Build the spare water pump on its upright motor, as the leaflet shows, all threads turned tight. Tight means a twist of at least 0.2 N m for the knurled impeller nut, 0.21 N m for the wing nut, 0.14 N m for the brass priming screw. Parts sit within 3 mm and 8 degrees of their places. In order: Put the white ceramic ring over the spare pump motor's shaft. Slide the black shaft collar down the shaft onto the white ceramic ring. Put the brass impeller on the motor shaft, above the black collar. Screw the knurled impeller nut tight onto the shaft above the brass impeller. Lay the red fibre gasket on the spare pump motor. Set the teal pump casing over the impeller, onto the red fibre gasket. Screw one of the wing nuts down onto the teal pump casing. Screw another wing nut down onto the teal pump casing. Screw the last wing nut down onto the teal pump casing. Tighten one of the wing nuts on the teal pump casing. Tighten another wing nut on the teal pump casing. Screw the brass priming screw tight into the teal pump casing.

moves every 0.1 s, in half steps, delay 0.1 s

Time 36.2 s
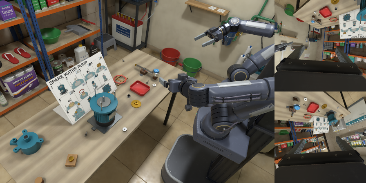C545 R607642511414547480513481403110e722604480 L551638414481543588403502478110e638593358

hold
R500494500 L500494500
R500482500e500482500 L500482500e500482500
R500464500e500464500 L500464500e500464500
R500450500e500454500 L500450500e500454500
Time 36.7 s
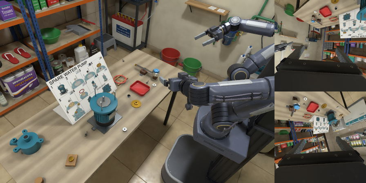C545 R607641511414547480513481403110e722603480 L551637414481543588403502478110e638592358

R500448498e500456498 L500448500e502458500
R500452500e500456498 L500452500e502458500
R500454500e500456500 L500454500e502456500
R500458500e500458502 L500458500e500456500
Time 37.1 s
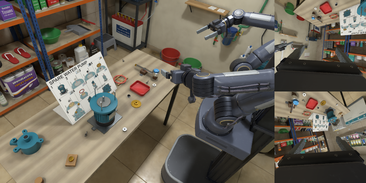C545 R607629511414547480513481403110e722594480 L551625414481543588403502477110e638582358

R500466500e500458502 L500466500e498456500
R500484500e500470502 L500484500e496470501
hold
hold
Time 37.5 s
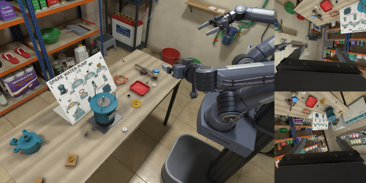C545 R607624511414547480512481403110e722586480 L551620414481543588403502478110e638574358

L500498498
hold
hold
B507504500
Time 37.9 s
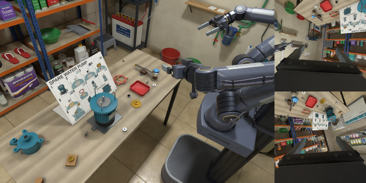C545 R607624511414547480513481403110e722586480 L551620414481543588403502478110e638574358

B520512501
B534520501
L488504500 B540524501
B535521500
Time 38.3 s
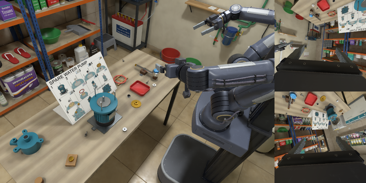C545 R596624511414547479513481403110e713586481 L541620414480543588403502477110e629574358

B523514500
hold
hold
hold
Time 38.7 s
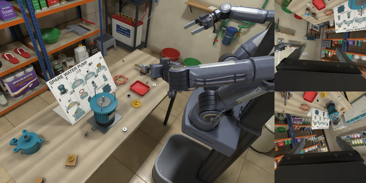C545 R586624511414547479513481403110e701586481 L530620414481543588403502477110e618574358

hold
hold
hold
hold
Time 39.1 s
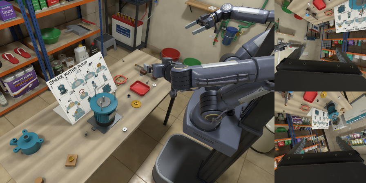C545 R586624511414547479513481403110e702586481 L531620414480543588403502477110e618574358

hold
L506522519491510518460
L510550543482520536460
L515574566475532551460
L517588578469540561460
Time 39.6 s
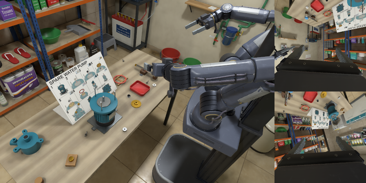C545 R586624511414547479513481403110e702586481 L532625418481546587402489484105e617574357

L518596586466546567460
L520598586466548567468
L520600586467552565500
L520598586467554563500
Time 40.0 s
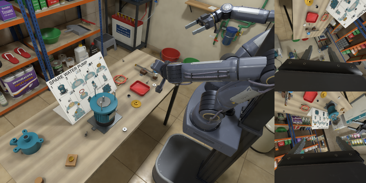C545 R586624511414547479513481403110e702586481 L536644435484558580418447521047e605573354

L520596584469556561500
L520598586469560561500
L519594582472560556500
L520594584472562554500
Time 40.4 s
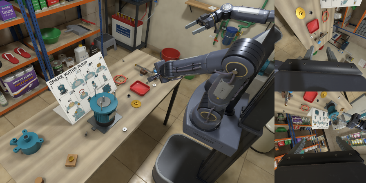C545 R586624511414547480513481403110e702586481 L539664454487569571464430562044e579572363

L520596586471566552500
L520596586473568550500
L520596586472570548500
L520594584474572544500
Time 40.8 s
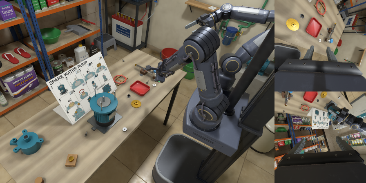C545 R586624511414547480513481403110e702586481 L543685471490579561523442578044e557577388

L520594584475574541500
L519596582477574539500
L519596582477578539500
L519592580478576535500
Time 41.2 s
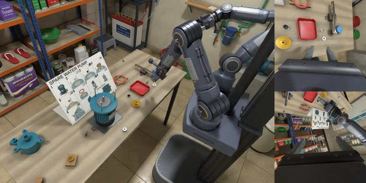C545 R586624511414547480513481403110e702586481 L547705489495587549575471560044e556586421

L519592578479574530500
L517586570482566524500
L512570551489544516500
L506550529495522507500
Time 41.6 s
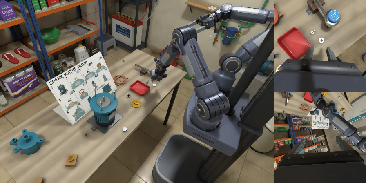C545 R586624511414547479513481403110e702586481 L551724506498593537599496514044e562602445

L500526510500506502500
L498510502
L500500500
hold
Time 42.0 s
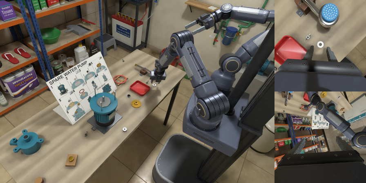C545 R586624511414547479513481403110e702586481 L551732510498594535600500504044e562610450

hold
hold
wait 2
L501498496
hold
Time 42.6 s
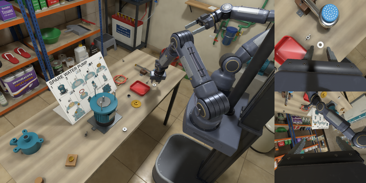C545 R586624511414547479513481403110e702586481 L551732511498594535600500505044e562610450

L501496496
hold
hold
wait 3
L500504500493468497495
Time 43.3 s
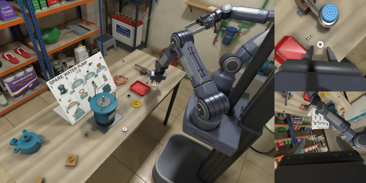C545 R586624511414547479513481403110e702586481 L551731510498594535600500505044e562609450

L500510502488436492500
L505512505488424492500
L501512506491420494500
L501510506491422498500
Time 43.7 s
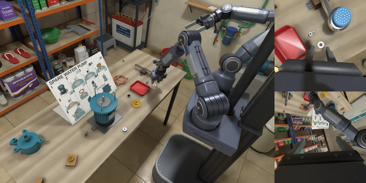C545 R586624511414547479513481403110e702586481 L551733511491596527592497540039e575611457

L501510504494426501500
L501512504496434503500
L498514502498442502500
L496522503501450504500
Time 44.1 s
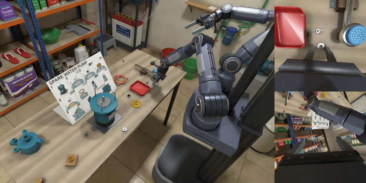C545 R586624511414547479513481403110e702586481 L551736513481597515559499581039e595620464

L496528503501456504500
L496524503500474502500
L496514501500490502461
hold
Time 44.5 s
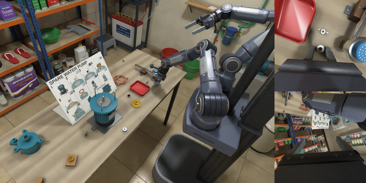C545 R586624511414547479513481403110e702586481 L551741514475597508532501595039e603630467

hold
hold
hold
hold
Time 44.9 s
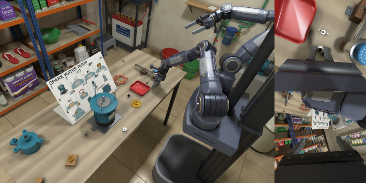C545 R586624511414547479513481403110e702586481 L550742514475596508532501595026e603631467

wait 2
L501474496
L499452494
L490438488
L478438478
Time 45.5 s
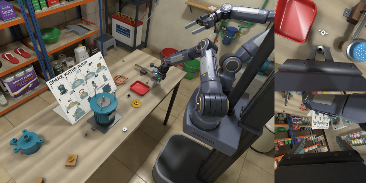C545 R586624511414547479513481403110e702586481 L550737513475596508532500595026e604627466

L460438459
L444438439
L434438431
L432438431500498500500
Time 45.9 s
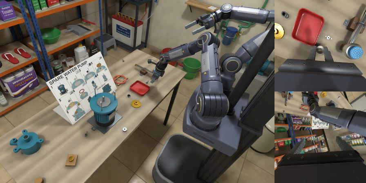C545 R586624511414547479513481403110e702586481 L543725506475596508532500595026e599614462

L437440435e461446465
L434438433e462448462
L434438431e462448458
L434440431e459452457
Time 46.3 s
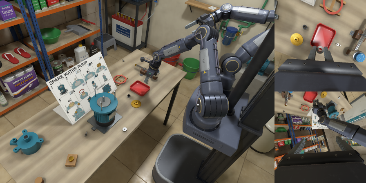C545 R586624511414547479513481403110e702586481 L529712492475596508531500595026e590601454

L434438431e461454454
L434438433e463458452
L436440433500498500500e464462452
L434438431e466466449
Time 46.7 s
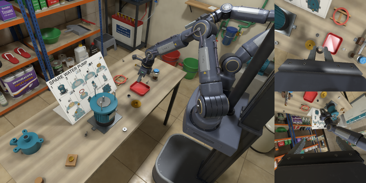C545 R586624511414547479513481403110e702586481 L516699478475596508531500595026e582592444

L434438431e468468451
L436440433
L434438431
L437442435
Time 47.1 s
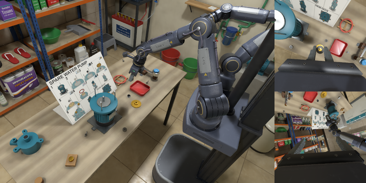C545 R586624511414547479513481403110e702586481 L502687464475596508531500595026e575585433

L437446437
L439454436500498500500
L437462435
L432470429
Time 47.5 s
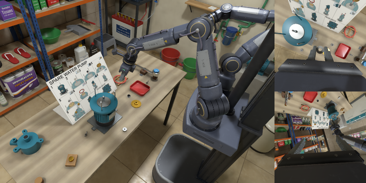C545 R586624511414547479513481403110e702586481 L489676450475597508530500595026e568581423

L429488426e452510474
L424504421e445518478
L429522428
L441534438500498502500
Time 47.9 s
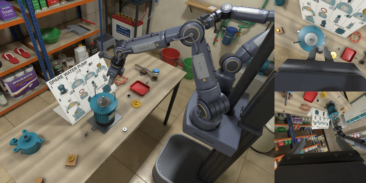C545 R586624511414547479513481403110e702586481 L474673435475597508530500595026e558583417

L464538462
L486534482
L499522496
L502510498
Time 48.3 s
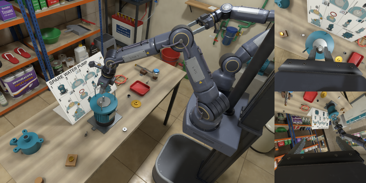C545 R586624511414547479513481403110e702586481 L465680426475596508529500596026e549587415

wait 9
L502500500
hold
hold
L502498500
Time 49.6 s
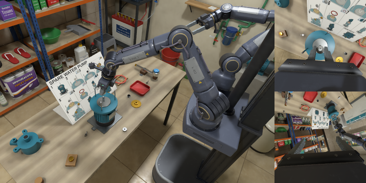C545 R586624511414547479513481403110e702586481 L465682426474596508529500596026e549588415

hold
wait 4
L502524498
L502550500
L502564500
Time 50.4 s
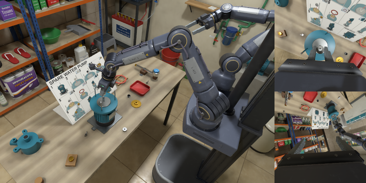C545 R586624511414547479513481403110e702586481 L466685426475596508529500596026e548588415

L502562498
L502550498
L502534498
L502520500
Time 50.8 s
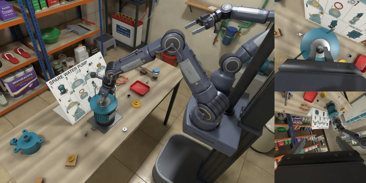C545 R586624511414547479513481403110e702586481 L465697427475596508529500596026e543593417

L502508498
hold
hold
L502500500500500500512
hold
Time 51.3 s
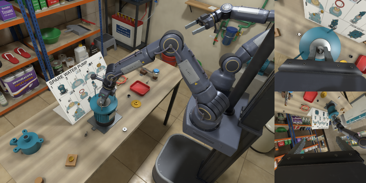C545 R586624511414547479513481403110e702586481 L465699426474596508529500596026e542595417

hold
hold
L500498498
hold
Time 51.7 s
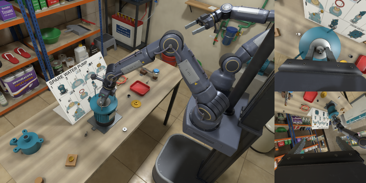C545 R586624511414547479513481403110e702586481 L466699427474596507529500596038e542595417

hold
hold
L502482500
L502464500
L502444500e522480500
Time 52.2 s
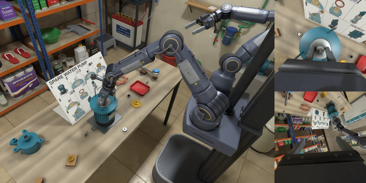C545 R586624511414547479513481403110e702586481 L465698427475596508529500596038e543594417

L502436498
L505432505500502500500
L510436510500504500503
L522440522500506500500
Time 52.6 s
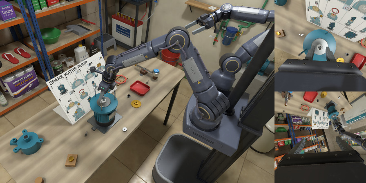C545 R586624511414547479513481403110e702586481 L466686427474596508530500595038e548589416

L533446535500510500500
L546456550502514500500
L556472561502518500500
L559496566502520500500
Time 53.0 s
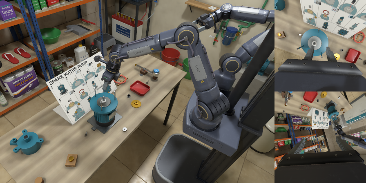C545 R586624511414547479513481403110e702586481 L472675434475596510536500593041e555583415

L554520561502522502500
L549550556502522502500e510506522
L546570550502522502500
L546584548502522502500
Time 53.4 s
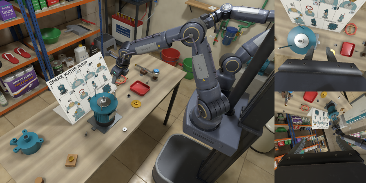C545 R586624511414547479513481403110e702586481 L483678448476596515550499587041e560582417

L543586547502522502500
L541582543502520502500
L538576540503518504500
L538574540503518504500
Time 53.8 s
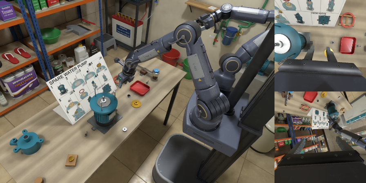C545 R586624511414547479513481403110e702586481 L492697458478596520563499578041e557587423

L541576543503520504500
L541578543503520504500
L541582545503520504500
L534580540503518504500
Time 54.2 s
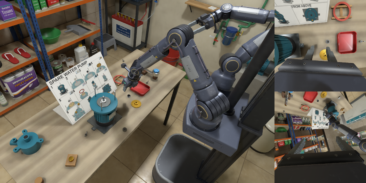C545 R586624511414547479513481403110e702586481 L500713467478595524573500568041e551594428

L527574538503514504500
L513556524502508502500
L503536516
L497518505
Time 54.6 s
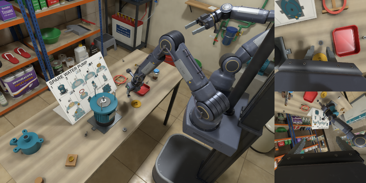C545 R586624511414547479513481403110e702586481 L505728475479594527580500561041e546604434

L500508502
hold
hold
hold
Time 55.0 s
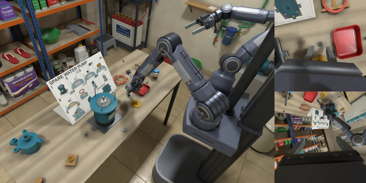C545 R586624511414547479513481403110e702586481 L505731476479594528580500560041e544607435

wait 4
L497516505
L492534510
L490544512
L490540512
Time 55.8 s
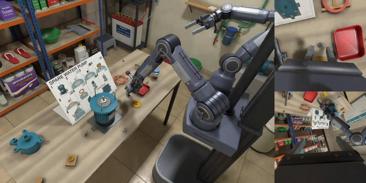C545 R586624511414547479513481403110e702586481 L504734478479594527580500560041e543610436

L496526509
L497514505
hold
hold
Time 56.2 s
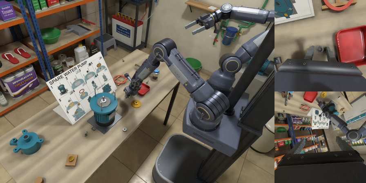C545 R586624511414547479513481403110e702586481 L502741480479594528580500560041e541616438

L502498498
L502498498500502500460
hold
hold
hold
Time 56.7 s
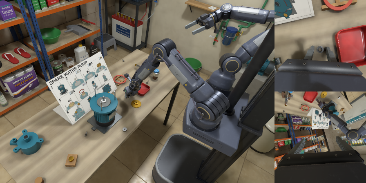C545 R586624511414547479513481403110e702586481 L502741480479594528580500560037e540616438

hold
hold
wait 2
L502476498
L499452496
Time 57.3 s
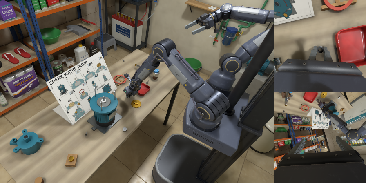C545 R586624511414547479513481403110e702586481 L502741480479594528580500560022e540616438

L496436491500496500500
L488432482500494500500
L480424467500490500500
L469416453500484500500
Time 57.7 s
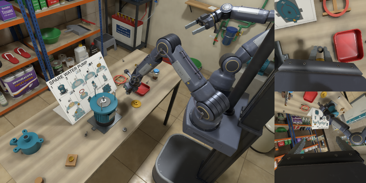C545 R586624511414547479513481403110e702586481 L501729478479594527579500561022e544608435

L463412446500482498500e531442472
L461412444498482498500e531446472
L463412446498482500500e531450470
L463414446500482500500e529456468
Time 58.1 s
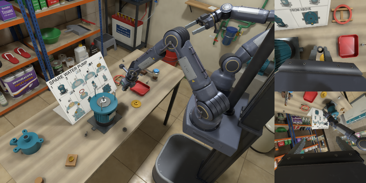C545 R586624511414547479513481403110e702586481 L494712468476594524571500570022e550595429

L463412446500482500500e529460468
L463414446500482500500
L463418446500482500500
L463426446500484500500
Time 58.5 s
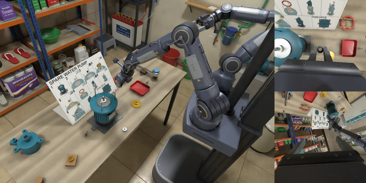C545 R586624511414547479513481403110e702586481 L486694457473594521561500579022e556586421

L463434446498484500500
L460440438498484500500
L452454428500482502500
L443466415502480502500
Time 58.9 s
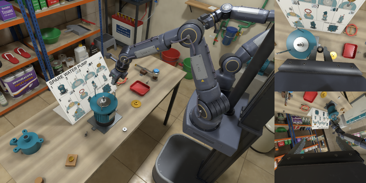C545 R586624511414547479513481403110e702586481 L478679445471594517552500586022e558582415

L446488417500482502500
L454508429500486502500e470514489
L472524458500492500500
L488526482500496500500
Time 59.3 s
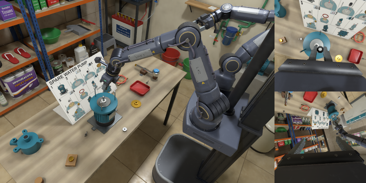C545 R586624511414547479513481403110e702586481 L467676429468594514540500591022e553583410

L499520494
L502510498
hold
hold
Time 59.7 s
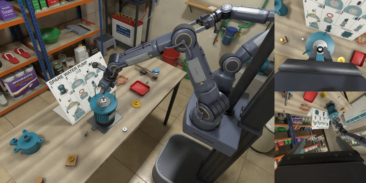C545 R586624511414547479513481403110e702586481 L466681426468594513539500592022e551585411

hold
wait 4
L502522500
L502544500
L502558500
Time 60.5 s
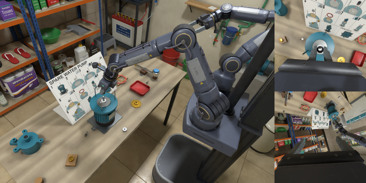C545 R586624511414547479513481403110e702586481 L466682427468594513539500592022e550585411

L502556498
L502544498
L502530498
L502514498
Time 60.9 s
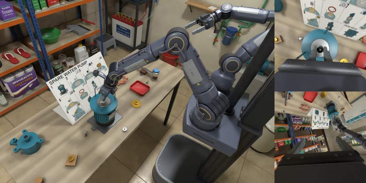C545 R586624511414547479513481403110e702586481 L466694427468594513539500592022e545590412

L502506500
hold
hold
L502498498500500500512
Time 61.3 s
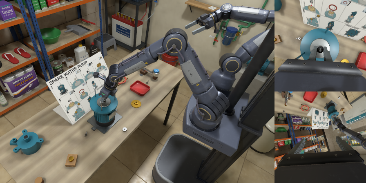C545 R586624511414547479513481403110e702586481 L466696427468594513539500592022e544590412

hold
hold
hold
hold
hold
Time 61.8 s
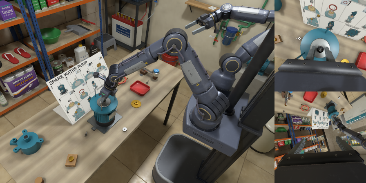C545 R586624511414547479513481403110e702586481 L466696427468594513539500592034e544590412

L502484500
L502466500
L502448500
L504438499
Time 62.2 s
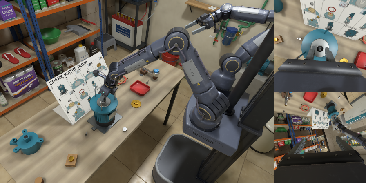C545 R586624511414547479513481403110e702586481 L466691427468594513539500592034e546589412

L509434504
L518438511
L537444522e548472507
L555450532500500498500
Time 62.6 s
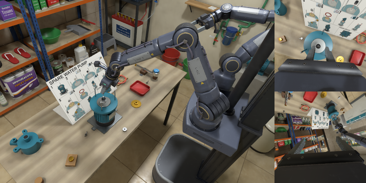C545 R586624511414547479513481403110e702586481 L468678428468594513539500592034e552584410

L569462542499500496500
L573478543
L571504540497500496500
L564528539
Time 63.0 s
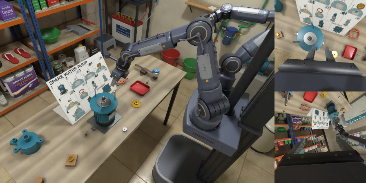C545 R586624511414547479513481403110e702586481 L482672437470594513539500592034e564578412

L560558538499500496500
L562580535499500496500
L559588532
L553580531500500498500
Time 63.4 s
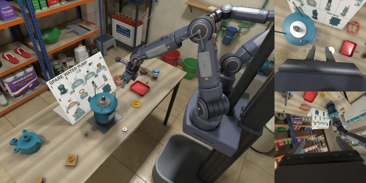C545 R586624511414547479513481403110e702586481 L495685445472595511539500592034e568579419

L550576529499500496500
L548576528499500496500
L548574526
L550576529500500498500
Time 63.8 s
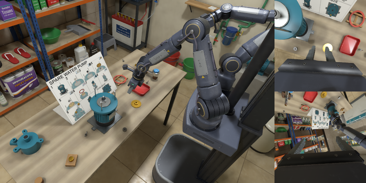C545 R586624511414547479513481403110e702586481 L505702452474596511539500592034e567584427

L553580531499500496500
L551580531
L543576524500500498500
L532570520500500498500
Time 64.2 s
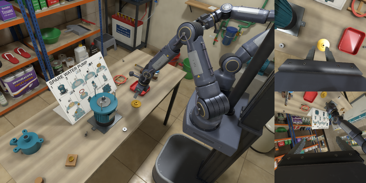C545 R586624511414547479513481403110e702586481 L515719459475596510539500592034e565592437

L517552513
L503536507
L498518502
L500508498
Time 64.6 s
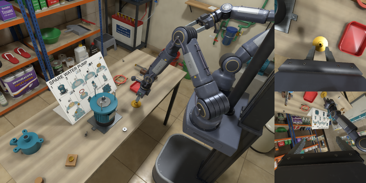C545 R586624511414547479513481403110e702586481 L518729462476597510538500592034e562600444

hold
hold
hold
L500500498
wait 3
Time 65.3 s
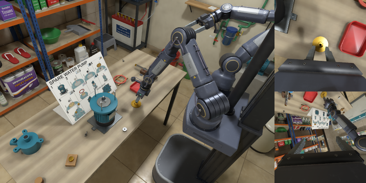C545 R586624511414547479513481403110e702586481 L518730462476597510538500592034e561602444

L496516501
L492534501
L490546502
L490542502
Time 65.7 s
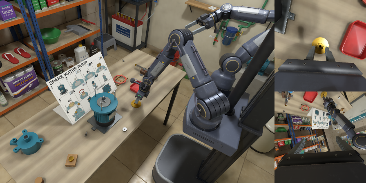C545 R586624511414547479513481403110e702586481 L517735462476597510539500592034e558604445

L494530501
L496514501
L498504500
hold
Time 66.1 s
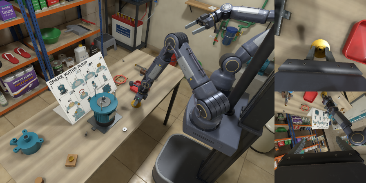C545 R586624511414547479513481403110e702586481 L515740463476597510538500592034e555610446

hold
L502498498500500500466
hold
hold
hold
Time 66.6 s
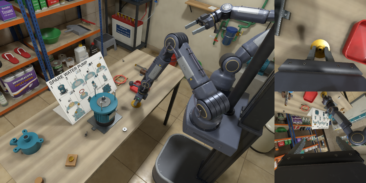C545 R586624511414547479513481403110e702586481 L515740463476597510539500592026e555610447

hold
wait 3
L500474498
L499448496
L493426493
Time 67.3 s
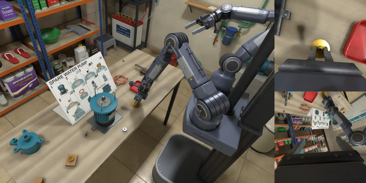C545 R586624511414547479513481403110e702586481 L515739463476597510539500592025e555609446

L485418486e534446475
L474408479500498500500
L465398474
L460394469500498500500
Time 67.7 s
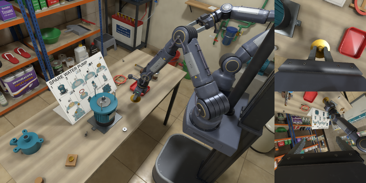C545 R586624511414547479513481403110e702586481 L512722461476597510538500592025e562597441

L457392467500496500500
L460394469
L458392469500496500500
L460398469
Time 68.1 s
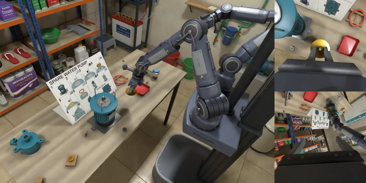C545 R586624511414547479513481403110e702586481 L504700454476597509536500593025e568586430

L458400469500496500500e516472466
L457410465
L453424464
L446440459500498502500
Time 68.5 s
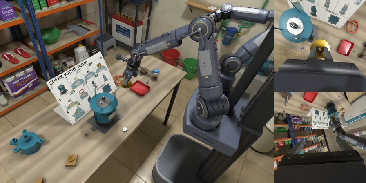C545 R586624511414547479513481403110e702585481 L495680448477597509534500594025e571580422

L434452451500496502500
L424478443500496500500
L415500437500496500500
L417520438
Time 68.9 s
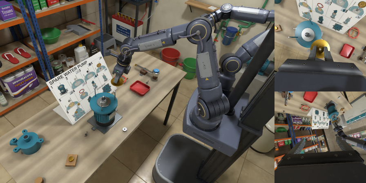C545 R586624511414547479513481403110e702586481 L481670438476597508532500595025e564580417

L427530447500498502500
L453536464
L478534480e473524507
L495524495e488514510
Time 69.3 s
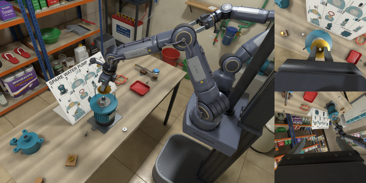C545 R586624511414547479513481403110e702586481 L466676427476597508530500595025e551586414

L500510498
hold
hold
hold
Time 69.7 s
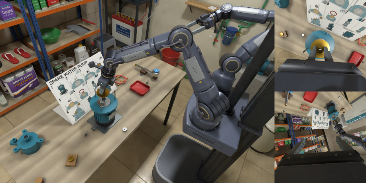C545 R586624511414547479513481403110e702586481 L465680426476597508530500595025e549588416

hold
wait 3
L504520499500498500500
L504540499
L504546499
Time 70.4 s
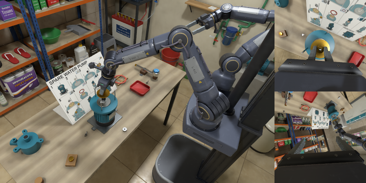C545 R586624511414547479513481403110e702586481 L466683427476597507530500595025e549588416

L502534498
L502526498
L502518500
L502512500
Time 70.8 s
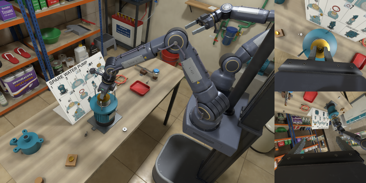C545 R586624511414547479513481403110e702586481 L466690427476597507530500596025e546591417

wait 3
L502498500500500500510
L502498500500500500509
hold
hold
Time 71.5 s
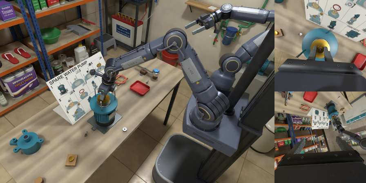C545 R586624511414547479513481403110e702586481 L466692427476597507530500596025e545592417

hold
hold
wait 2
L502482498
L502464498
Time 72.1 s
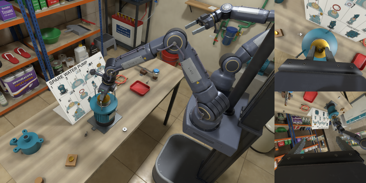C545 R586624511414547479513481403110e702586481 L466692427476597507530500595034e545592417

L505448495
L513444492500500498508
L531450480499500496500
L549464470499500494500
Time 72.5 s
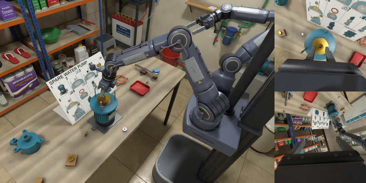C545 R586624511414547479513481403110e702586481 L467683426476597507530500595034e549588415

L567484457497500494500e542464476
L576504451497500494500e542466476
L571532456498500498500e530474478
L558556463501500504500e511488484
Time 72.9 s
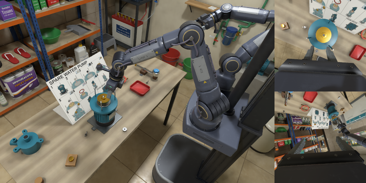C545 R586624511414547479513481403110e702586481 L479679419480598506530500595042e558580410

L543584471500500502500e485508495
L534600477497500496500
L529602480496500491500
L529596482495500487500
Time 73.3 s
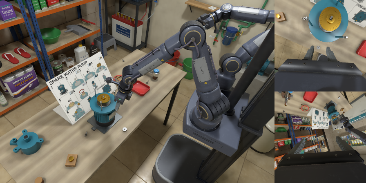C545 R586624511414547479513481403110e702586481 L489695413479598505530501595042e556581409

L529592482495500483500
L533596482494500479500
L529594482496500480500
L524586485497500484500
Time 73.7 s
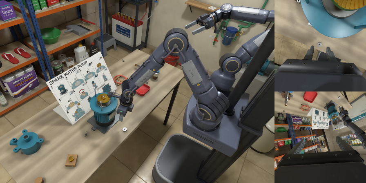C545 R586624511414547479513481403110e702586481 L495715409492600501530501595042e543592412

L517566491498500490500
L509544496499500494500
L504522497
L502510498
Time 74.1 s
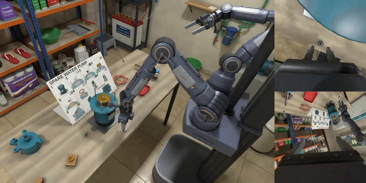C545 R586624511414547479513481403110e702586481 L499730407500600500530500595042e534602413

hold
hold
hold
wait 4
L500518502
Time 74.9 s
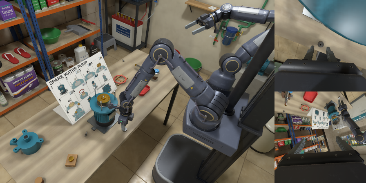C545 R586624511414547479513481403110e702586481 L499731407500600500530500595042e533603412

L500536502
L502546502
L502542502
L502530500
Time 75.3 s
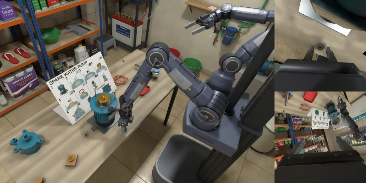C545 R586624511414547479513481403110e702586481 L499738408501600500530500595042e530607413

L502516500
hold
L500500498
L500500498500500500460
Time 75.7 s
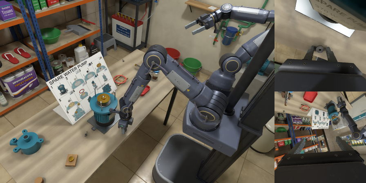C545 R586624511414547479513481403110e702586481 L499742408500600500530500595042e528611413

L502500500500500500460
L502498500500500500460
hold
L500498498500500500469
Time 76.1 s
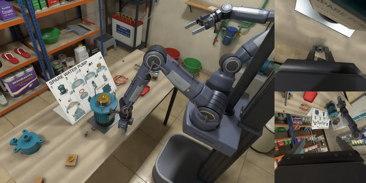C545 R586624511414547479513481403110e702586481 L499742408501600500530500595025e528611413

hold
hold
hold
L502474500e514482508
L502450500500496502500e528462509
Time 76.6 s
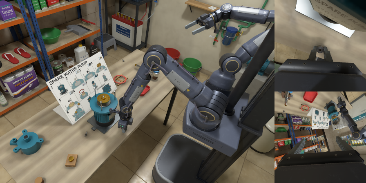C545 R586624511414547479513481403110e702586481 L499742408501600500530500595023e528611413

L500430502501486504500
L496420501501470504500
L493404503503446506500
L489392506506426509500
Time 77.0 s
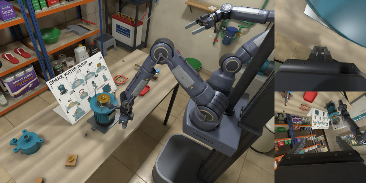C545 R586624511414547479513481403110e702586481 L498729408498600500520500598023e535601415

L487388508508418511500
L487388507510416510500
L487386507512414510500
L485386507514414510500e578464526
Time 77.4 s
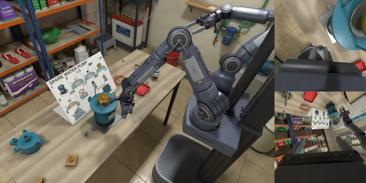C545 R586624511414547479513481403110e702586481 L495706409490600502464494593023e551588418

L485394507514418508500e567478530
L481400510515420505500e557488530
L478414510514426501500
L470424514512426498500
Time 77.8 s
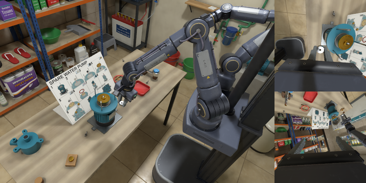C545 R586624511414547479513481403110e702586481 L492684411483598505419483556023e565582423

L454436525510418490500
L440452536509410482500
L430478542506414477500
L429504542502422477500
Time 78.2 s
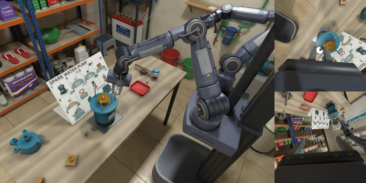C545 R586624511414547479513481403110e702586481 L483670417487599503401487499023e563589432

L434536541501426484500
L442558535500430490500e428588516
L464558523501454496500
L483546509502480500500
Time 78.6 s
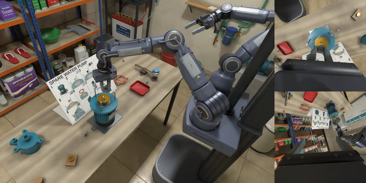C545 R586624511414547479513481403110e702586481 L469676425500600499415500448023e546607436

L498524500
L502512498500498502500
hold
hold
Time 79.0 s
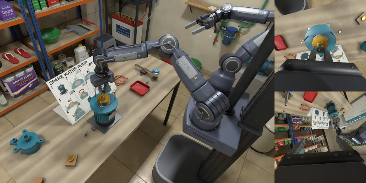C545 R586624511414547479513481403110e702586481 L467683426500600500420500440023e543611437

hold
hold
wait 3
L500510498
L500520498
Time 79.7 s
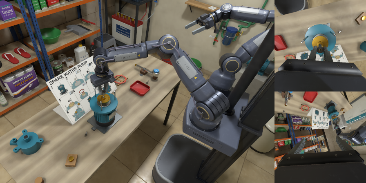C545 R586624511414547479513481403110e702586481 L466683426500600500420500440023e543611437

L500520498
L502510500500498500500
L502504500500484500500
L502502500500468500500
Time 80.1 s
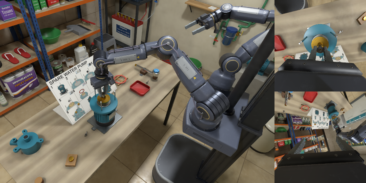C545 R586624511414547479513481403110e702586481 L466686426500600500421500438023e542613438

L502504498500460500500
L502504498500460500500
L502502498500460500500
L502502498500460500500e500514508
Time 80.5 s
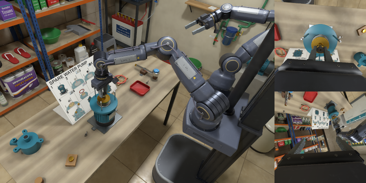C545 R586624511414547479513481403110e702586481 L466687426500600500441500419023e542614439

L502502498500460500500
L502504498500460500500
L502502498500460500500
L502504498500462500500
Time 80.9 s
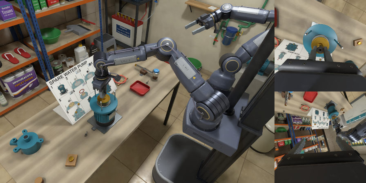C545 R586624511414547479513481403110e702586481 L466688426500600500467500405023e542617440

L500504500500476500500
L500506500
L502504498
L500502498500500502500
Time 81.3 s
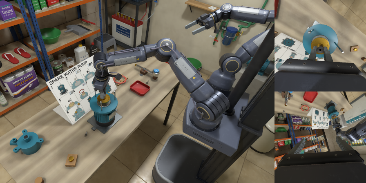C545 R586624511414547479513481403110e702586481 L466689426500600500481500402023e542618441

hold
hold
L500502498500550500500e500498498
L500502498500600500500
L500502498500626500500
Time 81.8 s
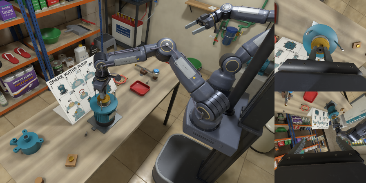C545 R586624511414547479513481403110e702586481 L466689426500600500461500408023e542618440

L500502498500628500500e497480484
L500502498502630500500
L500502498502630500500
L500502498500626500500e496482480
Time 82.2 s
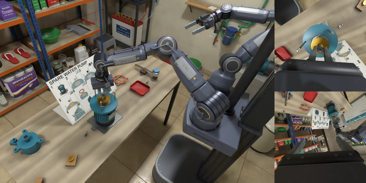C545 R586624511414547479513481403110e702585481 L466689426500600500404500473023e542613437

L500502498500628500500
L500502498500628500500
L500502498500626500500e494482479
L500502498500628500500
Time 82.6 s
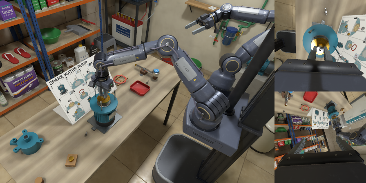C545 R586624511414547479513481403110e702586481 L466689426500600500420500560023e541608432

L500502498500626500500
L500502498500628500500e491484473
L500502498500626500500
L500502498500626500500
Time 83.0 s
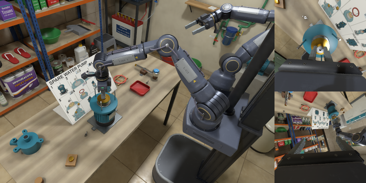C545 R586624511414547479513481403110e702586481 L466689426500600500496500600023e540604427

L500502498500626500500
L500502498500628500500e491490473
L500502500500626500500
L500502500500626500500
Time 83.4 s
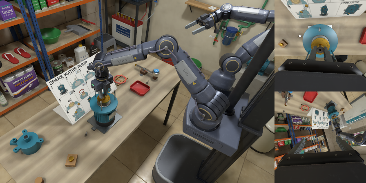C545 R586624511414547479513481403110e702586481 L466689426500600500576500565023e539601421

L500502498500628500500
L500502498500626500500e491494471
L500502498500626500500
L500502498500628500500
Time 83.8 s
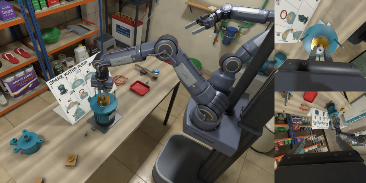C545 R586624511414547479513481403110e702586481 L466689426500600500598500481023e537599414

L500502498500626500500
L500502498500624500500e491498471
L500502498500618500500
L500500498500578500500
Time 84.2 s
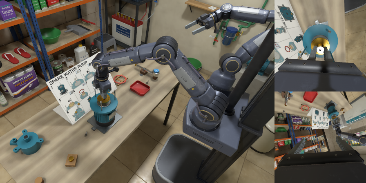C545 R586624511414547479513481403110e702586481 L466689426500600500546500411023e535598408

hold
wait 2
L500502498500500500511
hold
hold
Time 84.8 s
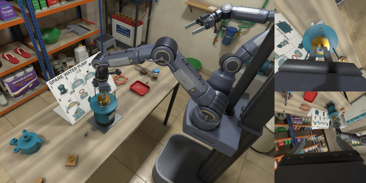C545 R586624511414547479513481403110e702586481 L466689426500600500525500403023e534598405

hold
L502498500
hold
L504498499500474500500
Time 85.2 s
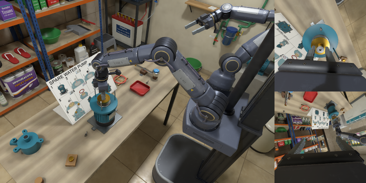C545 R586624511414547479513481403110e702586481 L466690426500600500525500403034e534598405

L502500498500426500500
L502500498500390500500e510502531
L502498500500378500500
L502498500500376500500
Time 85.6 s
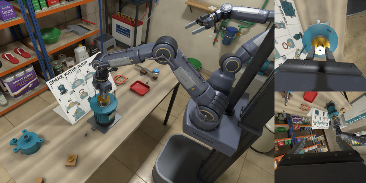C545 R586624511414547479513481403110e702586481 L466690426500600500573500432034e535598408

L500498498500376500500
L502500498498374500500e511510537
L502498500498376500500
L502498500500376500500
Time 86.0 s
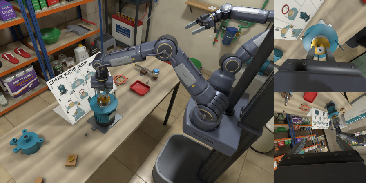C545 R586624511414547479513481403110e702586481 L466690426500600500599500514034e537599415

L502498498500372500500e508512533
L502500498500374500500
L502500500500378500500
L502498500500376500500e508518531
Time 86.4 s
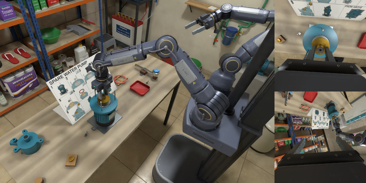C545 R586624511414547479513481403110e702586481 L466690426500600500550500587034e539602422

L502498498500376500500
L502500498500376500500
L502500498500374500500e506520529
L502498500500376500500
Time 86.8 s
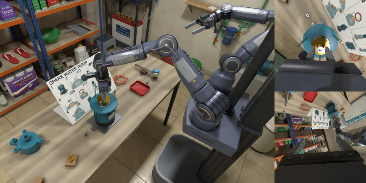C545 R586624511414547479513481403110e702586481 L466690426500600500463500593034e540605428

L500498500500376500500
L500500498500376502500e505524526
L502500498500376500500
L502498500500374500500
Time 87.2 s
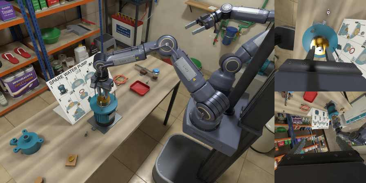C545 R586624511414547479513481403110e702586481 L466690426500600500405500530034e541609433

L502498498500374500500e504522520
L502500498500374500500
L502500498500376500500
L502498498500376500500e501524518
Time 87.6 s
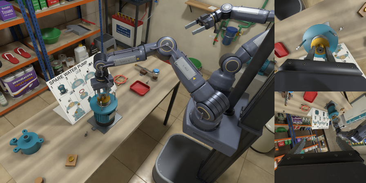C545 R586624511414547479513481403110e702586481 L466690426500600500412500453034e542614438

L502498498500376500500
L502500500500400500466
L500498500500450500500
L502498498
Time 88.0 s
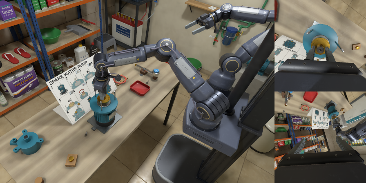C545 R586624511414547479513481403110e702586481 L466690426500600500480500402034e542618441

hold
hold
hold
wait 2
L502500498500550500500e500498498
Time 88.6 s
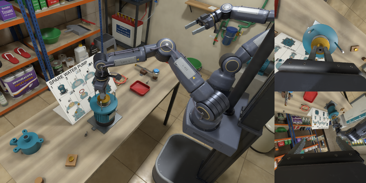C545 R586624511414547479513481403110e702586481 L466690426500600500481500402025e542618441

L502500498500600500500
L502500498500624500500
L502500498500626500500e499480484
L502500498500624500500
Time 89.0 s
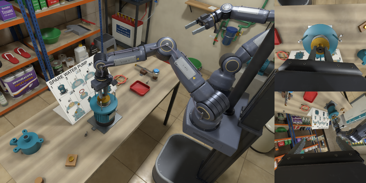C545 R586624511414547479513481403110e702586481 L466690426500600500425500434025e542615439

L502500498500626500500
L502500498500626500500e497480482
L502500498500626500500
L502500498500624500500
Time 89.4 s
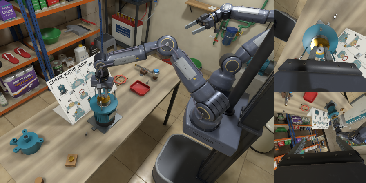C545 R586624511414547479513481403110e702586481 L466690426500600500402500519025e541611435

L502498498500624500500e494482479
L500498498502626500500
L500498498500626500500
L500498498500624500500
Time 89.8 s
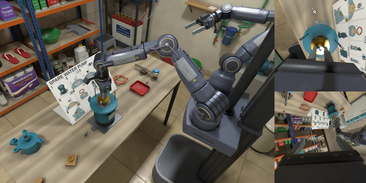C545 R586624511414547479513481403110e702586481 L466690426500600500454500589025e541607430

L500498498500626500500e493486475
L500498498500626500500
L500498498500624500500
L500498498500624500500
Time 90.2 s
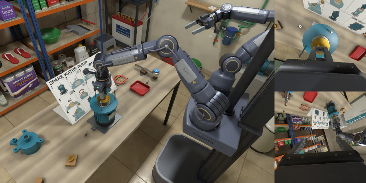C545 R586624511414547479513481403110e702586481 L466690426500600500541500591025e539603424

L500498498500624500500e491490473
L500498500500626500500
L500498500500624500500
L500498500500626500500
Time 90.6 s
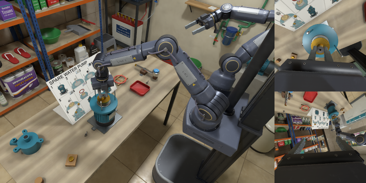C545 R586624511414547479513481403110e702586481 L466690426500600500597500525025e538600418

L500498500502624500500e491494471
L502498500502622500500
L502498500500624500500
L502498500500626500500
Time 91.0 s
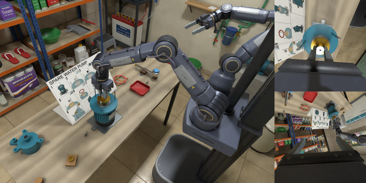C545 R586624511414547479513481403110e702586481 L466690426500600500580500440025e536598411

L502498500500618500500
L502498500500576500500e493500487
hold
L502498500500506500500
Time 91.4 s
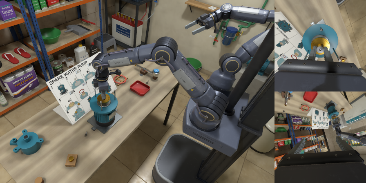C545 R586624511414547479513481403110e702586481 L466690426500600500526500403025e534598406

hold
hold
L502498500500498500510
L502498500500498500509
hold
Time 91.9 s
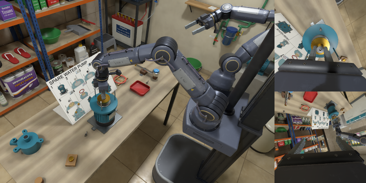C545 R586624511414547479513481403110e702586481 L466690426500600500525500403025e534598406

hold
hold
L502498498
L502498498500492500500
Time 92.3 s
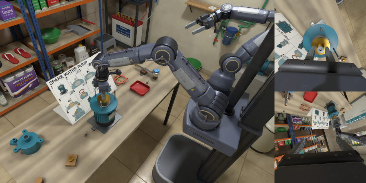C545 R586624511414547479513481403110e702586481 L466690427500600500525500403034e534598406

L502498498500450500500
L502500498500406500500
L502500500500380500500
L502498500500376500500e511506535
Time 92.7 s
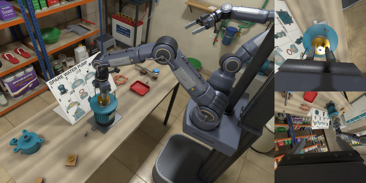C545 R586624511414547479513481403110e702586481 L466690426500600500556500417034e535598408

L502498498500376500500
L502498500500374500500
L502498500500378500500e508510533
L502498498500378500500
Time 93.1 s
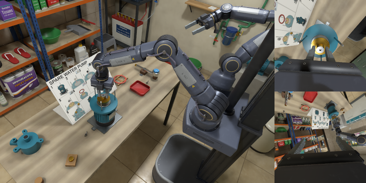C545 R586624511414547479513481403110e702586481 L466690426500600500600500493034e537599414

L502500500500376500500
L502500498500372500500e509514535
L502500498500374500500
L502498498500376500500
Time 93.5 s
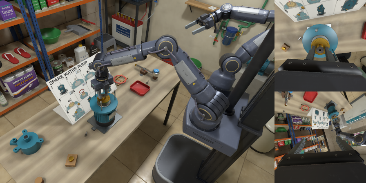C545 R586624511414547479513481403110e702586481 L466690426500600500568500573034e538602421

L502498498500376500500
L500498500500374500500e508522533
L502500500500376500500
L502500500500374500500
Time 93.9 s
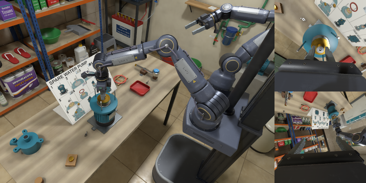C545 R586624511414547479513481403110e702586481 L466690426500600500486500599034e540605427

L502498498500374500500
L502498498500376500500e505524528
L502498498500378500500
L502500500500376500500
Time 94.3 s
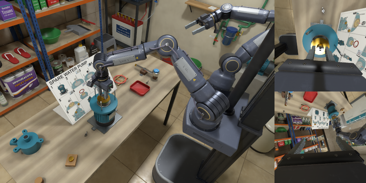C545 R586624511414547479513481403110e702586481 L466690426500600500413500550034e541609433

L500500498500376500500
L502498498500376500500e502526522
L502498498500378500500
L502500498500376500500
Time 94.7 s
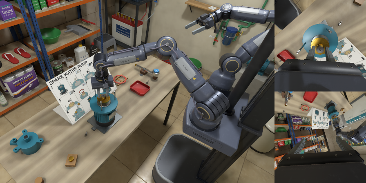C545 R586624511414547479513481403110e702586481 L466690426500600500407500463034e542614437

L500500498500376500500
L502498498500384500466e501524516
L502498500500424500500
hold
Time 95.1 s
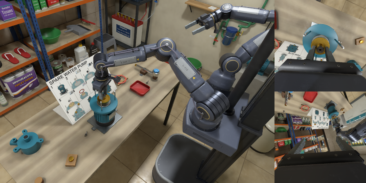C545 R586624511414547479513481403110e702586481 L466690426500600500469500405034e542618441

hold
hold
L502498498500500500500
hold
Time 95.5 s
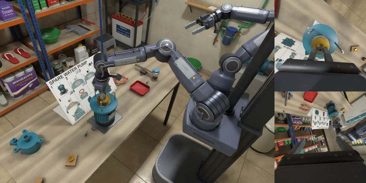C545 R586624511414547479513481403110e702586481 L466690426500600500481500402024e542619441

hold
L502498498500550500500
L502498498500600500500
L502498498500622500500e497480486
L502498498500622500500
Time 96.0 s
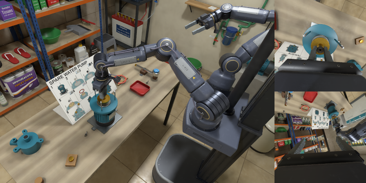C545 R586624511414547479513481403110e702586481 L466690426500600500449500414024e542617440

L502498498500626500500
L502498498502626500500e496480480
L502498498502624500500
L502498498500624500500
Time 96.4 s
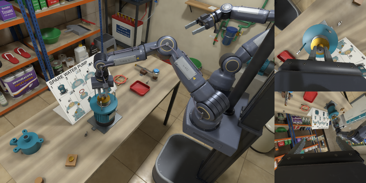C545 R586624511414547479513481403110e702586481 L466690426500600500401500486024e542612436

L502498498500626500500e496480478
L502498498500624500500
L502498498500624500500
L502498498500624500500e493482475
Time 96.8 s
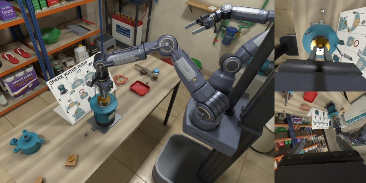C545 R586624511414547479513481403110e702586481 L466690426500600500427500569024e541608432

L502498498500624500500
L500498498500622500500
L500498498500624500500e491486473
L500498498500626500500
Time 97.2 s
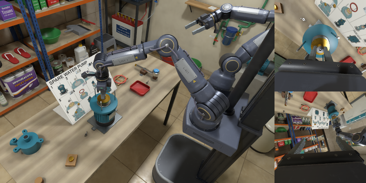C545 R586624511414547479513481403110e702586481 L466690426500600500496500600024e540604426

L502498498500626500500
L502498498500628500500
L502498498500626500500e493490473
L502498498500626500500
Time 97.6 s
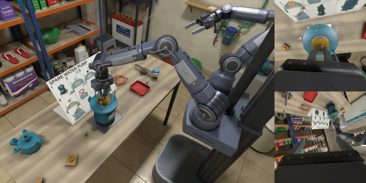C545 R586624511414547479513481403110e702586481 L466690426500600500583500556024e538600419

L500498500500626500500
L500498500500624500500
L502498500500624500500e491496471
L502498500500624500500
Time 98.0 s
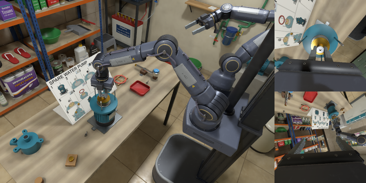C545 R586624511414547479513481403110e702586481 L466690426500600500595500469023e536599413

L502498500500624500500
L502498500500616498500
L502498498500574498500e493500487
hold
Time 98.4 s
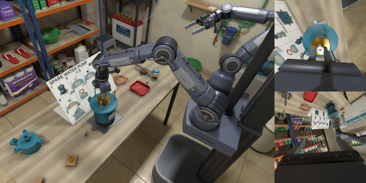C545 R586624511414547479513481403110e702586481 L466690426500600500538500407023e535598406

L502498498500506500500
hold
hold
L502498500500498500511
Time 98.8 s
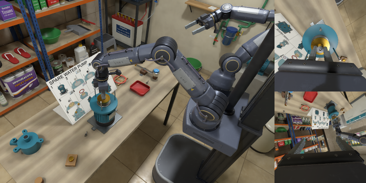C545 R586624511414547479513481403110e702585481 L466690426500600500524500403023e534598406

hold
hold
hold
L502498498500492500500
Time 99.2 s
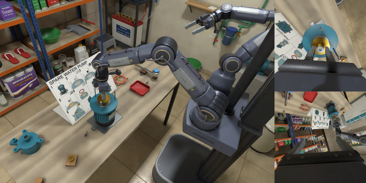C545 R586624511414547479513481403110e702586481 L466690426500600500525500403034e534598406

L502498498500452500500
L502498500500404500500
L502498500500380500500
L502498500500376502500e511506535
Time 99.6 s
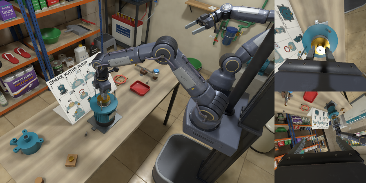C545 R586624511414547479513481403110e702586481 L466690426500600500565500424034e535598408

L502498498500374502500
L502500500500374500500
L500498498500376500500e507510535
L500498498500378500500
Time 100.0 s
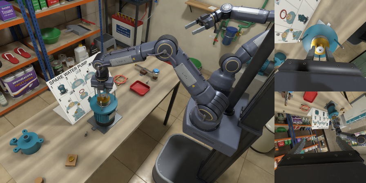C545 R586624511414547479513481403110e702586481 L466690426500600500600500504034e537599415

L502498500500376500500
L502500500500376500500
L502500498500374500500e509518535
L502498498500378500500
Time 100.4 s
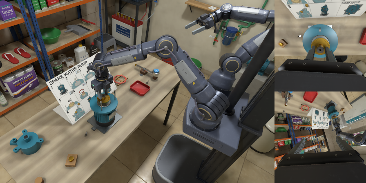C545 R586624511414547479513481403110e702586481 L466690426500600500568500574034e538601421

L502498500500378500500
L502498500500374500500
L502500498500374500500e506522529
L502500498500376500500
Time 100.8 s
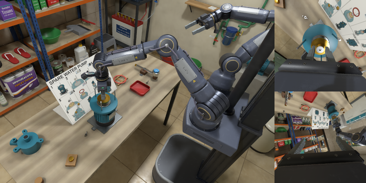C545 R586624511414547479513481403110e702586481 L466690426500600500475500597034e540605427

L502498500500374500500
L502498498500376500500e505522526
L502500498500376502500
L502500500500374502500
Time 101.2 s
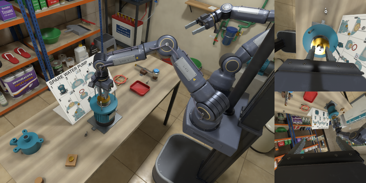C545 R586624511414547479513481403110e702586481 L466690426501600500408501540034e541609433

L502498498500374500500e502524520
L502498498500378500500
L500500498500376500500
L502500498500376500500e501524516
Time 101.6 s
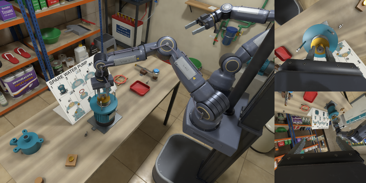C545 R586624511414547479513481403110e702586481 L466690426500600500412500453034e542614438

L502498498500376500500
L502498500500386500466
L500498498500426500500e502516510
L502500498500470500500
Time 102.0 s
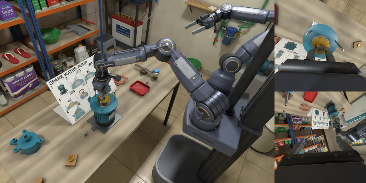C545 R586624511414547479513481403110e702586481 L466690426500600500476500403034e542618441

L502500498
hold
hold
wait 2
L502498498500550502500
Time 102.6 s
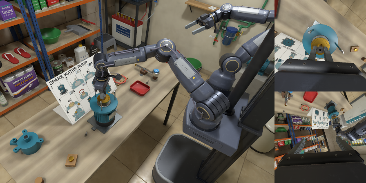C545 R586624511414547479513481403110e702586481 L466690426500600500482500402025e542619441

L502498498500600500500
L502498498500624500500e497480484
L502498498500626500500
L502498498500626500500
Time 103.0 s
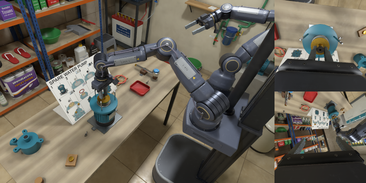C545 R586624511414547479513481403110e702586481 L466690426500600500432500427025e542616439

L502498498500624500500e495480483
L502498498500624500500
L502498498500624500500
L502498498500626500500e494482479
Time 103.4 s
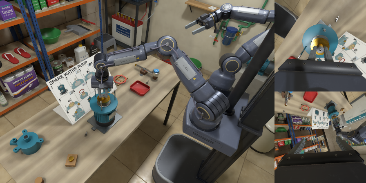C545 R586624511414547479513481403110e702586481 L466690426500600500400500507025e542611436

L502498498500622498500
L502498498500626498500
L502498498500626498500e493482475
L502498498500624498500
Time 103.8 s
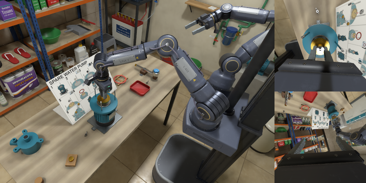C545 R586624511414547479513481403110e702586481 L466690426500600500444500583025e541607431

L502498498500626500500
L502498498500624500500e493484473
L502498498500626500500
L502498498500624500500
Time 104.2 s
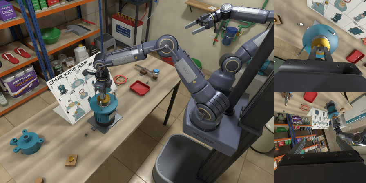C545 R586624511414547479513481403110e702586481 L466690426500600500531500595025e539603425

L502498498500624500500e491490471
L502498498500624500500
L502498498500624500500
L502496498500626500500
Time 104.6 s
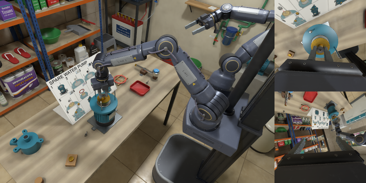C545 R586624511414547479513481403110e702586481 L466690426500600500593500536025e538600418

L502496498500626500500e489494474
L502496498500624500500
L502496498500622500500
L502496498500624500500
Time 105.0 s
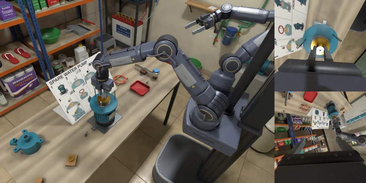C545 R586624511414547479513481403110e702586481 L466690426500600500586500449025e536598412

L502496498500618500500
L500496498500576500500
L500496498500528500500
hold
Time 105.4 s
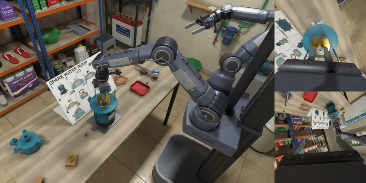C545 R586624511414547479513481403110e702586481 L466690426500600500527500404025e534598405

L500496498500500500500
hold
L500496498500498500510
L500496498500498500509
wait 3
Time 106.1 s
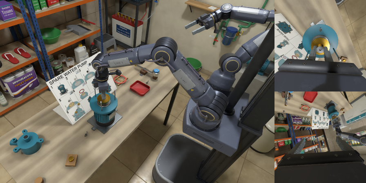C545 R586624511414547479513481403110e702586481 L466690426500600500525500403025e534598405

hold
L504500501500492500500e504500511
L504500501500454500500e506502521
L502500500500412500500
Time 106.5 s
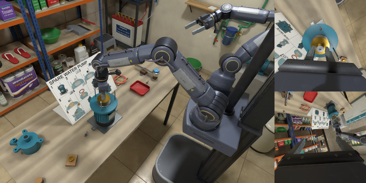C545 R586624511414547479513481403110e702586481 L466690426500600500527500404034e534598406

L502498498500390500500
L502498498500386500500
L502498500500386500500e508506533
L502498500500386500500
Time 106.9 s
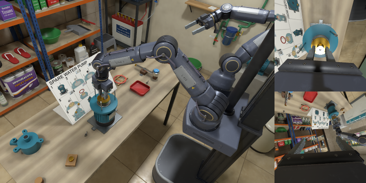C545 R586624511414547479513481403110e702586481 L466690426500600500583500444034e536598411

L502498500500386500500
L502500498500384500500
L502500498500386500500e507514535
L502498498500386500500
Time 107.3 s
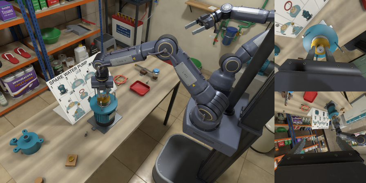C545 R586624511414547479513481403110e702586481 L466690426500600500597500524034e538600417

L502498500500384500500
L502498500500386500500
L502500498500386500500e506518529
L502498498500386500500
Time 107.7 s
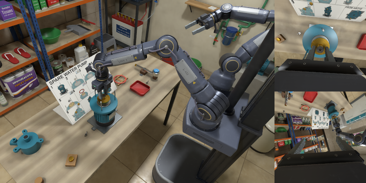C545 R586624511414547479513481403110e702586481 L466690426500600500549500587034e539602423

L500498500500386500500
L500498498500386500500
L502500498500384500500e505520528
L502500500500394500466
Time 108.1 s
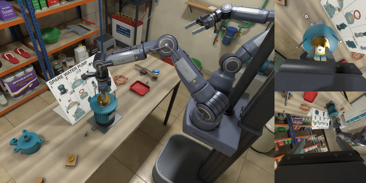C545 R586624511414547479513481403110e702586481 L466690426500600499469501595034e540606429

L502500500500432500500
hold
hold
hold
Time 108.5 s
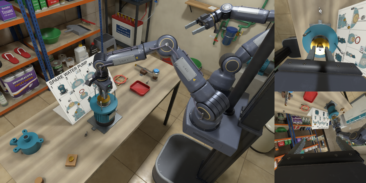C545 R586624511414547479513481403110e702586481 L466690426501600499426501568025e541608432

hold
hold
hold
L502498500502542502500
L502498500502586500500e497488484
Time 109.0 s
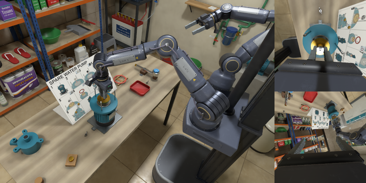C545 R586624511414547479513481403110e702586481 L466690426500600499428501570024e541608432

L502498498500608500500
L502498498500608500500
L502498498500608500500
L502498498500608500500e494488479
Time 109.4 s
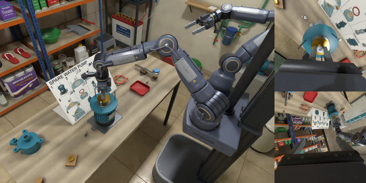C545 R586624511414547479513481403110e702586481 L466690426500600500496500600023e540605428

L502498498500610500500
L502498498500600500500
L502498498500566500500
hold
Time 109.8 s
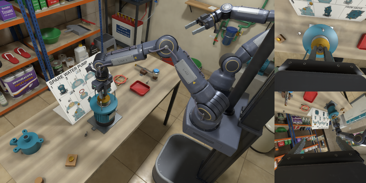C545 R586624511414547479513481403110e702586481 L466690426500600500563500578023e539602423

L500498500500508500500
hold
hold
L500498498500502500511
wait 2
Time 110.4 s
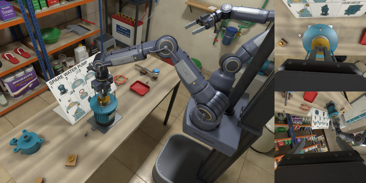C545 R586624511414547479513481403110e702586481 L466690426500600500566500575023e539602422

hold
hold
hold
hold
hold
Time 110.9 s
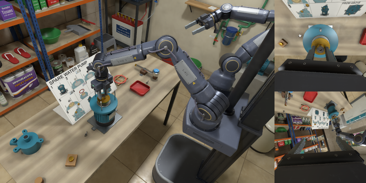C545 R586624511414547479513481403110e702586481 L466690426500600500567500574034e539602422

L502478500
L504456499
L507436497503500506500
L513430493504500511500e541452490
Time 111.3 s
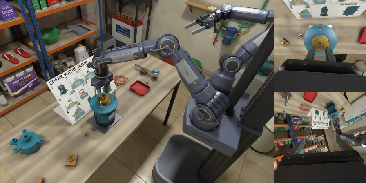C545 R586624511414547479513481403110e702586481 L466684426500600500567500574034e540600421

L521428492506500523500e564434486
L529434491510500531500e581424477
L536438487511500535500
L536442487511500535500
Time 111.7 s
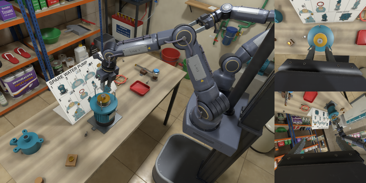C545 R586624511414547479513481403110e702586481 L471670425482598505566508574034e552587417

L527458491509500525500
L515478493505500513500
L506492497
L502496500
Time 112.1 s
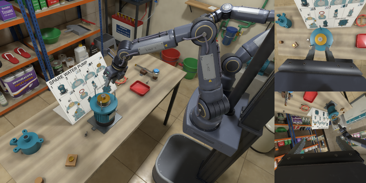C545 R586624511414547479513481403110e702586481 L476663423467594510565515575034e566576410

hold
hold
hold
B506502501
B517507502
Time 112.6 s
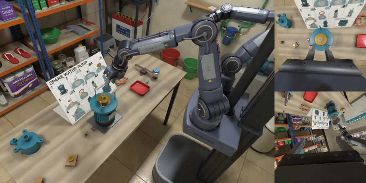C545 R586624511414547479513481403110e702586481 L476662423467594510565515575034e567576410

B530512504
B542516505
B550519506
B556522507
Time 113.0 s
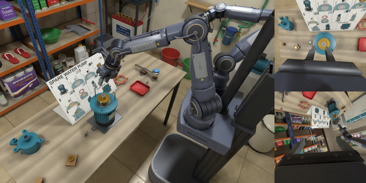C545 R574623512414547479514481403110e689586483 L464662424467594510564515576034e555576411

B560524508
B560524508
B559523508
B555521507
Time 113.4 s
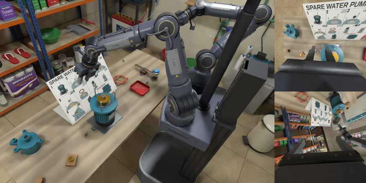C545 R546624516415547477516481403110e662586489 L438662424467594509562515577034e529576414

B548518506
B539515505
B526511503
B513506502
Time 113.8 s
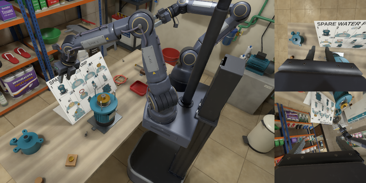C545 R522624518416547475518481403110e640586493 L416663425467594508561515578034e508576416

hold
hold
hold
hold
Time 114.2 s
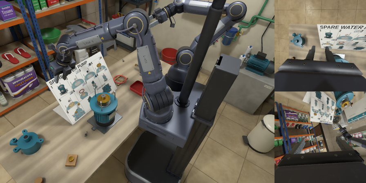C545 R519623517415547475518481404110e636586493 L413662424466594508560515578034e505576415

hold
hold
hold
R513502526517494495460 L522498518504494497540
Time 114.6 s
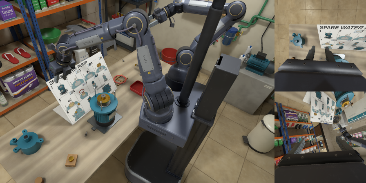C545 R519624518416547475518481404110e636586494 L413663424467594508561515578034e504576416

R525508556537486489460 L540498541509486496540
R537522587556476483460 L563500565513478493540
R545540599567470479500 L573500576515472491540
R545556601569464475460 L581498583516470489540e557496534
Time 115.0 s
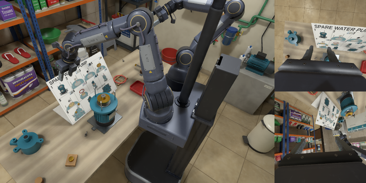C545 R523626528421558479527502404097e632583495 L420663432468594510554509584056e510575418

R542568596566462473460 L581498583518470488540e559498534
R542582596567456469465 L581500583516470489500
R545590599569452465500 L581500583516470489500
R544588595562450464500 L578498581516470489500
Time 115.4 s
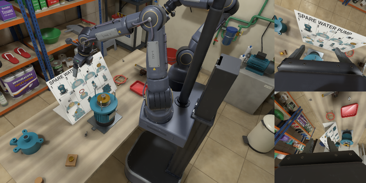C545 R531640549438578493555537426040e623579500 L436663450472595515534495594110e522574425

R541580588555452465500 L578500581516472487500
R541578588550450462500 L581500583516470487500e557512532
R541578588547448459500 L581500583516470487500e557516534
R541580590544446455500 L578502581514470485500
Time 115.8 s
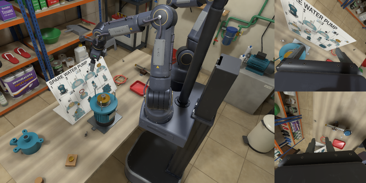C545 R540658569459591508585542468034e606573506 L452663468477595520512482598110e533576431

R543580590542446453500 L574508578512470486500
R541574586536450455500 L565518575510470486500
R534562573527456460500 L560530570507470484500
R523542549517472472500 L551544566505470485500
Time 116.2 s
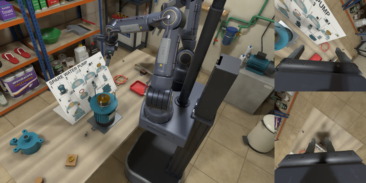C545 R548674588482595525598515513034e579572513 L467665485481595524489474596110e544580438

R512520520510486488500 L542554559501470486500e517548558
R503504504 L535566555499470486500e510556565
R502498500502500500500 L528578552495470485500e500564567
R500498498 L519590549493468485500
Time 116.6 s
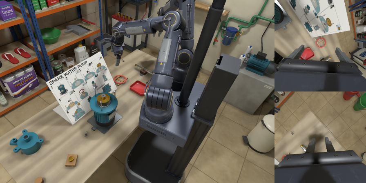C545 R551680595490595531596500528034e572575517 L476676499486597521465475590110e547590450

L515596546492468487500
L514598544492468487500
L514598544492468487500
L514598544490468490500e481592552
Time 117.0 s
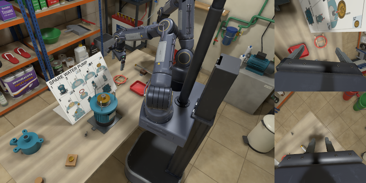C545 R551680595491595531596500528034e571575517 L480696509492599512443486581110e544605464

L514596544490468490500e480598546
L514596540490470492500
L511592537491474494500
L508572523493482495500
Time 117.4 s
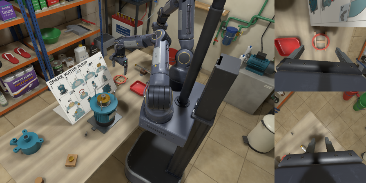C545 R551680595491595531596500528034e572575517 L482717519498600503425497566110e540625473

L504550509
L502526502502498500500
L502510500
L500502498
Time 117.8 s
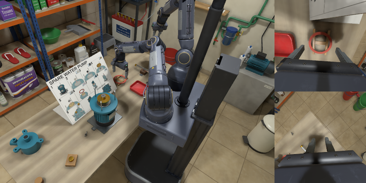C545 R551680595491595531596500528034e572575517 L483729522500600500420500560110e536635476

L500500498500500500500
hold
hold
hold
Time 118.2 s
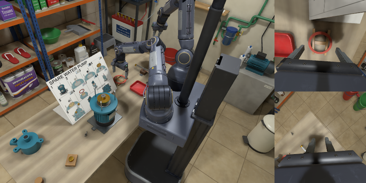C545 R551680595491595531596500528034e572575517 L483729523500600500420500560110e535635476

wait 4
R501496494
hold
R501496496
hold
hold
Le494496499
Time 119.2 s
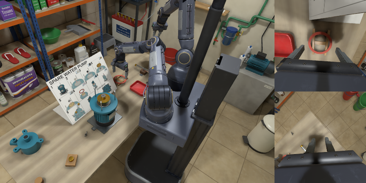C545 R551680595491595531596500528034e572575517 L483729523500600500420500560110e535635476

Le479480496
Le466468492
Le455464490
R501498496 Le455468488
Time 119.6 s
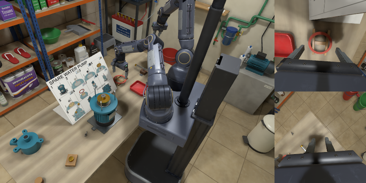C545 R551680595491595531596500528034e572575517 L483729523500600500420500560110e532631475

Le453472487
Le453476487
Le453480487
Le465486488
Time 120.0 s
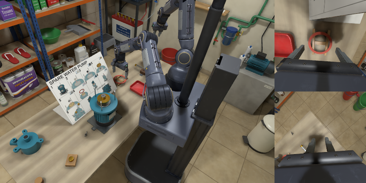C545 R551680595491595531596500528034e572575517 L483729523500600500420500560110e522625472

hold
hold
hold
L501516496
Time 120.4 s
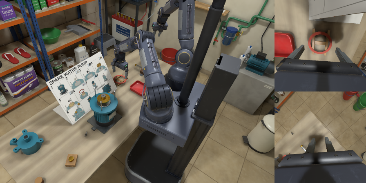C545 R551680595491595531596500528034e572575517 L483729523500600500420500560110e518623471

L499534496
L499544496
L501544496
L501530496
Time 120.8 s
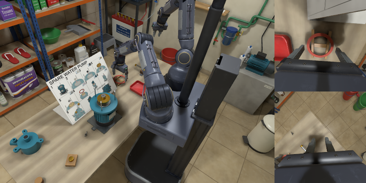C545 R551680595491595531596500528034e572575517 L483736522500600500420500560110e517627472

L502514498
hold
L502500498
L500500498500500500497
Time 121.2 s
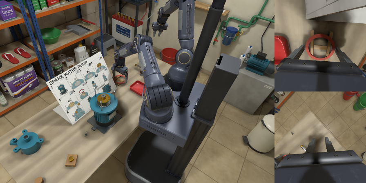C545 R551680595491595531596500528034e572575517 L483740522500600500420500560110e517630473

hold
hold
L501498496
L501498496500500500497
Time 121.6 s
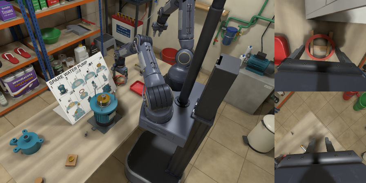C545 R551680595491595531596500528034e572575517 L483740522500600500420500560107e516630473

hold
L502498498500500500497
hold
L502498498500500500497
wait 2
L500474498
L499448496502500502500
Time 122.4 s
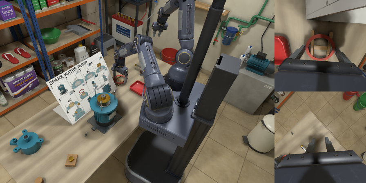C545 R551680595491595531596500528034e572575517 L483740522500600499420501560103e517630473

L500426492504506501500
L503420481505512503500
L502410469507522505497
L503400461509528506500
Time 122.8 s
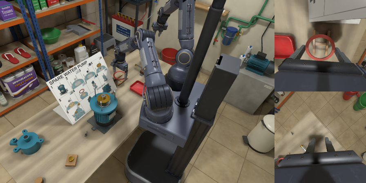C545 R551680595491595531596500528034e572575517 L483727521499600502422498563103e518618469

L502394457512532508500
L502392455510534508500
L503392453510534508500
L502396455510532510500
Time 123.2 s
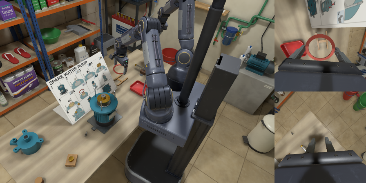C545 R551680595491595531596500528034e572575517 L484705512495599510439489578103e521597456

L502394455510532512500
L502394455508532513500
L501400451506530511500
L498408445504532511500
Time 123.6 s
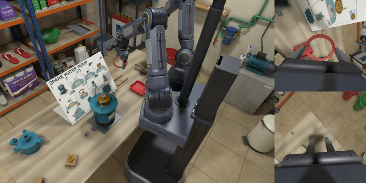C545 R551680595491595531596500528034e572575517 L484684503490598519460478589103e524580438

L494424438502532510500
L491438432500532508500
L488458423495530507500
L482474416493532507500
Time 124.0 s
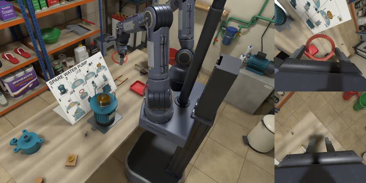C545 R551680595491595531596500528034e572575517 L483667491488596524483474595103e524571418

L478492406489532504500
L473506399486532503500
L469518392484532501500
L469524390484532499500
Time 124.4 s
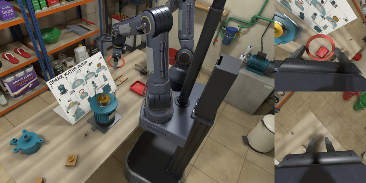C545 R551680595491595531596500528034e572575517 L479665473490597520507481598103e521569403

L471528387483532497500
L471530387483532497500
L469528388483532497500
L469528390485532497500
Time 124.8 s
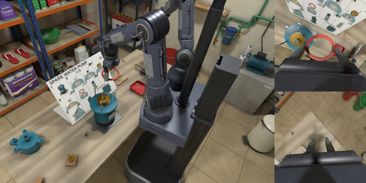C545 R551680595491595531596500528034e572575517 L473671450495599510529492595103e517569393

L473534399487530494500
L476540415489524496500
L486542448491516498500
L496538476
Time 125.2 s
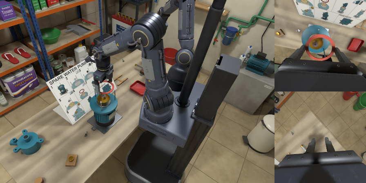C545 R551680594491595531596500528034e572575517 L467678429500600502548499588103e513570388

L501524494
L500512498
hold
hold
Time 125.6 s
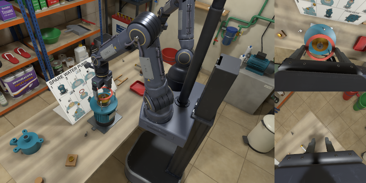C545 R551680595491595531596500528034e572575517 L466684426500600500551500586103e510571391

hold
hold
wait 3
L502522498e492502524
L502546498
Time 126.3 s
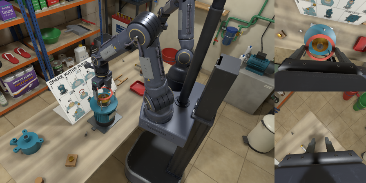C545 R551680595491595531596500528034e572575517 L466684427500600500551500586103e510571392

L502564498
L502566498
L502554498
L502536498
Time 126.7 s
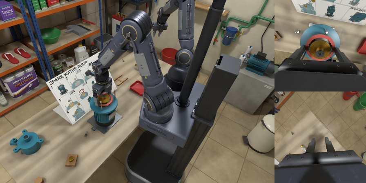C545 R551680595491595531596500528034e572575517 L466697426500600500551500586103e504573401

L502520498
L502510498
hold
L502500498
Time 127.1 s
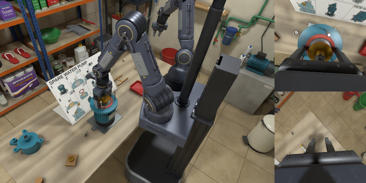C545 R551680595491595531596500528034e572575517 L466701426500600500551500586103e500575404

hold
hold
L502500498500500500507
hold
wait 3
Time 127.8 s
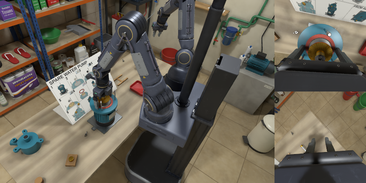C545 R551680595491595531596500528034e572575517 L466701426500600500551500586110e500575404

hold
L502484498
L502466498
L500444500
L500434498
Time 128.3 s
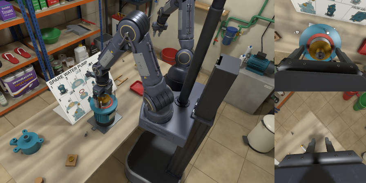C545 R551680595491595531596500528034e572575517 L466697426500600500551500586110e502574402

L497434496
L493438493500500500460
L481446487500500500460
L466454480500500502460
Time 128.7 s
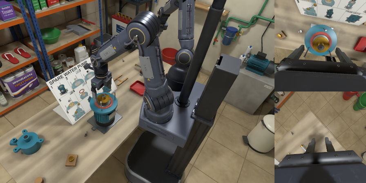C545 R551680595491595531596500528034e572575517 L465683426500600500551500586110e510571393

L445472466501500504500
L426488455501500506460
L413504449502500510467
L407514448503500516500
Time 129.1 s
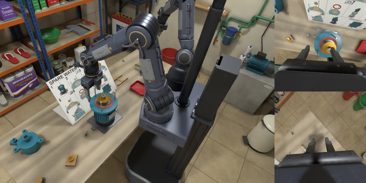C545 R551680595491595531596500528034e572575517 L452678418497600501551501586066e510571389

L409522448502500520500
L413526449500500522500
L411528450500500522500
L409530450500500522500
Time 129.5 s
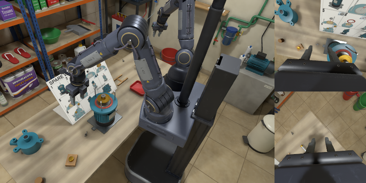C545 R551680595491595531596500528034e572575517 L434683408484599501550507586054e502574391

L407534448501500518500
L411534450502500512500
L415532451503500506500
L422530454
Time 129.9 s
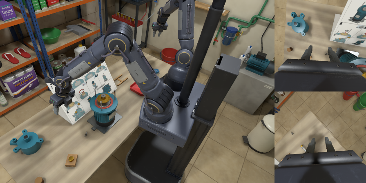C545 R551680595491595531596500528034e572575517 L414690397473596502549512586054e490580391

L424530455504500497500
L422532454503500493500
L422532452502500491500
L420534452504502491500
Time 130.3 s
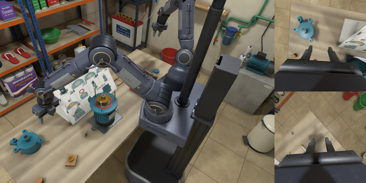C545 R551680594491595531596500528034e572575517 L398697387477597504550508586054e476591388

L420534452504502491500
L420532452502500491500
L427534457502500491500
L441536468503500493500
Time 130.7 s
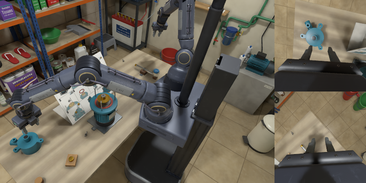C545 R551679594491595531596500528034e572575517 L381705377485599507551502586054e462611383

L462534481
L480528493
L494516499
hold
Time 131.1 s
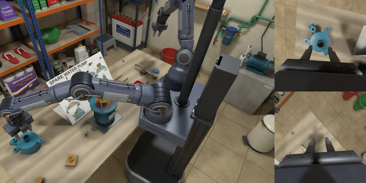C545 R551679594491595531596500528034e572575517 L374712373487599508551500586054e456628381

L500500500
hold
hold
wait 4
L500512502
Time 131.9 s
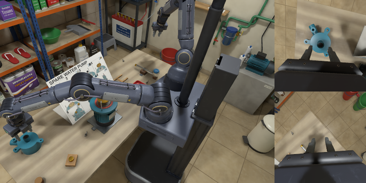C545 R551679594491595531596500528034e572575517 L374713373487599508551500586054e455629381

L499528504
L499538504
L496536503
L496534503
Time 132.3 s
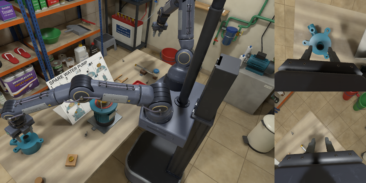C545 R551679594491595531596500528034e572575517 L373718374487599508551500586054e454633381

L498532502
L500522502
L502510500
hold
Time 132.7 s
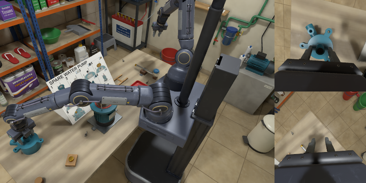C545 R551679594491595531596500528034e572575517 L373724375487599508551500586054e453639381

L502498500
L502498500500500500460
L502498500500500500460
L502498500500500500460
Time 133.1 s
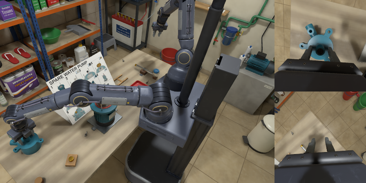C545 R551679594491595531596500528034e572575517 L372725375487599508551500586054e453639381

hold
hold
L502498500500500500460
L502498500500500500471
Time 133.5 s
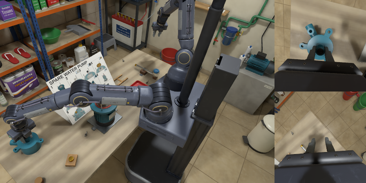C545 R551679594491595531596500528034e572575517 L372725375487599508551500586030e453640381

hold
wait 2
L504474499
L506448501500498500500
L516424509500486500500
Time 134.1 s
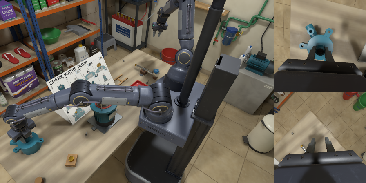C545 R551680594491595531596500528034e572575517 L373724375488599508551500586029e453639381

L538414519502472498500e519402527
L565412535501454496500e534378540
L586410545501436494500
L599412553500428492500
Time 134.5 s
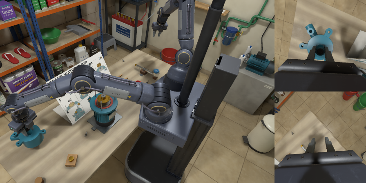C545 R551679594491595531596500528034e572575517 L380709378488599506533498594029e458619386

L599412551500426492500
L599412551500426492500
L599412551501426494500
L597414551499426496500
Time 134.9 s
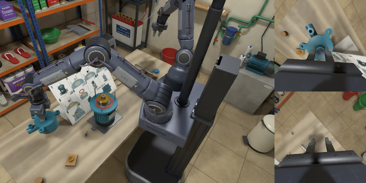C545 R551679594491595531596500528034e572575517 L400692389492600501480498598029e473595396

L597414551497426496500
L599414553497426496500
L597414551495426497500
L597416549495426497500e592456521
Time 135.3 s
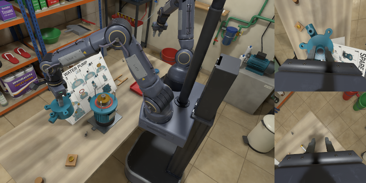C545 R551680594491595531596500528034e572575517 L420675400496600497433500574029e492580403

L597418549494426499500
L590432546494434499500
L588444547494436501500
L601462552492428501500
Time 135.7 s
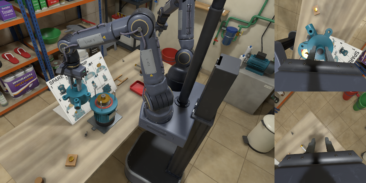C545 R551680595491595531596500528034e572575517 L439660411500600492405503531029e511571406

L615482558488420502500
L608512557488428502500
L583536543491446504500
L547544522494468501500
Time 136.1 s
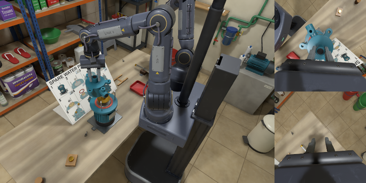C545 R551680595491595531596500528034e572575517 L461657423504599487402502478029e528569410

L518536507
L504522499500498500500
L502508498
L502498498
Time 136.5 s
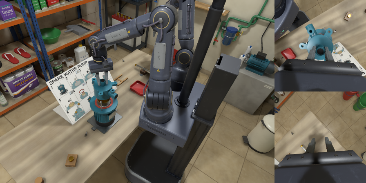C545 R551680595491595531596500528034e572575517 L467666426506599486407500464029e530570417

hold
hold
hold
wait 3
L500516498
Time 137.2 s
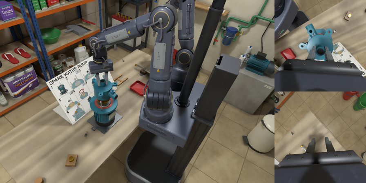C545 R551680595491595531596500528034e572575517 L467667426505599486407500465029e530570417

L500536498
L500546498
L500542498
L502534498
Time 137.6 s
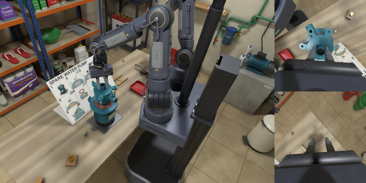C545 R551680595491595531596500528034e572575517 L466675426505599486406500465029e527572420

L502524498
L502520498
L502516498
L502508498
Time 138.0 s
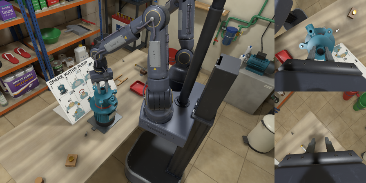C545 R551680595491595531596500528034e572575517 L466681426505599486406500465029e523573424

L502502500
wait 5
L501496496
hold
hold
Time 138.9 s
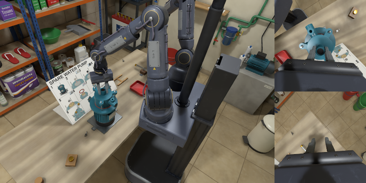C545 R551680595491595531596500528034e572575517 L467683426505599486407500465029e522574425

L500500498500500500513
hold
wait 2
L502500498
hold
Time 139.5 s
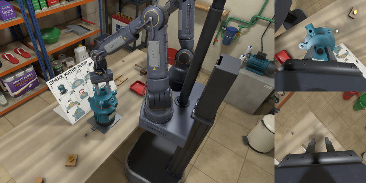C545 R551680595491595531596500528034e572575517 L466683426506599486407500464042e522574425

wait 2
L502480498
L504460501502504500492
L513442516509522502500
L525436534516544507500
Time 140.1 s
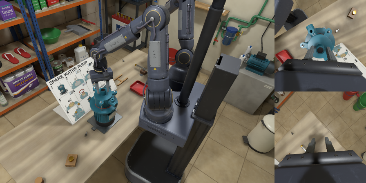C545 R551680595491595531596500528034e572575517 L466680426505599486406500465042e524573423

L538436552520564510500
L547442566523578514500
L552460572519588515500
L555478577513594516500
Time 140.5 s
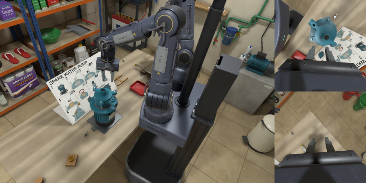C545 R551680595491595531596500528034e572575517 L473666437495600499400495507034e534567403

L554500571505588513500
L551516566498582513500
L553534563496580509500
L554546561491580508500
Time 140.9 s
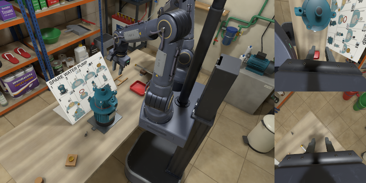C545 R551680595491595531596500528034e572575517 L484665453488599510426484565034e535567396

L557556565489584506500
L557560565489584504500
L560564568488588502500
L557564567488588502500
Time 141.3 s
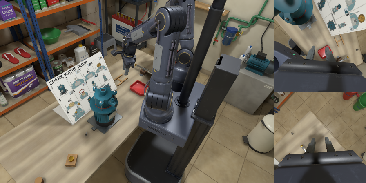C545 R551680595491595531596500528034e572575517 L496677467489599509477489597034e534568410

L560566568490590502500
L557566567490590502500
L557566567490590502500
L557564567492588501500
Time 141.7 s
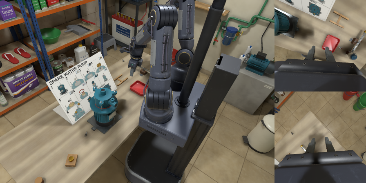C545 R551680595491595531596500528034e572575517 L507690481492599506540497592034e530574428

L560564568494590501500
L557564567494590499500
L557564565494588499500
L557566567494588499500
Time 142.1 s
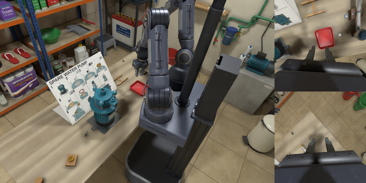C545 R551680595491595531596500528034e572575517 L519704496495600504587502549034e527585444

L557564567494588499500
L557564567496588499500
L552562561497582496500
L547562554497572496500
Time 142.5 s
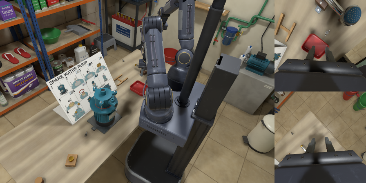C545 R551680595491595531596500528034e572575517 L531718511498600501599502486034e524600459

L531556535500550498500
L517544517500526500500
L505526505
L502512500
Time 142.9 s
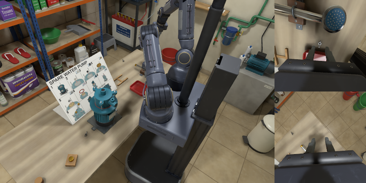C545 R551680595491595531596500528034e572575517 L538730519500600500587500450034e523614468

hold
L499500496
hold
L500498498
hold
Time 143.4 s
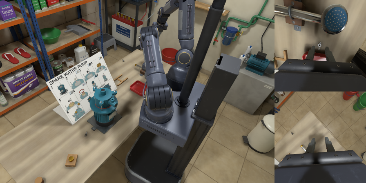C545 R551680595491595531596500528034e572575517 L538732520500600500586500450034e524615469

hold
hold
L500496498
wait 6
L500518498500506500500
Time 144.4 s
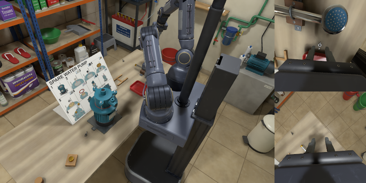C545 R551680595491595531596500528034e572575517 L538732520500600500586500450034e524615468

L497536496500512500500
L497546496500510500500
L500542498502506500500
L500532498
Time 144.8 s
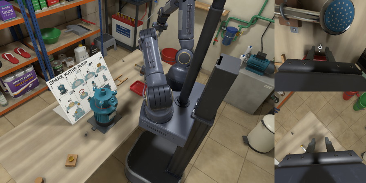C545 R551680595491595531596500528034e572575517 L537739519500600500583500445034e523619470

L500516498
hold
hold
L502498498500500500466
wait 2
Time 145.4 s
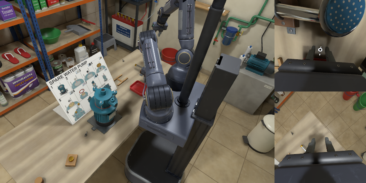C545 R551680595491595531596500528034e572575517 L537742520500600500583500444034e523623472

hold
hold
hold
hold
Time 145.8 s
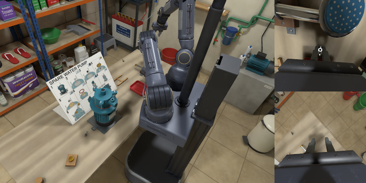C545 R551680595491595531596500528034e572575517 L537742520500600500583500444013e523623472

hold
L500474498
L499448494500496500500
L491434485502482500500
L482436471506464501500
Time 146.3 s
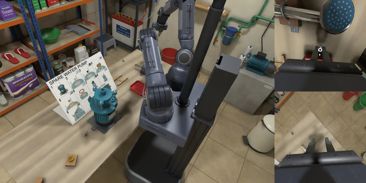C545 R551680595491595531596500528034e572575517 L537736519500600500584500446013e523619470

L469438453510440500500
L460438440512422500500
L455438433514414497500
L455438431516410497500
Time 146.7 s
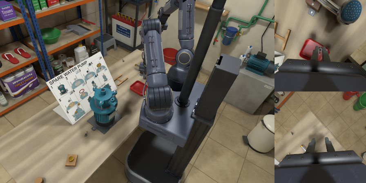C545 R551680595491595531596500528034e572575517 L530723509498600508599503489013e524603461

L455438431515408493500
L455438433515410491500
L455438431516410489500
L456440431514412487500
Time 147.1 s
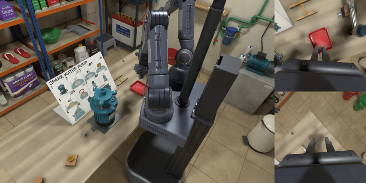C545 R551680595491595531596500528034e572575517 L521710495495598517585495552013e528587447

L457442433512414486500
L457442433509416484500
L456440431505414483500
L456438427503412481500
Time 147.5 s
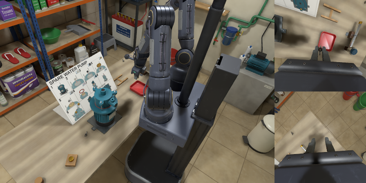C545 R551680595491595531596500528034e572575517 L512698481493597522537482591013e529576430

L455440425496410480500e527472428
L457440425492410479500
L458442427488412482500
L457444425485414485500
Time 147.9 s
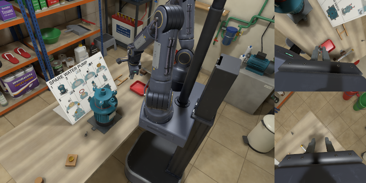C545 R551680595491595531596500528034e572575517 L503685466496599516472483594013e533569414

L458452429484420489500
L458454430486420490500
L452460419486412492500
L444466409489402494500
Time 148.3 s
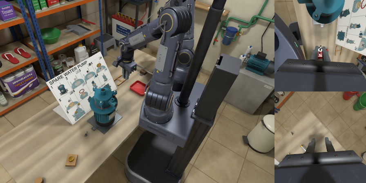C545 R551680595491595531596500528034e572575517 L495675451499600505422496563013e538568406

L444482409491404498500e516502507
L450498420496416499500
L465516442496442501500
L479526465498468502500
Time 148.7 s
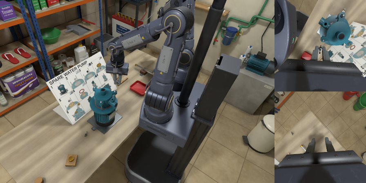C545 R551680595491595531596500528034e572575517 L484673434501600501400501504013e540568405

L491522485498488502500
L497510494
hold
L502500498
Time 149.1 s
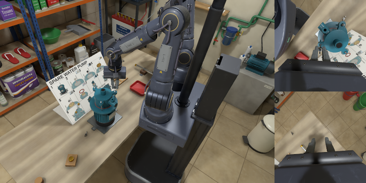C545 R551680595491595531596500528034e572575517 L482677432500600500400500494013e538568410

hold
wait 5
L499512496
L499522496500498500500
L499518496500484500500
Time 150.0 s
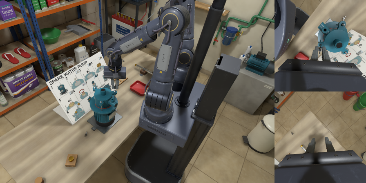C545 R551680595491595531596500528034e572575517 L482678432500600500400500495013e538568410

L500508498500468500500
L502504498500460500500
L502504498500460500500
L502504498502460502500
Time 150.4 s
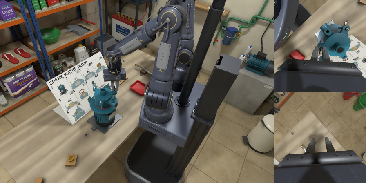C545 R551680595491595531596500528034e572575517 L482681431500600499403500476013e538570415

L500504498502460502500
L500504498500458500500
L500504498500458500500
L500504498500460500500
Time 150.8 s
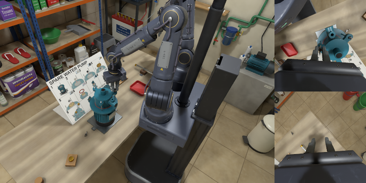C545 R551680595491595531596500528034e572575517 L482682431500600500414500449013e540571421

L502504498500464500500
L502506498500476500500
L502506498
L500504498
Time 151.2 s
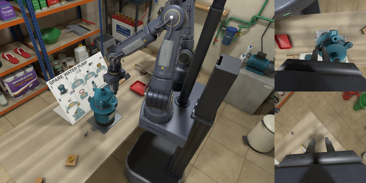C545 R551680595491595531596500528034e572575517 L482683431500600500429500429013e541574426

hold
hold
L500502498500550500500
L500502498500600500500
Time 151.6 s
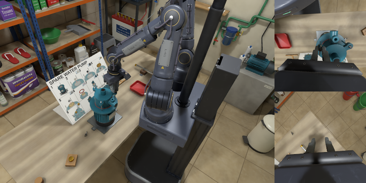C545 R551680595491595531596500528034e572575517 L482683431500600500428500431013e541574427

L500502498502624500500
L500502498502628500500
L500502498502626500500
L500502498502624500500
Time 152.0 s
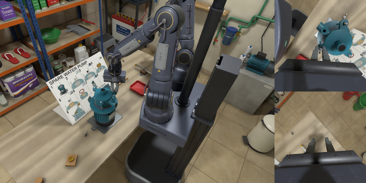C545 R551680595491595531596500528034e572575517 L482683431500600499400500510013e534569414

L500502498502628500500
L500502498500628500500
L500502498500626500500
L500502498500628500500
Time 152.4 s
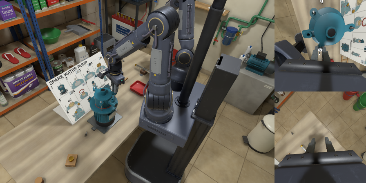C545 R551680595491595531596500528034e572575517 L482683431500600499446500584013e526568401

L500502498500628500500
L500502498500628498500
L500502498500626500500
L500502498500626500500
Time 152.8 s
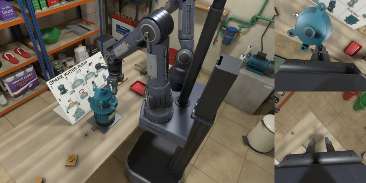C545 R551680595491595531596500528034e572575517 L482683431500600499532501595013e520568393

L500502498500628500500
L502502498500628500500
L502502498500626500500
L502502498500628500500
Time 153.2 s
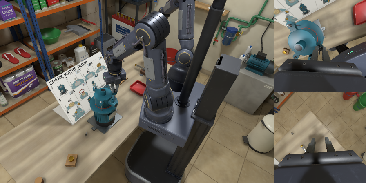C545 R551680595491595531596500528034e572575517 L482683432500600500594500534013e517569388

L502502498500628500500
L500502498500626500500e493502495
L500502498500626500500
L500502498500628500500
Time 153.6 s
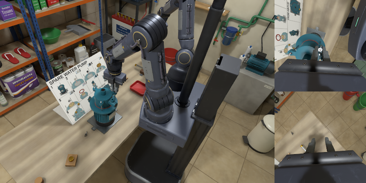C545 R551680595491595531596500528034e572575517 L482683432500600500585500447013e514570386

L500502498500626500500
L500502498500628500500
L500502498500630500500
L500500498500618500500
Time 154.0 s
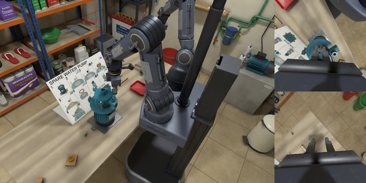C545 R551680595491595531596500528034e572575517 L482683431500600500512500401013e513570384

L500500498500576500500
L500500498500532500500
hold
hold
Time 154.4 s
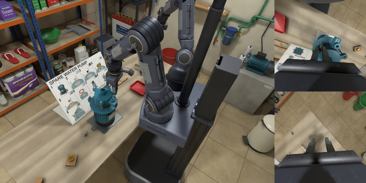C545 R551680595491595531596500528034e572575517 L482683431500600500467500406013e511571383

L500500498500500500526
hold
hold
hold
hold
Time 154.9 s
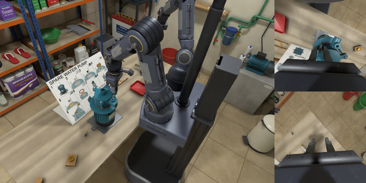C545 R551680595491595531596500528034e572575517 L482683431500600500467500406028e511571383

hold
L502500498502492500500
L502500498500450500500
L502500498500406500500
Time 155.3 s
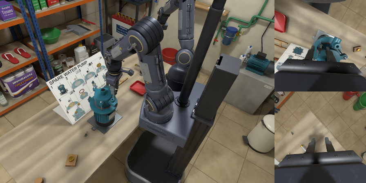C545 R551680595491595531596500528034e572575517 L482683431501600500473500404039e511571383

L502498500500382502500e512494512
L502498498500374502500
L502500498500374500500
L502500498500378500500
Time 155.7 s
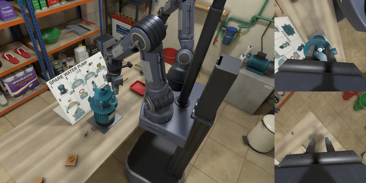C545 R551680595491595531596500528034e572575517 L482683431500600500553500415039e513570384

L500500500500374500500
L502498500500374500500
L502500498500374500500
L502500498500374500500e513496516
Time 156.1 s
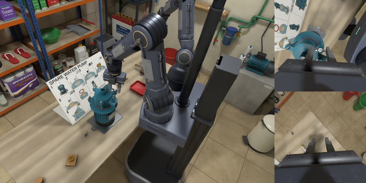C545 R551680595491595531596500528034e572575517 L482683432500600500599500488039e515570386

L502500498500374500500
L502498498500378500500
L502498498500374500500
L500500498500376500500e519496523
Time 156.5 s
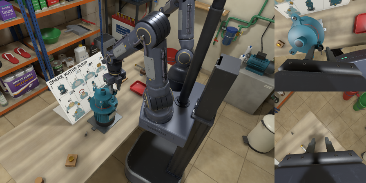C545 R551680595491595531596500528034e572575517 L482683431500600500571500571039e517569389

L500500498500374500500
L502498498500374500500
L502498498500374500500
L502500498500374502500e527496538
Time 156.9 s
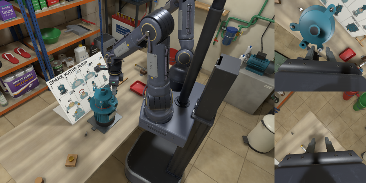C545 R551680595491595531596500528034e572575517 L482683431500600500488500599039e521568394

L502500498500376502500
L502500498500374500500
L502500498500376500500
L502498498500378500500
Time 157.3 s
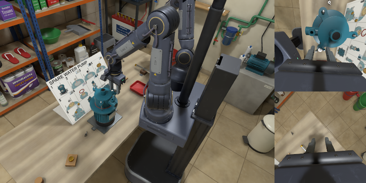C545 R551680595491595531596500528034e572575517 L482684431500600500414500551039e527568402

L502498498500378500500
L502500498500376500500
L502500498500378502500
L502500498500384502461
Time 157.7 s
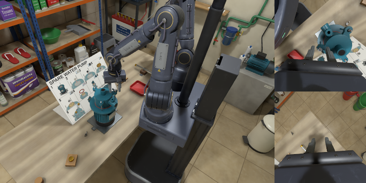C545 R551680595491595531596500528034e572575517 L482683431501600500406500466039e534569415

L500498498500426500500
L500500498500472500500
L500500498500496500500
hold
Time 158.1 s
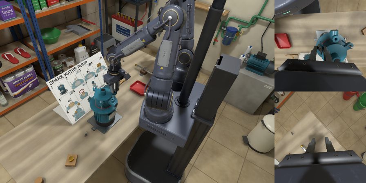C545 R551680595491595531596500528034e572575517 L482683432500600500430500429015e540573425

hold
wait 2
L502498498502550500500
L502498498502600500500
L501498496500626500500
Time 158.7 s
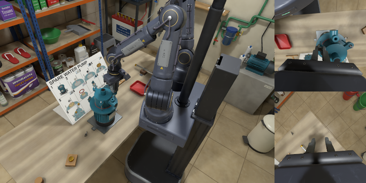C545 R551680595491595531596500528034e572575517 L482684432500600500422500437012e539572423

L501498496500624500500
L501498496500624498500
L501498496500626498500
L501498496500626500500
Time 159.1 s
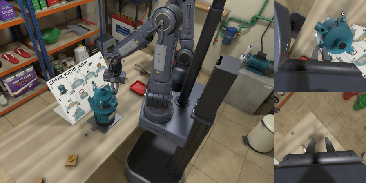C545 R551680595491595531596500528034e572575517 L482684432500600499402500521012e531568409

L499498496502624500500
L500498498500624500500
L500498498500626500500
L500498498500624500500
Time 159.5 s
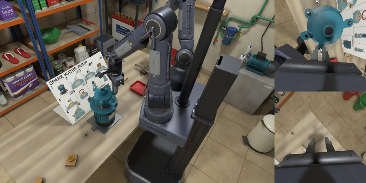C545 R551680595491595531596500528034e572575517 L482684432500600500457500590012e523568397

L500498498500622500500
L500498498500622500500
L500498498500626500500
L500498498500626500500
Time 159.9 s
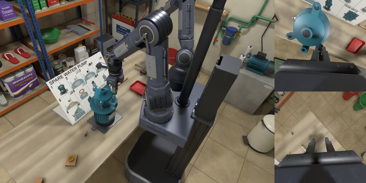C545 R551680595491595531596500528034e572575517 L482684431500600500543500590012e519568391

L500498498500626500500
L500498500500626500500e491502494
L500498500500626500500
L500498500500626500500
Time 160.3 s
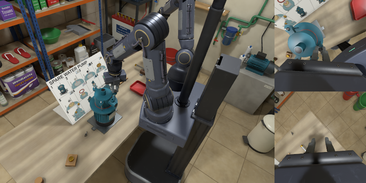C545 R551680595491595531596500528034e572575517 L482684431500600500597500522012e516569387

L500498500500624500500
L502498500500622500500
L502498500500626500500
L502498500500624500500
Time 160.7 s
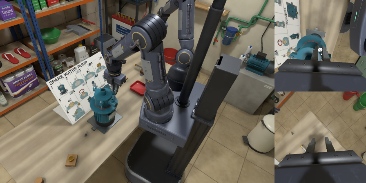C545 R551680595491595531596500528034e572575517 L482684431500600500578500437012e514570385

L502498500500624500500
L502498500500622500500
L502498498500616500500
L502496498500576500500
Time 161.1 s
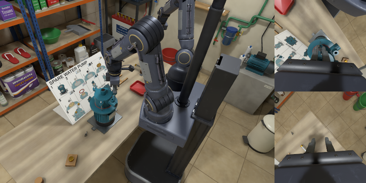C545 R551680595491595531596500528034e572575517 L482684431500600500500500400012e512571383

L502496498500530500500
hold
hold
hold
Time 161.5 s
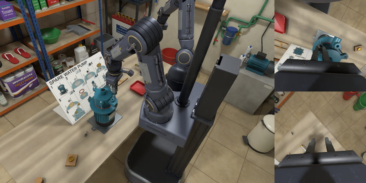C545 R551680595491595531596500528034e572575517 L482684432500600500466500406012e511571383

hold
hold
L504496497
hold
hold
L504496497500500500527
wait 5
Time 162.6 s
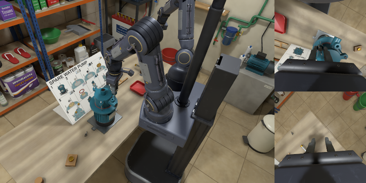C545 R551680595491595531596500528034e572575517 L482683431500600500467500406030e511571382

hold
hold
L502498498500472500500
L502498498500426500500e510496508
L502498498500390500500
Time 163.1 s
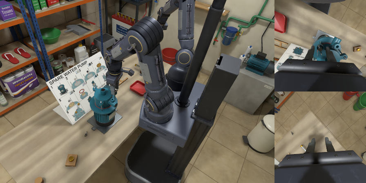C545 R551680595491595531596500528034e572575517 L482683431500600500473500404039e511571382

L502500500500376500500
L500500498500376500500
L500500498500376500500
L502498498500376500500
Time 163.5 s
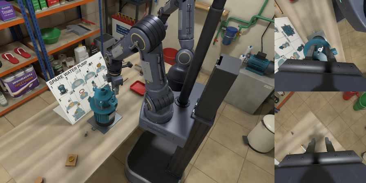C545 R551680595491595531596500528034e572575517 L482683431500600500554500416039e513570384

L502498498500374500500
L502500498500376500500
L502500498500376500500e514496518
L502500498500376500500
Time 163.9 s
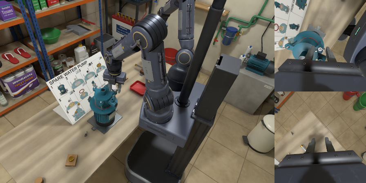C545 R551680595491595531596500528034e572575517 L482683431500600500599500490039e515570386

L502498500500374500500
L502498498500378500500
L502498498500378500500
L502500498500376500500
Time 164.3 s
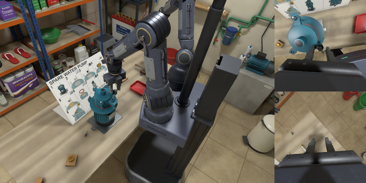C545 R551680595491595531596500528034e572575517 L482683431500600500570500571039e518569389

L502500498500374500500e520496529
L500500498500374500500
L502498500500376500500
L502498498500378500500
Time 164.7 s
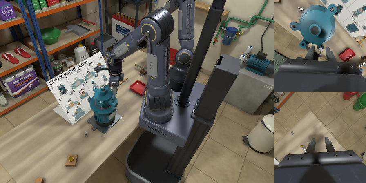C545 R551680595491595531596500528034e572575517 L482683431500600500487500599039e521568394

L502498498500376500500
L502500498500374500500
L502500498500378500500
L502500498500376500500e540506562
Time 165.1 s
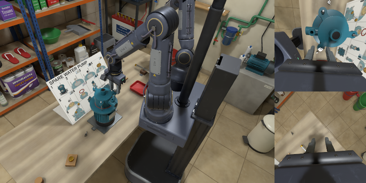C545 R551680595491595531596500528034e572575517 L482683431500600500415500553039e527567402

L502498498500374500500
L500498498500374502500
L500500498500378500500
L502500498500404500461
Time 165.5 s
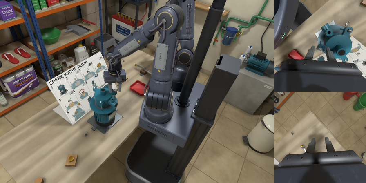C545 R551680595491595531596500528034e572575517 L482683431500600500406500465039e535569415

L502500498500450500500
L502500498500486500500
hold
hold
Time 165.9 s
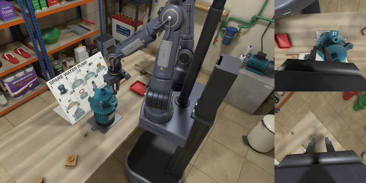C545 R551680595491595531596500528034e572575517 L482683431500600500430500428017e539572423

hold
hold
hold
L502498498500550500500
L502500498500600500500
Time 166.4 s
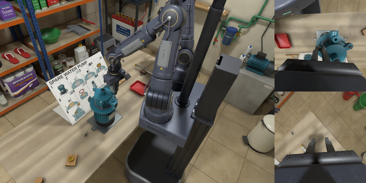C545 R551680595491595531596500528034e572575517 L482683431500600500430500428012e539572423

L502500498502626500500
L502500498502628500500
L502498498502624500500
L502498498502626500500
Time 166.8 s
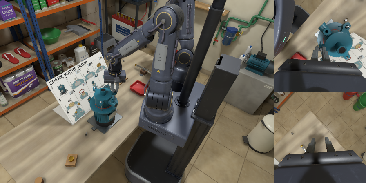C545 R551680595491595531596500528034e572575517 L482683431500600499400500499012e532568410

L502498498502626498500
L502498498500624498500
L502498498500624500500
L502498498500626500500
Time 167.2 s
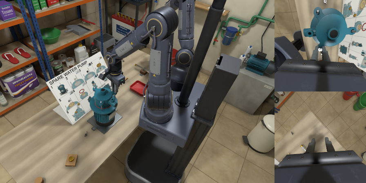C545 R551680595491595531596500528034e572575517 L482683431500600500437500578012e525568399

L502498498500624500500
L502498498500622498500
L502498498500626498500
L502498498500624500500
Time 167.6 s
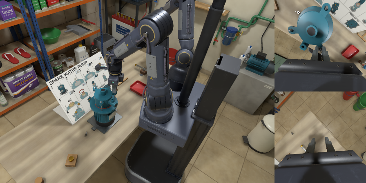C545 R551680595491595531596500528034e572575517 L482683431500600500522500597012e519568392

L502498498500626500500
L502498498500624500500
L502498498500626500500
L502498498500622500500
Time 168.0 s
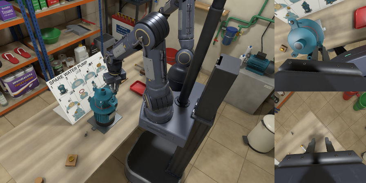C545 R551680595491595531596500528034e572575517 L482683431500600500590500543012e516569388

L502498498500624500500
L502498498500626500500
L502498498500626500500e495502495
L502498498500624500500
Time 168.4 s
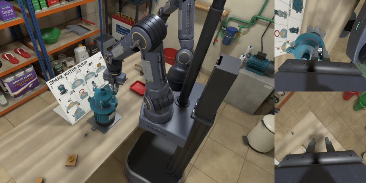C545 R551680595491595531596500528034e572575517 L482683431500600500590500456012e514570385

L502498498500626500500
L502498498500624500500
L502498498500624500500
L502498498500614500500
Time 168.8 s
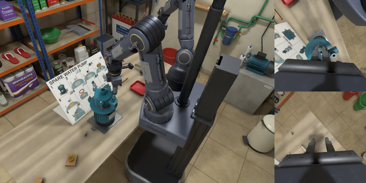C545 R551680595491595531596500528034e572575517 L482683431500600500521500402012e512571383

L502498498500574500500
hold
hold
L502498498500500500500
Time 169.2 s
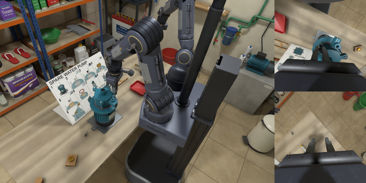C545 R551680595491595531596500528034e572575517 L482683431500600500467500406012e511571382

hold
L502498498500500500527
hold
hold
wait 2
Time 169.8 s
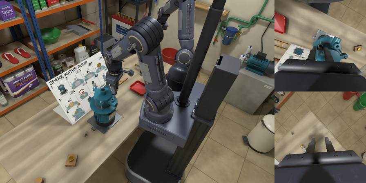C545 R551680595491595531596500528034e572575517 L482683431500600500467500406035e511571382

hold
L502498498500492500500
L502498498500450500500
L502498498500404500500
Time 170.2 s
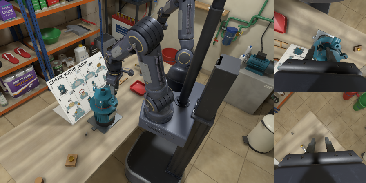C545 R551680595491595531596500528034e572575517 L482683431500600500469500405039e511571382

L502500500500380500500e510496512
L502500498500374500500
L500500498500374500500
L500498498500374500500
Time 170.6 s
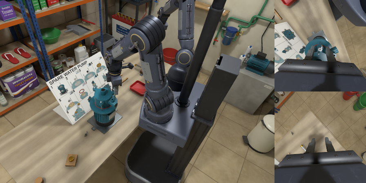C545 R551680595491595531596500528034e572575517 L482683431500600500543500410039e513570384

L500498500500376500500
L502498500500374500500
L502500498500376500500
L502500498500376500500e514494518
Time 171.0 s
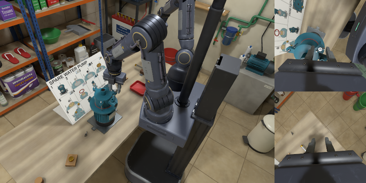C545 R551680595491595531596500528034e572575517 L482683432500600500598500479039e515570385

L502500498500376500500
L502498498500376500500
L502500498500376500500
L502500498500376500500
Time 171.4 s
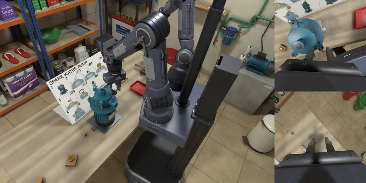C545 R551680595491595531596500528034e572575517 L482683431500600500578500563039e517569389

L502500498500376500500
L502498498500374500500
L502498498500374500500e522496530
L502498498500374500500
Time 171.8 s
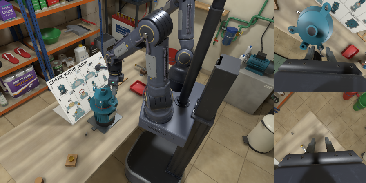C545 R551680595491595531596500528034e572575517 L482683431500600500500500600039e520568392

L502500500500378500500
L502500498500376500500
L500500498500374500500
L502498498500376500500
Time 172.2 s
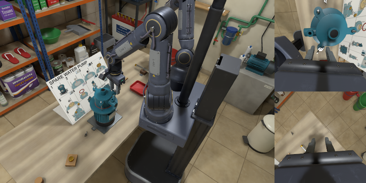C545 R551680595491595531596500528034e572575517 L482683431500600500421500562039e525567400

L502498498500374500500e542506561
L502500498500376500500
L500500498500374502500
L502500498500384502461
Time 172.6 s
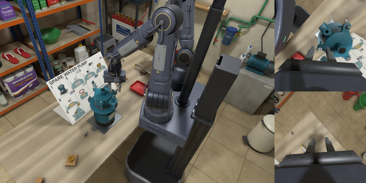C545 R551680595491595531596500528034e572575517 L482683431501600500403501476039e533569412

L502498498500428500500
hold
hold
hold
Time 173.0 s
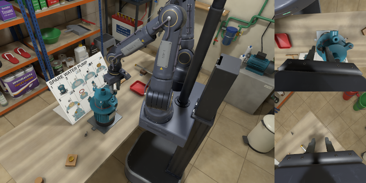C545 R551680595491595531596500528034e572575517 L482683432500600500430500429027e539571421

L502500498
hold
hold
L502500498500550500500
L502500498500598500500
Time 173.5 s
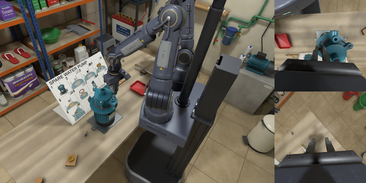C545 R551680595491595531596500528034e572575517 L482683431500600500430500429012e538571421

L502500498500622500500
L502500498502626500500
L502500498502624500500
L502500498502624498500
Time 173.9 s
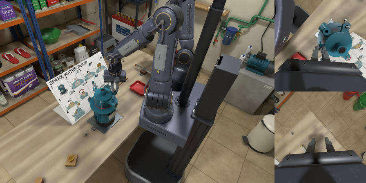C545 R551680595491595531596500528034e572575517 L482683431500600499400500499012e532568409

L502500498500626498500
L502500498500624500500
L502500498500624500500
L502500498500622498500
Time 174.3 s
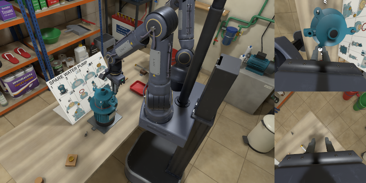C545 R551680595491595531596500528034e572575517 L482683431500600499437500578012e524567398

L502500498500624498500
L502500498500622500500
L502500498500626500500
L502500498500624500500
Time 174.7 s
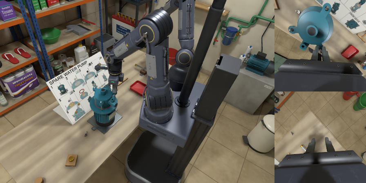C545 R551680595491595531596500528034e572575517 L482683431500600500521500598012e519568391

L502500498500622500500
L502500498500622498500
L502498498500626500500
L502498498500624500500
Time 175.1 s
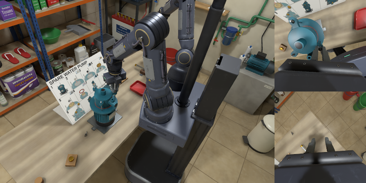C545 R551680595491595531596500528034e572575517 L482683431500600500589500545012e516569387

L502498498500624500500
L502498498500624500500e495502495
L502498498500626500500
L502498498500626500500
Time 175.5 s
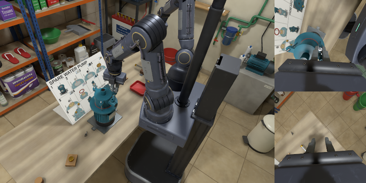C545 R551680595491595531596500528034e572575517 L482683431500600500591500459012e514570385

L502498498500626500500
L502498498500626500500
L502498498500624500500
L502498498500614500500
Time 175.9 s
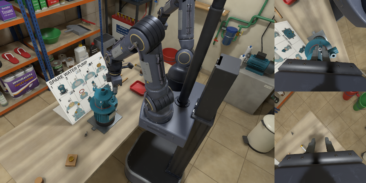C545 R551680595491595531596500528034e572575517 L482683431500600500524500403012e512570383

L502498498500574500500
L502498498500530500500
hold
hold
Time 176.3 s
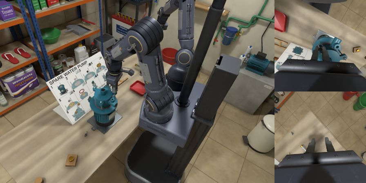C545 R551680595491595531596500528034e572575517 L482683431500600500470500405012e511571382

L502498498500500500500
hold
L502498498500500500527
hold
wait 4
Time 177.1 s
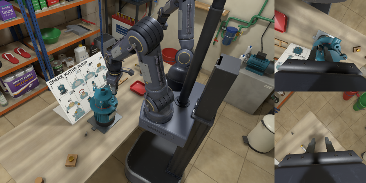C545 R551680595491595531596500528034e572575517 L482683431500600500470500405032e511571382

hold
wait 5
L502502498
hold
hold
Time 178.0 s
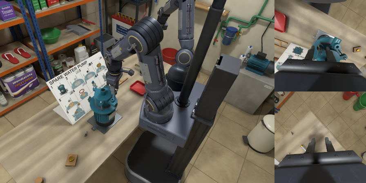C545 R551680595491595531596500528034e572575517 L482684431500600500470500405039e511571382

hold
L497480496500498500500
L490458490500494500495
L461438465501474504500
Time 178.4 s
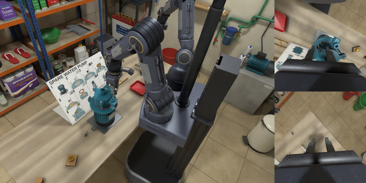C545 R551680595491595531596500528034e572575517 L481681431500600500471500404039e512571381

L429430436504452509500
L410448421505446517500
L405476418507446525500
L406510422509444525500
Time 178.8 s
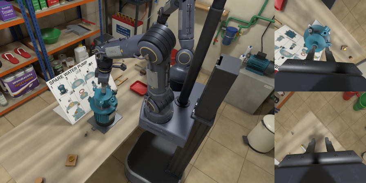C545 R551680594491595531596500528034e572575517 L467670418492600502501502400034e520571371

L408536424512440522500
L429562438510444512500
L451582456509448502500
L470604469509448492500e412512572
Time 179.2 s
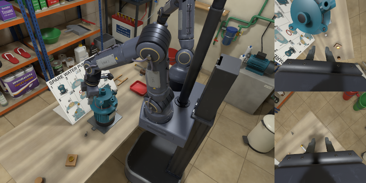C545 R551680594491595531596500528034e572575517 L450678404479598503541511409034e517571372

L479622475508444486500
L484632479505444483500
L486634480505444481500
L490632481503446481500
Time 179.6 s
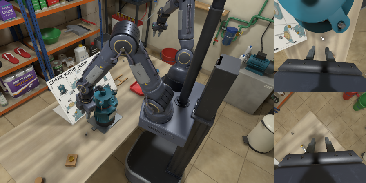C545 R551680595491595531596500528034e572575517 L446704399489599501574509433034e495577386

L493628483501448484500
L496604489500464488500
L497568494501482494500
L500536498
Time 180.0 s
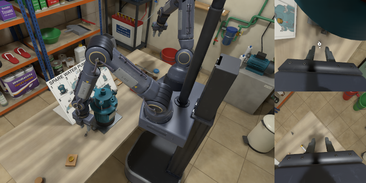C545 R551680594491595531596500528034e572575517 L444728396500600500591500459034e473595393

L500516498
hold
L502498500
hold
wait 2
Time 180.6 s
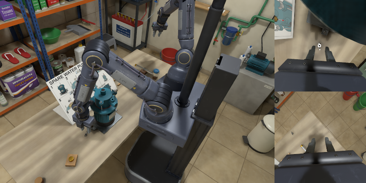C545 R551680594491595531596500528034e572575517 L444732396500600500592500460034e469599393

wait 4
L498516498500484500500
L495534495500470500500
L495544495500472500500
L497544496500482500500
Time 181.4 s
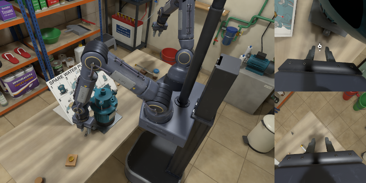C545 R551680595491595531596500528034e572575517 L443735396500600500595500470034e467602394

L500532498500492502500
L502518498
hold
L502500500500500500500
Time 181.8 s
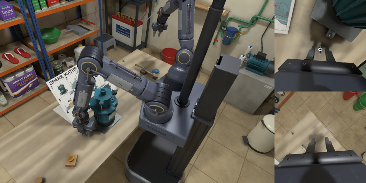C545 R551680595491595531596500528034e572575517 L442742396500600500598500478034e463608394

hold
L500500500500500500466
hold
hold
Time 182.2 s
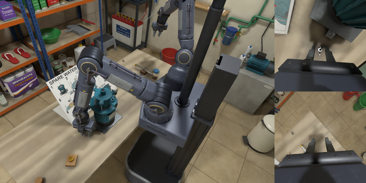C545 R551680594491595531596500528034e572575517 L442742396500600500598500478034e463608394

hold
hold
hold
hold
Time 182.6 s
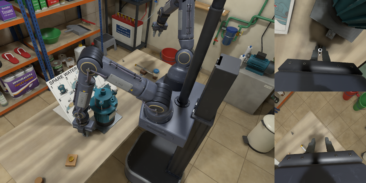C545 R551680594491595531596500528034e572575517 L442742396500600500598500478013e463608394

hold
L502474500
L502450500500496500500
L500432500500486502500e537446511
L498426500500472502500e544442516
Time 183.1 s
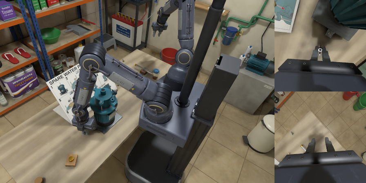C545 R551680594491595531596500528034e572575517 L442736396500600500598500480013e466604394

L492416501501448506500
L490408502501426508500
L491400504504416509500
L491400504506416509500
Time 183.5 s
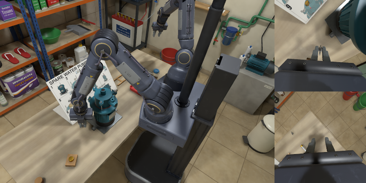C545 R551680594491595531596500528034e572575517 L441718396495600500597505522013e477591398

L488402502508416509500
L490404502510416508500
L491400504512414508500e574460525
L491400504512412508500
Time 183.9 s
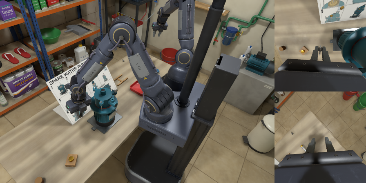C545 R551680595491595531596500528034e572575517 L438697397488599501567508574013e493579402

L488402502514414508500
L488402502514416508500
L488400502516416509500
L488402502516418509500e556492538
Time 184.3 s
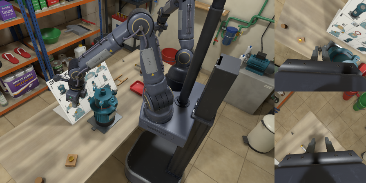C545 R551680595491595531596500528034e572575517 L436679398482598501518502598013e508573407

L488402502518418507500e547498546
L491406504520418507500e542504549
L494416503520424507500e533506547
L499422506520426507500e530510549
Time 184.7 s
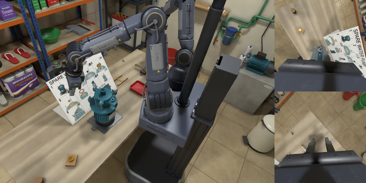C545 R551680595491595531596500528034e572575517 L434656399475597502454486588013e518571415

L508426513523424504500e526514554
L520430519527416501500
L542456531528410495500
L566488538528404489500
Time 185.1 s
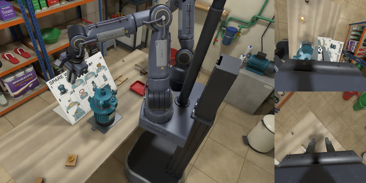C545 R551680595491595531596500528034e572575517 L437641402471596503414473544013e525574426

L571524533526410485500
L567548520521414482500
L559564509517418481500
L551570503510422480500
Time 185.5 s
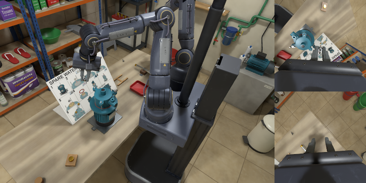C545 R551680595491595531596500528034e572575517 L451647409480598503404481479013e531582441

L551576499508422480500
L552580496507420480500
L550580497503424481500e474562556
L544576496501434484500
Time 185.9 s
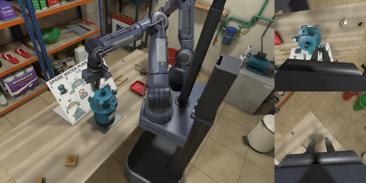C545 R551680595491595531596500528034e572575517 L461664410493600501429496429013e528592453

L530566496500454488500
L516550497501474494500
L507528497
L504512497500498500500
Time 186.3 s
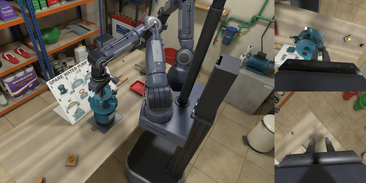C545 R551680595491595531596500528034e572575517 L466676410500600500453500412013e523601460

hold
hold
hold
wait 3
L499512496
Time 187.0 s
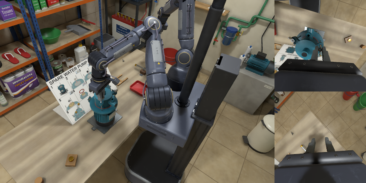C545 R551680595491595531596500528034e572575517 L466677410500600500453500412013e523602461

L497522496500496500500
L497518496500484500500
L500510498500468500500
L502504498500460500500
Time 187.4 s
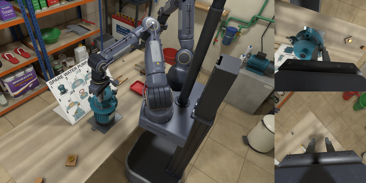C545 R551680595491595531596500528034e572575517 L466680410500600500457500410013e521604462

L502504498500460500500e490526514
L502504498500460500500
L500504498502460500500
L502504498502460500500
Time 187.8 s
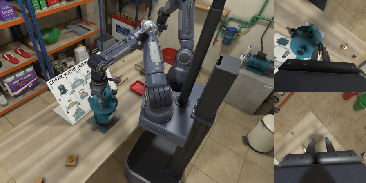C545 R551680595491595531596500528034e572575517 L466681410500600500485500401013e520608464

L501504496500460500500
L502504498500460500500
L500504498500462500500e494526513
L500506498500476502500
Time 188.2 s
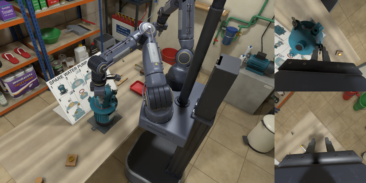C545 R551680595491595531596500528034e572575517 L466682410500600500514500401013e518612466

L502508498
L502504498500500500500
hold
hold
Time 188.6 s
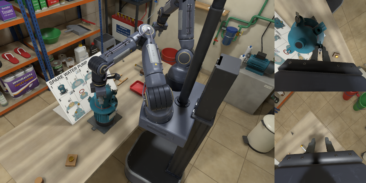C545 R551680595491595531596500528034e572575517 L466683410500600500525500403013e518615467

L502504498500550500500
L502504498500600500500
L502504498500624500500e513446471
L502502498500626498500
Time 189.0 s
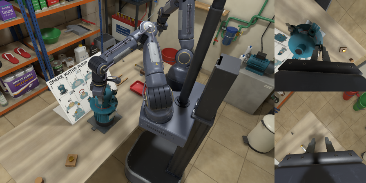C545 R551680595491595531596500528034e572575517 L466683410500600500492500400013e519610465

L502502498500626498500
L502502498502628500500e508440456
L502502498502628500500
L502502498500630500500
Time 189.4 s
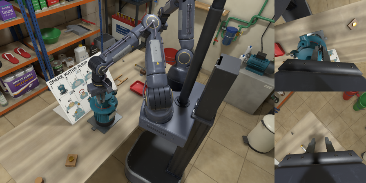C545 R551680595491595531596500528034e572575517 L466683410500600500411500454013e522598457

L502502498500628500500
L502502498500628498500e502444435
L502502498500628498500
L502502498500624498500
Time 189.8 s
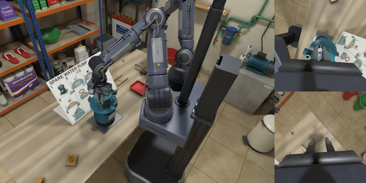C545 R551680595491595531596500528034e572575517 L466683410500600499409500541013e524586445

L502502498502628500500e495452421
L502502498502628500500
L502502498500626498500
L502502498500626498500
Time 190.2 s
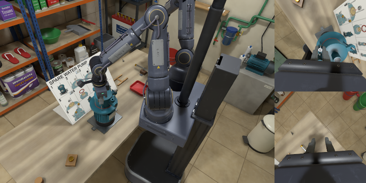C545 R551680595491595531596500528034e572575517 L466683410500600500476500597013e524576429

L502502498500626500500
L502502498502628500500
L502502498502628500500e483486420
L502502498500628500500
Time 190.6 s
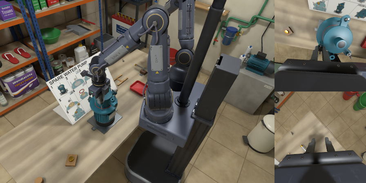C545 R551680595491595531596500528034e572575517 L466683410500600500560500580013e521570411

L502502498500626500500
L502502498500628500500
L502502498500626500500e483502444
L502502498500624500500
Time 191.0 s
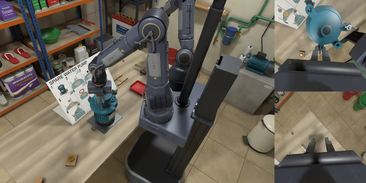C545 R551680595491595531596500528034e572575517 L466683410500600500600500502013e518568396

L502502498500626500500
L502502498502616500500
L502502498500574500500
L502500498500530500500
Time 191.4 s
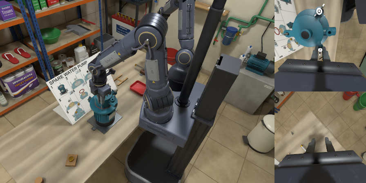C545 R551680595491595531596500528034e572575517 L466683410500600500568500427013e516569386

hold
hold
L502500498500500500526
hold
hold
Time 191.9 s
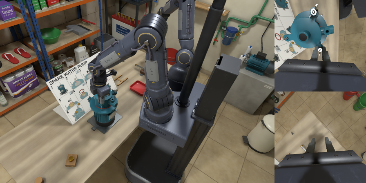C545 R551680595491595531596500528034e572575517 L466683410500600500563500423013e516569385

hold
L502500498
hold
L502500498500492500500e502498510
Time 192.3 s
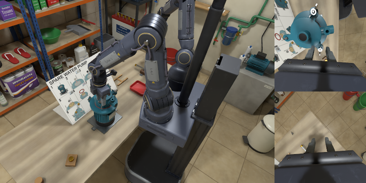C545 R551680595491595531596500528034e572575517 L466684410500600500563500423039e516569385

L502500498500450500500e504498520
L500500500500404500500
L500498500500380500500e509496537
L502498498500376500500
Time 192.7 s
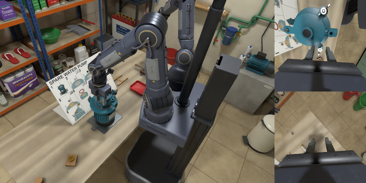C545 R551680595491595531596500528034e572575517 L466684410500600500586500449039e516569389

L502498498500376500500e514498552
L502500498500376500500
L500500498500376502500e515502570
L502500498500378500500
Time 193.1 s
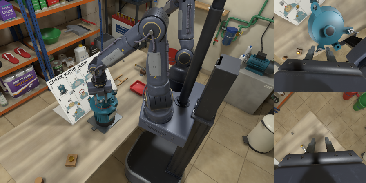C545 R551680595491595531596500528034e572575517 L466684410500600500593500536039e519569399

L502498498500374500500
L502500498500374500500e514518585
L502500498500376500500
L502500498500376500500
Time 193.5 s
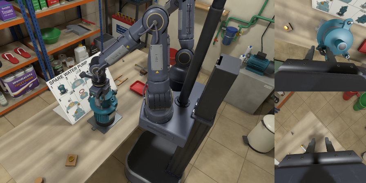C545 R551680595491595531596500528034e572575517 L466684410500600500530500595039e522571415

L502498498500378500500
L502500498500378500500e506542586
L502500500500376500500
L502500500500376500500
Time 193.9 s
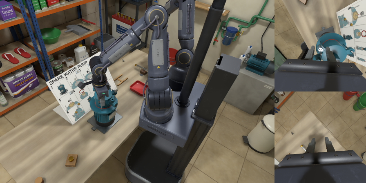C545 R551680595491595531596500528034e572575517 L466684410500600499444501583039e524577433

L500498498500374500500
L499500496500374500500e493558571
L501500496500376502500
L502500498500376502500
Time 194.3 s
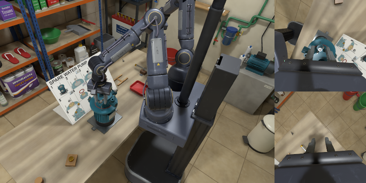C545 R551680595491595531596500528034e572575517 L466683410501600499400501509039e523589448

L502500498502374500500e486562556
L502500498502376500500
L501500496500376500500
L502500498500376500500
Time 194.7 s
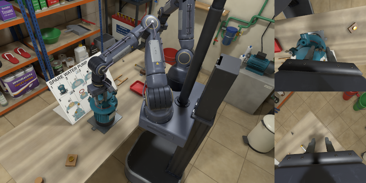C545 R551680595491595531596500528034e572575517 L466684410500600500431500427039e521601460

L502500498500374500500e484562534
L499500496500384500461
L499500496500424500500
hold
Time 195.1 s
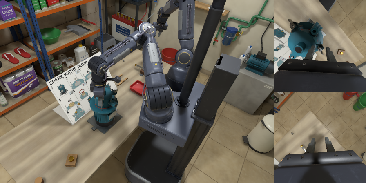C545 R551680595491595531596500528034e572575517 L466684410500600500503500400039e518613467

L502498498500496500500
hold
L502500498
hold
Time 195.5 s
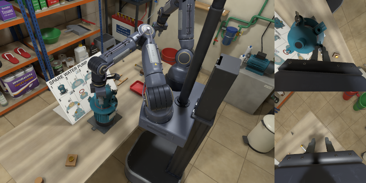C545 R551680595491595531596500528034e572575517 L466683410500600500525500403013e517615467

hold
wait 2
L502500498500550500500e504482491
L502500498500600500500
L502500498500624500500e513446471
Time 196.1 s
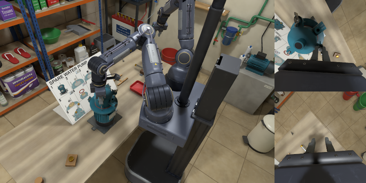C545 R551680595491595531596500528034e572575517 L466683410500600500513500401012e518613466

L502500498500626500500
L502500498500626500500
L502500498500626500500e510442457
L502500498500626500500
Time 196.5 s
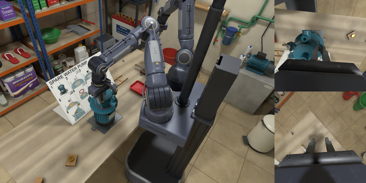C545 R551680595491595531596500528034e572575517 L466684410500600500440500420012e521601460

L502500498500626500500
L502500498500626498500
L502500498500624498500e504446436
L502500498502626498500
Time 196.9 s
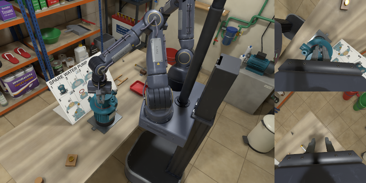C545 R551680595491595531596500528034e572575517 L466684410500600499400500508012e523588449

L502500498502624500500e499450429
L502500498500628500500
L502500498500624500500
L502500498502624498500
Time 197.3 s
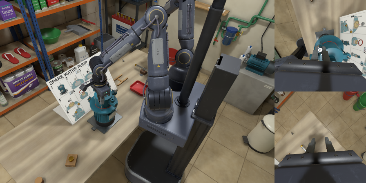C545 R551680595491595531596500528034e572575517 L466684410500600499445500584012e524578434

L502500498500622498500
L502500498500624500500e488474417
L502498498502624500500
L502498498502626500500
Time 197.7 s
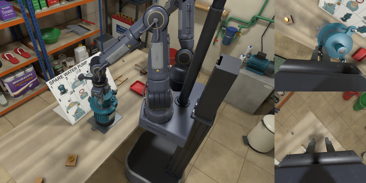C545 R551680595491595531596500528034e572575517 L466684410500600499531501595012e522571416

L502498498500626500500e484492424
L502498498500622500500
L502498498500624500500
L502498498500626500500e485502444
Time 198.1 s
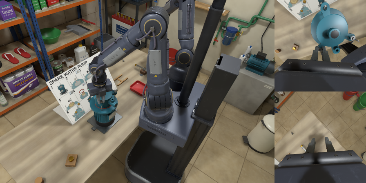C545 R551680595491595531596500528034e572575517 L466684410500600500594500535012e519568399

L502498498500626500500
L502498498500624500500
L502498498500618498500
L502498498500576500500
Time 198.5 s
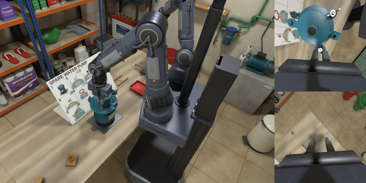C545 R551680595491595531596500528034e572575517 L466684410500600500586500448012e516569388

L502498498500530500500
hold
L502498498500500500500
hold
L502498498500500500527
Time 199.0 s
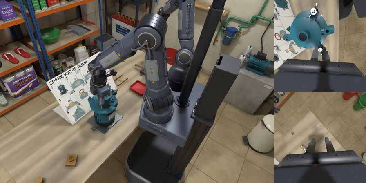C545 R551680595491595531596500528034e572575517 L466684410500600500563500423012e516569386

hold
hold
hold
hold
hold
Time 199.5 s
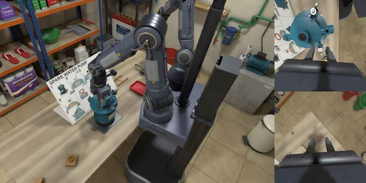C545 R551680595491595531596500528034e572575517 L466684410500600500563500423039e516569385

L502500498500492500500
L502500498500450500500e506498519
L502500500500404500500
L502498500500382500500
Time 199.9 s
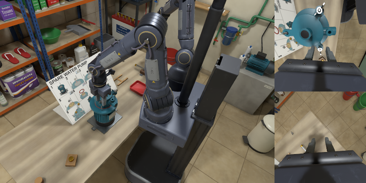C545 R551680594491595531596500528034e572575517 L466684409500600500574500433039e516569387

L502498498500376500500e512496544
L502498498500374500500
L500500500500374500500e515500566
L500500498500374500500
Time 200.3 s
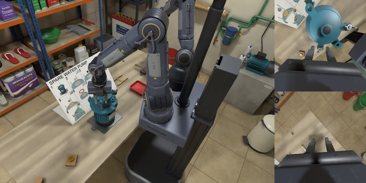C545 R551680595491595531596500528034e572575517 L466684410500600500597500525039e518569396

L502500498500376500500
L502498498500374500500e515510581
L502498498500374500500
L502498500500378500500
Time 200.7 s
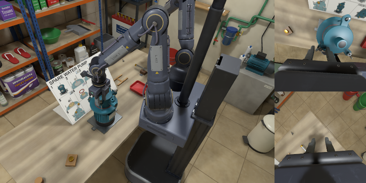C545 R551679595491595531596500528034e572575517 L466684410500600500540500592039e521570411

L502500498500378500500e510530586
L502500498500378500500
L502500498500376500500
L502500498500378500500
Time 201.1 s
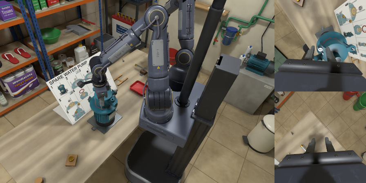C545 R551680595491595531596500528034e572575517 L466684410500600500455500589039e524576429

L502500498500376500500e499552582
L500500498500376500500
L502500498500376500500
L502500498500378500500
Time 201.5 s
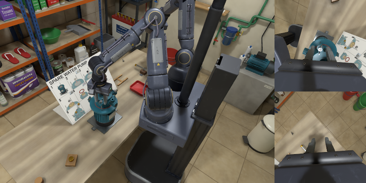C545 R551680595491595531596500528034e572575517 L466684410500600499402501519039e523586445

L502500498500376502500e491562559
L501500496500374502500
L501500496500376500500
L502500498502376500500e485562539
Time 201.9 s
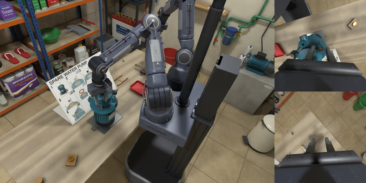C545 R551680595491595531596500528034e572575517 L466684410500600500424500436039e522598458

L500500498500374500500
L502500498500374500500
L502498498500384500461e484552525
L502498498500424500500
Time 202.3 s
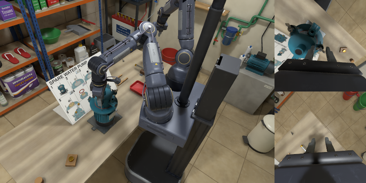C545 R551680595491595531596500528034e572575517 L466684410500600500492500400039e519611465

L499500496
hold
hold
hold
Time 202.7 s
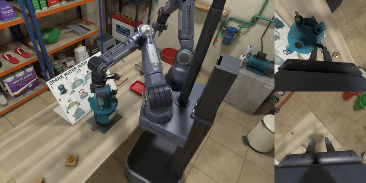C545 R551680595491595531596500528034e572575517 L466684410500600500525500403014e517615467

hold
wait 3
L502500498500550500500
L502500498502600500500e510456480
L502500498502622500500
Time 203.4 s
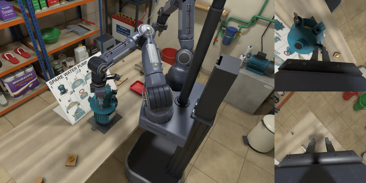C545 R551680595491595531596500528034e572575517 L466684410500600500512500401012e518613466

L502500498502626500500
L502500498502624500500e511440463
L502500498502624500500
L502500498500624500500
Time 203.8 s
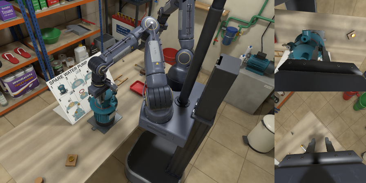C545 R551680595491595531596500528034e572575517 L466684410500600500431500428012e521601460

L502500498500624500500
L502500498500624498500e505444442
L502498498500624498500
L502498498502628498500e502446433
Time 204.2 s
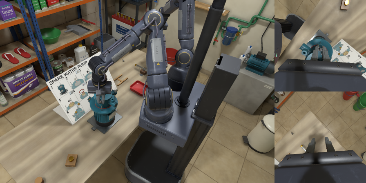C545 R551680595491595531596500528034e572575517 L466684410500600499400500508012e523589449

L502498498502624500500
L502498498502626500500
L502498498502624500500
L502498498500624498500
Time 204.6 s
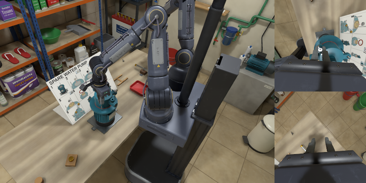C545 R551680595491595531596500528034e572575517 L466684410500600499446500584012e524578433

L502498498500622498500e489470421
L502498498502624500500
L502498498502626500500e487480419
L502498498500622500500
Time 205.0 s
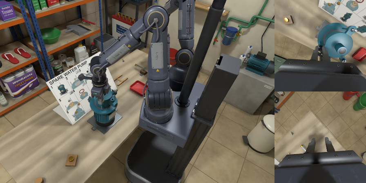C545 R551680595491595531596500528034e572575517 L466684410500600499521501598012e522571415

L502498498500624500500
L502498498500624498500
L502498498500626498500e484498434
L502498498500624500500
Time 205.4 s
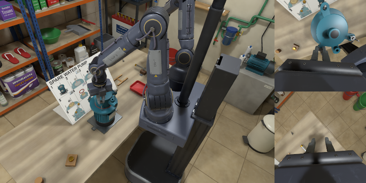C545 R551680595491595531596500528034e572575517 L466684410500600500594500534012e519569399

L502498498502622500500
L502498498502626500500e488504459
L502498498500616500500
L502498498500574500500
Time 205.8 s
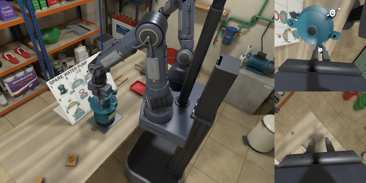C545 R551680595491595531596500528034e572575517 L466684410500600500585500447012e516569389

hold
L502498498500504500500
hold
L502498498500500500527
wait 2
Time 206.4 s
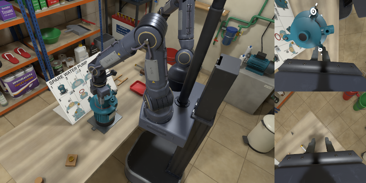C545 R551680595491595531596500528034e572575517 L466684410500600500563500423012e516569386

hold
hold
hold
L502498498500490500500
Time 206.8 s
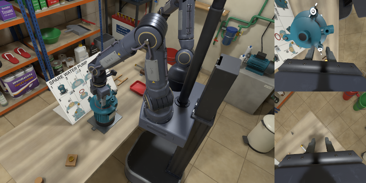C545 R551680595491595531596500528034e572575517 L466684410500600500563500423039e516569386

L502500498500450500500
L502500500500406500500e505496528
L502500500500382500500
L502498500500374500500e513496546
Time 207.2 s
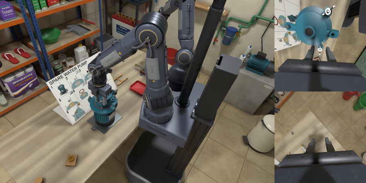C545 R551679595491595531596500528034e572575517 L466684410500600500591500458039e516569389

L502498498500374500500
L500498498500374500500e516500564
L500500498500374500500
L502500498500376500500
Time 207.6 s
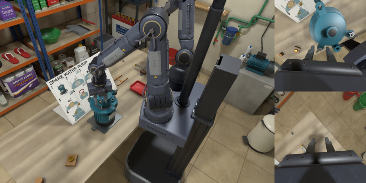C545 R551680595491595531596500528034e572575517 L466684410500600500589500545039e519569399

L502500498500374500500e515512581
L502498498500376500500
L502498500500376500500
L502500498500376500500
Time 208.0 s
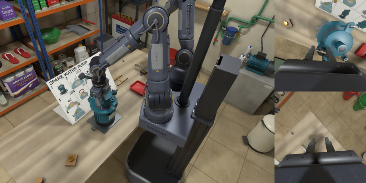C545 R551680595491595531596500528034e572575517 L466683410500600500520500598039e522571416

L502500498500376500500e507536590
L502500498500378500500
L502500498500378500500
L502500498500374500500
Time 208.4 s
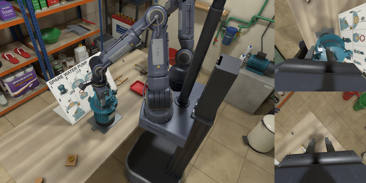C545 R551680595491595531596500528034e572575517 L466684410500600500436500577039e524578433

L502500498500374500500e496556576
L502500498500376500500
L502500498500378500500
L500500498500378502500e490560557
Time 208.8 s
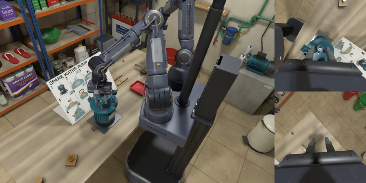C545 R551680595491595531596500528034e572575517 L466684410500600500400500496039e523589449

L499500496500378502500
L501500496500374500500e487564547
L502498498502376500500
L502498498500378500500
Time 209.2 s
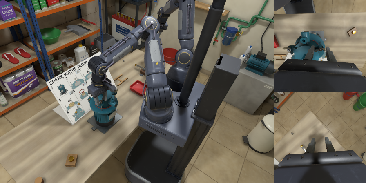C545 R551680595491595531596500528034e572575517 L466684410500600500440500420039e521602460

L502500498500374500500e484560534
L502500498500382500461
L500500498500424500500
L499500496500472500500
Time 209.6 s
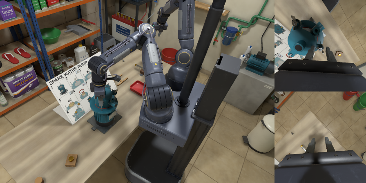C545 R551680595491595531596500528034e572575517 L466683410500600500520500402038e518614467

L501500496
hold
hold
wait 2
L502500498500550500500e504482491
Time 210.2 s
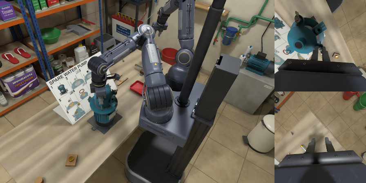C545 R551680595491595531596500528034e572575517 L466684410500600500525500403012e517615467

L502500498500600500500
L502500498502624500500e513446471
L502500498502624500500
L502500498500624500500
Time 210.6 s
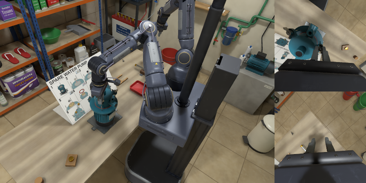C545 R551680595491595531596500528034e572575517 L466684410500600500469500405012e519608464

L502500498500622500500e511440459
L502500498500626500500
L502498498500626498500
L502498498500626498500e507442442
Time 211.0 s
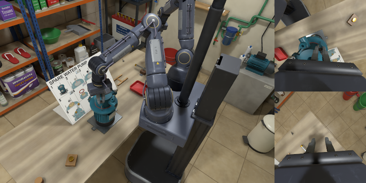C545 R551680595491595531596500528034e572575517 L466684410500600500407500463012e522595455

L502498498502624498500
L502498498502626500500e502446433
L502498498502622500500
L502498498500622500500
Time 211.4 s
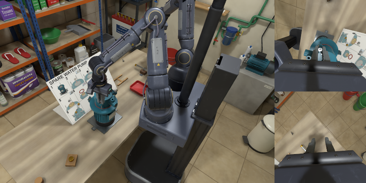C545 R551680595491595531596500528034e572575517 L466684410500600499409500541012e524583442

L502498498500624500500
L502498498500626498500
L502498498500624498500e490468416
L502498498502624498500
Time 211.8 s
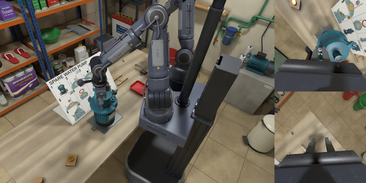C545 R551680595491595531596500528034e572575517 L466684410500600499486501599012e523574425

L502498498502624498500e487480419
L502498498502622500500
L502498498502622500500
L502498498502624500500e482492426
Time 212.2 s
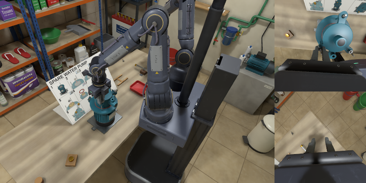C545 R551680595491595531596500528034e572575517 L466684410500600499568501573012e521569408

L502498498502624500500
L502498498500624500500
L502498498500622500500
L502498498500624500500e488504459
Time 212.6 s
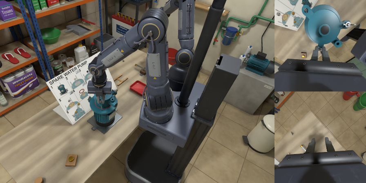C545 R551680595491595531596500528034e572575517 L466684410500600500600500493012e518568394

L502498498500616500500
L502498498500572500500
L502498498500528500500
hold
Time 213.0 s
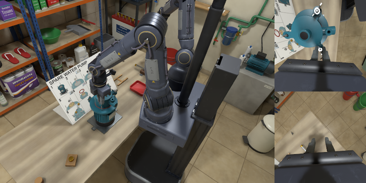C545 R551680595491595531596500528034e572575517 L466684410500600500567500426012e516569387

hold
L502498498500498500527
hold
hold
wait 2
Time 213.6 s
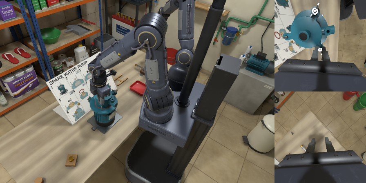C545 R551680595491595531596500528034e572575517 L466684410500600500566500425012e516569386

hold
hold
hold
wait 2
R483512497 L501484496500498500500
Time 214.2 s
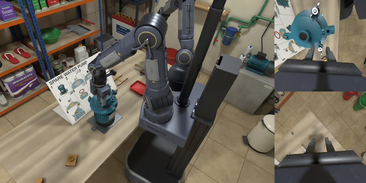C545 R551680595491595531596500528034e572575517 L466684410500600500566500425039e516569386

R460526495498500502500 L500470492500492500503
R437542491497498505500 L498460480500474502500
R423552490497498505500 L498460466499454504500
R417558489497498505500 L499464451497436507500
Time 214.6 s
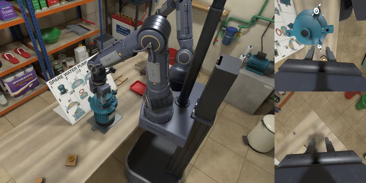C545 R544685594489595530596502528034e566577520 L465679408499600500572501431042e519569380

R415558490497500505500 L497470442498424509500
R419556489494500503500 L496480438500420510500
R421552490492498501500 L494488438502422512500
R419558489490498500500e426554518 L494494438503422516500e527532428
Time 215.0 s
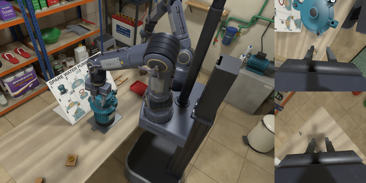C545 R526697592487595527596505528034e553585525 L465673397494600497596505474042e524574360

R419560489487500496500e423560512 L495500440505424517500e532528443
R414562488484500493500 L494508436509418517500e537522458
R416560487482500491500 L495510430511412516500
R420560487482500491500 L494512426511410516500
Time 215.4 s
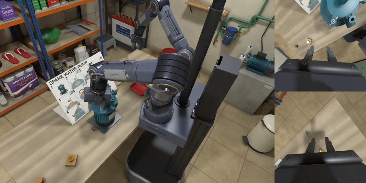C545 R508710589490598517596505528034e537598528 L463673384484599496594516531042e531580348

R422558486482500491500 L496510425513410514500
R431558489482500491500 L498510433512420512500
R441558491484500493500 L497508442510430510500
R464550494491500496500 L498508445510434508500e508492511
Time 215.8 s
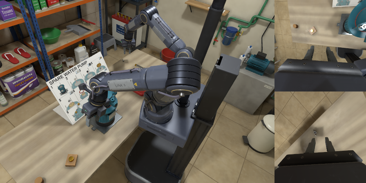C545 R492722586498600504596501528034e525615531 L462675369478597492556519581042e539581347

R486534499496500499500 L498508445510434508500
R498518500 L499508441512432510500
R502508500 L498510437512428510500
L498510435512426512500
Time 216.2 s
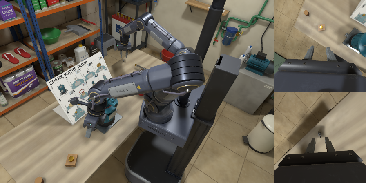C545 R487731586500600499596500528034e521625533 L461677358476597489510514598042e540579350

L496508438512426512500e484486525
L499508443510432510500e482488522
L499506451510442508500
L500504467505462507500
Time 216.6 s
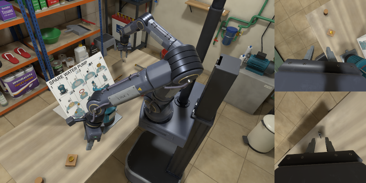C545 R487731585500600499596500528034e522625533 L461679345476596484459504591042e538576355

L501500484503482504500
L503500493500494502500
hold
L502500500500500500500
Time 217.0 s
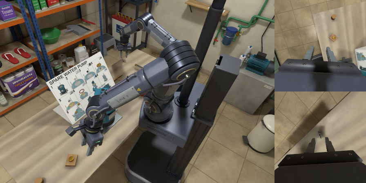C545 R487731586500600500596500528034e522625533 L461680340476595483443500582042e536575357

hold
hold
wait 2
R502500502 L502498502
hold
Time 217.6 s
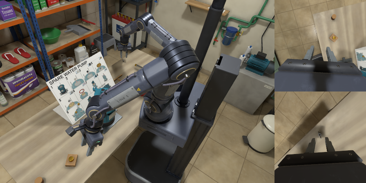C545 R487731586500600500596500528034e522625533 L461680340476596483442500582042e535575357

L502498502
hold
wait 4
R500510502500484500500
R498520502500470500500
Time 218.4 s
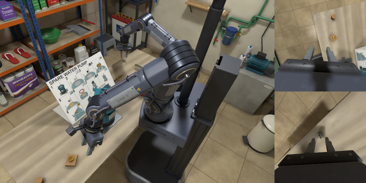C545 R487731586500600500596500529034e522626534 L461680341476596483443500582042e536575357

R498526502500466500500
R499526504502470500500
R500532502500478500500
R500536500500484500500
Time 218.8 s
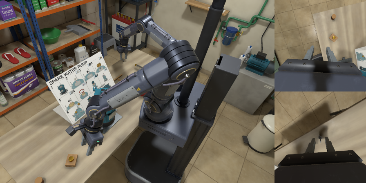C545 R486737587500600500587500550034e522630536 L461680341476596483443500582042e536575357

R500526500
R502514500
hold
R502500500
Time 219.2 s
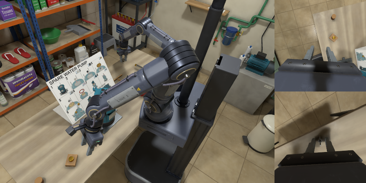C545 R486742587500600500584500554034e522634537 L461680341476596483443500582042e536575357

R500500500500498500466
hold
hold
hold
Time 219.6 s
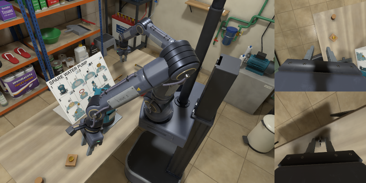C545 R486742587500600500584500555025e522635537 L461680341476596483443500582042e536575357

hold
hold
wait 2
R502474498
R501450496500498502500
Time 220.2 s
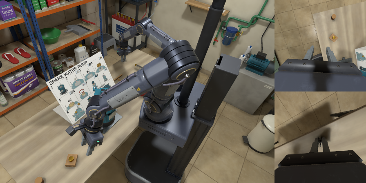C545 R486742587500600500584500555013e522635537 L461680341476596483443500582042e536575357

R496434480500488502500
R492436459501472504500
R483432430501450506500
R478430404503430507500
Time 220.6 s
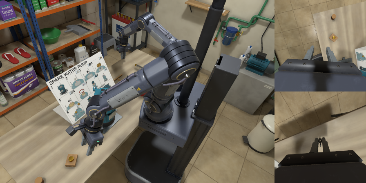C545 R485731583499600500578501562013e523623534 L461680341476596483443500582042e536575357

R473430391504422509500
R473432391506422509500e525416450
R473432391506420511500e529424450
R473430391508420511500e534430453
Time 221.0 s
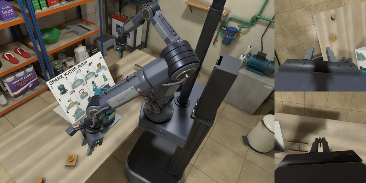C545 R480717562492600501536502593013e528603524 L461680340476596483442500582042e535575357

R473432391510422508500e537438458
R473432391512422508500e537444458
R473432391514422510500
R473430391516422509500
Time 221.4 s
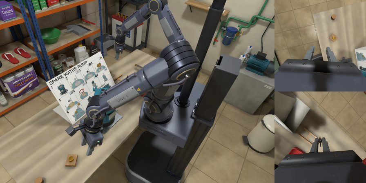C545 R474702538484599501478495598013e535590515 L461680340476596483442500582042e536575357

R473430391516424509500
R473430389518422509500
R473432391520422508500
R473434389520422508500
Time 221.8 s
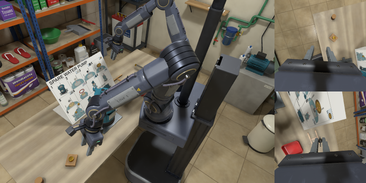C545 R469688515476597502431482570013e543581507 L461680340476596483443500582042e536575357

R475444389521424504500
R475452387520424500500
R476462382521424494500
R477470380519424490500
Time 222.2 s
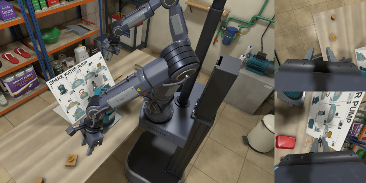C545 R463676492472596502406472518013e546578500 L461680340476596483442500582042e536575357

R477482376517424485500e449520457
R476490374515422481500e436530451
R478496372512422477500
R481500375508422478500
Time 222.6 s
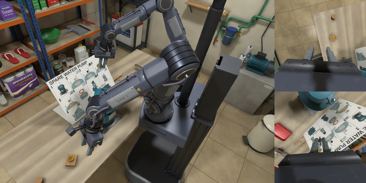C545 R458672466482598501409484461013e536582491 L460680340476596483442500582042e535575357

R481504379504424479500
R484508391503432481500
R488518427502454487500
R495524464499476494500
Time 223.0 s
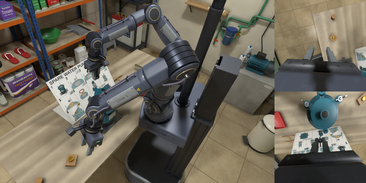C545 R454673441497600500441499419013e521594480 L460680340476596483443500582042e535574357

R500520490
R502508500
R502502500500500500500
hold
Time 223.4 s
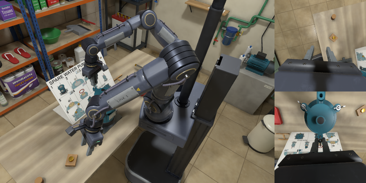C545 R453677436500600500450500414013e518598477 L460680340476596483443500582042e535575357

hold
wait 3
R505498503
hold
hold
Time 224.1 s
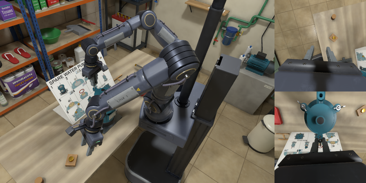C545 R453677436500600500450500413013e518598477 L460680340476596483443500582042e535575357

hold
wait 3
R502510502
R502522502500498500500
R502520502500484500500
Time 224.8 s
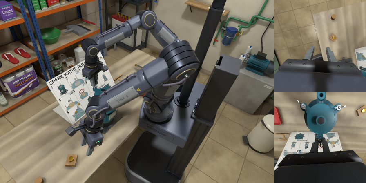C545 R453678436500600500450500413013e517598477 L460680340476596483443500582042e535574357

R502510502500470502500
R502504502500462502500
R502502502500460500500
R502502502500460500500
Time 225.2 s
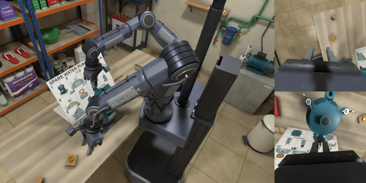C545 R453681436500600500470500405013e516600478 L460680340476596483443500582042e535575357

R502502502500460500500
R502504500500462500500
R502504500500462500500
R502504502500460500500
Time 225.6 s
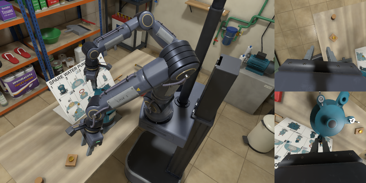C545 R453682436500600500498500400013e515601479 L460680340476596483443500582042e535575357

R504502501500462500500
R504504501500478500500
R502506500
hold
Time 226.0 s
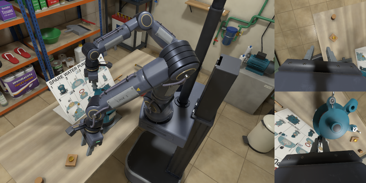C545 R453683436500600500519500402013e514603481 L460680340476596483443500582042e535575357

R502502502
R502502502500500500500
hold
R502502502500508500500
R502502502500550500500
R502502502500596500500
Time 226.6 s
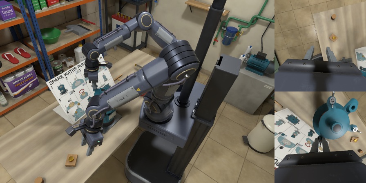C545 R453683436500600500518500402013e514603481 L460680340476596483443500582042e535574357

R502502502500622500500
R502502502500626500500
R502502502500628500500
R502502502500628500500
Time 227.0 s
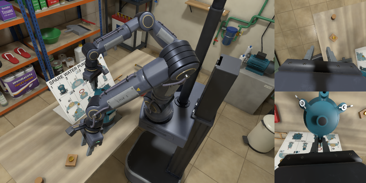C545 R453683436500600500445500417013e516600477 L460680340476596483443500582042e535574357

R502502502500628500500e513490463
R502502502500628500500
R502502502502628500500
R502502502500630500500
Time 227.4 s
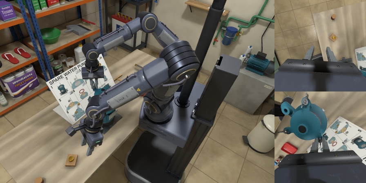C545 R453683436500600500400500490013e519598470 L460680340476596483443500582042e536575357

R502502502500630500500
R502502502500626500500
R504502501500626500500
R504502501500626500500
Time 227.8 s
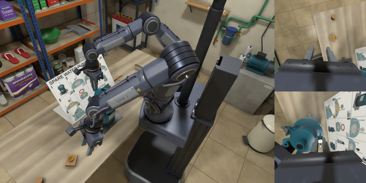C545 R453683436500600500432500573013e521597464 L460680340476596483443500582042e536575357

R504502501500628500500
R504502501500626500500
R504502501500628498500
R504502501500626498500e511508459
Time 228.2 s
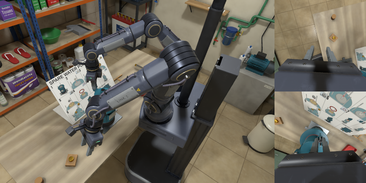C545 R453683436500600500514500599013e524597458 L460680340476596483443500582042e536575357

R504502501500628500500
R504502501500626500500
R504502501500630500500
R504502501500628500500
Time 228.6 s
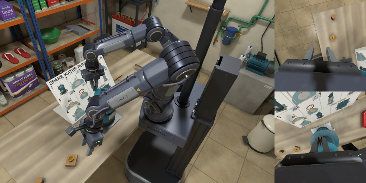C545 R453683436500600500586500551013e526598451 L460680340476596483442500582042e535575357

R504502501500628500500
R504502501500628500500
R504502501500628500500
R504500501500620500500
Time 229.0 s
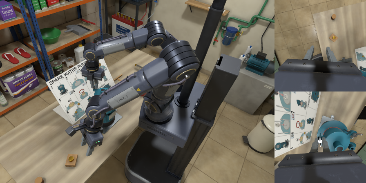C545 R453683436500600500594500465013e528600444 L460680340476596483443500582042e535575357

R504500501500576500500e503516475
R504500501500532500500
hold
hold
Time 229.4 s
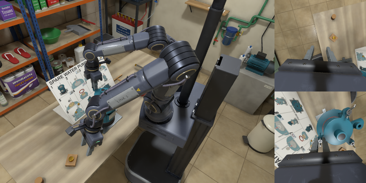C545 R453683436500600500560500420013e529602440 L460680340476596483443500582042e536575357

R502500502500500500526
hold
hold
hold
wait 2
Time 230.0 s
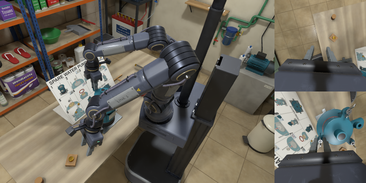C545 R453683436500600500559500419025e529603440 L460680340476596483443500582042e536575357

R504498499
hold
R502498500500492500500
R502498502500450500500
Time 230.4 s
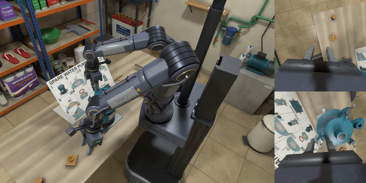C545 R453684436500600500559500419039e529603440 L460680340476596483443500582042e536575357

R502498502500404500500
R502498502500380500500
R502498500500376500500
R502498500500378500500
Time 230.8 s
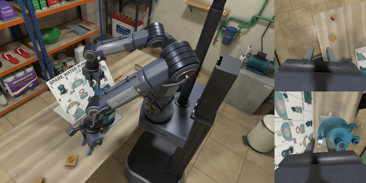C545 R453684436500600500593500464039e528600444 L460680340476596483443500582042e536575357

R502498500500376500500
R502498502500374500500
R502498502500376500500e493494526
R504498501500374500500
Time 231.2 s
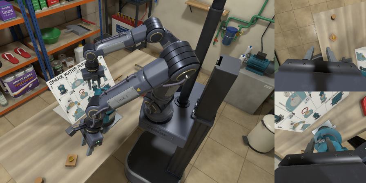C545 R453684436500600500587500550039e525598451 L460680340476596483443500582042e536575357

R504498499500376500500
R502500502500374500500
R502500502500374500500
R502498502500376500500
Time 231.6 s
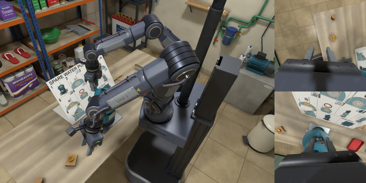C545 R453684436500600500514500599039e524597457 L460680340476596483443500582042e536575357

R504498499500374500500
R502498500500378500500
R502498502500376500500
R502498502500374500500e490506524
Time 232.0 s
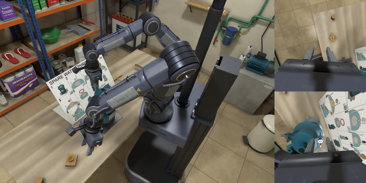C545 R453684436500600500432500573039e521597464 L460680340476596483443500582042e536575357

R504498501500374500500
R504498499500376500500
R502498502500378500500
R502500502500376500500
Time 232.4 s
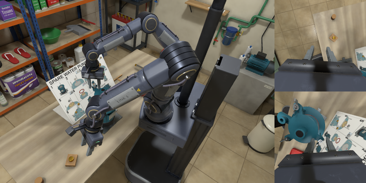C545 R453683436500600500400500492039e519598470 L460680340476596483443500582042e536575357

R502500502500372500500
R504498501500376500500
R502498502500374500500
R502498500500374500500
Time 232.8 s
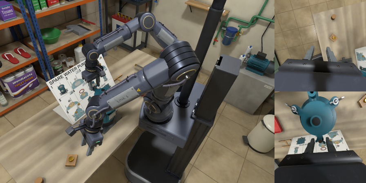C545 R453684436500600500444501417039e516601476 L460680340476596483443500582042e536575357

R502500500500384500461
R504498501500424500500
R504498501498470500500
hold
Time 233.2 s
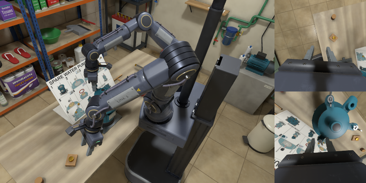C545 R453684436500600501517500401029e514603481 L460680340476596483443500582042e536575357

hold
hold
hold
hold
R502498500500550502500
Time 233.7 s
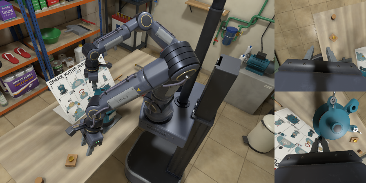C545 R453684436500600500520500402012e514603481 L460680340476596483443500582042e536575357

R502498500500600502500
R502498502500624500500
R502498502500626500500
R502498502500626500500e512484465
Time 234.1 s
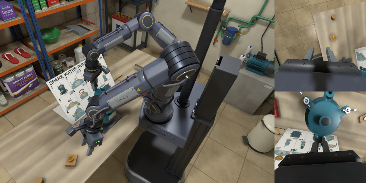C545 R453684436500600500454500411012e515601478 L460680340476596483443500582042e536575357

R502498502500626500500
R502498502500624500500
R502498502500626500500
R502498502500624500500
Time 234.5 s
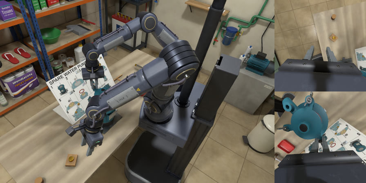C545 R453684436500600500402500482012e518598472 L460680340476596483442500582042e535574357

R502498502500622500500
R504498501500624500500
R504498501500628500500
R504498501500626500500
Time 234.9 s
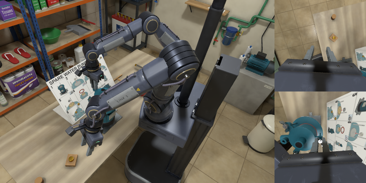C545 R453684436500600500424500565012e520597466 L460680340476596483443500582042e535574357

R504498501500622500500
R504498501500624500500
R504498501500626500500e511506461
R504498501500626500500
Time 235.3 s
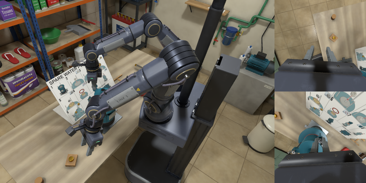C545 R453684436500600500504500600012e523597460 L460680340476596483443500582042e535574357

R504498501500624500500
R504498501500624500500
R504498499500626500500
R504498499500626500500
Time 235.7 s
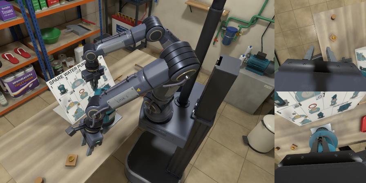C545 R453684436500600500580500560012e525598452 L460680340476596483443500582042e536575357

R504498499498626500500
R504498499500626500500e509514462
R504498499500626500500
R504498499500624500500
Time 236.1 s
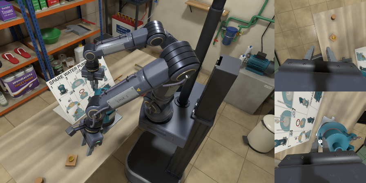C545 R453684436500600500596500473012e527600445 L460680340476596483443500582042e536575357

R504498499500616500500
R502498500500574500500
hold
R502498500500506502500
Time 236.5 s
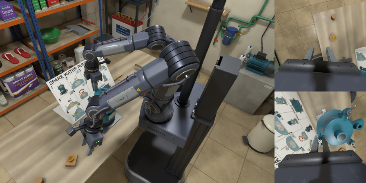C545 R453684436500600500560500420012e528602440 L460680340476596483443500582042e536575357

hold
hold
R502498500500498500527
hold
hold
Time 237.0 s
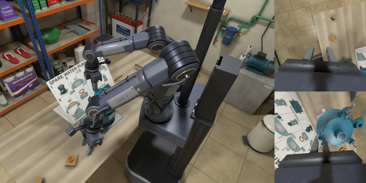C545 R453684436500600500559500419012e528603440 L460680340476596483443500582042e535575357

hold
R503498504
hold
R503498504500492500500
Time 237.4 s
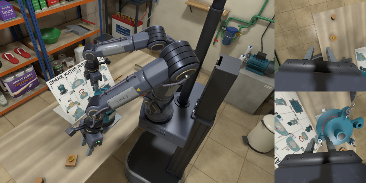C545 R453684436500600500559500419039e528603440 L460680340476596483443500582042e535575357

R502498502500450500500
R502498500500404500500
R504498499500380500500e494488523
R504498501500376500500
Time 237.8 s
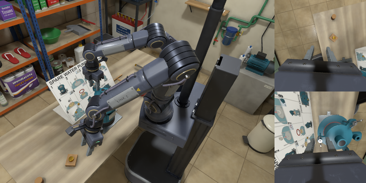C545 R453684436500600500589500454039e528601443 L460680340476596483443500582042e535575357

R502498502500378500500
R502498502500374500500
R502498502498374500500
R504498501500376500500
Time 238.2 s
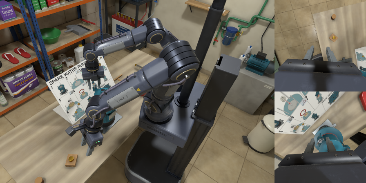C545 R453684436500600500591500541039e526599449 L460680340476596483443500582042e535575357

R502498502500376500500
R502498500500376500500e491498526
R502500500500376500500
R504498499500376500500
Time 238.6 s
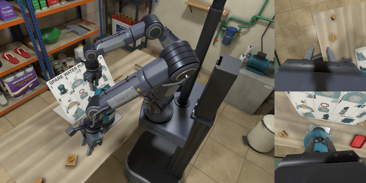C545 R453684436500600500525500597039e524597456 L460680340476596483443500582042e535575357

R502498502500374500500
R502498502500376500500
R502498502500376500500
R502498502500376500500
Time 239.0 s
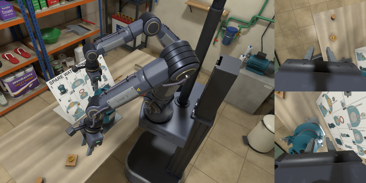C545 R453684436500600500439500580039e522597463 L460680340476596483443500582042e536575357

R504498501500376500500
R504498499500378500500
R504498499500378500500e490508522
R502500502500376500500
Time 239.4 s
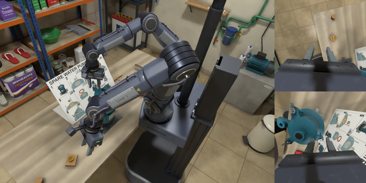C545 R453683436500600500400500503039e519598469 L460680340476596483443500582042e536575357

R502500502500376500500
R502498502500376500500
R502498502500374500500
R502498502500378500500
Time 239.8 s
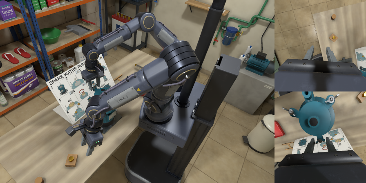C545 R453683436500600500436501423039e517600475 L460680340476596483443500582042e536575357

R504500499498376500500
R502500500498386500461
R502498502500424500500
R502498502500470502500
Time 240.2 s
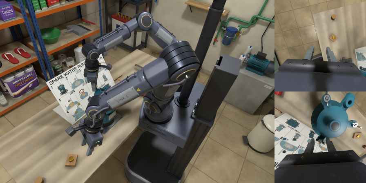C545 R453684436500600500514500401039e514603481 L460680340476596483443500582042e536575357

hold
hold
R504498501
hold
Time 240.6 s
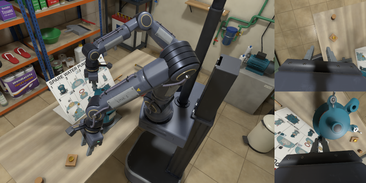C545 R453684436500600500520500402012e514603481 L460680340476596483443500582042e536575357

hold
R504498501500550500500
R504498501500600500500
R504498501500622500500
R504498501500624500500
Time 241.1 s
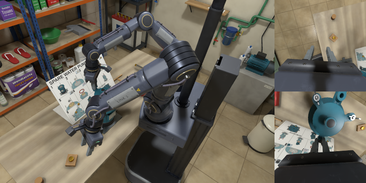C545 R453684436500600500476500403012e515602479 L460680340476596483443500582042e536575357

R504498501500628500500e512488465
R504498501500628500500
R504498501500626500500
R504498501500626500500
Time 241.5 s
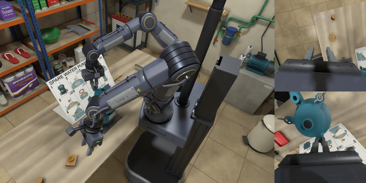C545 R453684436500600500409500459012e518599473 L460680340476596483443500582042e536575357

R504498499500626500500
R504498499500624500500
R504498499500624500500
R504498501500626500500e511496463
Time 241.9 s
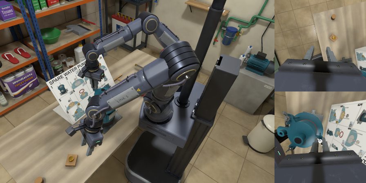C545 R453684436500600500412500547012e520598468 L460680340476596483443500582042e536575357

R504498501500624500500
R504496501500626500500
R502496502500626500500
R502496502500622500500
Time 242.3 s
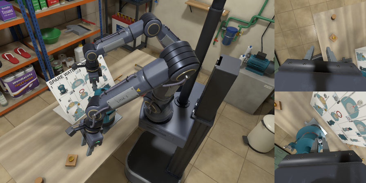C545 R453684436501600500482500598012e522597461 L460680340476596483443500582042e536575357

R502496502500624500500
R502496502500626502500
R502496502500624500500e513508459
R502496502500628500500
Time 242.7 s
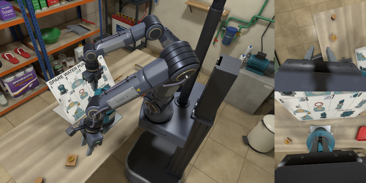C545 R453684436500600500566500576012e524597455 L460680340476596483443500582042e536575357

R504496501502624500500
R504496501502624500500
R504496501500622500500
R504496501500626500500
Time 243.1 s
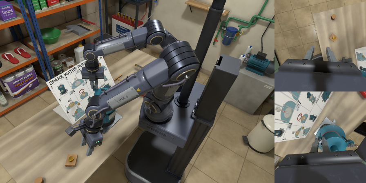C545 R453684436500600500600500496012e527599447 L460680340476596483443500582042e536575357

R504496501500624500500
R504496501502618500500
R504496501502574500500
R504496501500528500500
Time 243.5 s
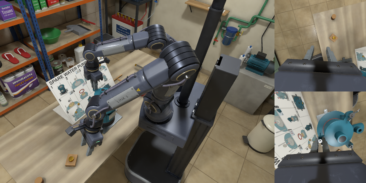C545 R453684436500600500563500423012e528602441 L460680340476596483443500582042e536575357

hold
R504496501500500500500
hold
R504496501500500500527
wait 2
R504496501500498500500
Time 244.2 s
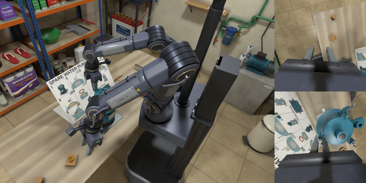C545 R453684436500600500559500419012e528602440 L460680340476596483443500582042e536575357

hold
hold
hold
hold
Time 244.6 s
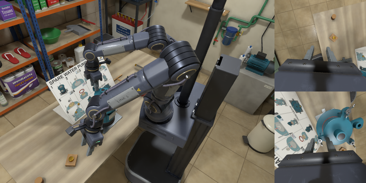C545 R453683436500600500559500419039e529602440 L461680340476596483443500582042e536575357

R502500502500492500500
R502498502500450500500
R502498502500404500500
R502498500500380500500e494488523
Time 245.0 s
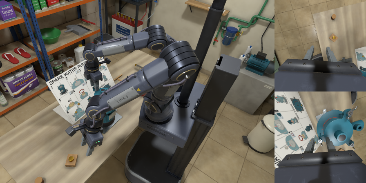C545 R453684436500600500569500428039e528602441 L460680340476596483443500582042e536575357

R502498500500376500500
R502498500500374500500
R502498502500374500500
R502498502500378500500
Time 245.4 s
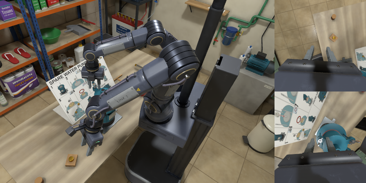C545 R453684436500600500600500509039e526599447 L460680340476596483442500582042e535574357

R504498501500376500500
R504498501498374500500
R502498502498376500500e491496528
R502498502500376500500
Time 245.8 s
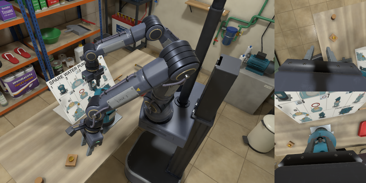C545 R453684436500600500556500583039e524597454 L460680340476596483443500582042e535575357

R504498499500374500500
R502498502500376500500
R502498502500374500500
R502498500500376500500
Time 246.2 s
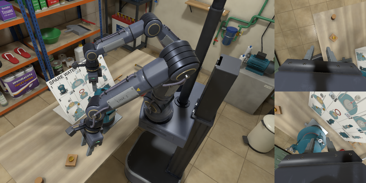C545 R453684436501600500470500595039e522597461 L460680340476596483443500582042e535575357

R504498499500374500500
R504498501500372502500
R504498501500374502500
R502498502500376500500
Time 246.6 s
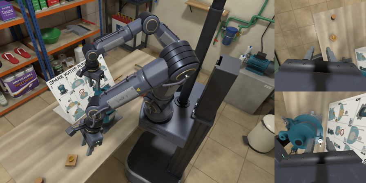C545 R453684436500600500407500536039e520597468 L460680340476596483443500582042e535575357

R502500502500378500500
R502500502500378500500
R502498500500374500500e490512520
R502498500500374500500
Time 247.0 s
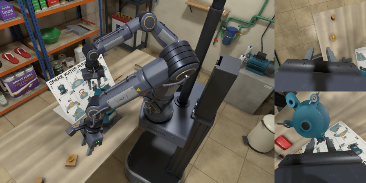C545 R453684436500600500414500450039e517599474 L460680340476596483443500582042e535575357

R504498499500374500500
R504498501500374500500
R502500502500384500461
R502500502500426500500
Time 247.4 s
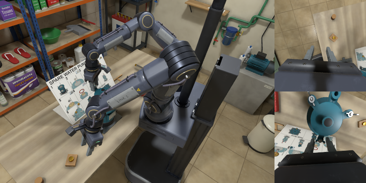C545 R453683436500600500486500401039e515602479 L460680340476596483443500582042e536575357

R502498500500472500500
hold
hold
hold
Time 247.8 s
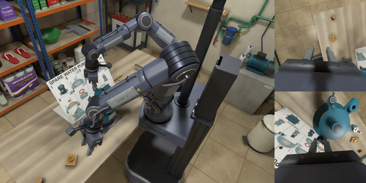C545 R453684436500600500519500402014e514603481 L460680340476596483443500582042e536575357

hold
hold
R502498502500550502500
R502498502500598502500
R504498501500622502500
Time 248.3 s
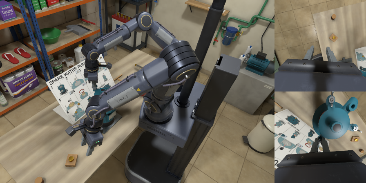C545 R453684436500600500508500400012e514603480 L460680340476596483443500582042e536575357

R504498501500624500500
R504498501500624500500
R504498501500624500500
R504498501500624500500
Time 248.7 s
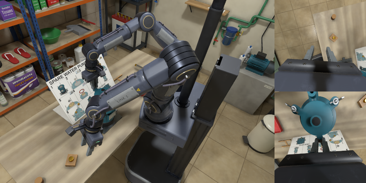C545 R453684436500600500428500431012e517600475 L460680340476596483443500582042e536575357

R504498501500624500500e514490465
R504498501500626500500
R504498501500624500500
R504498501500622500500
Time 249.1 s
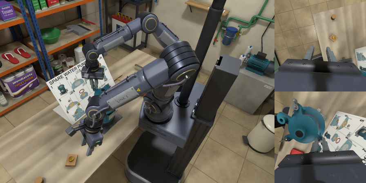C545 R453684436500600500401500514012e519598469 L460680340476596483443500582042e536575357

R504498501500626500500
R504498501500626500500
R504498501500624500500
R504498501500626500500
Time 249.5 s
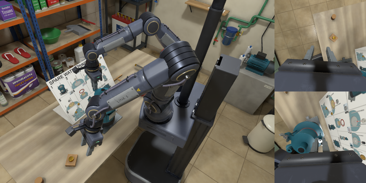C545 R453684436500600500448500585012e522597463 L460680340476596483443500582042e536575357

R504498501500622500500
R504498501500626500500
R504498501500626500500e509508460
R504498501500624500500
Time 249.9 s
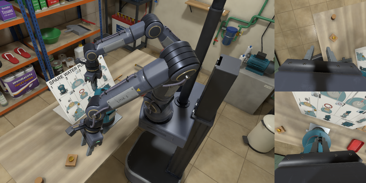C545 R453684436500600500535500594012e524597456 L460680340476596483443500582042e536575357

R504498501500622500500
R504498501500624500500
R504498501500622500500
R504496501500626500500
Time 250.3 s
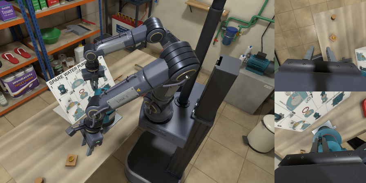C545 R453684436500600500595500532012e526598449 L460680340476596483443500582042e536575357

R504496501500626500500
R504496501500624500500
R504496501500614500500e506518466
R504496501500572500500
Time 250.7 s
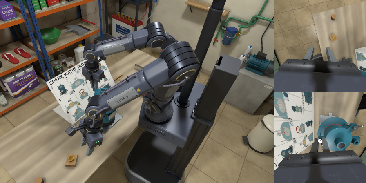C545 R453684436500600500584500445012e528601443 L460680340476596483443500582042e536575357

R504496501500530500500
hold
hold
R504496501500498500527
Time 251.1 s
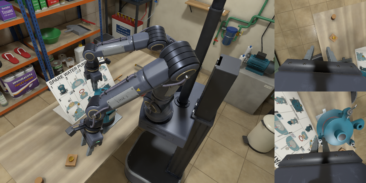C545 R453684436500600500561500421012e529603440 L460680340476596483443500582042e536575357

hold
hold
hold
hold
hold
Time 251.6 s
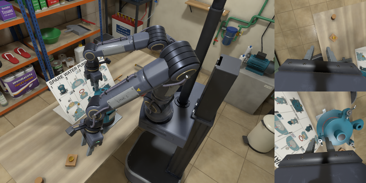C545 R453683436500600500562500421039e529602440 L461680340476596483443500582042e536575357

R502500502500492500500
R502500502500450500500
R502498502500404500500
R502498500500380500500
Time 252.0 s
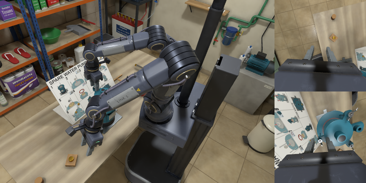C545 R453684436500600500572500431039e528602441 L460680340476596483443500582042e536575357

R502498500500376500500
R502498502500374500500
R502498502500376500500
R502498502500374500500e493492528
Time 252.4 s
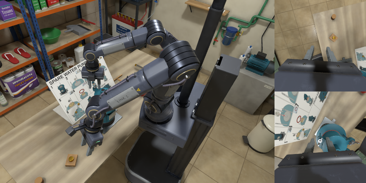C545 R453684436500600500599500510039e526599448 L460680340476596483443500582042e536575357

R504498499500376500500
R504498499500376500500
R502498502500376500500
R502498502500376500500
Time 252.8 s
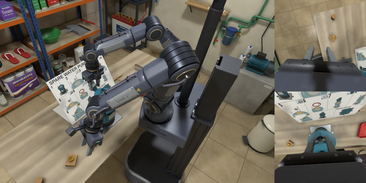C545 R453684436500600500553500585039e525597454 L460680340476596483443500582042e536575357

R502498502500374500500
R502498502500376500500
R504498501500386500461
R502498500500426500500
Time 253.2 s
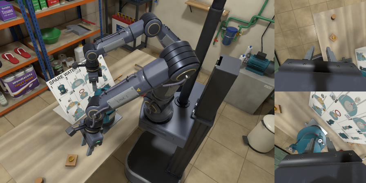C545 R453684436500600500467500594039e522597461 L460680340476596483443500582042e536575357

R502498500500470500500
hold
hold
hold
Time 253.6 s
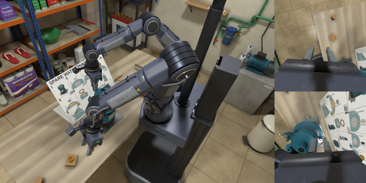C545 R453684436500600500438500578013e521597464 L460680340476596483443500582042e536575357

hold
hold
R504498501500540500500e505500481
R504498501500578500500
R504498501500596500500
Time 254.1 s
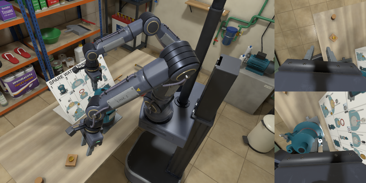C545 R453684436500600500446500584012e522597463 L460680340476596483443500582042e536575357

R504498501500598500500
R504498501500596500500
R504498501500590500500
R504498501500560500500
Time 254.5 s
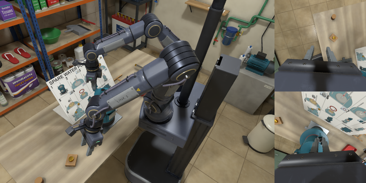C545 R453684436500600500511500599012e523597458 L460680340476596483443500582042e536575357

R504498501500526500500
hold
hold
R504498501500502500527
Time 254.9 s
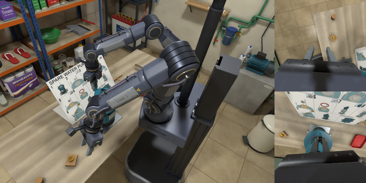C545 R453684436500600500537500593012e524597456 L460680340476596483443500582042e536575357

hold
hold
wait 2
R502498500
hold
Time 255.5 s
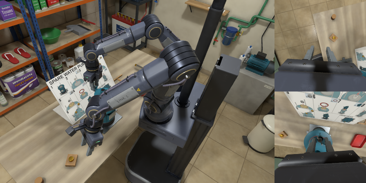C545 R453684436500600500538500593038e524597456 L460680340476596483443500582042e536575357

hold
hold
hold
R504480501500496500500
R506464501500488500500
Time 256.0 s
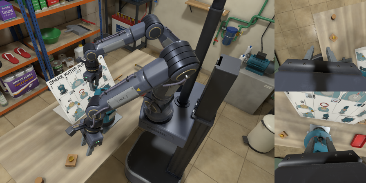C545 R453683436500600500538500593039e524597456 L460680340476596483443500582042e536575357

R512454500500468500500
R520458498500448500500
R526460497500428500500
R528464497500420500500
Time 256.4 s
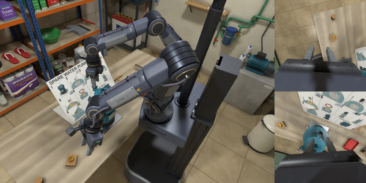C545 R456675436500600500511500599039e527593458 L460680340476596483443500582042e536575357

R530466496500414500500
R530468496500414500500e520478519
R530472496500414500500
R529474494500414500500
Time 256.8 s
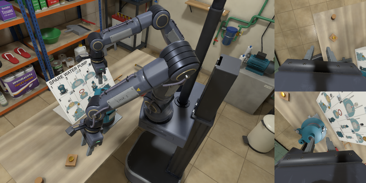C545 R461668435500600500451500587039e531588463 L460680340476596483443500582042e536575357

R530480496500414500500
R530486496500412500500
R530494496500412500500
R530500496500414500500
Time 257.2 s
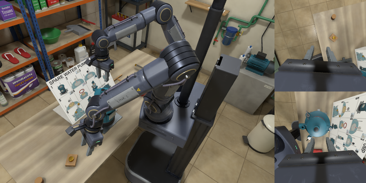C545 R467665434500600500409500542039e533584469 L460680340476596483443500582042e536575357

R530506496500414500500
R530512496500414500500
R530520496500414500500
R530524496500414500500
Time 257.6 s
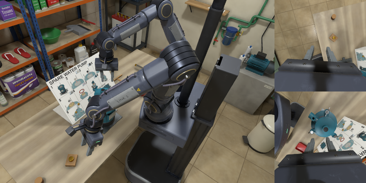C545 R473667433500600500402500480039e534583474 L460680340476596483443500582042e536575357

R530528496500414500500
R530530496500414500500
R528532497500420500500e494504513
R526532495500428500500
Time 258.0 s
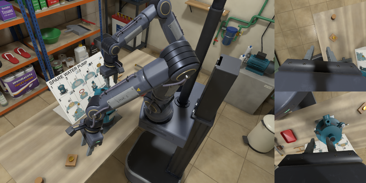C545 R478673432500600500432500427039e533583479 L460680340476596483443500582042e536575357

R524540496500436500500
R520546498500448500500
R512538500500468500500
R506522501500488500461
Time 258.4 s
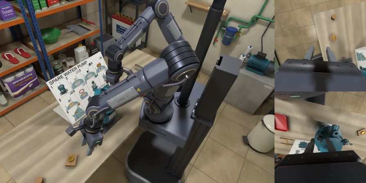C545 R482682432500600501468501405039e530585481 L460680340476596483443500582042e536575357

R504508499
hold
hold
hold
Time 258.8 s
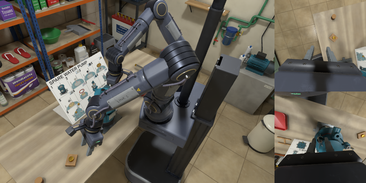C545 R483684431500600501470501405022e529586481 L460680340476596483443500582042e536575357

hold
hold
hold
R502498502500538500500
R502498502500576500500
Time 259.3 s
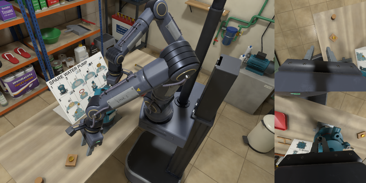C545 R482684431500600500468500405012e529586481 L460680340476596483443500582042e536575357

R502498502500592500500
R502498502500594502500
R503498504500594500500
R505498503500590500500
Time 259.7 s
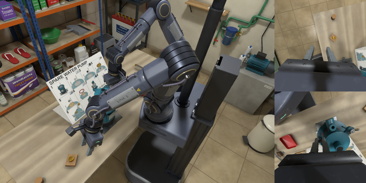C545 R482684431500600500417500444012e532584477 L460680340476596483443500582042e536575357

R505498503502560500500
R505498503502524500500
hold
hold
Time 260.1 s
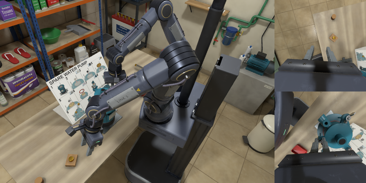C545 R482684431500600500403500474012e534583473 L460680340476596483443500582042e536575357

R505498503502502500527
hold
hold
hold
hold
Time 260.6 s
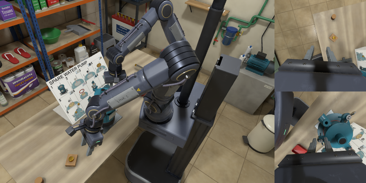C545 R482684431500600500403500475033e534583473 L460680340476596483443500582042e536575357

hold
hold
hold
R502480500500502500500
R499458496500510500500
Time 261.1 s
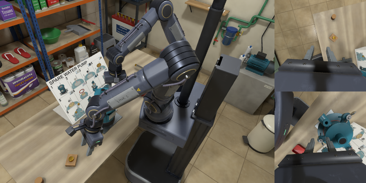C545 R482684431500600501403500475039e534583473 L460680340476596483443500582042e536575357

R486440480498534500500e517490481
R475436462498560500500
R461448444500578500500
R453472436500588500500
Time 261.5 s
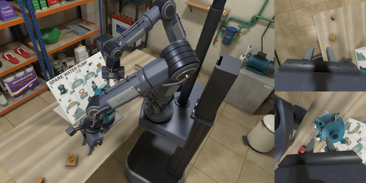C545 R480675429500600500400500491039e537581470 L461680340476596483442500582042e535575357

R453508436500590500500
R456536441500588500500
R467556455500570500500
R478564472498550500500
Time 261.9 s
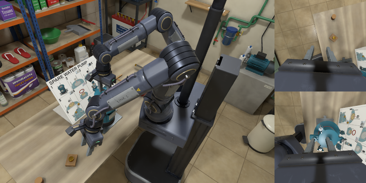C545 R470673414500600500418500558039e532590455 L460680340476596483443500582042e535575357

R489550486498526502500
R499528496500510502461
hold
R502502502
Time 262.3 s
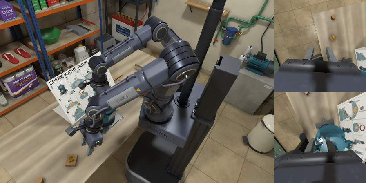C545 R466683410500600500434500575039e528596449 L460680340476596483443500582042e536575357

hold
hold
hold
hold
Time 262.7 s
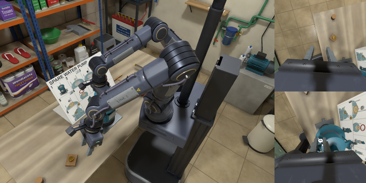C545 R466684410500600501434500575013e528596449 L460680340476596483443500582042e536575357

hold
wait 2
R504498499498534500500
R506498499498570500500
R504498499500588500500
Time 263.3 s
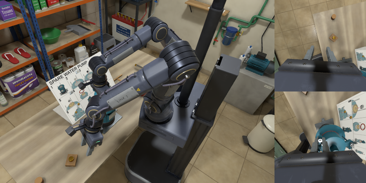C545 R466684410500600500441500581012e528596449 L460680340476596483443500582042e536575357

R504498499500590500500
R504498499500588500500
R504498499500584500500
R504498499500554500500e510504480
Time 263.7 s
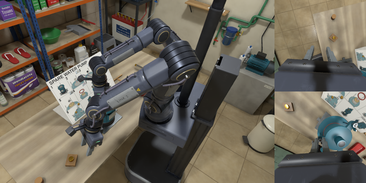C545 R466684410500600500500500600012e531597444 L460680340476596483443500582042e536575357

R504498501500524500500
hold
hold
R504498501500502500527
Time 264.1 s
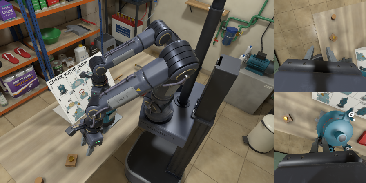C545 R466684410500600500523500597012e532597442 L460680340476596483443500582042e535575357

hold
hold
hold
hold
hold
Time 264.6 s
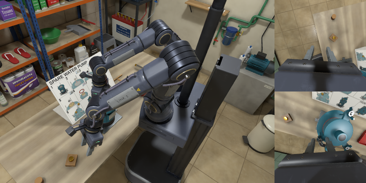C545 R466684410500600500523500597039e532597442 L461680340476596483443500582042e535575357

hold
hold
R502480502 L506510511502498500500
R505458505500500502500 L510524522504498497500
R511438528499500506500 L515540538505496495500
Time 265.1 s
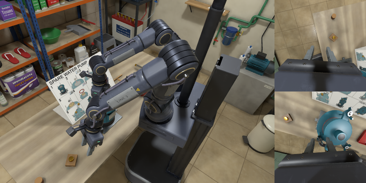C545 R466681410500600500523500597039e532597442 L461682342476596484442500581042e535574357

R519436557500500510500 L519550547505496493500
R522452575500500512500 L517552548505496495500
R525478579500500512500 L512548543506494497500
R528494586500500512500 L504556542506492497500
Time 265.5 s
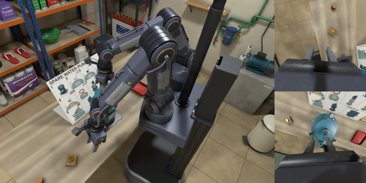C545 R470671421493600500523502597039e540586449 L463692350481597486440499580042e521571369

R533496598498500513500 L494566544508492499500
R534498607499500514500 L465564529510494498500
R535498609499500514500 L439554509510494498500
R537498609501500514500e551468557 L431544501509494494500
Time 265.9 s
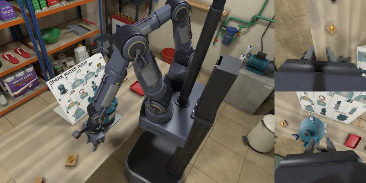C545 R475670442483599498523506597039e550576461 L458705357483598491436496576042e501576378

R537498609500500512500 L437536500508494490500
R537502609502500510500 L439532499506494489500
R537506609504502509500 L436536498506494489500
R537510611503502507500 L435540498508494486500
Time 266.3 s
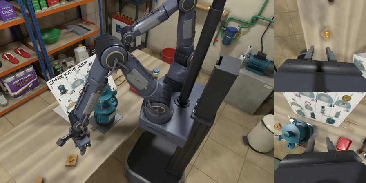C545 R482671465475597498522507597039e560570475 L444714356491599495432497573042e485586378

R537510609505500505500 L442540497508494488500
R537514611507500503500 L457540498504496491500
R539518611509502502500 L471538497503496493500
R539520611510502500500 L486530501
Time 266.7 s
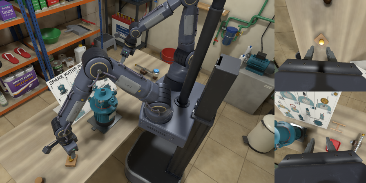C545 R489673488471596502523505597039e567568487 L433723356500600500429500571042e472598378

R539522611512502498500 L496520499
R538522605509502496500 L502510500
R533520589508502499500
R524512563506502499500
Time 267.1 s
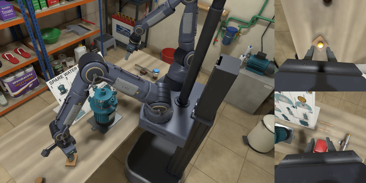C545 R496678510472596508524498597039e569569494 L432727355501600500429500570042e468603377

R512506530 L502498502
R506500511504500499500
R503500504502500500500
hold
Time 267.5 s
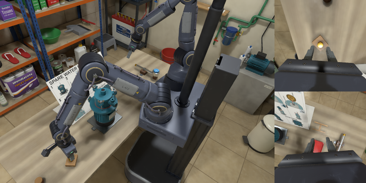C545 R498680517473596511524495597039e569569497 L432727356500600500429500570042e468603377

hold
hold
L502516502
L502534502
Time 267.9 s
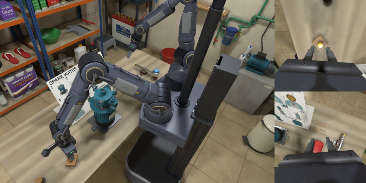C545 R498680516473596511524496597039e569569497 L432727356500600500429500570042e468603377

L502546502
L502542500
L502530502
L502514502
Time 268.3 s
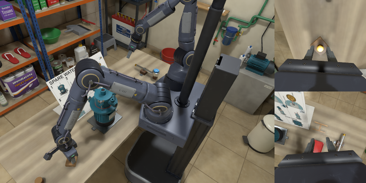C545 R498680516473596511524496597039e569569497 L432737356501600500429500570042e465609376

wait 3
L502498500500500500460
L502498500500500500460
L502498500500500500460
hold
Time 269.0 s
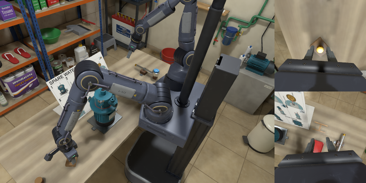C545 R498680516473596511524496597039e569569497 L432738356500600500429500570042e464610376

L502498502500500500465
hold
hold
L502498500
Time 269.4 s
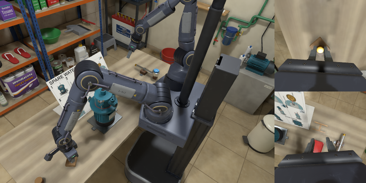C545 R498680516473596511524496597039e569569497 L432738356501600500429500570023e464610376

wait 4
L502472502
L503446504500498502500
L505428513499494504500
L507420527499488506500
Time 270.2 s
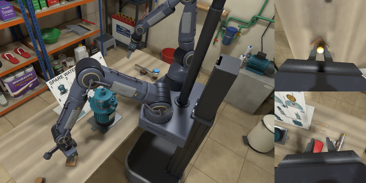C545 R498680516473596511524496597039e569569497 L432733356500600500428500570023e466606377

L508410545502478510500
L513404557502470512500
L514404564503468514500
L515402566505468513500
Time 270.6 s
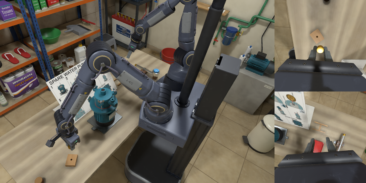C545 R498680516473596511524496597039e569569497 L433715364493600500419495559023e477591383

L515402566505466513500
L514402564505466513500
L516404566507468513500
L518410564508470513500
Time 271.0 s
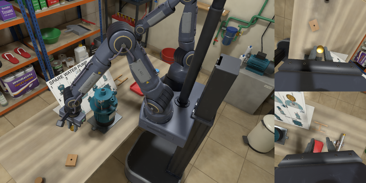C545 R498680517473596511524496597039e569569497 L436695378483599500409485537023e495577391

L524420561508470509500
L529430558507470505500
L541442557506470501500e572480493
L553452557508470499500e570484493
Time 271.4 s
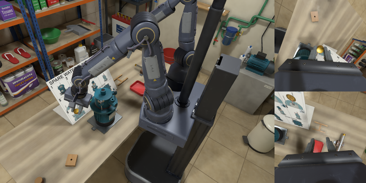C545 R498680517473596511524496597039e569569497 L440678390477597501404477516023e513570392

L570464558507470495500e567488510
L582476558506468489500e566492528
L594488556505468483500
L604498554504468479500
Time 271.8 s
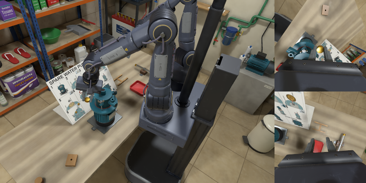C545 R498680517473596511524496597039e569569497 L453671402480598500402480493023e527567393

L605504551504468477500
L603510548502470479500e550504537
L580518536501478484500
L551528523500486490500
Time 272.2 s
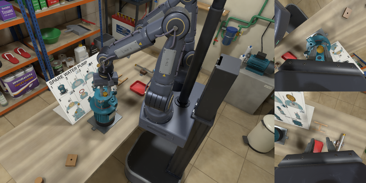C545 R498680517473596511524496597039e569569497 L474672413495600500405495470023e540567403

L524526510501494494500
L509516502
hold
hold
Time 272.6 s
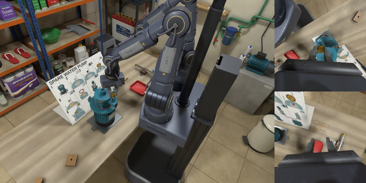C545 R498680517473596511524496597039e569569497 L481676416500600500407500464023e540568406

hold
hold
hold
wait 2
L498514498
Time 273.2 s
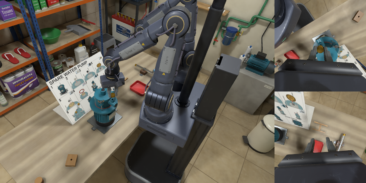C545 R498680517473596511524496597039e569569497 L481677416500600500407500464023e540568406

L496526499500496500500
L498522498500484500500
L500508500500470500500
L502500500500462500500
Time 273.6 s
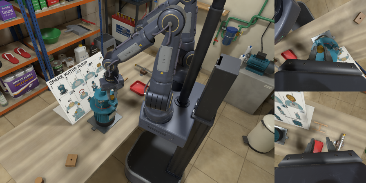C545 R498680517473596511524496597039e569569497 L480681416500600500409500458023e536568408

L502500500500460500500
L502502500500460502500
L502502500500462502500
L502502500500462500500e504506522
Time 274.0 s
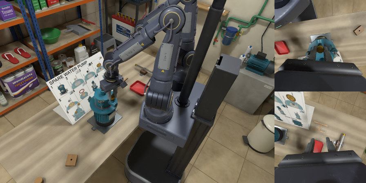C545 R498680517473596511524496597039e569569497 L480681416500600500426500433023e537569415

L502502498500462500500
L502502498500462500500
L502502498500464500500
L502504500500476500500
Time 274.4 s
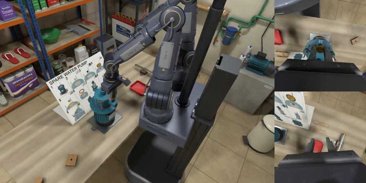C545 R498680517473596511524496597039e569569497 L480682416500600500447500415023e538571420

L500506498
hold
hold
hold
L502504498500550500500
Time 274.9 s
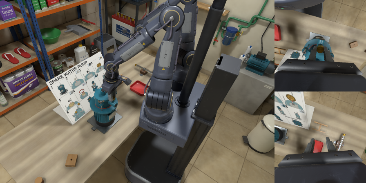C545 R498680517473596511524496597039e569569497 L480682416500600500453500412023e538572423

L502504498500600500500
L502504498502624500500
L502504498502628500500e465480403
L502504498502628500500
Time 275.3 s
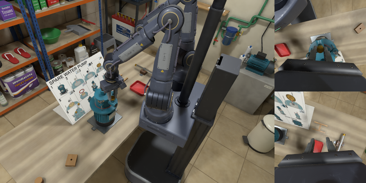C545 R498680517473596511524496597039e569569497 L480682416500600500414500450023e535569412

L500502498502626500500
L500502498500628500500
L500502498500630500500
L500502498502626500500
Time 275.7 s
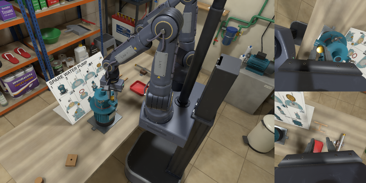C545 R498680517473596511524496597039e569569497 L480682416500600499407500537023e529567394

L500502498500628500500
L500502498500628500500
L500502498500626500500
L500502498500626500500
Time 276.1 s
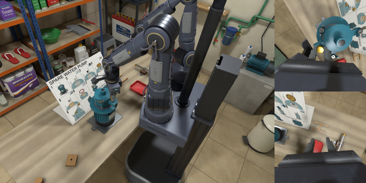C545 R498680517473596511524496597039e569569497 L480682416500600500471500596023e523568382

L500502498500628500500
L500502498500626500500
L500502500500626500500
L500502500500628500500
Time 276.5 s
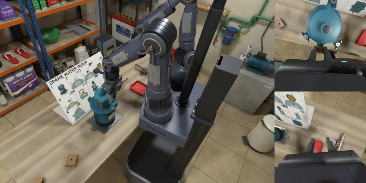C545 R498680517473596511524496597039e569569497 L480682416500600500556500583023e521569378

L500502500500628500500
L500502500500628500500
L500502500500626500500
L500502500500626500500
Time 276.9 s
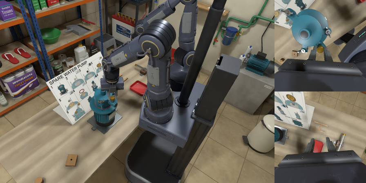C545 R498680517473596511524496597039e569569497 L480683416500600500600500507023e520570376

L500502500500630500500
L500502500500630500500
L500502500500628500500
L500502500500626500500
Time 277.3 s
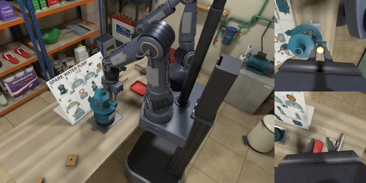C545 R498680517473596511524496597039e569569497 L480683416500600500567500426023e519570375

L500502500500618500500
L500500500500576500500
L500500500500532500500
L500500500500508500500
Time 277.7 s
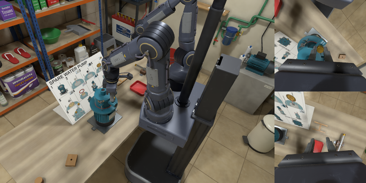C545 R498680517473596511524496597039e569569497 L480683416500600500498500400023e519570374

R502498500
hold
L500502500500500500511
hold
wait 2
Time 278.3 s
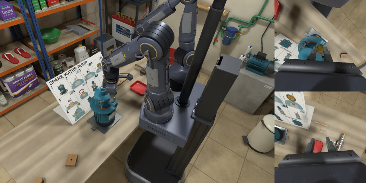C545 R498679517473596511524496597039e569569497 L480683416500600500495500400023e519570375

hold
hold
L504498497500494500500
L504498497500452500500e507498505
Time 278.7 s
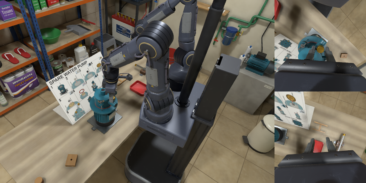C545 R498680517473596511524496597039e569569497 L480683416500600500495500400034e519570375

L502498500500404500500
L502498502500380502500
L502498500500378500500
L502498498500376500500
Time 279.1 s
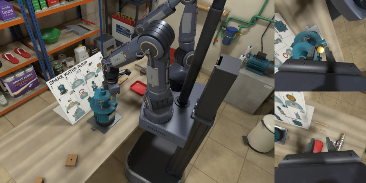C545 R498680517473596511524496597039e569569497 L480683416500600500550500413034e520570376

L502500500500374500500
L502500500500376500500
L502498500500376500500
L502498500500372500500e504496511
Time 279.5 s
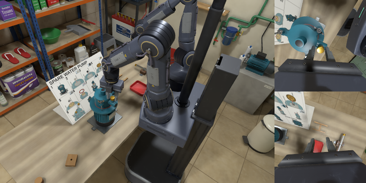C545 R498680517473596511524496597039e569569497 L480683416500600500599500483034e520570376

L504500499500374500500
L504500499500374500500
L502498498500374500500
L502498500500376500500
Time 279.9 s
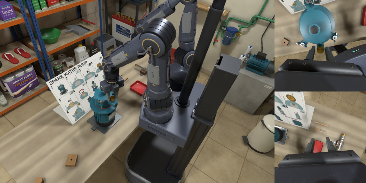C545 R498680517473596511524496597039e569569497 L480683416500600500574500567034e521569378

L502498500500372500500e510496521
L502500500500376500500
L502498500500376500500
L502498498500376500500
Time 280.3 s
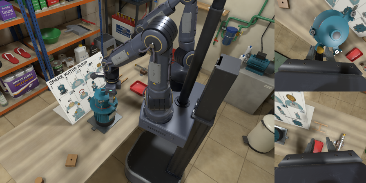C545 R498680517473596511524496597039e569569497 L480683416500600500493500600034e522568381

L502498500500374500500e520494539
L504500499500374500500
L504500499500374500500
L502500500500376500500
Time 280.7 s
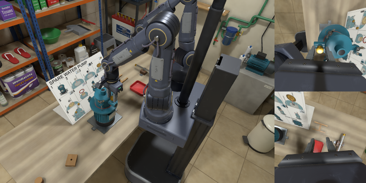C545 R498680517473596511524496597039e569569497 L480683416500600500418501557034e526567389

L502498500500374500500
L502498500500374502500
L502498500500374502500
L502500498500378500500
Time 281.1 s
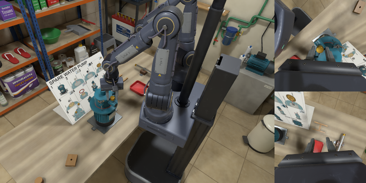C545 R498680517473596511524496597039e569569497 L480683416500600500405500470034e533568405

L502500498500386500466e521520581
L502500500500426500500
L502498500500472500500
hold
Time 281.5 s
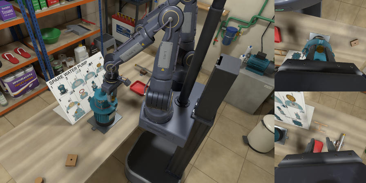C545 R498680517473596511524496597039e569569497 L480683416500600500451500413028e537571421

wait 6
L501498496
hold
hold
L501498496500550500500
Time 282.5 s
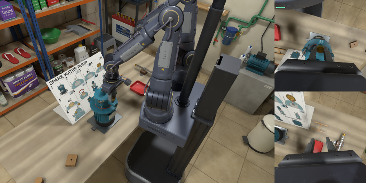C545 R498680517473596511524496597039e569569497 L480683416500600500453500412023e537571421

L501498496500600500500
L501498496500624500500e472478407
L501498496500626500500
L501498496500624500500
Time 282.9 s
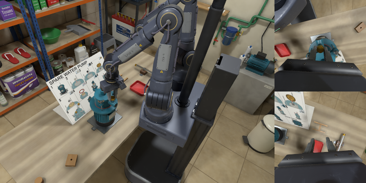C545 R498680517473596511524496597039e569569497 L480683416500600500413500451023e534568409

L501498494500626500500
L499498494500626500500
L499498494500628500500
L499498494500624500500
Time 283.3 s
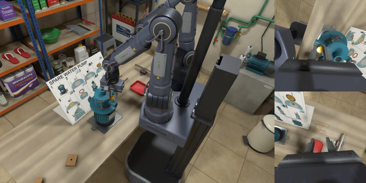C545 R498680517473596511524496597039e569569497 L480683417500600500404500527023e528567392

L497498494500624500500
L497498494500628500500
L497498496498628500500
L497498496498628502500
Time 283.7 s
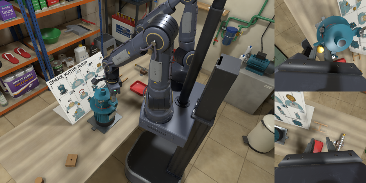C545 R498680517473596511524496597039e569569497 L480683416501600500471500596023e523568382

L495498497500626502500
L495496497500624502500
L496496499500626502500
L498496498500626502500
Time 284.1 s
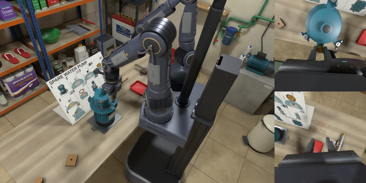C545 R498680517473596511524496597039e569569497 L480683416500600500557500582023e521569378

L498496498500628502500
L498496498500624500500
L498496500500624500500
L498496500502628500500
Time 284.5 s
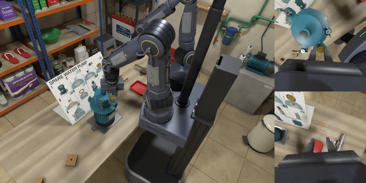C545 R498680517473596511524496597039e569569497 L480683416500600500600500507023e520570377

L500496500502626500500
L500496500500626500500
L500496500500628500500
L502496500500626500500
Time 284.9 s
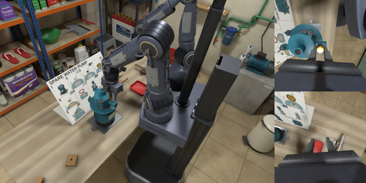C545 R498680517473596511524496597039e569569497 L480683416500600500567500426023e519570376

L502496498500618500500
L502496498500574500500
L502496498500530500500
hold
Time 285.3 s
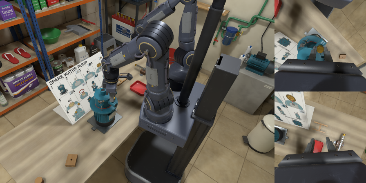C545 R498680517473596511524496597039e569569497 L480683416500600500497500400023e518570375

L502496498500500500500
hold
L502496498500500500511
hold
hold
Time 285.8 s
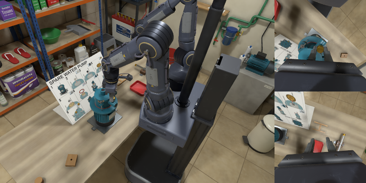C545 R498680517473596511524496597039e569569497 L480683416500600500494500400023e518570375

hold
L502498500500490500500
L502498500500450500500e505498505
L504500499500404500500
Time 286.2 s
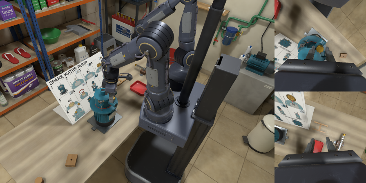C545 R498680517473596511524496597039e569569497 L480683416500600500500500400034e519570375

L504500499500380500500
L502500498500376500500
L502498500500374500500
L502498500500376500500
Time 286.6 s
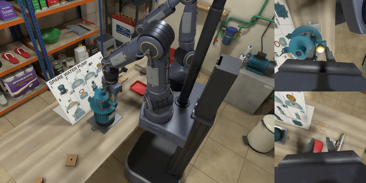C545 R498680517473596511524496597039e569569497 L480683416500600500575500434034e519570376

L502498500500374500500
L502498500498374500500e506496511
L502498500498374500500
L502498500500376500500
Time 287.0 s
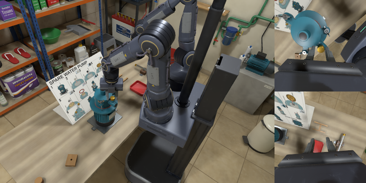C545 R498680517473596511524496597039e569569497 L480683416500600500598500517034e520570376

L502500498500374500500
L504500499500376500500
L504498499500376500500e508496513
L502498500500374502500
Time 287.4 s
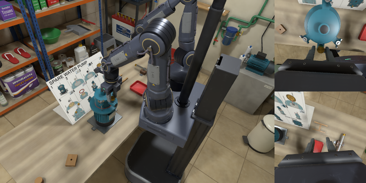C545 R498680517473596511524496597039e569569497 L480683416500600500548500588034e521569378

L502498500500374502500
L502500500500374500500
L502500500500376500500
L502498500500374500500e517494536
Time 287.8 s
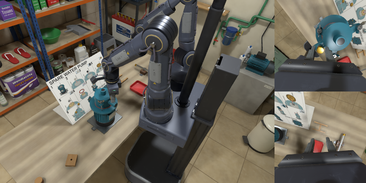C545 R498680517473596511524496597039e569569497 L480683416500600500460500592034e523568381

L504498499500376500500
L502498500500374500500
L502500500500376500500
L502500498500374500500
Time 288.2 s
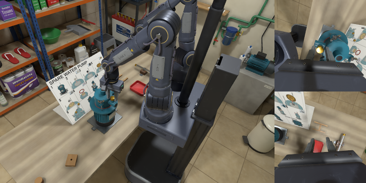C545 R498680517473596511524496597039e569569497 L480683416501600500403501526034e527567390

L504498497500378500500
L502498500500376500500
L502498500500378502500
L502500500500386502466
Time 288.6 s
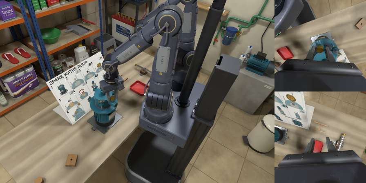C545 R498680517473596511524496597039e569569497 L480683416501600500419501441034e533568407

L502500500500424500500
hold
L502498498
hold
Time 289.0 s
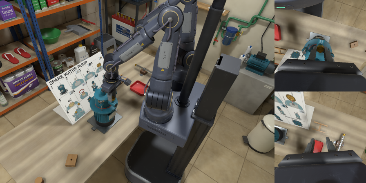C545 R498680517473596511524496597039e569569497 L480683416500600500453501412024e537571419

L501498496500500500500
hold
hold
L501498496500552500500e488488457
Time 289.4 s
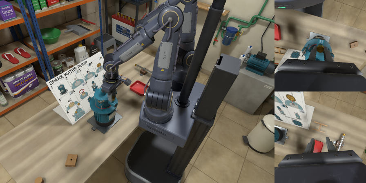C545 R498680517473596511524496597039e569569497 L480683416500600500454501411023e537571419

L501498496500602500500
L501498496500624500500
L501498496500628500500e469486408
L501498494500626500500
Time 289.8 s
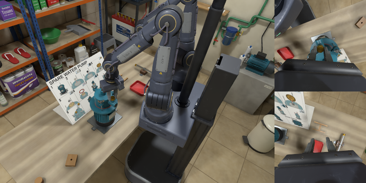C545 R498680517473596511524496597039e569569497 L480683417500600500408500461023e533568408

L501498494500626500500
L499498494500626500500
L499498494500628500500
L499498494500626500500
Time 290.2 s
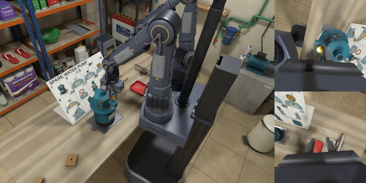C545 R498680517473596511524496597039e569569497 L480683417501600500412500547023e527567391

L497498494500628500500
L497498494500628502500
L497498494500628502500
L495498497500626502500
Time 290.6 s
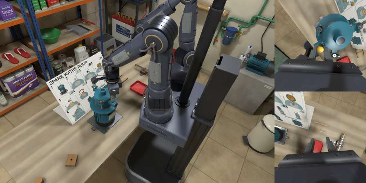C545 R498680517473596511524496597039e569569497 L480683416501600500482500598023e523569381

L495498497500626502500
L495498497500628502500
L496498499500628502500
L496498499500628502500
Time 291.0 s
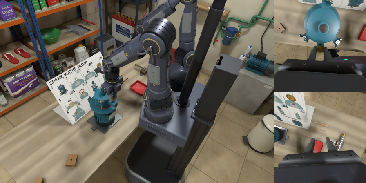C545 R498680517473596511524496597039e569569497 L480683416500600500565500576023e521569378

L498498498502628500500
L498498500502628500500
L498498500500626500500
L498498500500626502500
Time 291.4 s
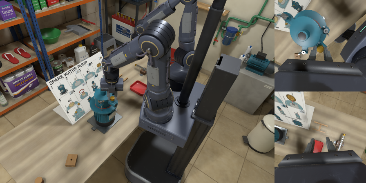C545 R498680517473596511524496597039e569569497 L480683416500600500600500496023e520570376

L500496500502628500500
L500496500500628500500
L500496500500624500500
L502496500500624500500
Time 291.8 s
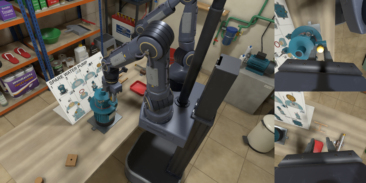C545 R498680517473596511524496597039e569569497 L480683416500600500567500425023e519570375

L502496500500618500500
L502496498500578500500
hold
hold
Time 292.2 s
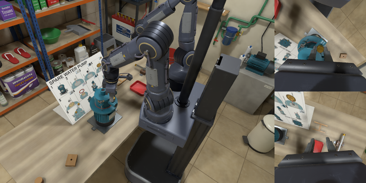C545 R498680517473596511524496597039e569569497 L480683416500600500495500400023e519571375

hold
L502496498500500500511
hold
hold
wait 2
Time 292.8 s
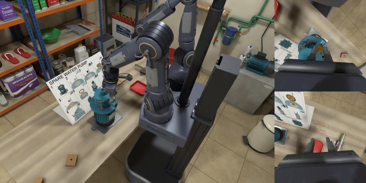C545 R498680517473596511524496597039e569569497 L480683416500600500494500400027e519570375

hold
L502500500500474500500e505498507
Re497500493 L502500500500430500500
L504498499500396500500
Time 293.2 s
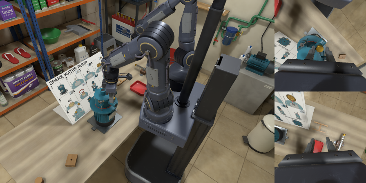C545 R498680517473596511524496597039e569569497 L480683416500600500507500400034e519570375

L504498497500384500500
L502500500500384500500
L502500500500384500500
L502498500500382500500
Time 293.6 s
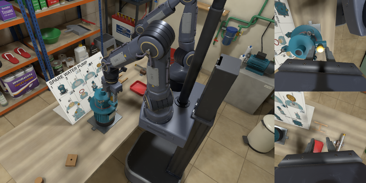C545 R498680517473596511524496597039e569569496 L480683416500600500578500437034e520570376

L502498500500384500500
L502498500498384500500
L502500500498382500500
L502500500500382500500e506496509
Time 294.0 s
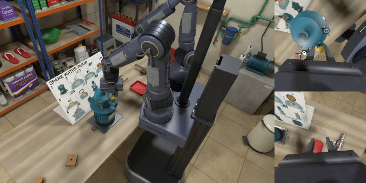C545 R498680517473596511524496597039e569569496 L480683416500600500599500515034e520570376

L502498500500382500500
L502498500500382500500
L502498500500384500500
L504500499500382502500
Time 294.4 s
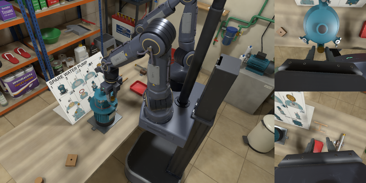C545 R498680517473596511524496597039e569569496 L479683416500600500554500584034e521569378

L504498499500384500500e509496515
L502498498500382500500
L500498500500384500500
L502500500500408500466
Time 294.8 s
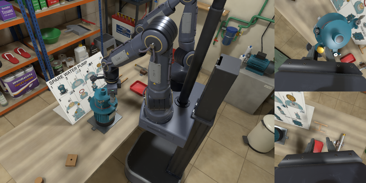C545 R498680517473596511524496597039e569569496 L480683416500600500473500596034e522569381

L504500499500454500500
hold
hold
hold
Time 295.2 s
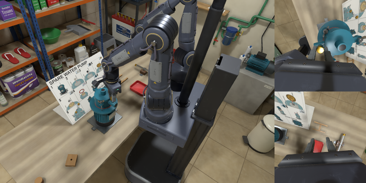C545 R498680517473596511524496597039e569569496 L480683416500600500444500583024e523568383

hold
hold
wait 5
L502498500500546500500
L502498500500590500500
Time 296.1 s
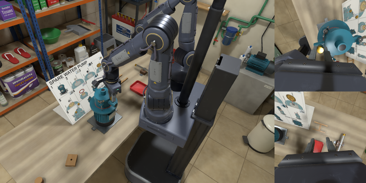C545 R498680517473596511524496597039e569569496 L480683416500600500447500585023e523568383

L502498500500610500500
L502498500500614500500
L502498500500612500500
L504498497500614500500
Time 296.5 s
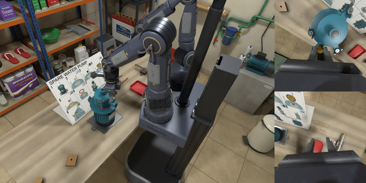C545 R498680517473596511524496597039e569569496 L480683416500600500524500597023e521569379

L502498498500612500500
L502498498500608500500
L502498498500568500500
L502498498500530500500
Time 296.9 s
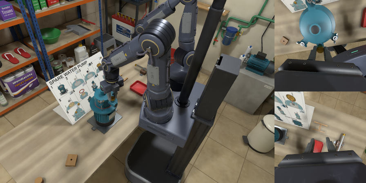C545 R498680517473596511524496597039e569569496 L480683416500600500583500556024e520570377

hold
hold
L500498498500538502500
L500498498500578502500
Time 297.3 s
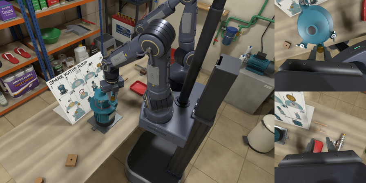C545 R498680517473596511524496597039e569569496 L480683416500600500587500549024e520570377

L500498498500598500500
L500498498500598500500
L500500498500600502500
L500500498500594502500
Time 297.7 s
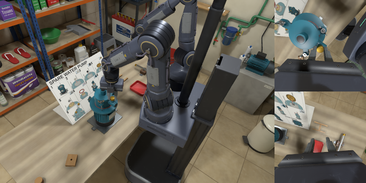C545 R498680517473596511524496597039e569569496 L480683416501600500599499484024e520570376

L500500500500562502500
hold
L500498500500506500500
hold
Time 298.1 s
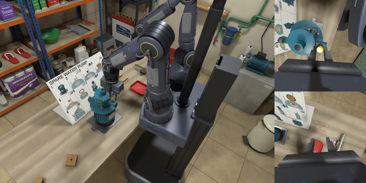C545 R498680517473596511524496597039e569569496 L480683416500600500587500451024e519570375

hold
L500498500500500502511
hold
hold
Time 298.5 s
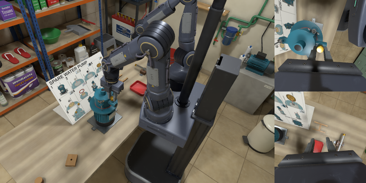C545 R498680517473596511524496597039e569569496 L480683416500600500587500450025e519570375

L502500500
L504500499
hold
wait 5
Le495502493
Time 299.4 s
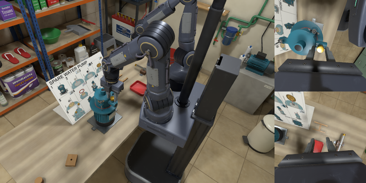C545 R498680517473596511524496597039e569569496 L480683416500600500587500450034e519570375

hold
Le492504491
hold
hold
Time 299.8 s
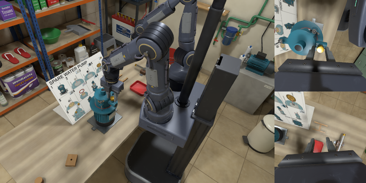C545 R498680517473596511524496597039e569569496 L480683416500600500587500450034e518571374

L506480499500502500540
L513460495501500504540
L538442485506500511540e571518413
L564436474510500521540
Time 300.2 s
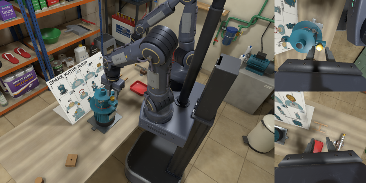C545 R498680517473596511524496597039e569569496 L482678416498600501587502450041e521571369

L579434465511500524532
L583438466511500526500
L571448468508500523500
L554462476507500517500
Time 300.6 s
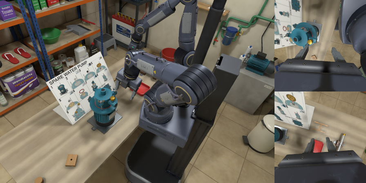C545 R498679516473596511524496597039e569569496 L497664409479597509584522451080e546584343

L500500502500500500500
hold
L485510509
hold
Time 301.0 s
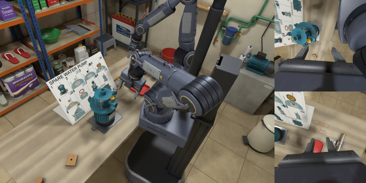C545 R498680517473596511524496597039e569569496 L498663408477597509584524451080e551589337

hold
hold
hold
hold
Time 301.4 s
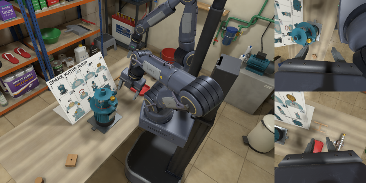C545 R498680516473596511524496597039e569569496 L499663408477597509584524451080e551589337

hold
hold
hold
hold
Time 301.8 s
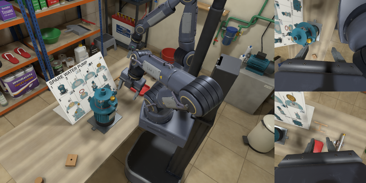C545 R498680517473596511524496597039e569569496 L499663408478597509584524451080e551589337

hold
hold
hold
hold
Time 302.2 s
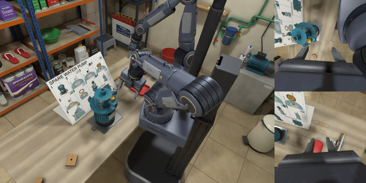C545 R498680517473596511524496597039e569569496 L499663408478597509584524451080e551589337

done
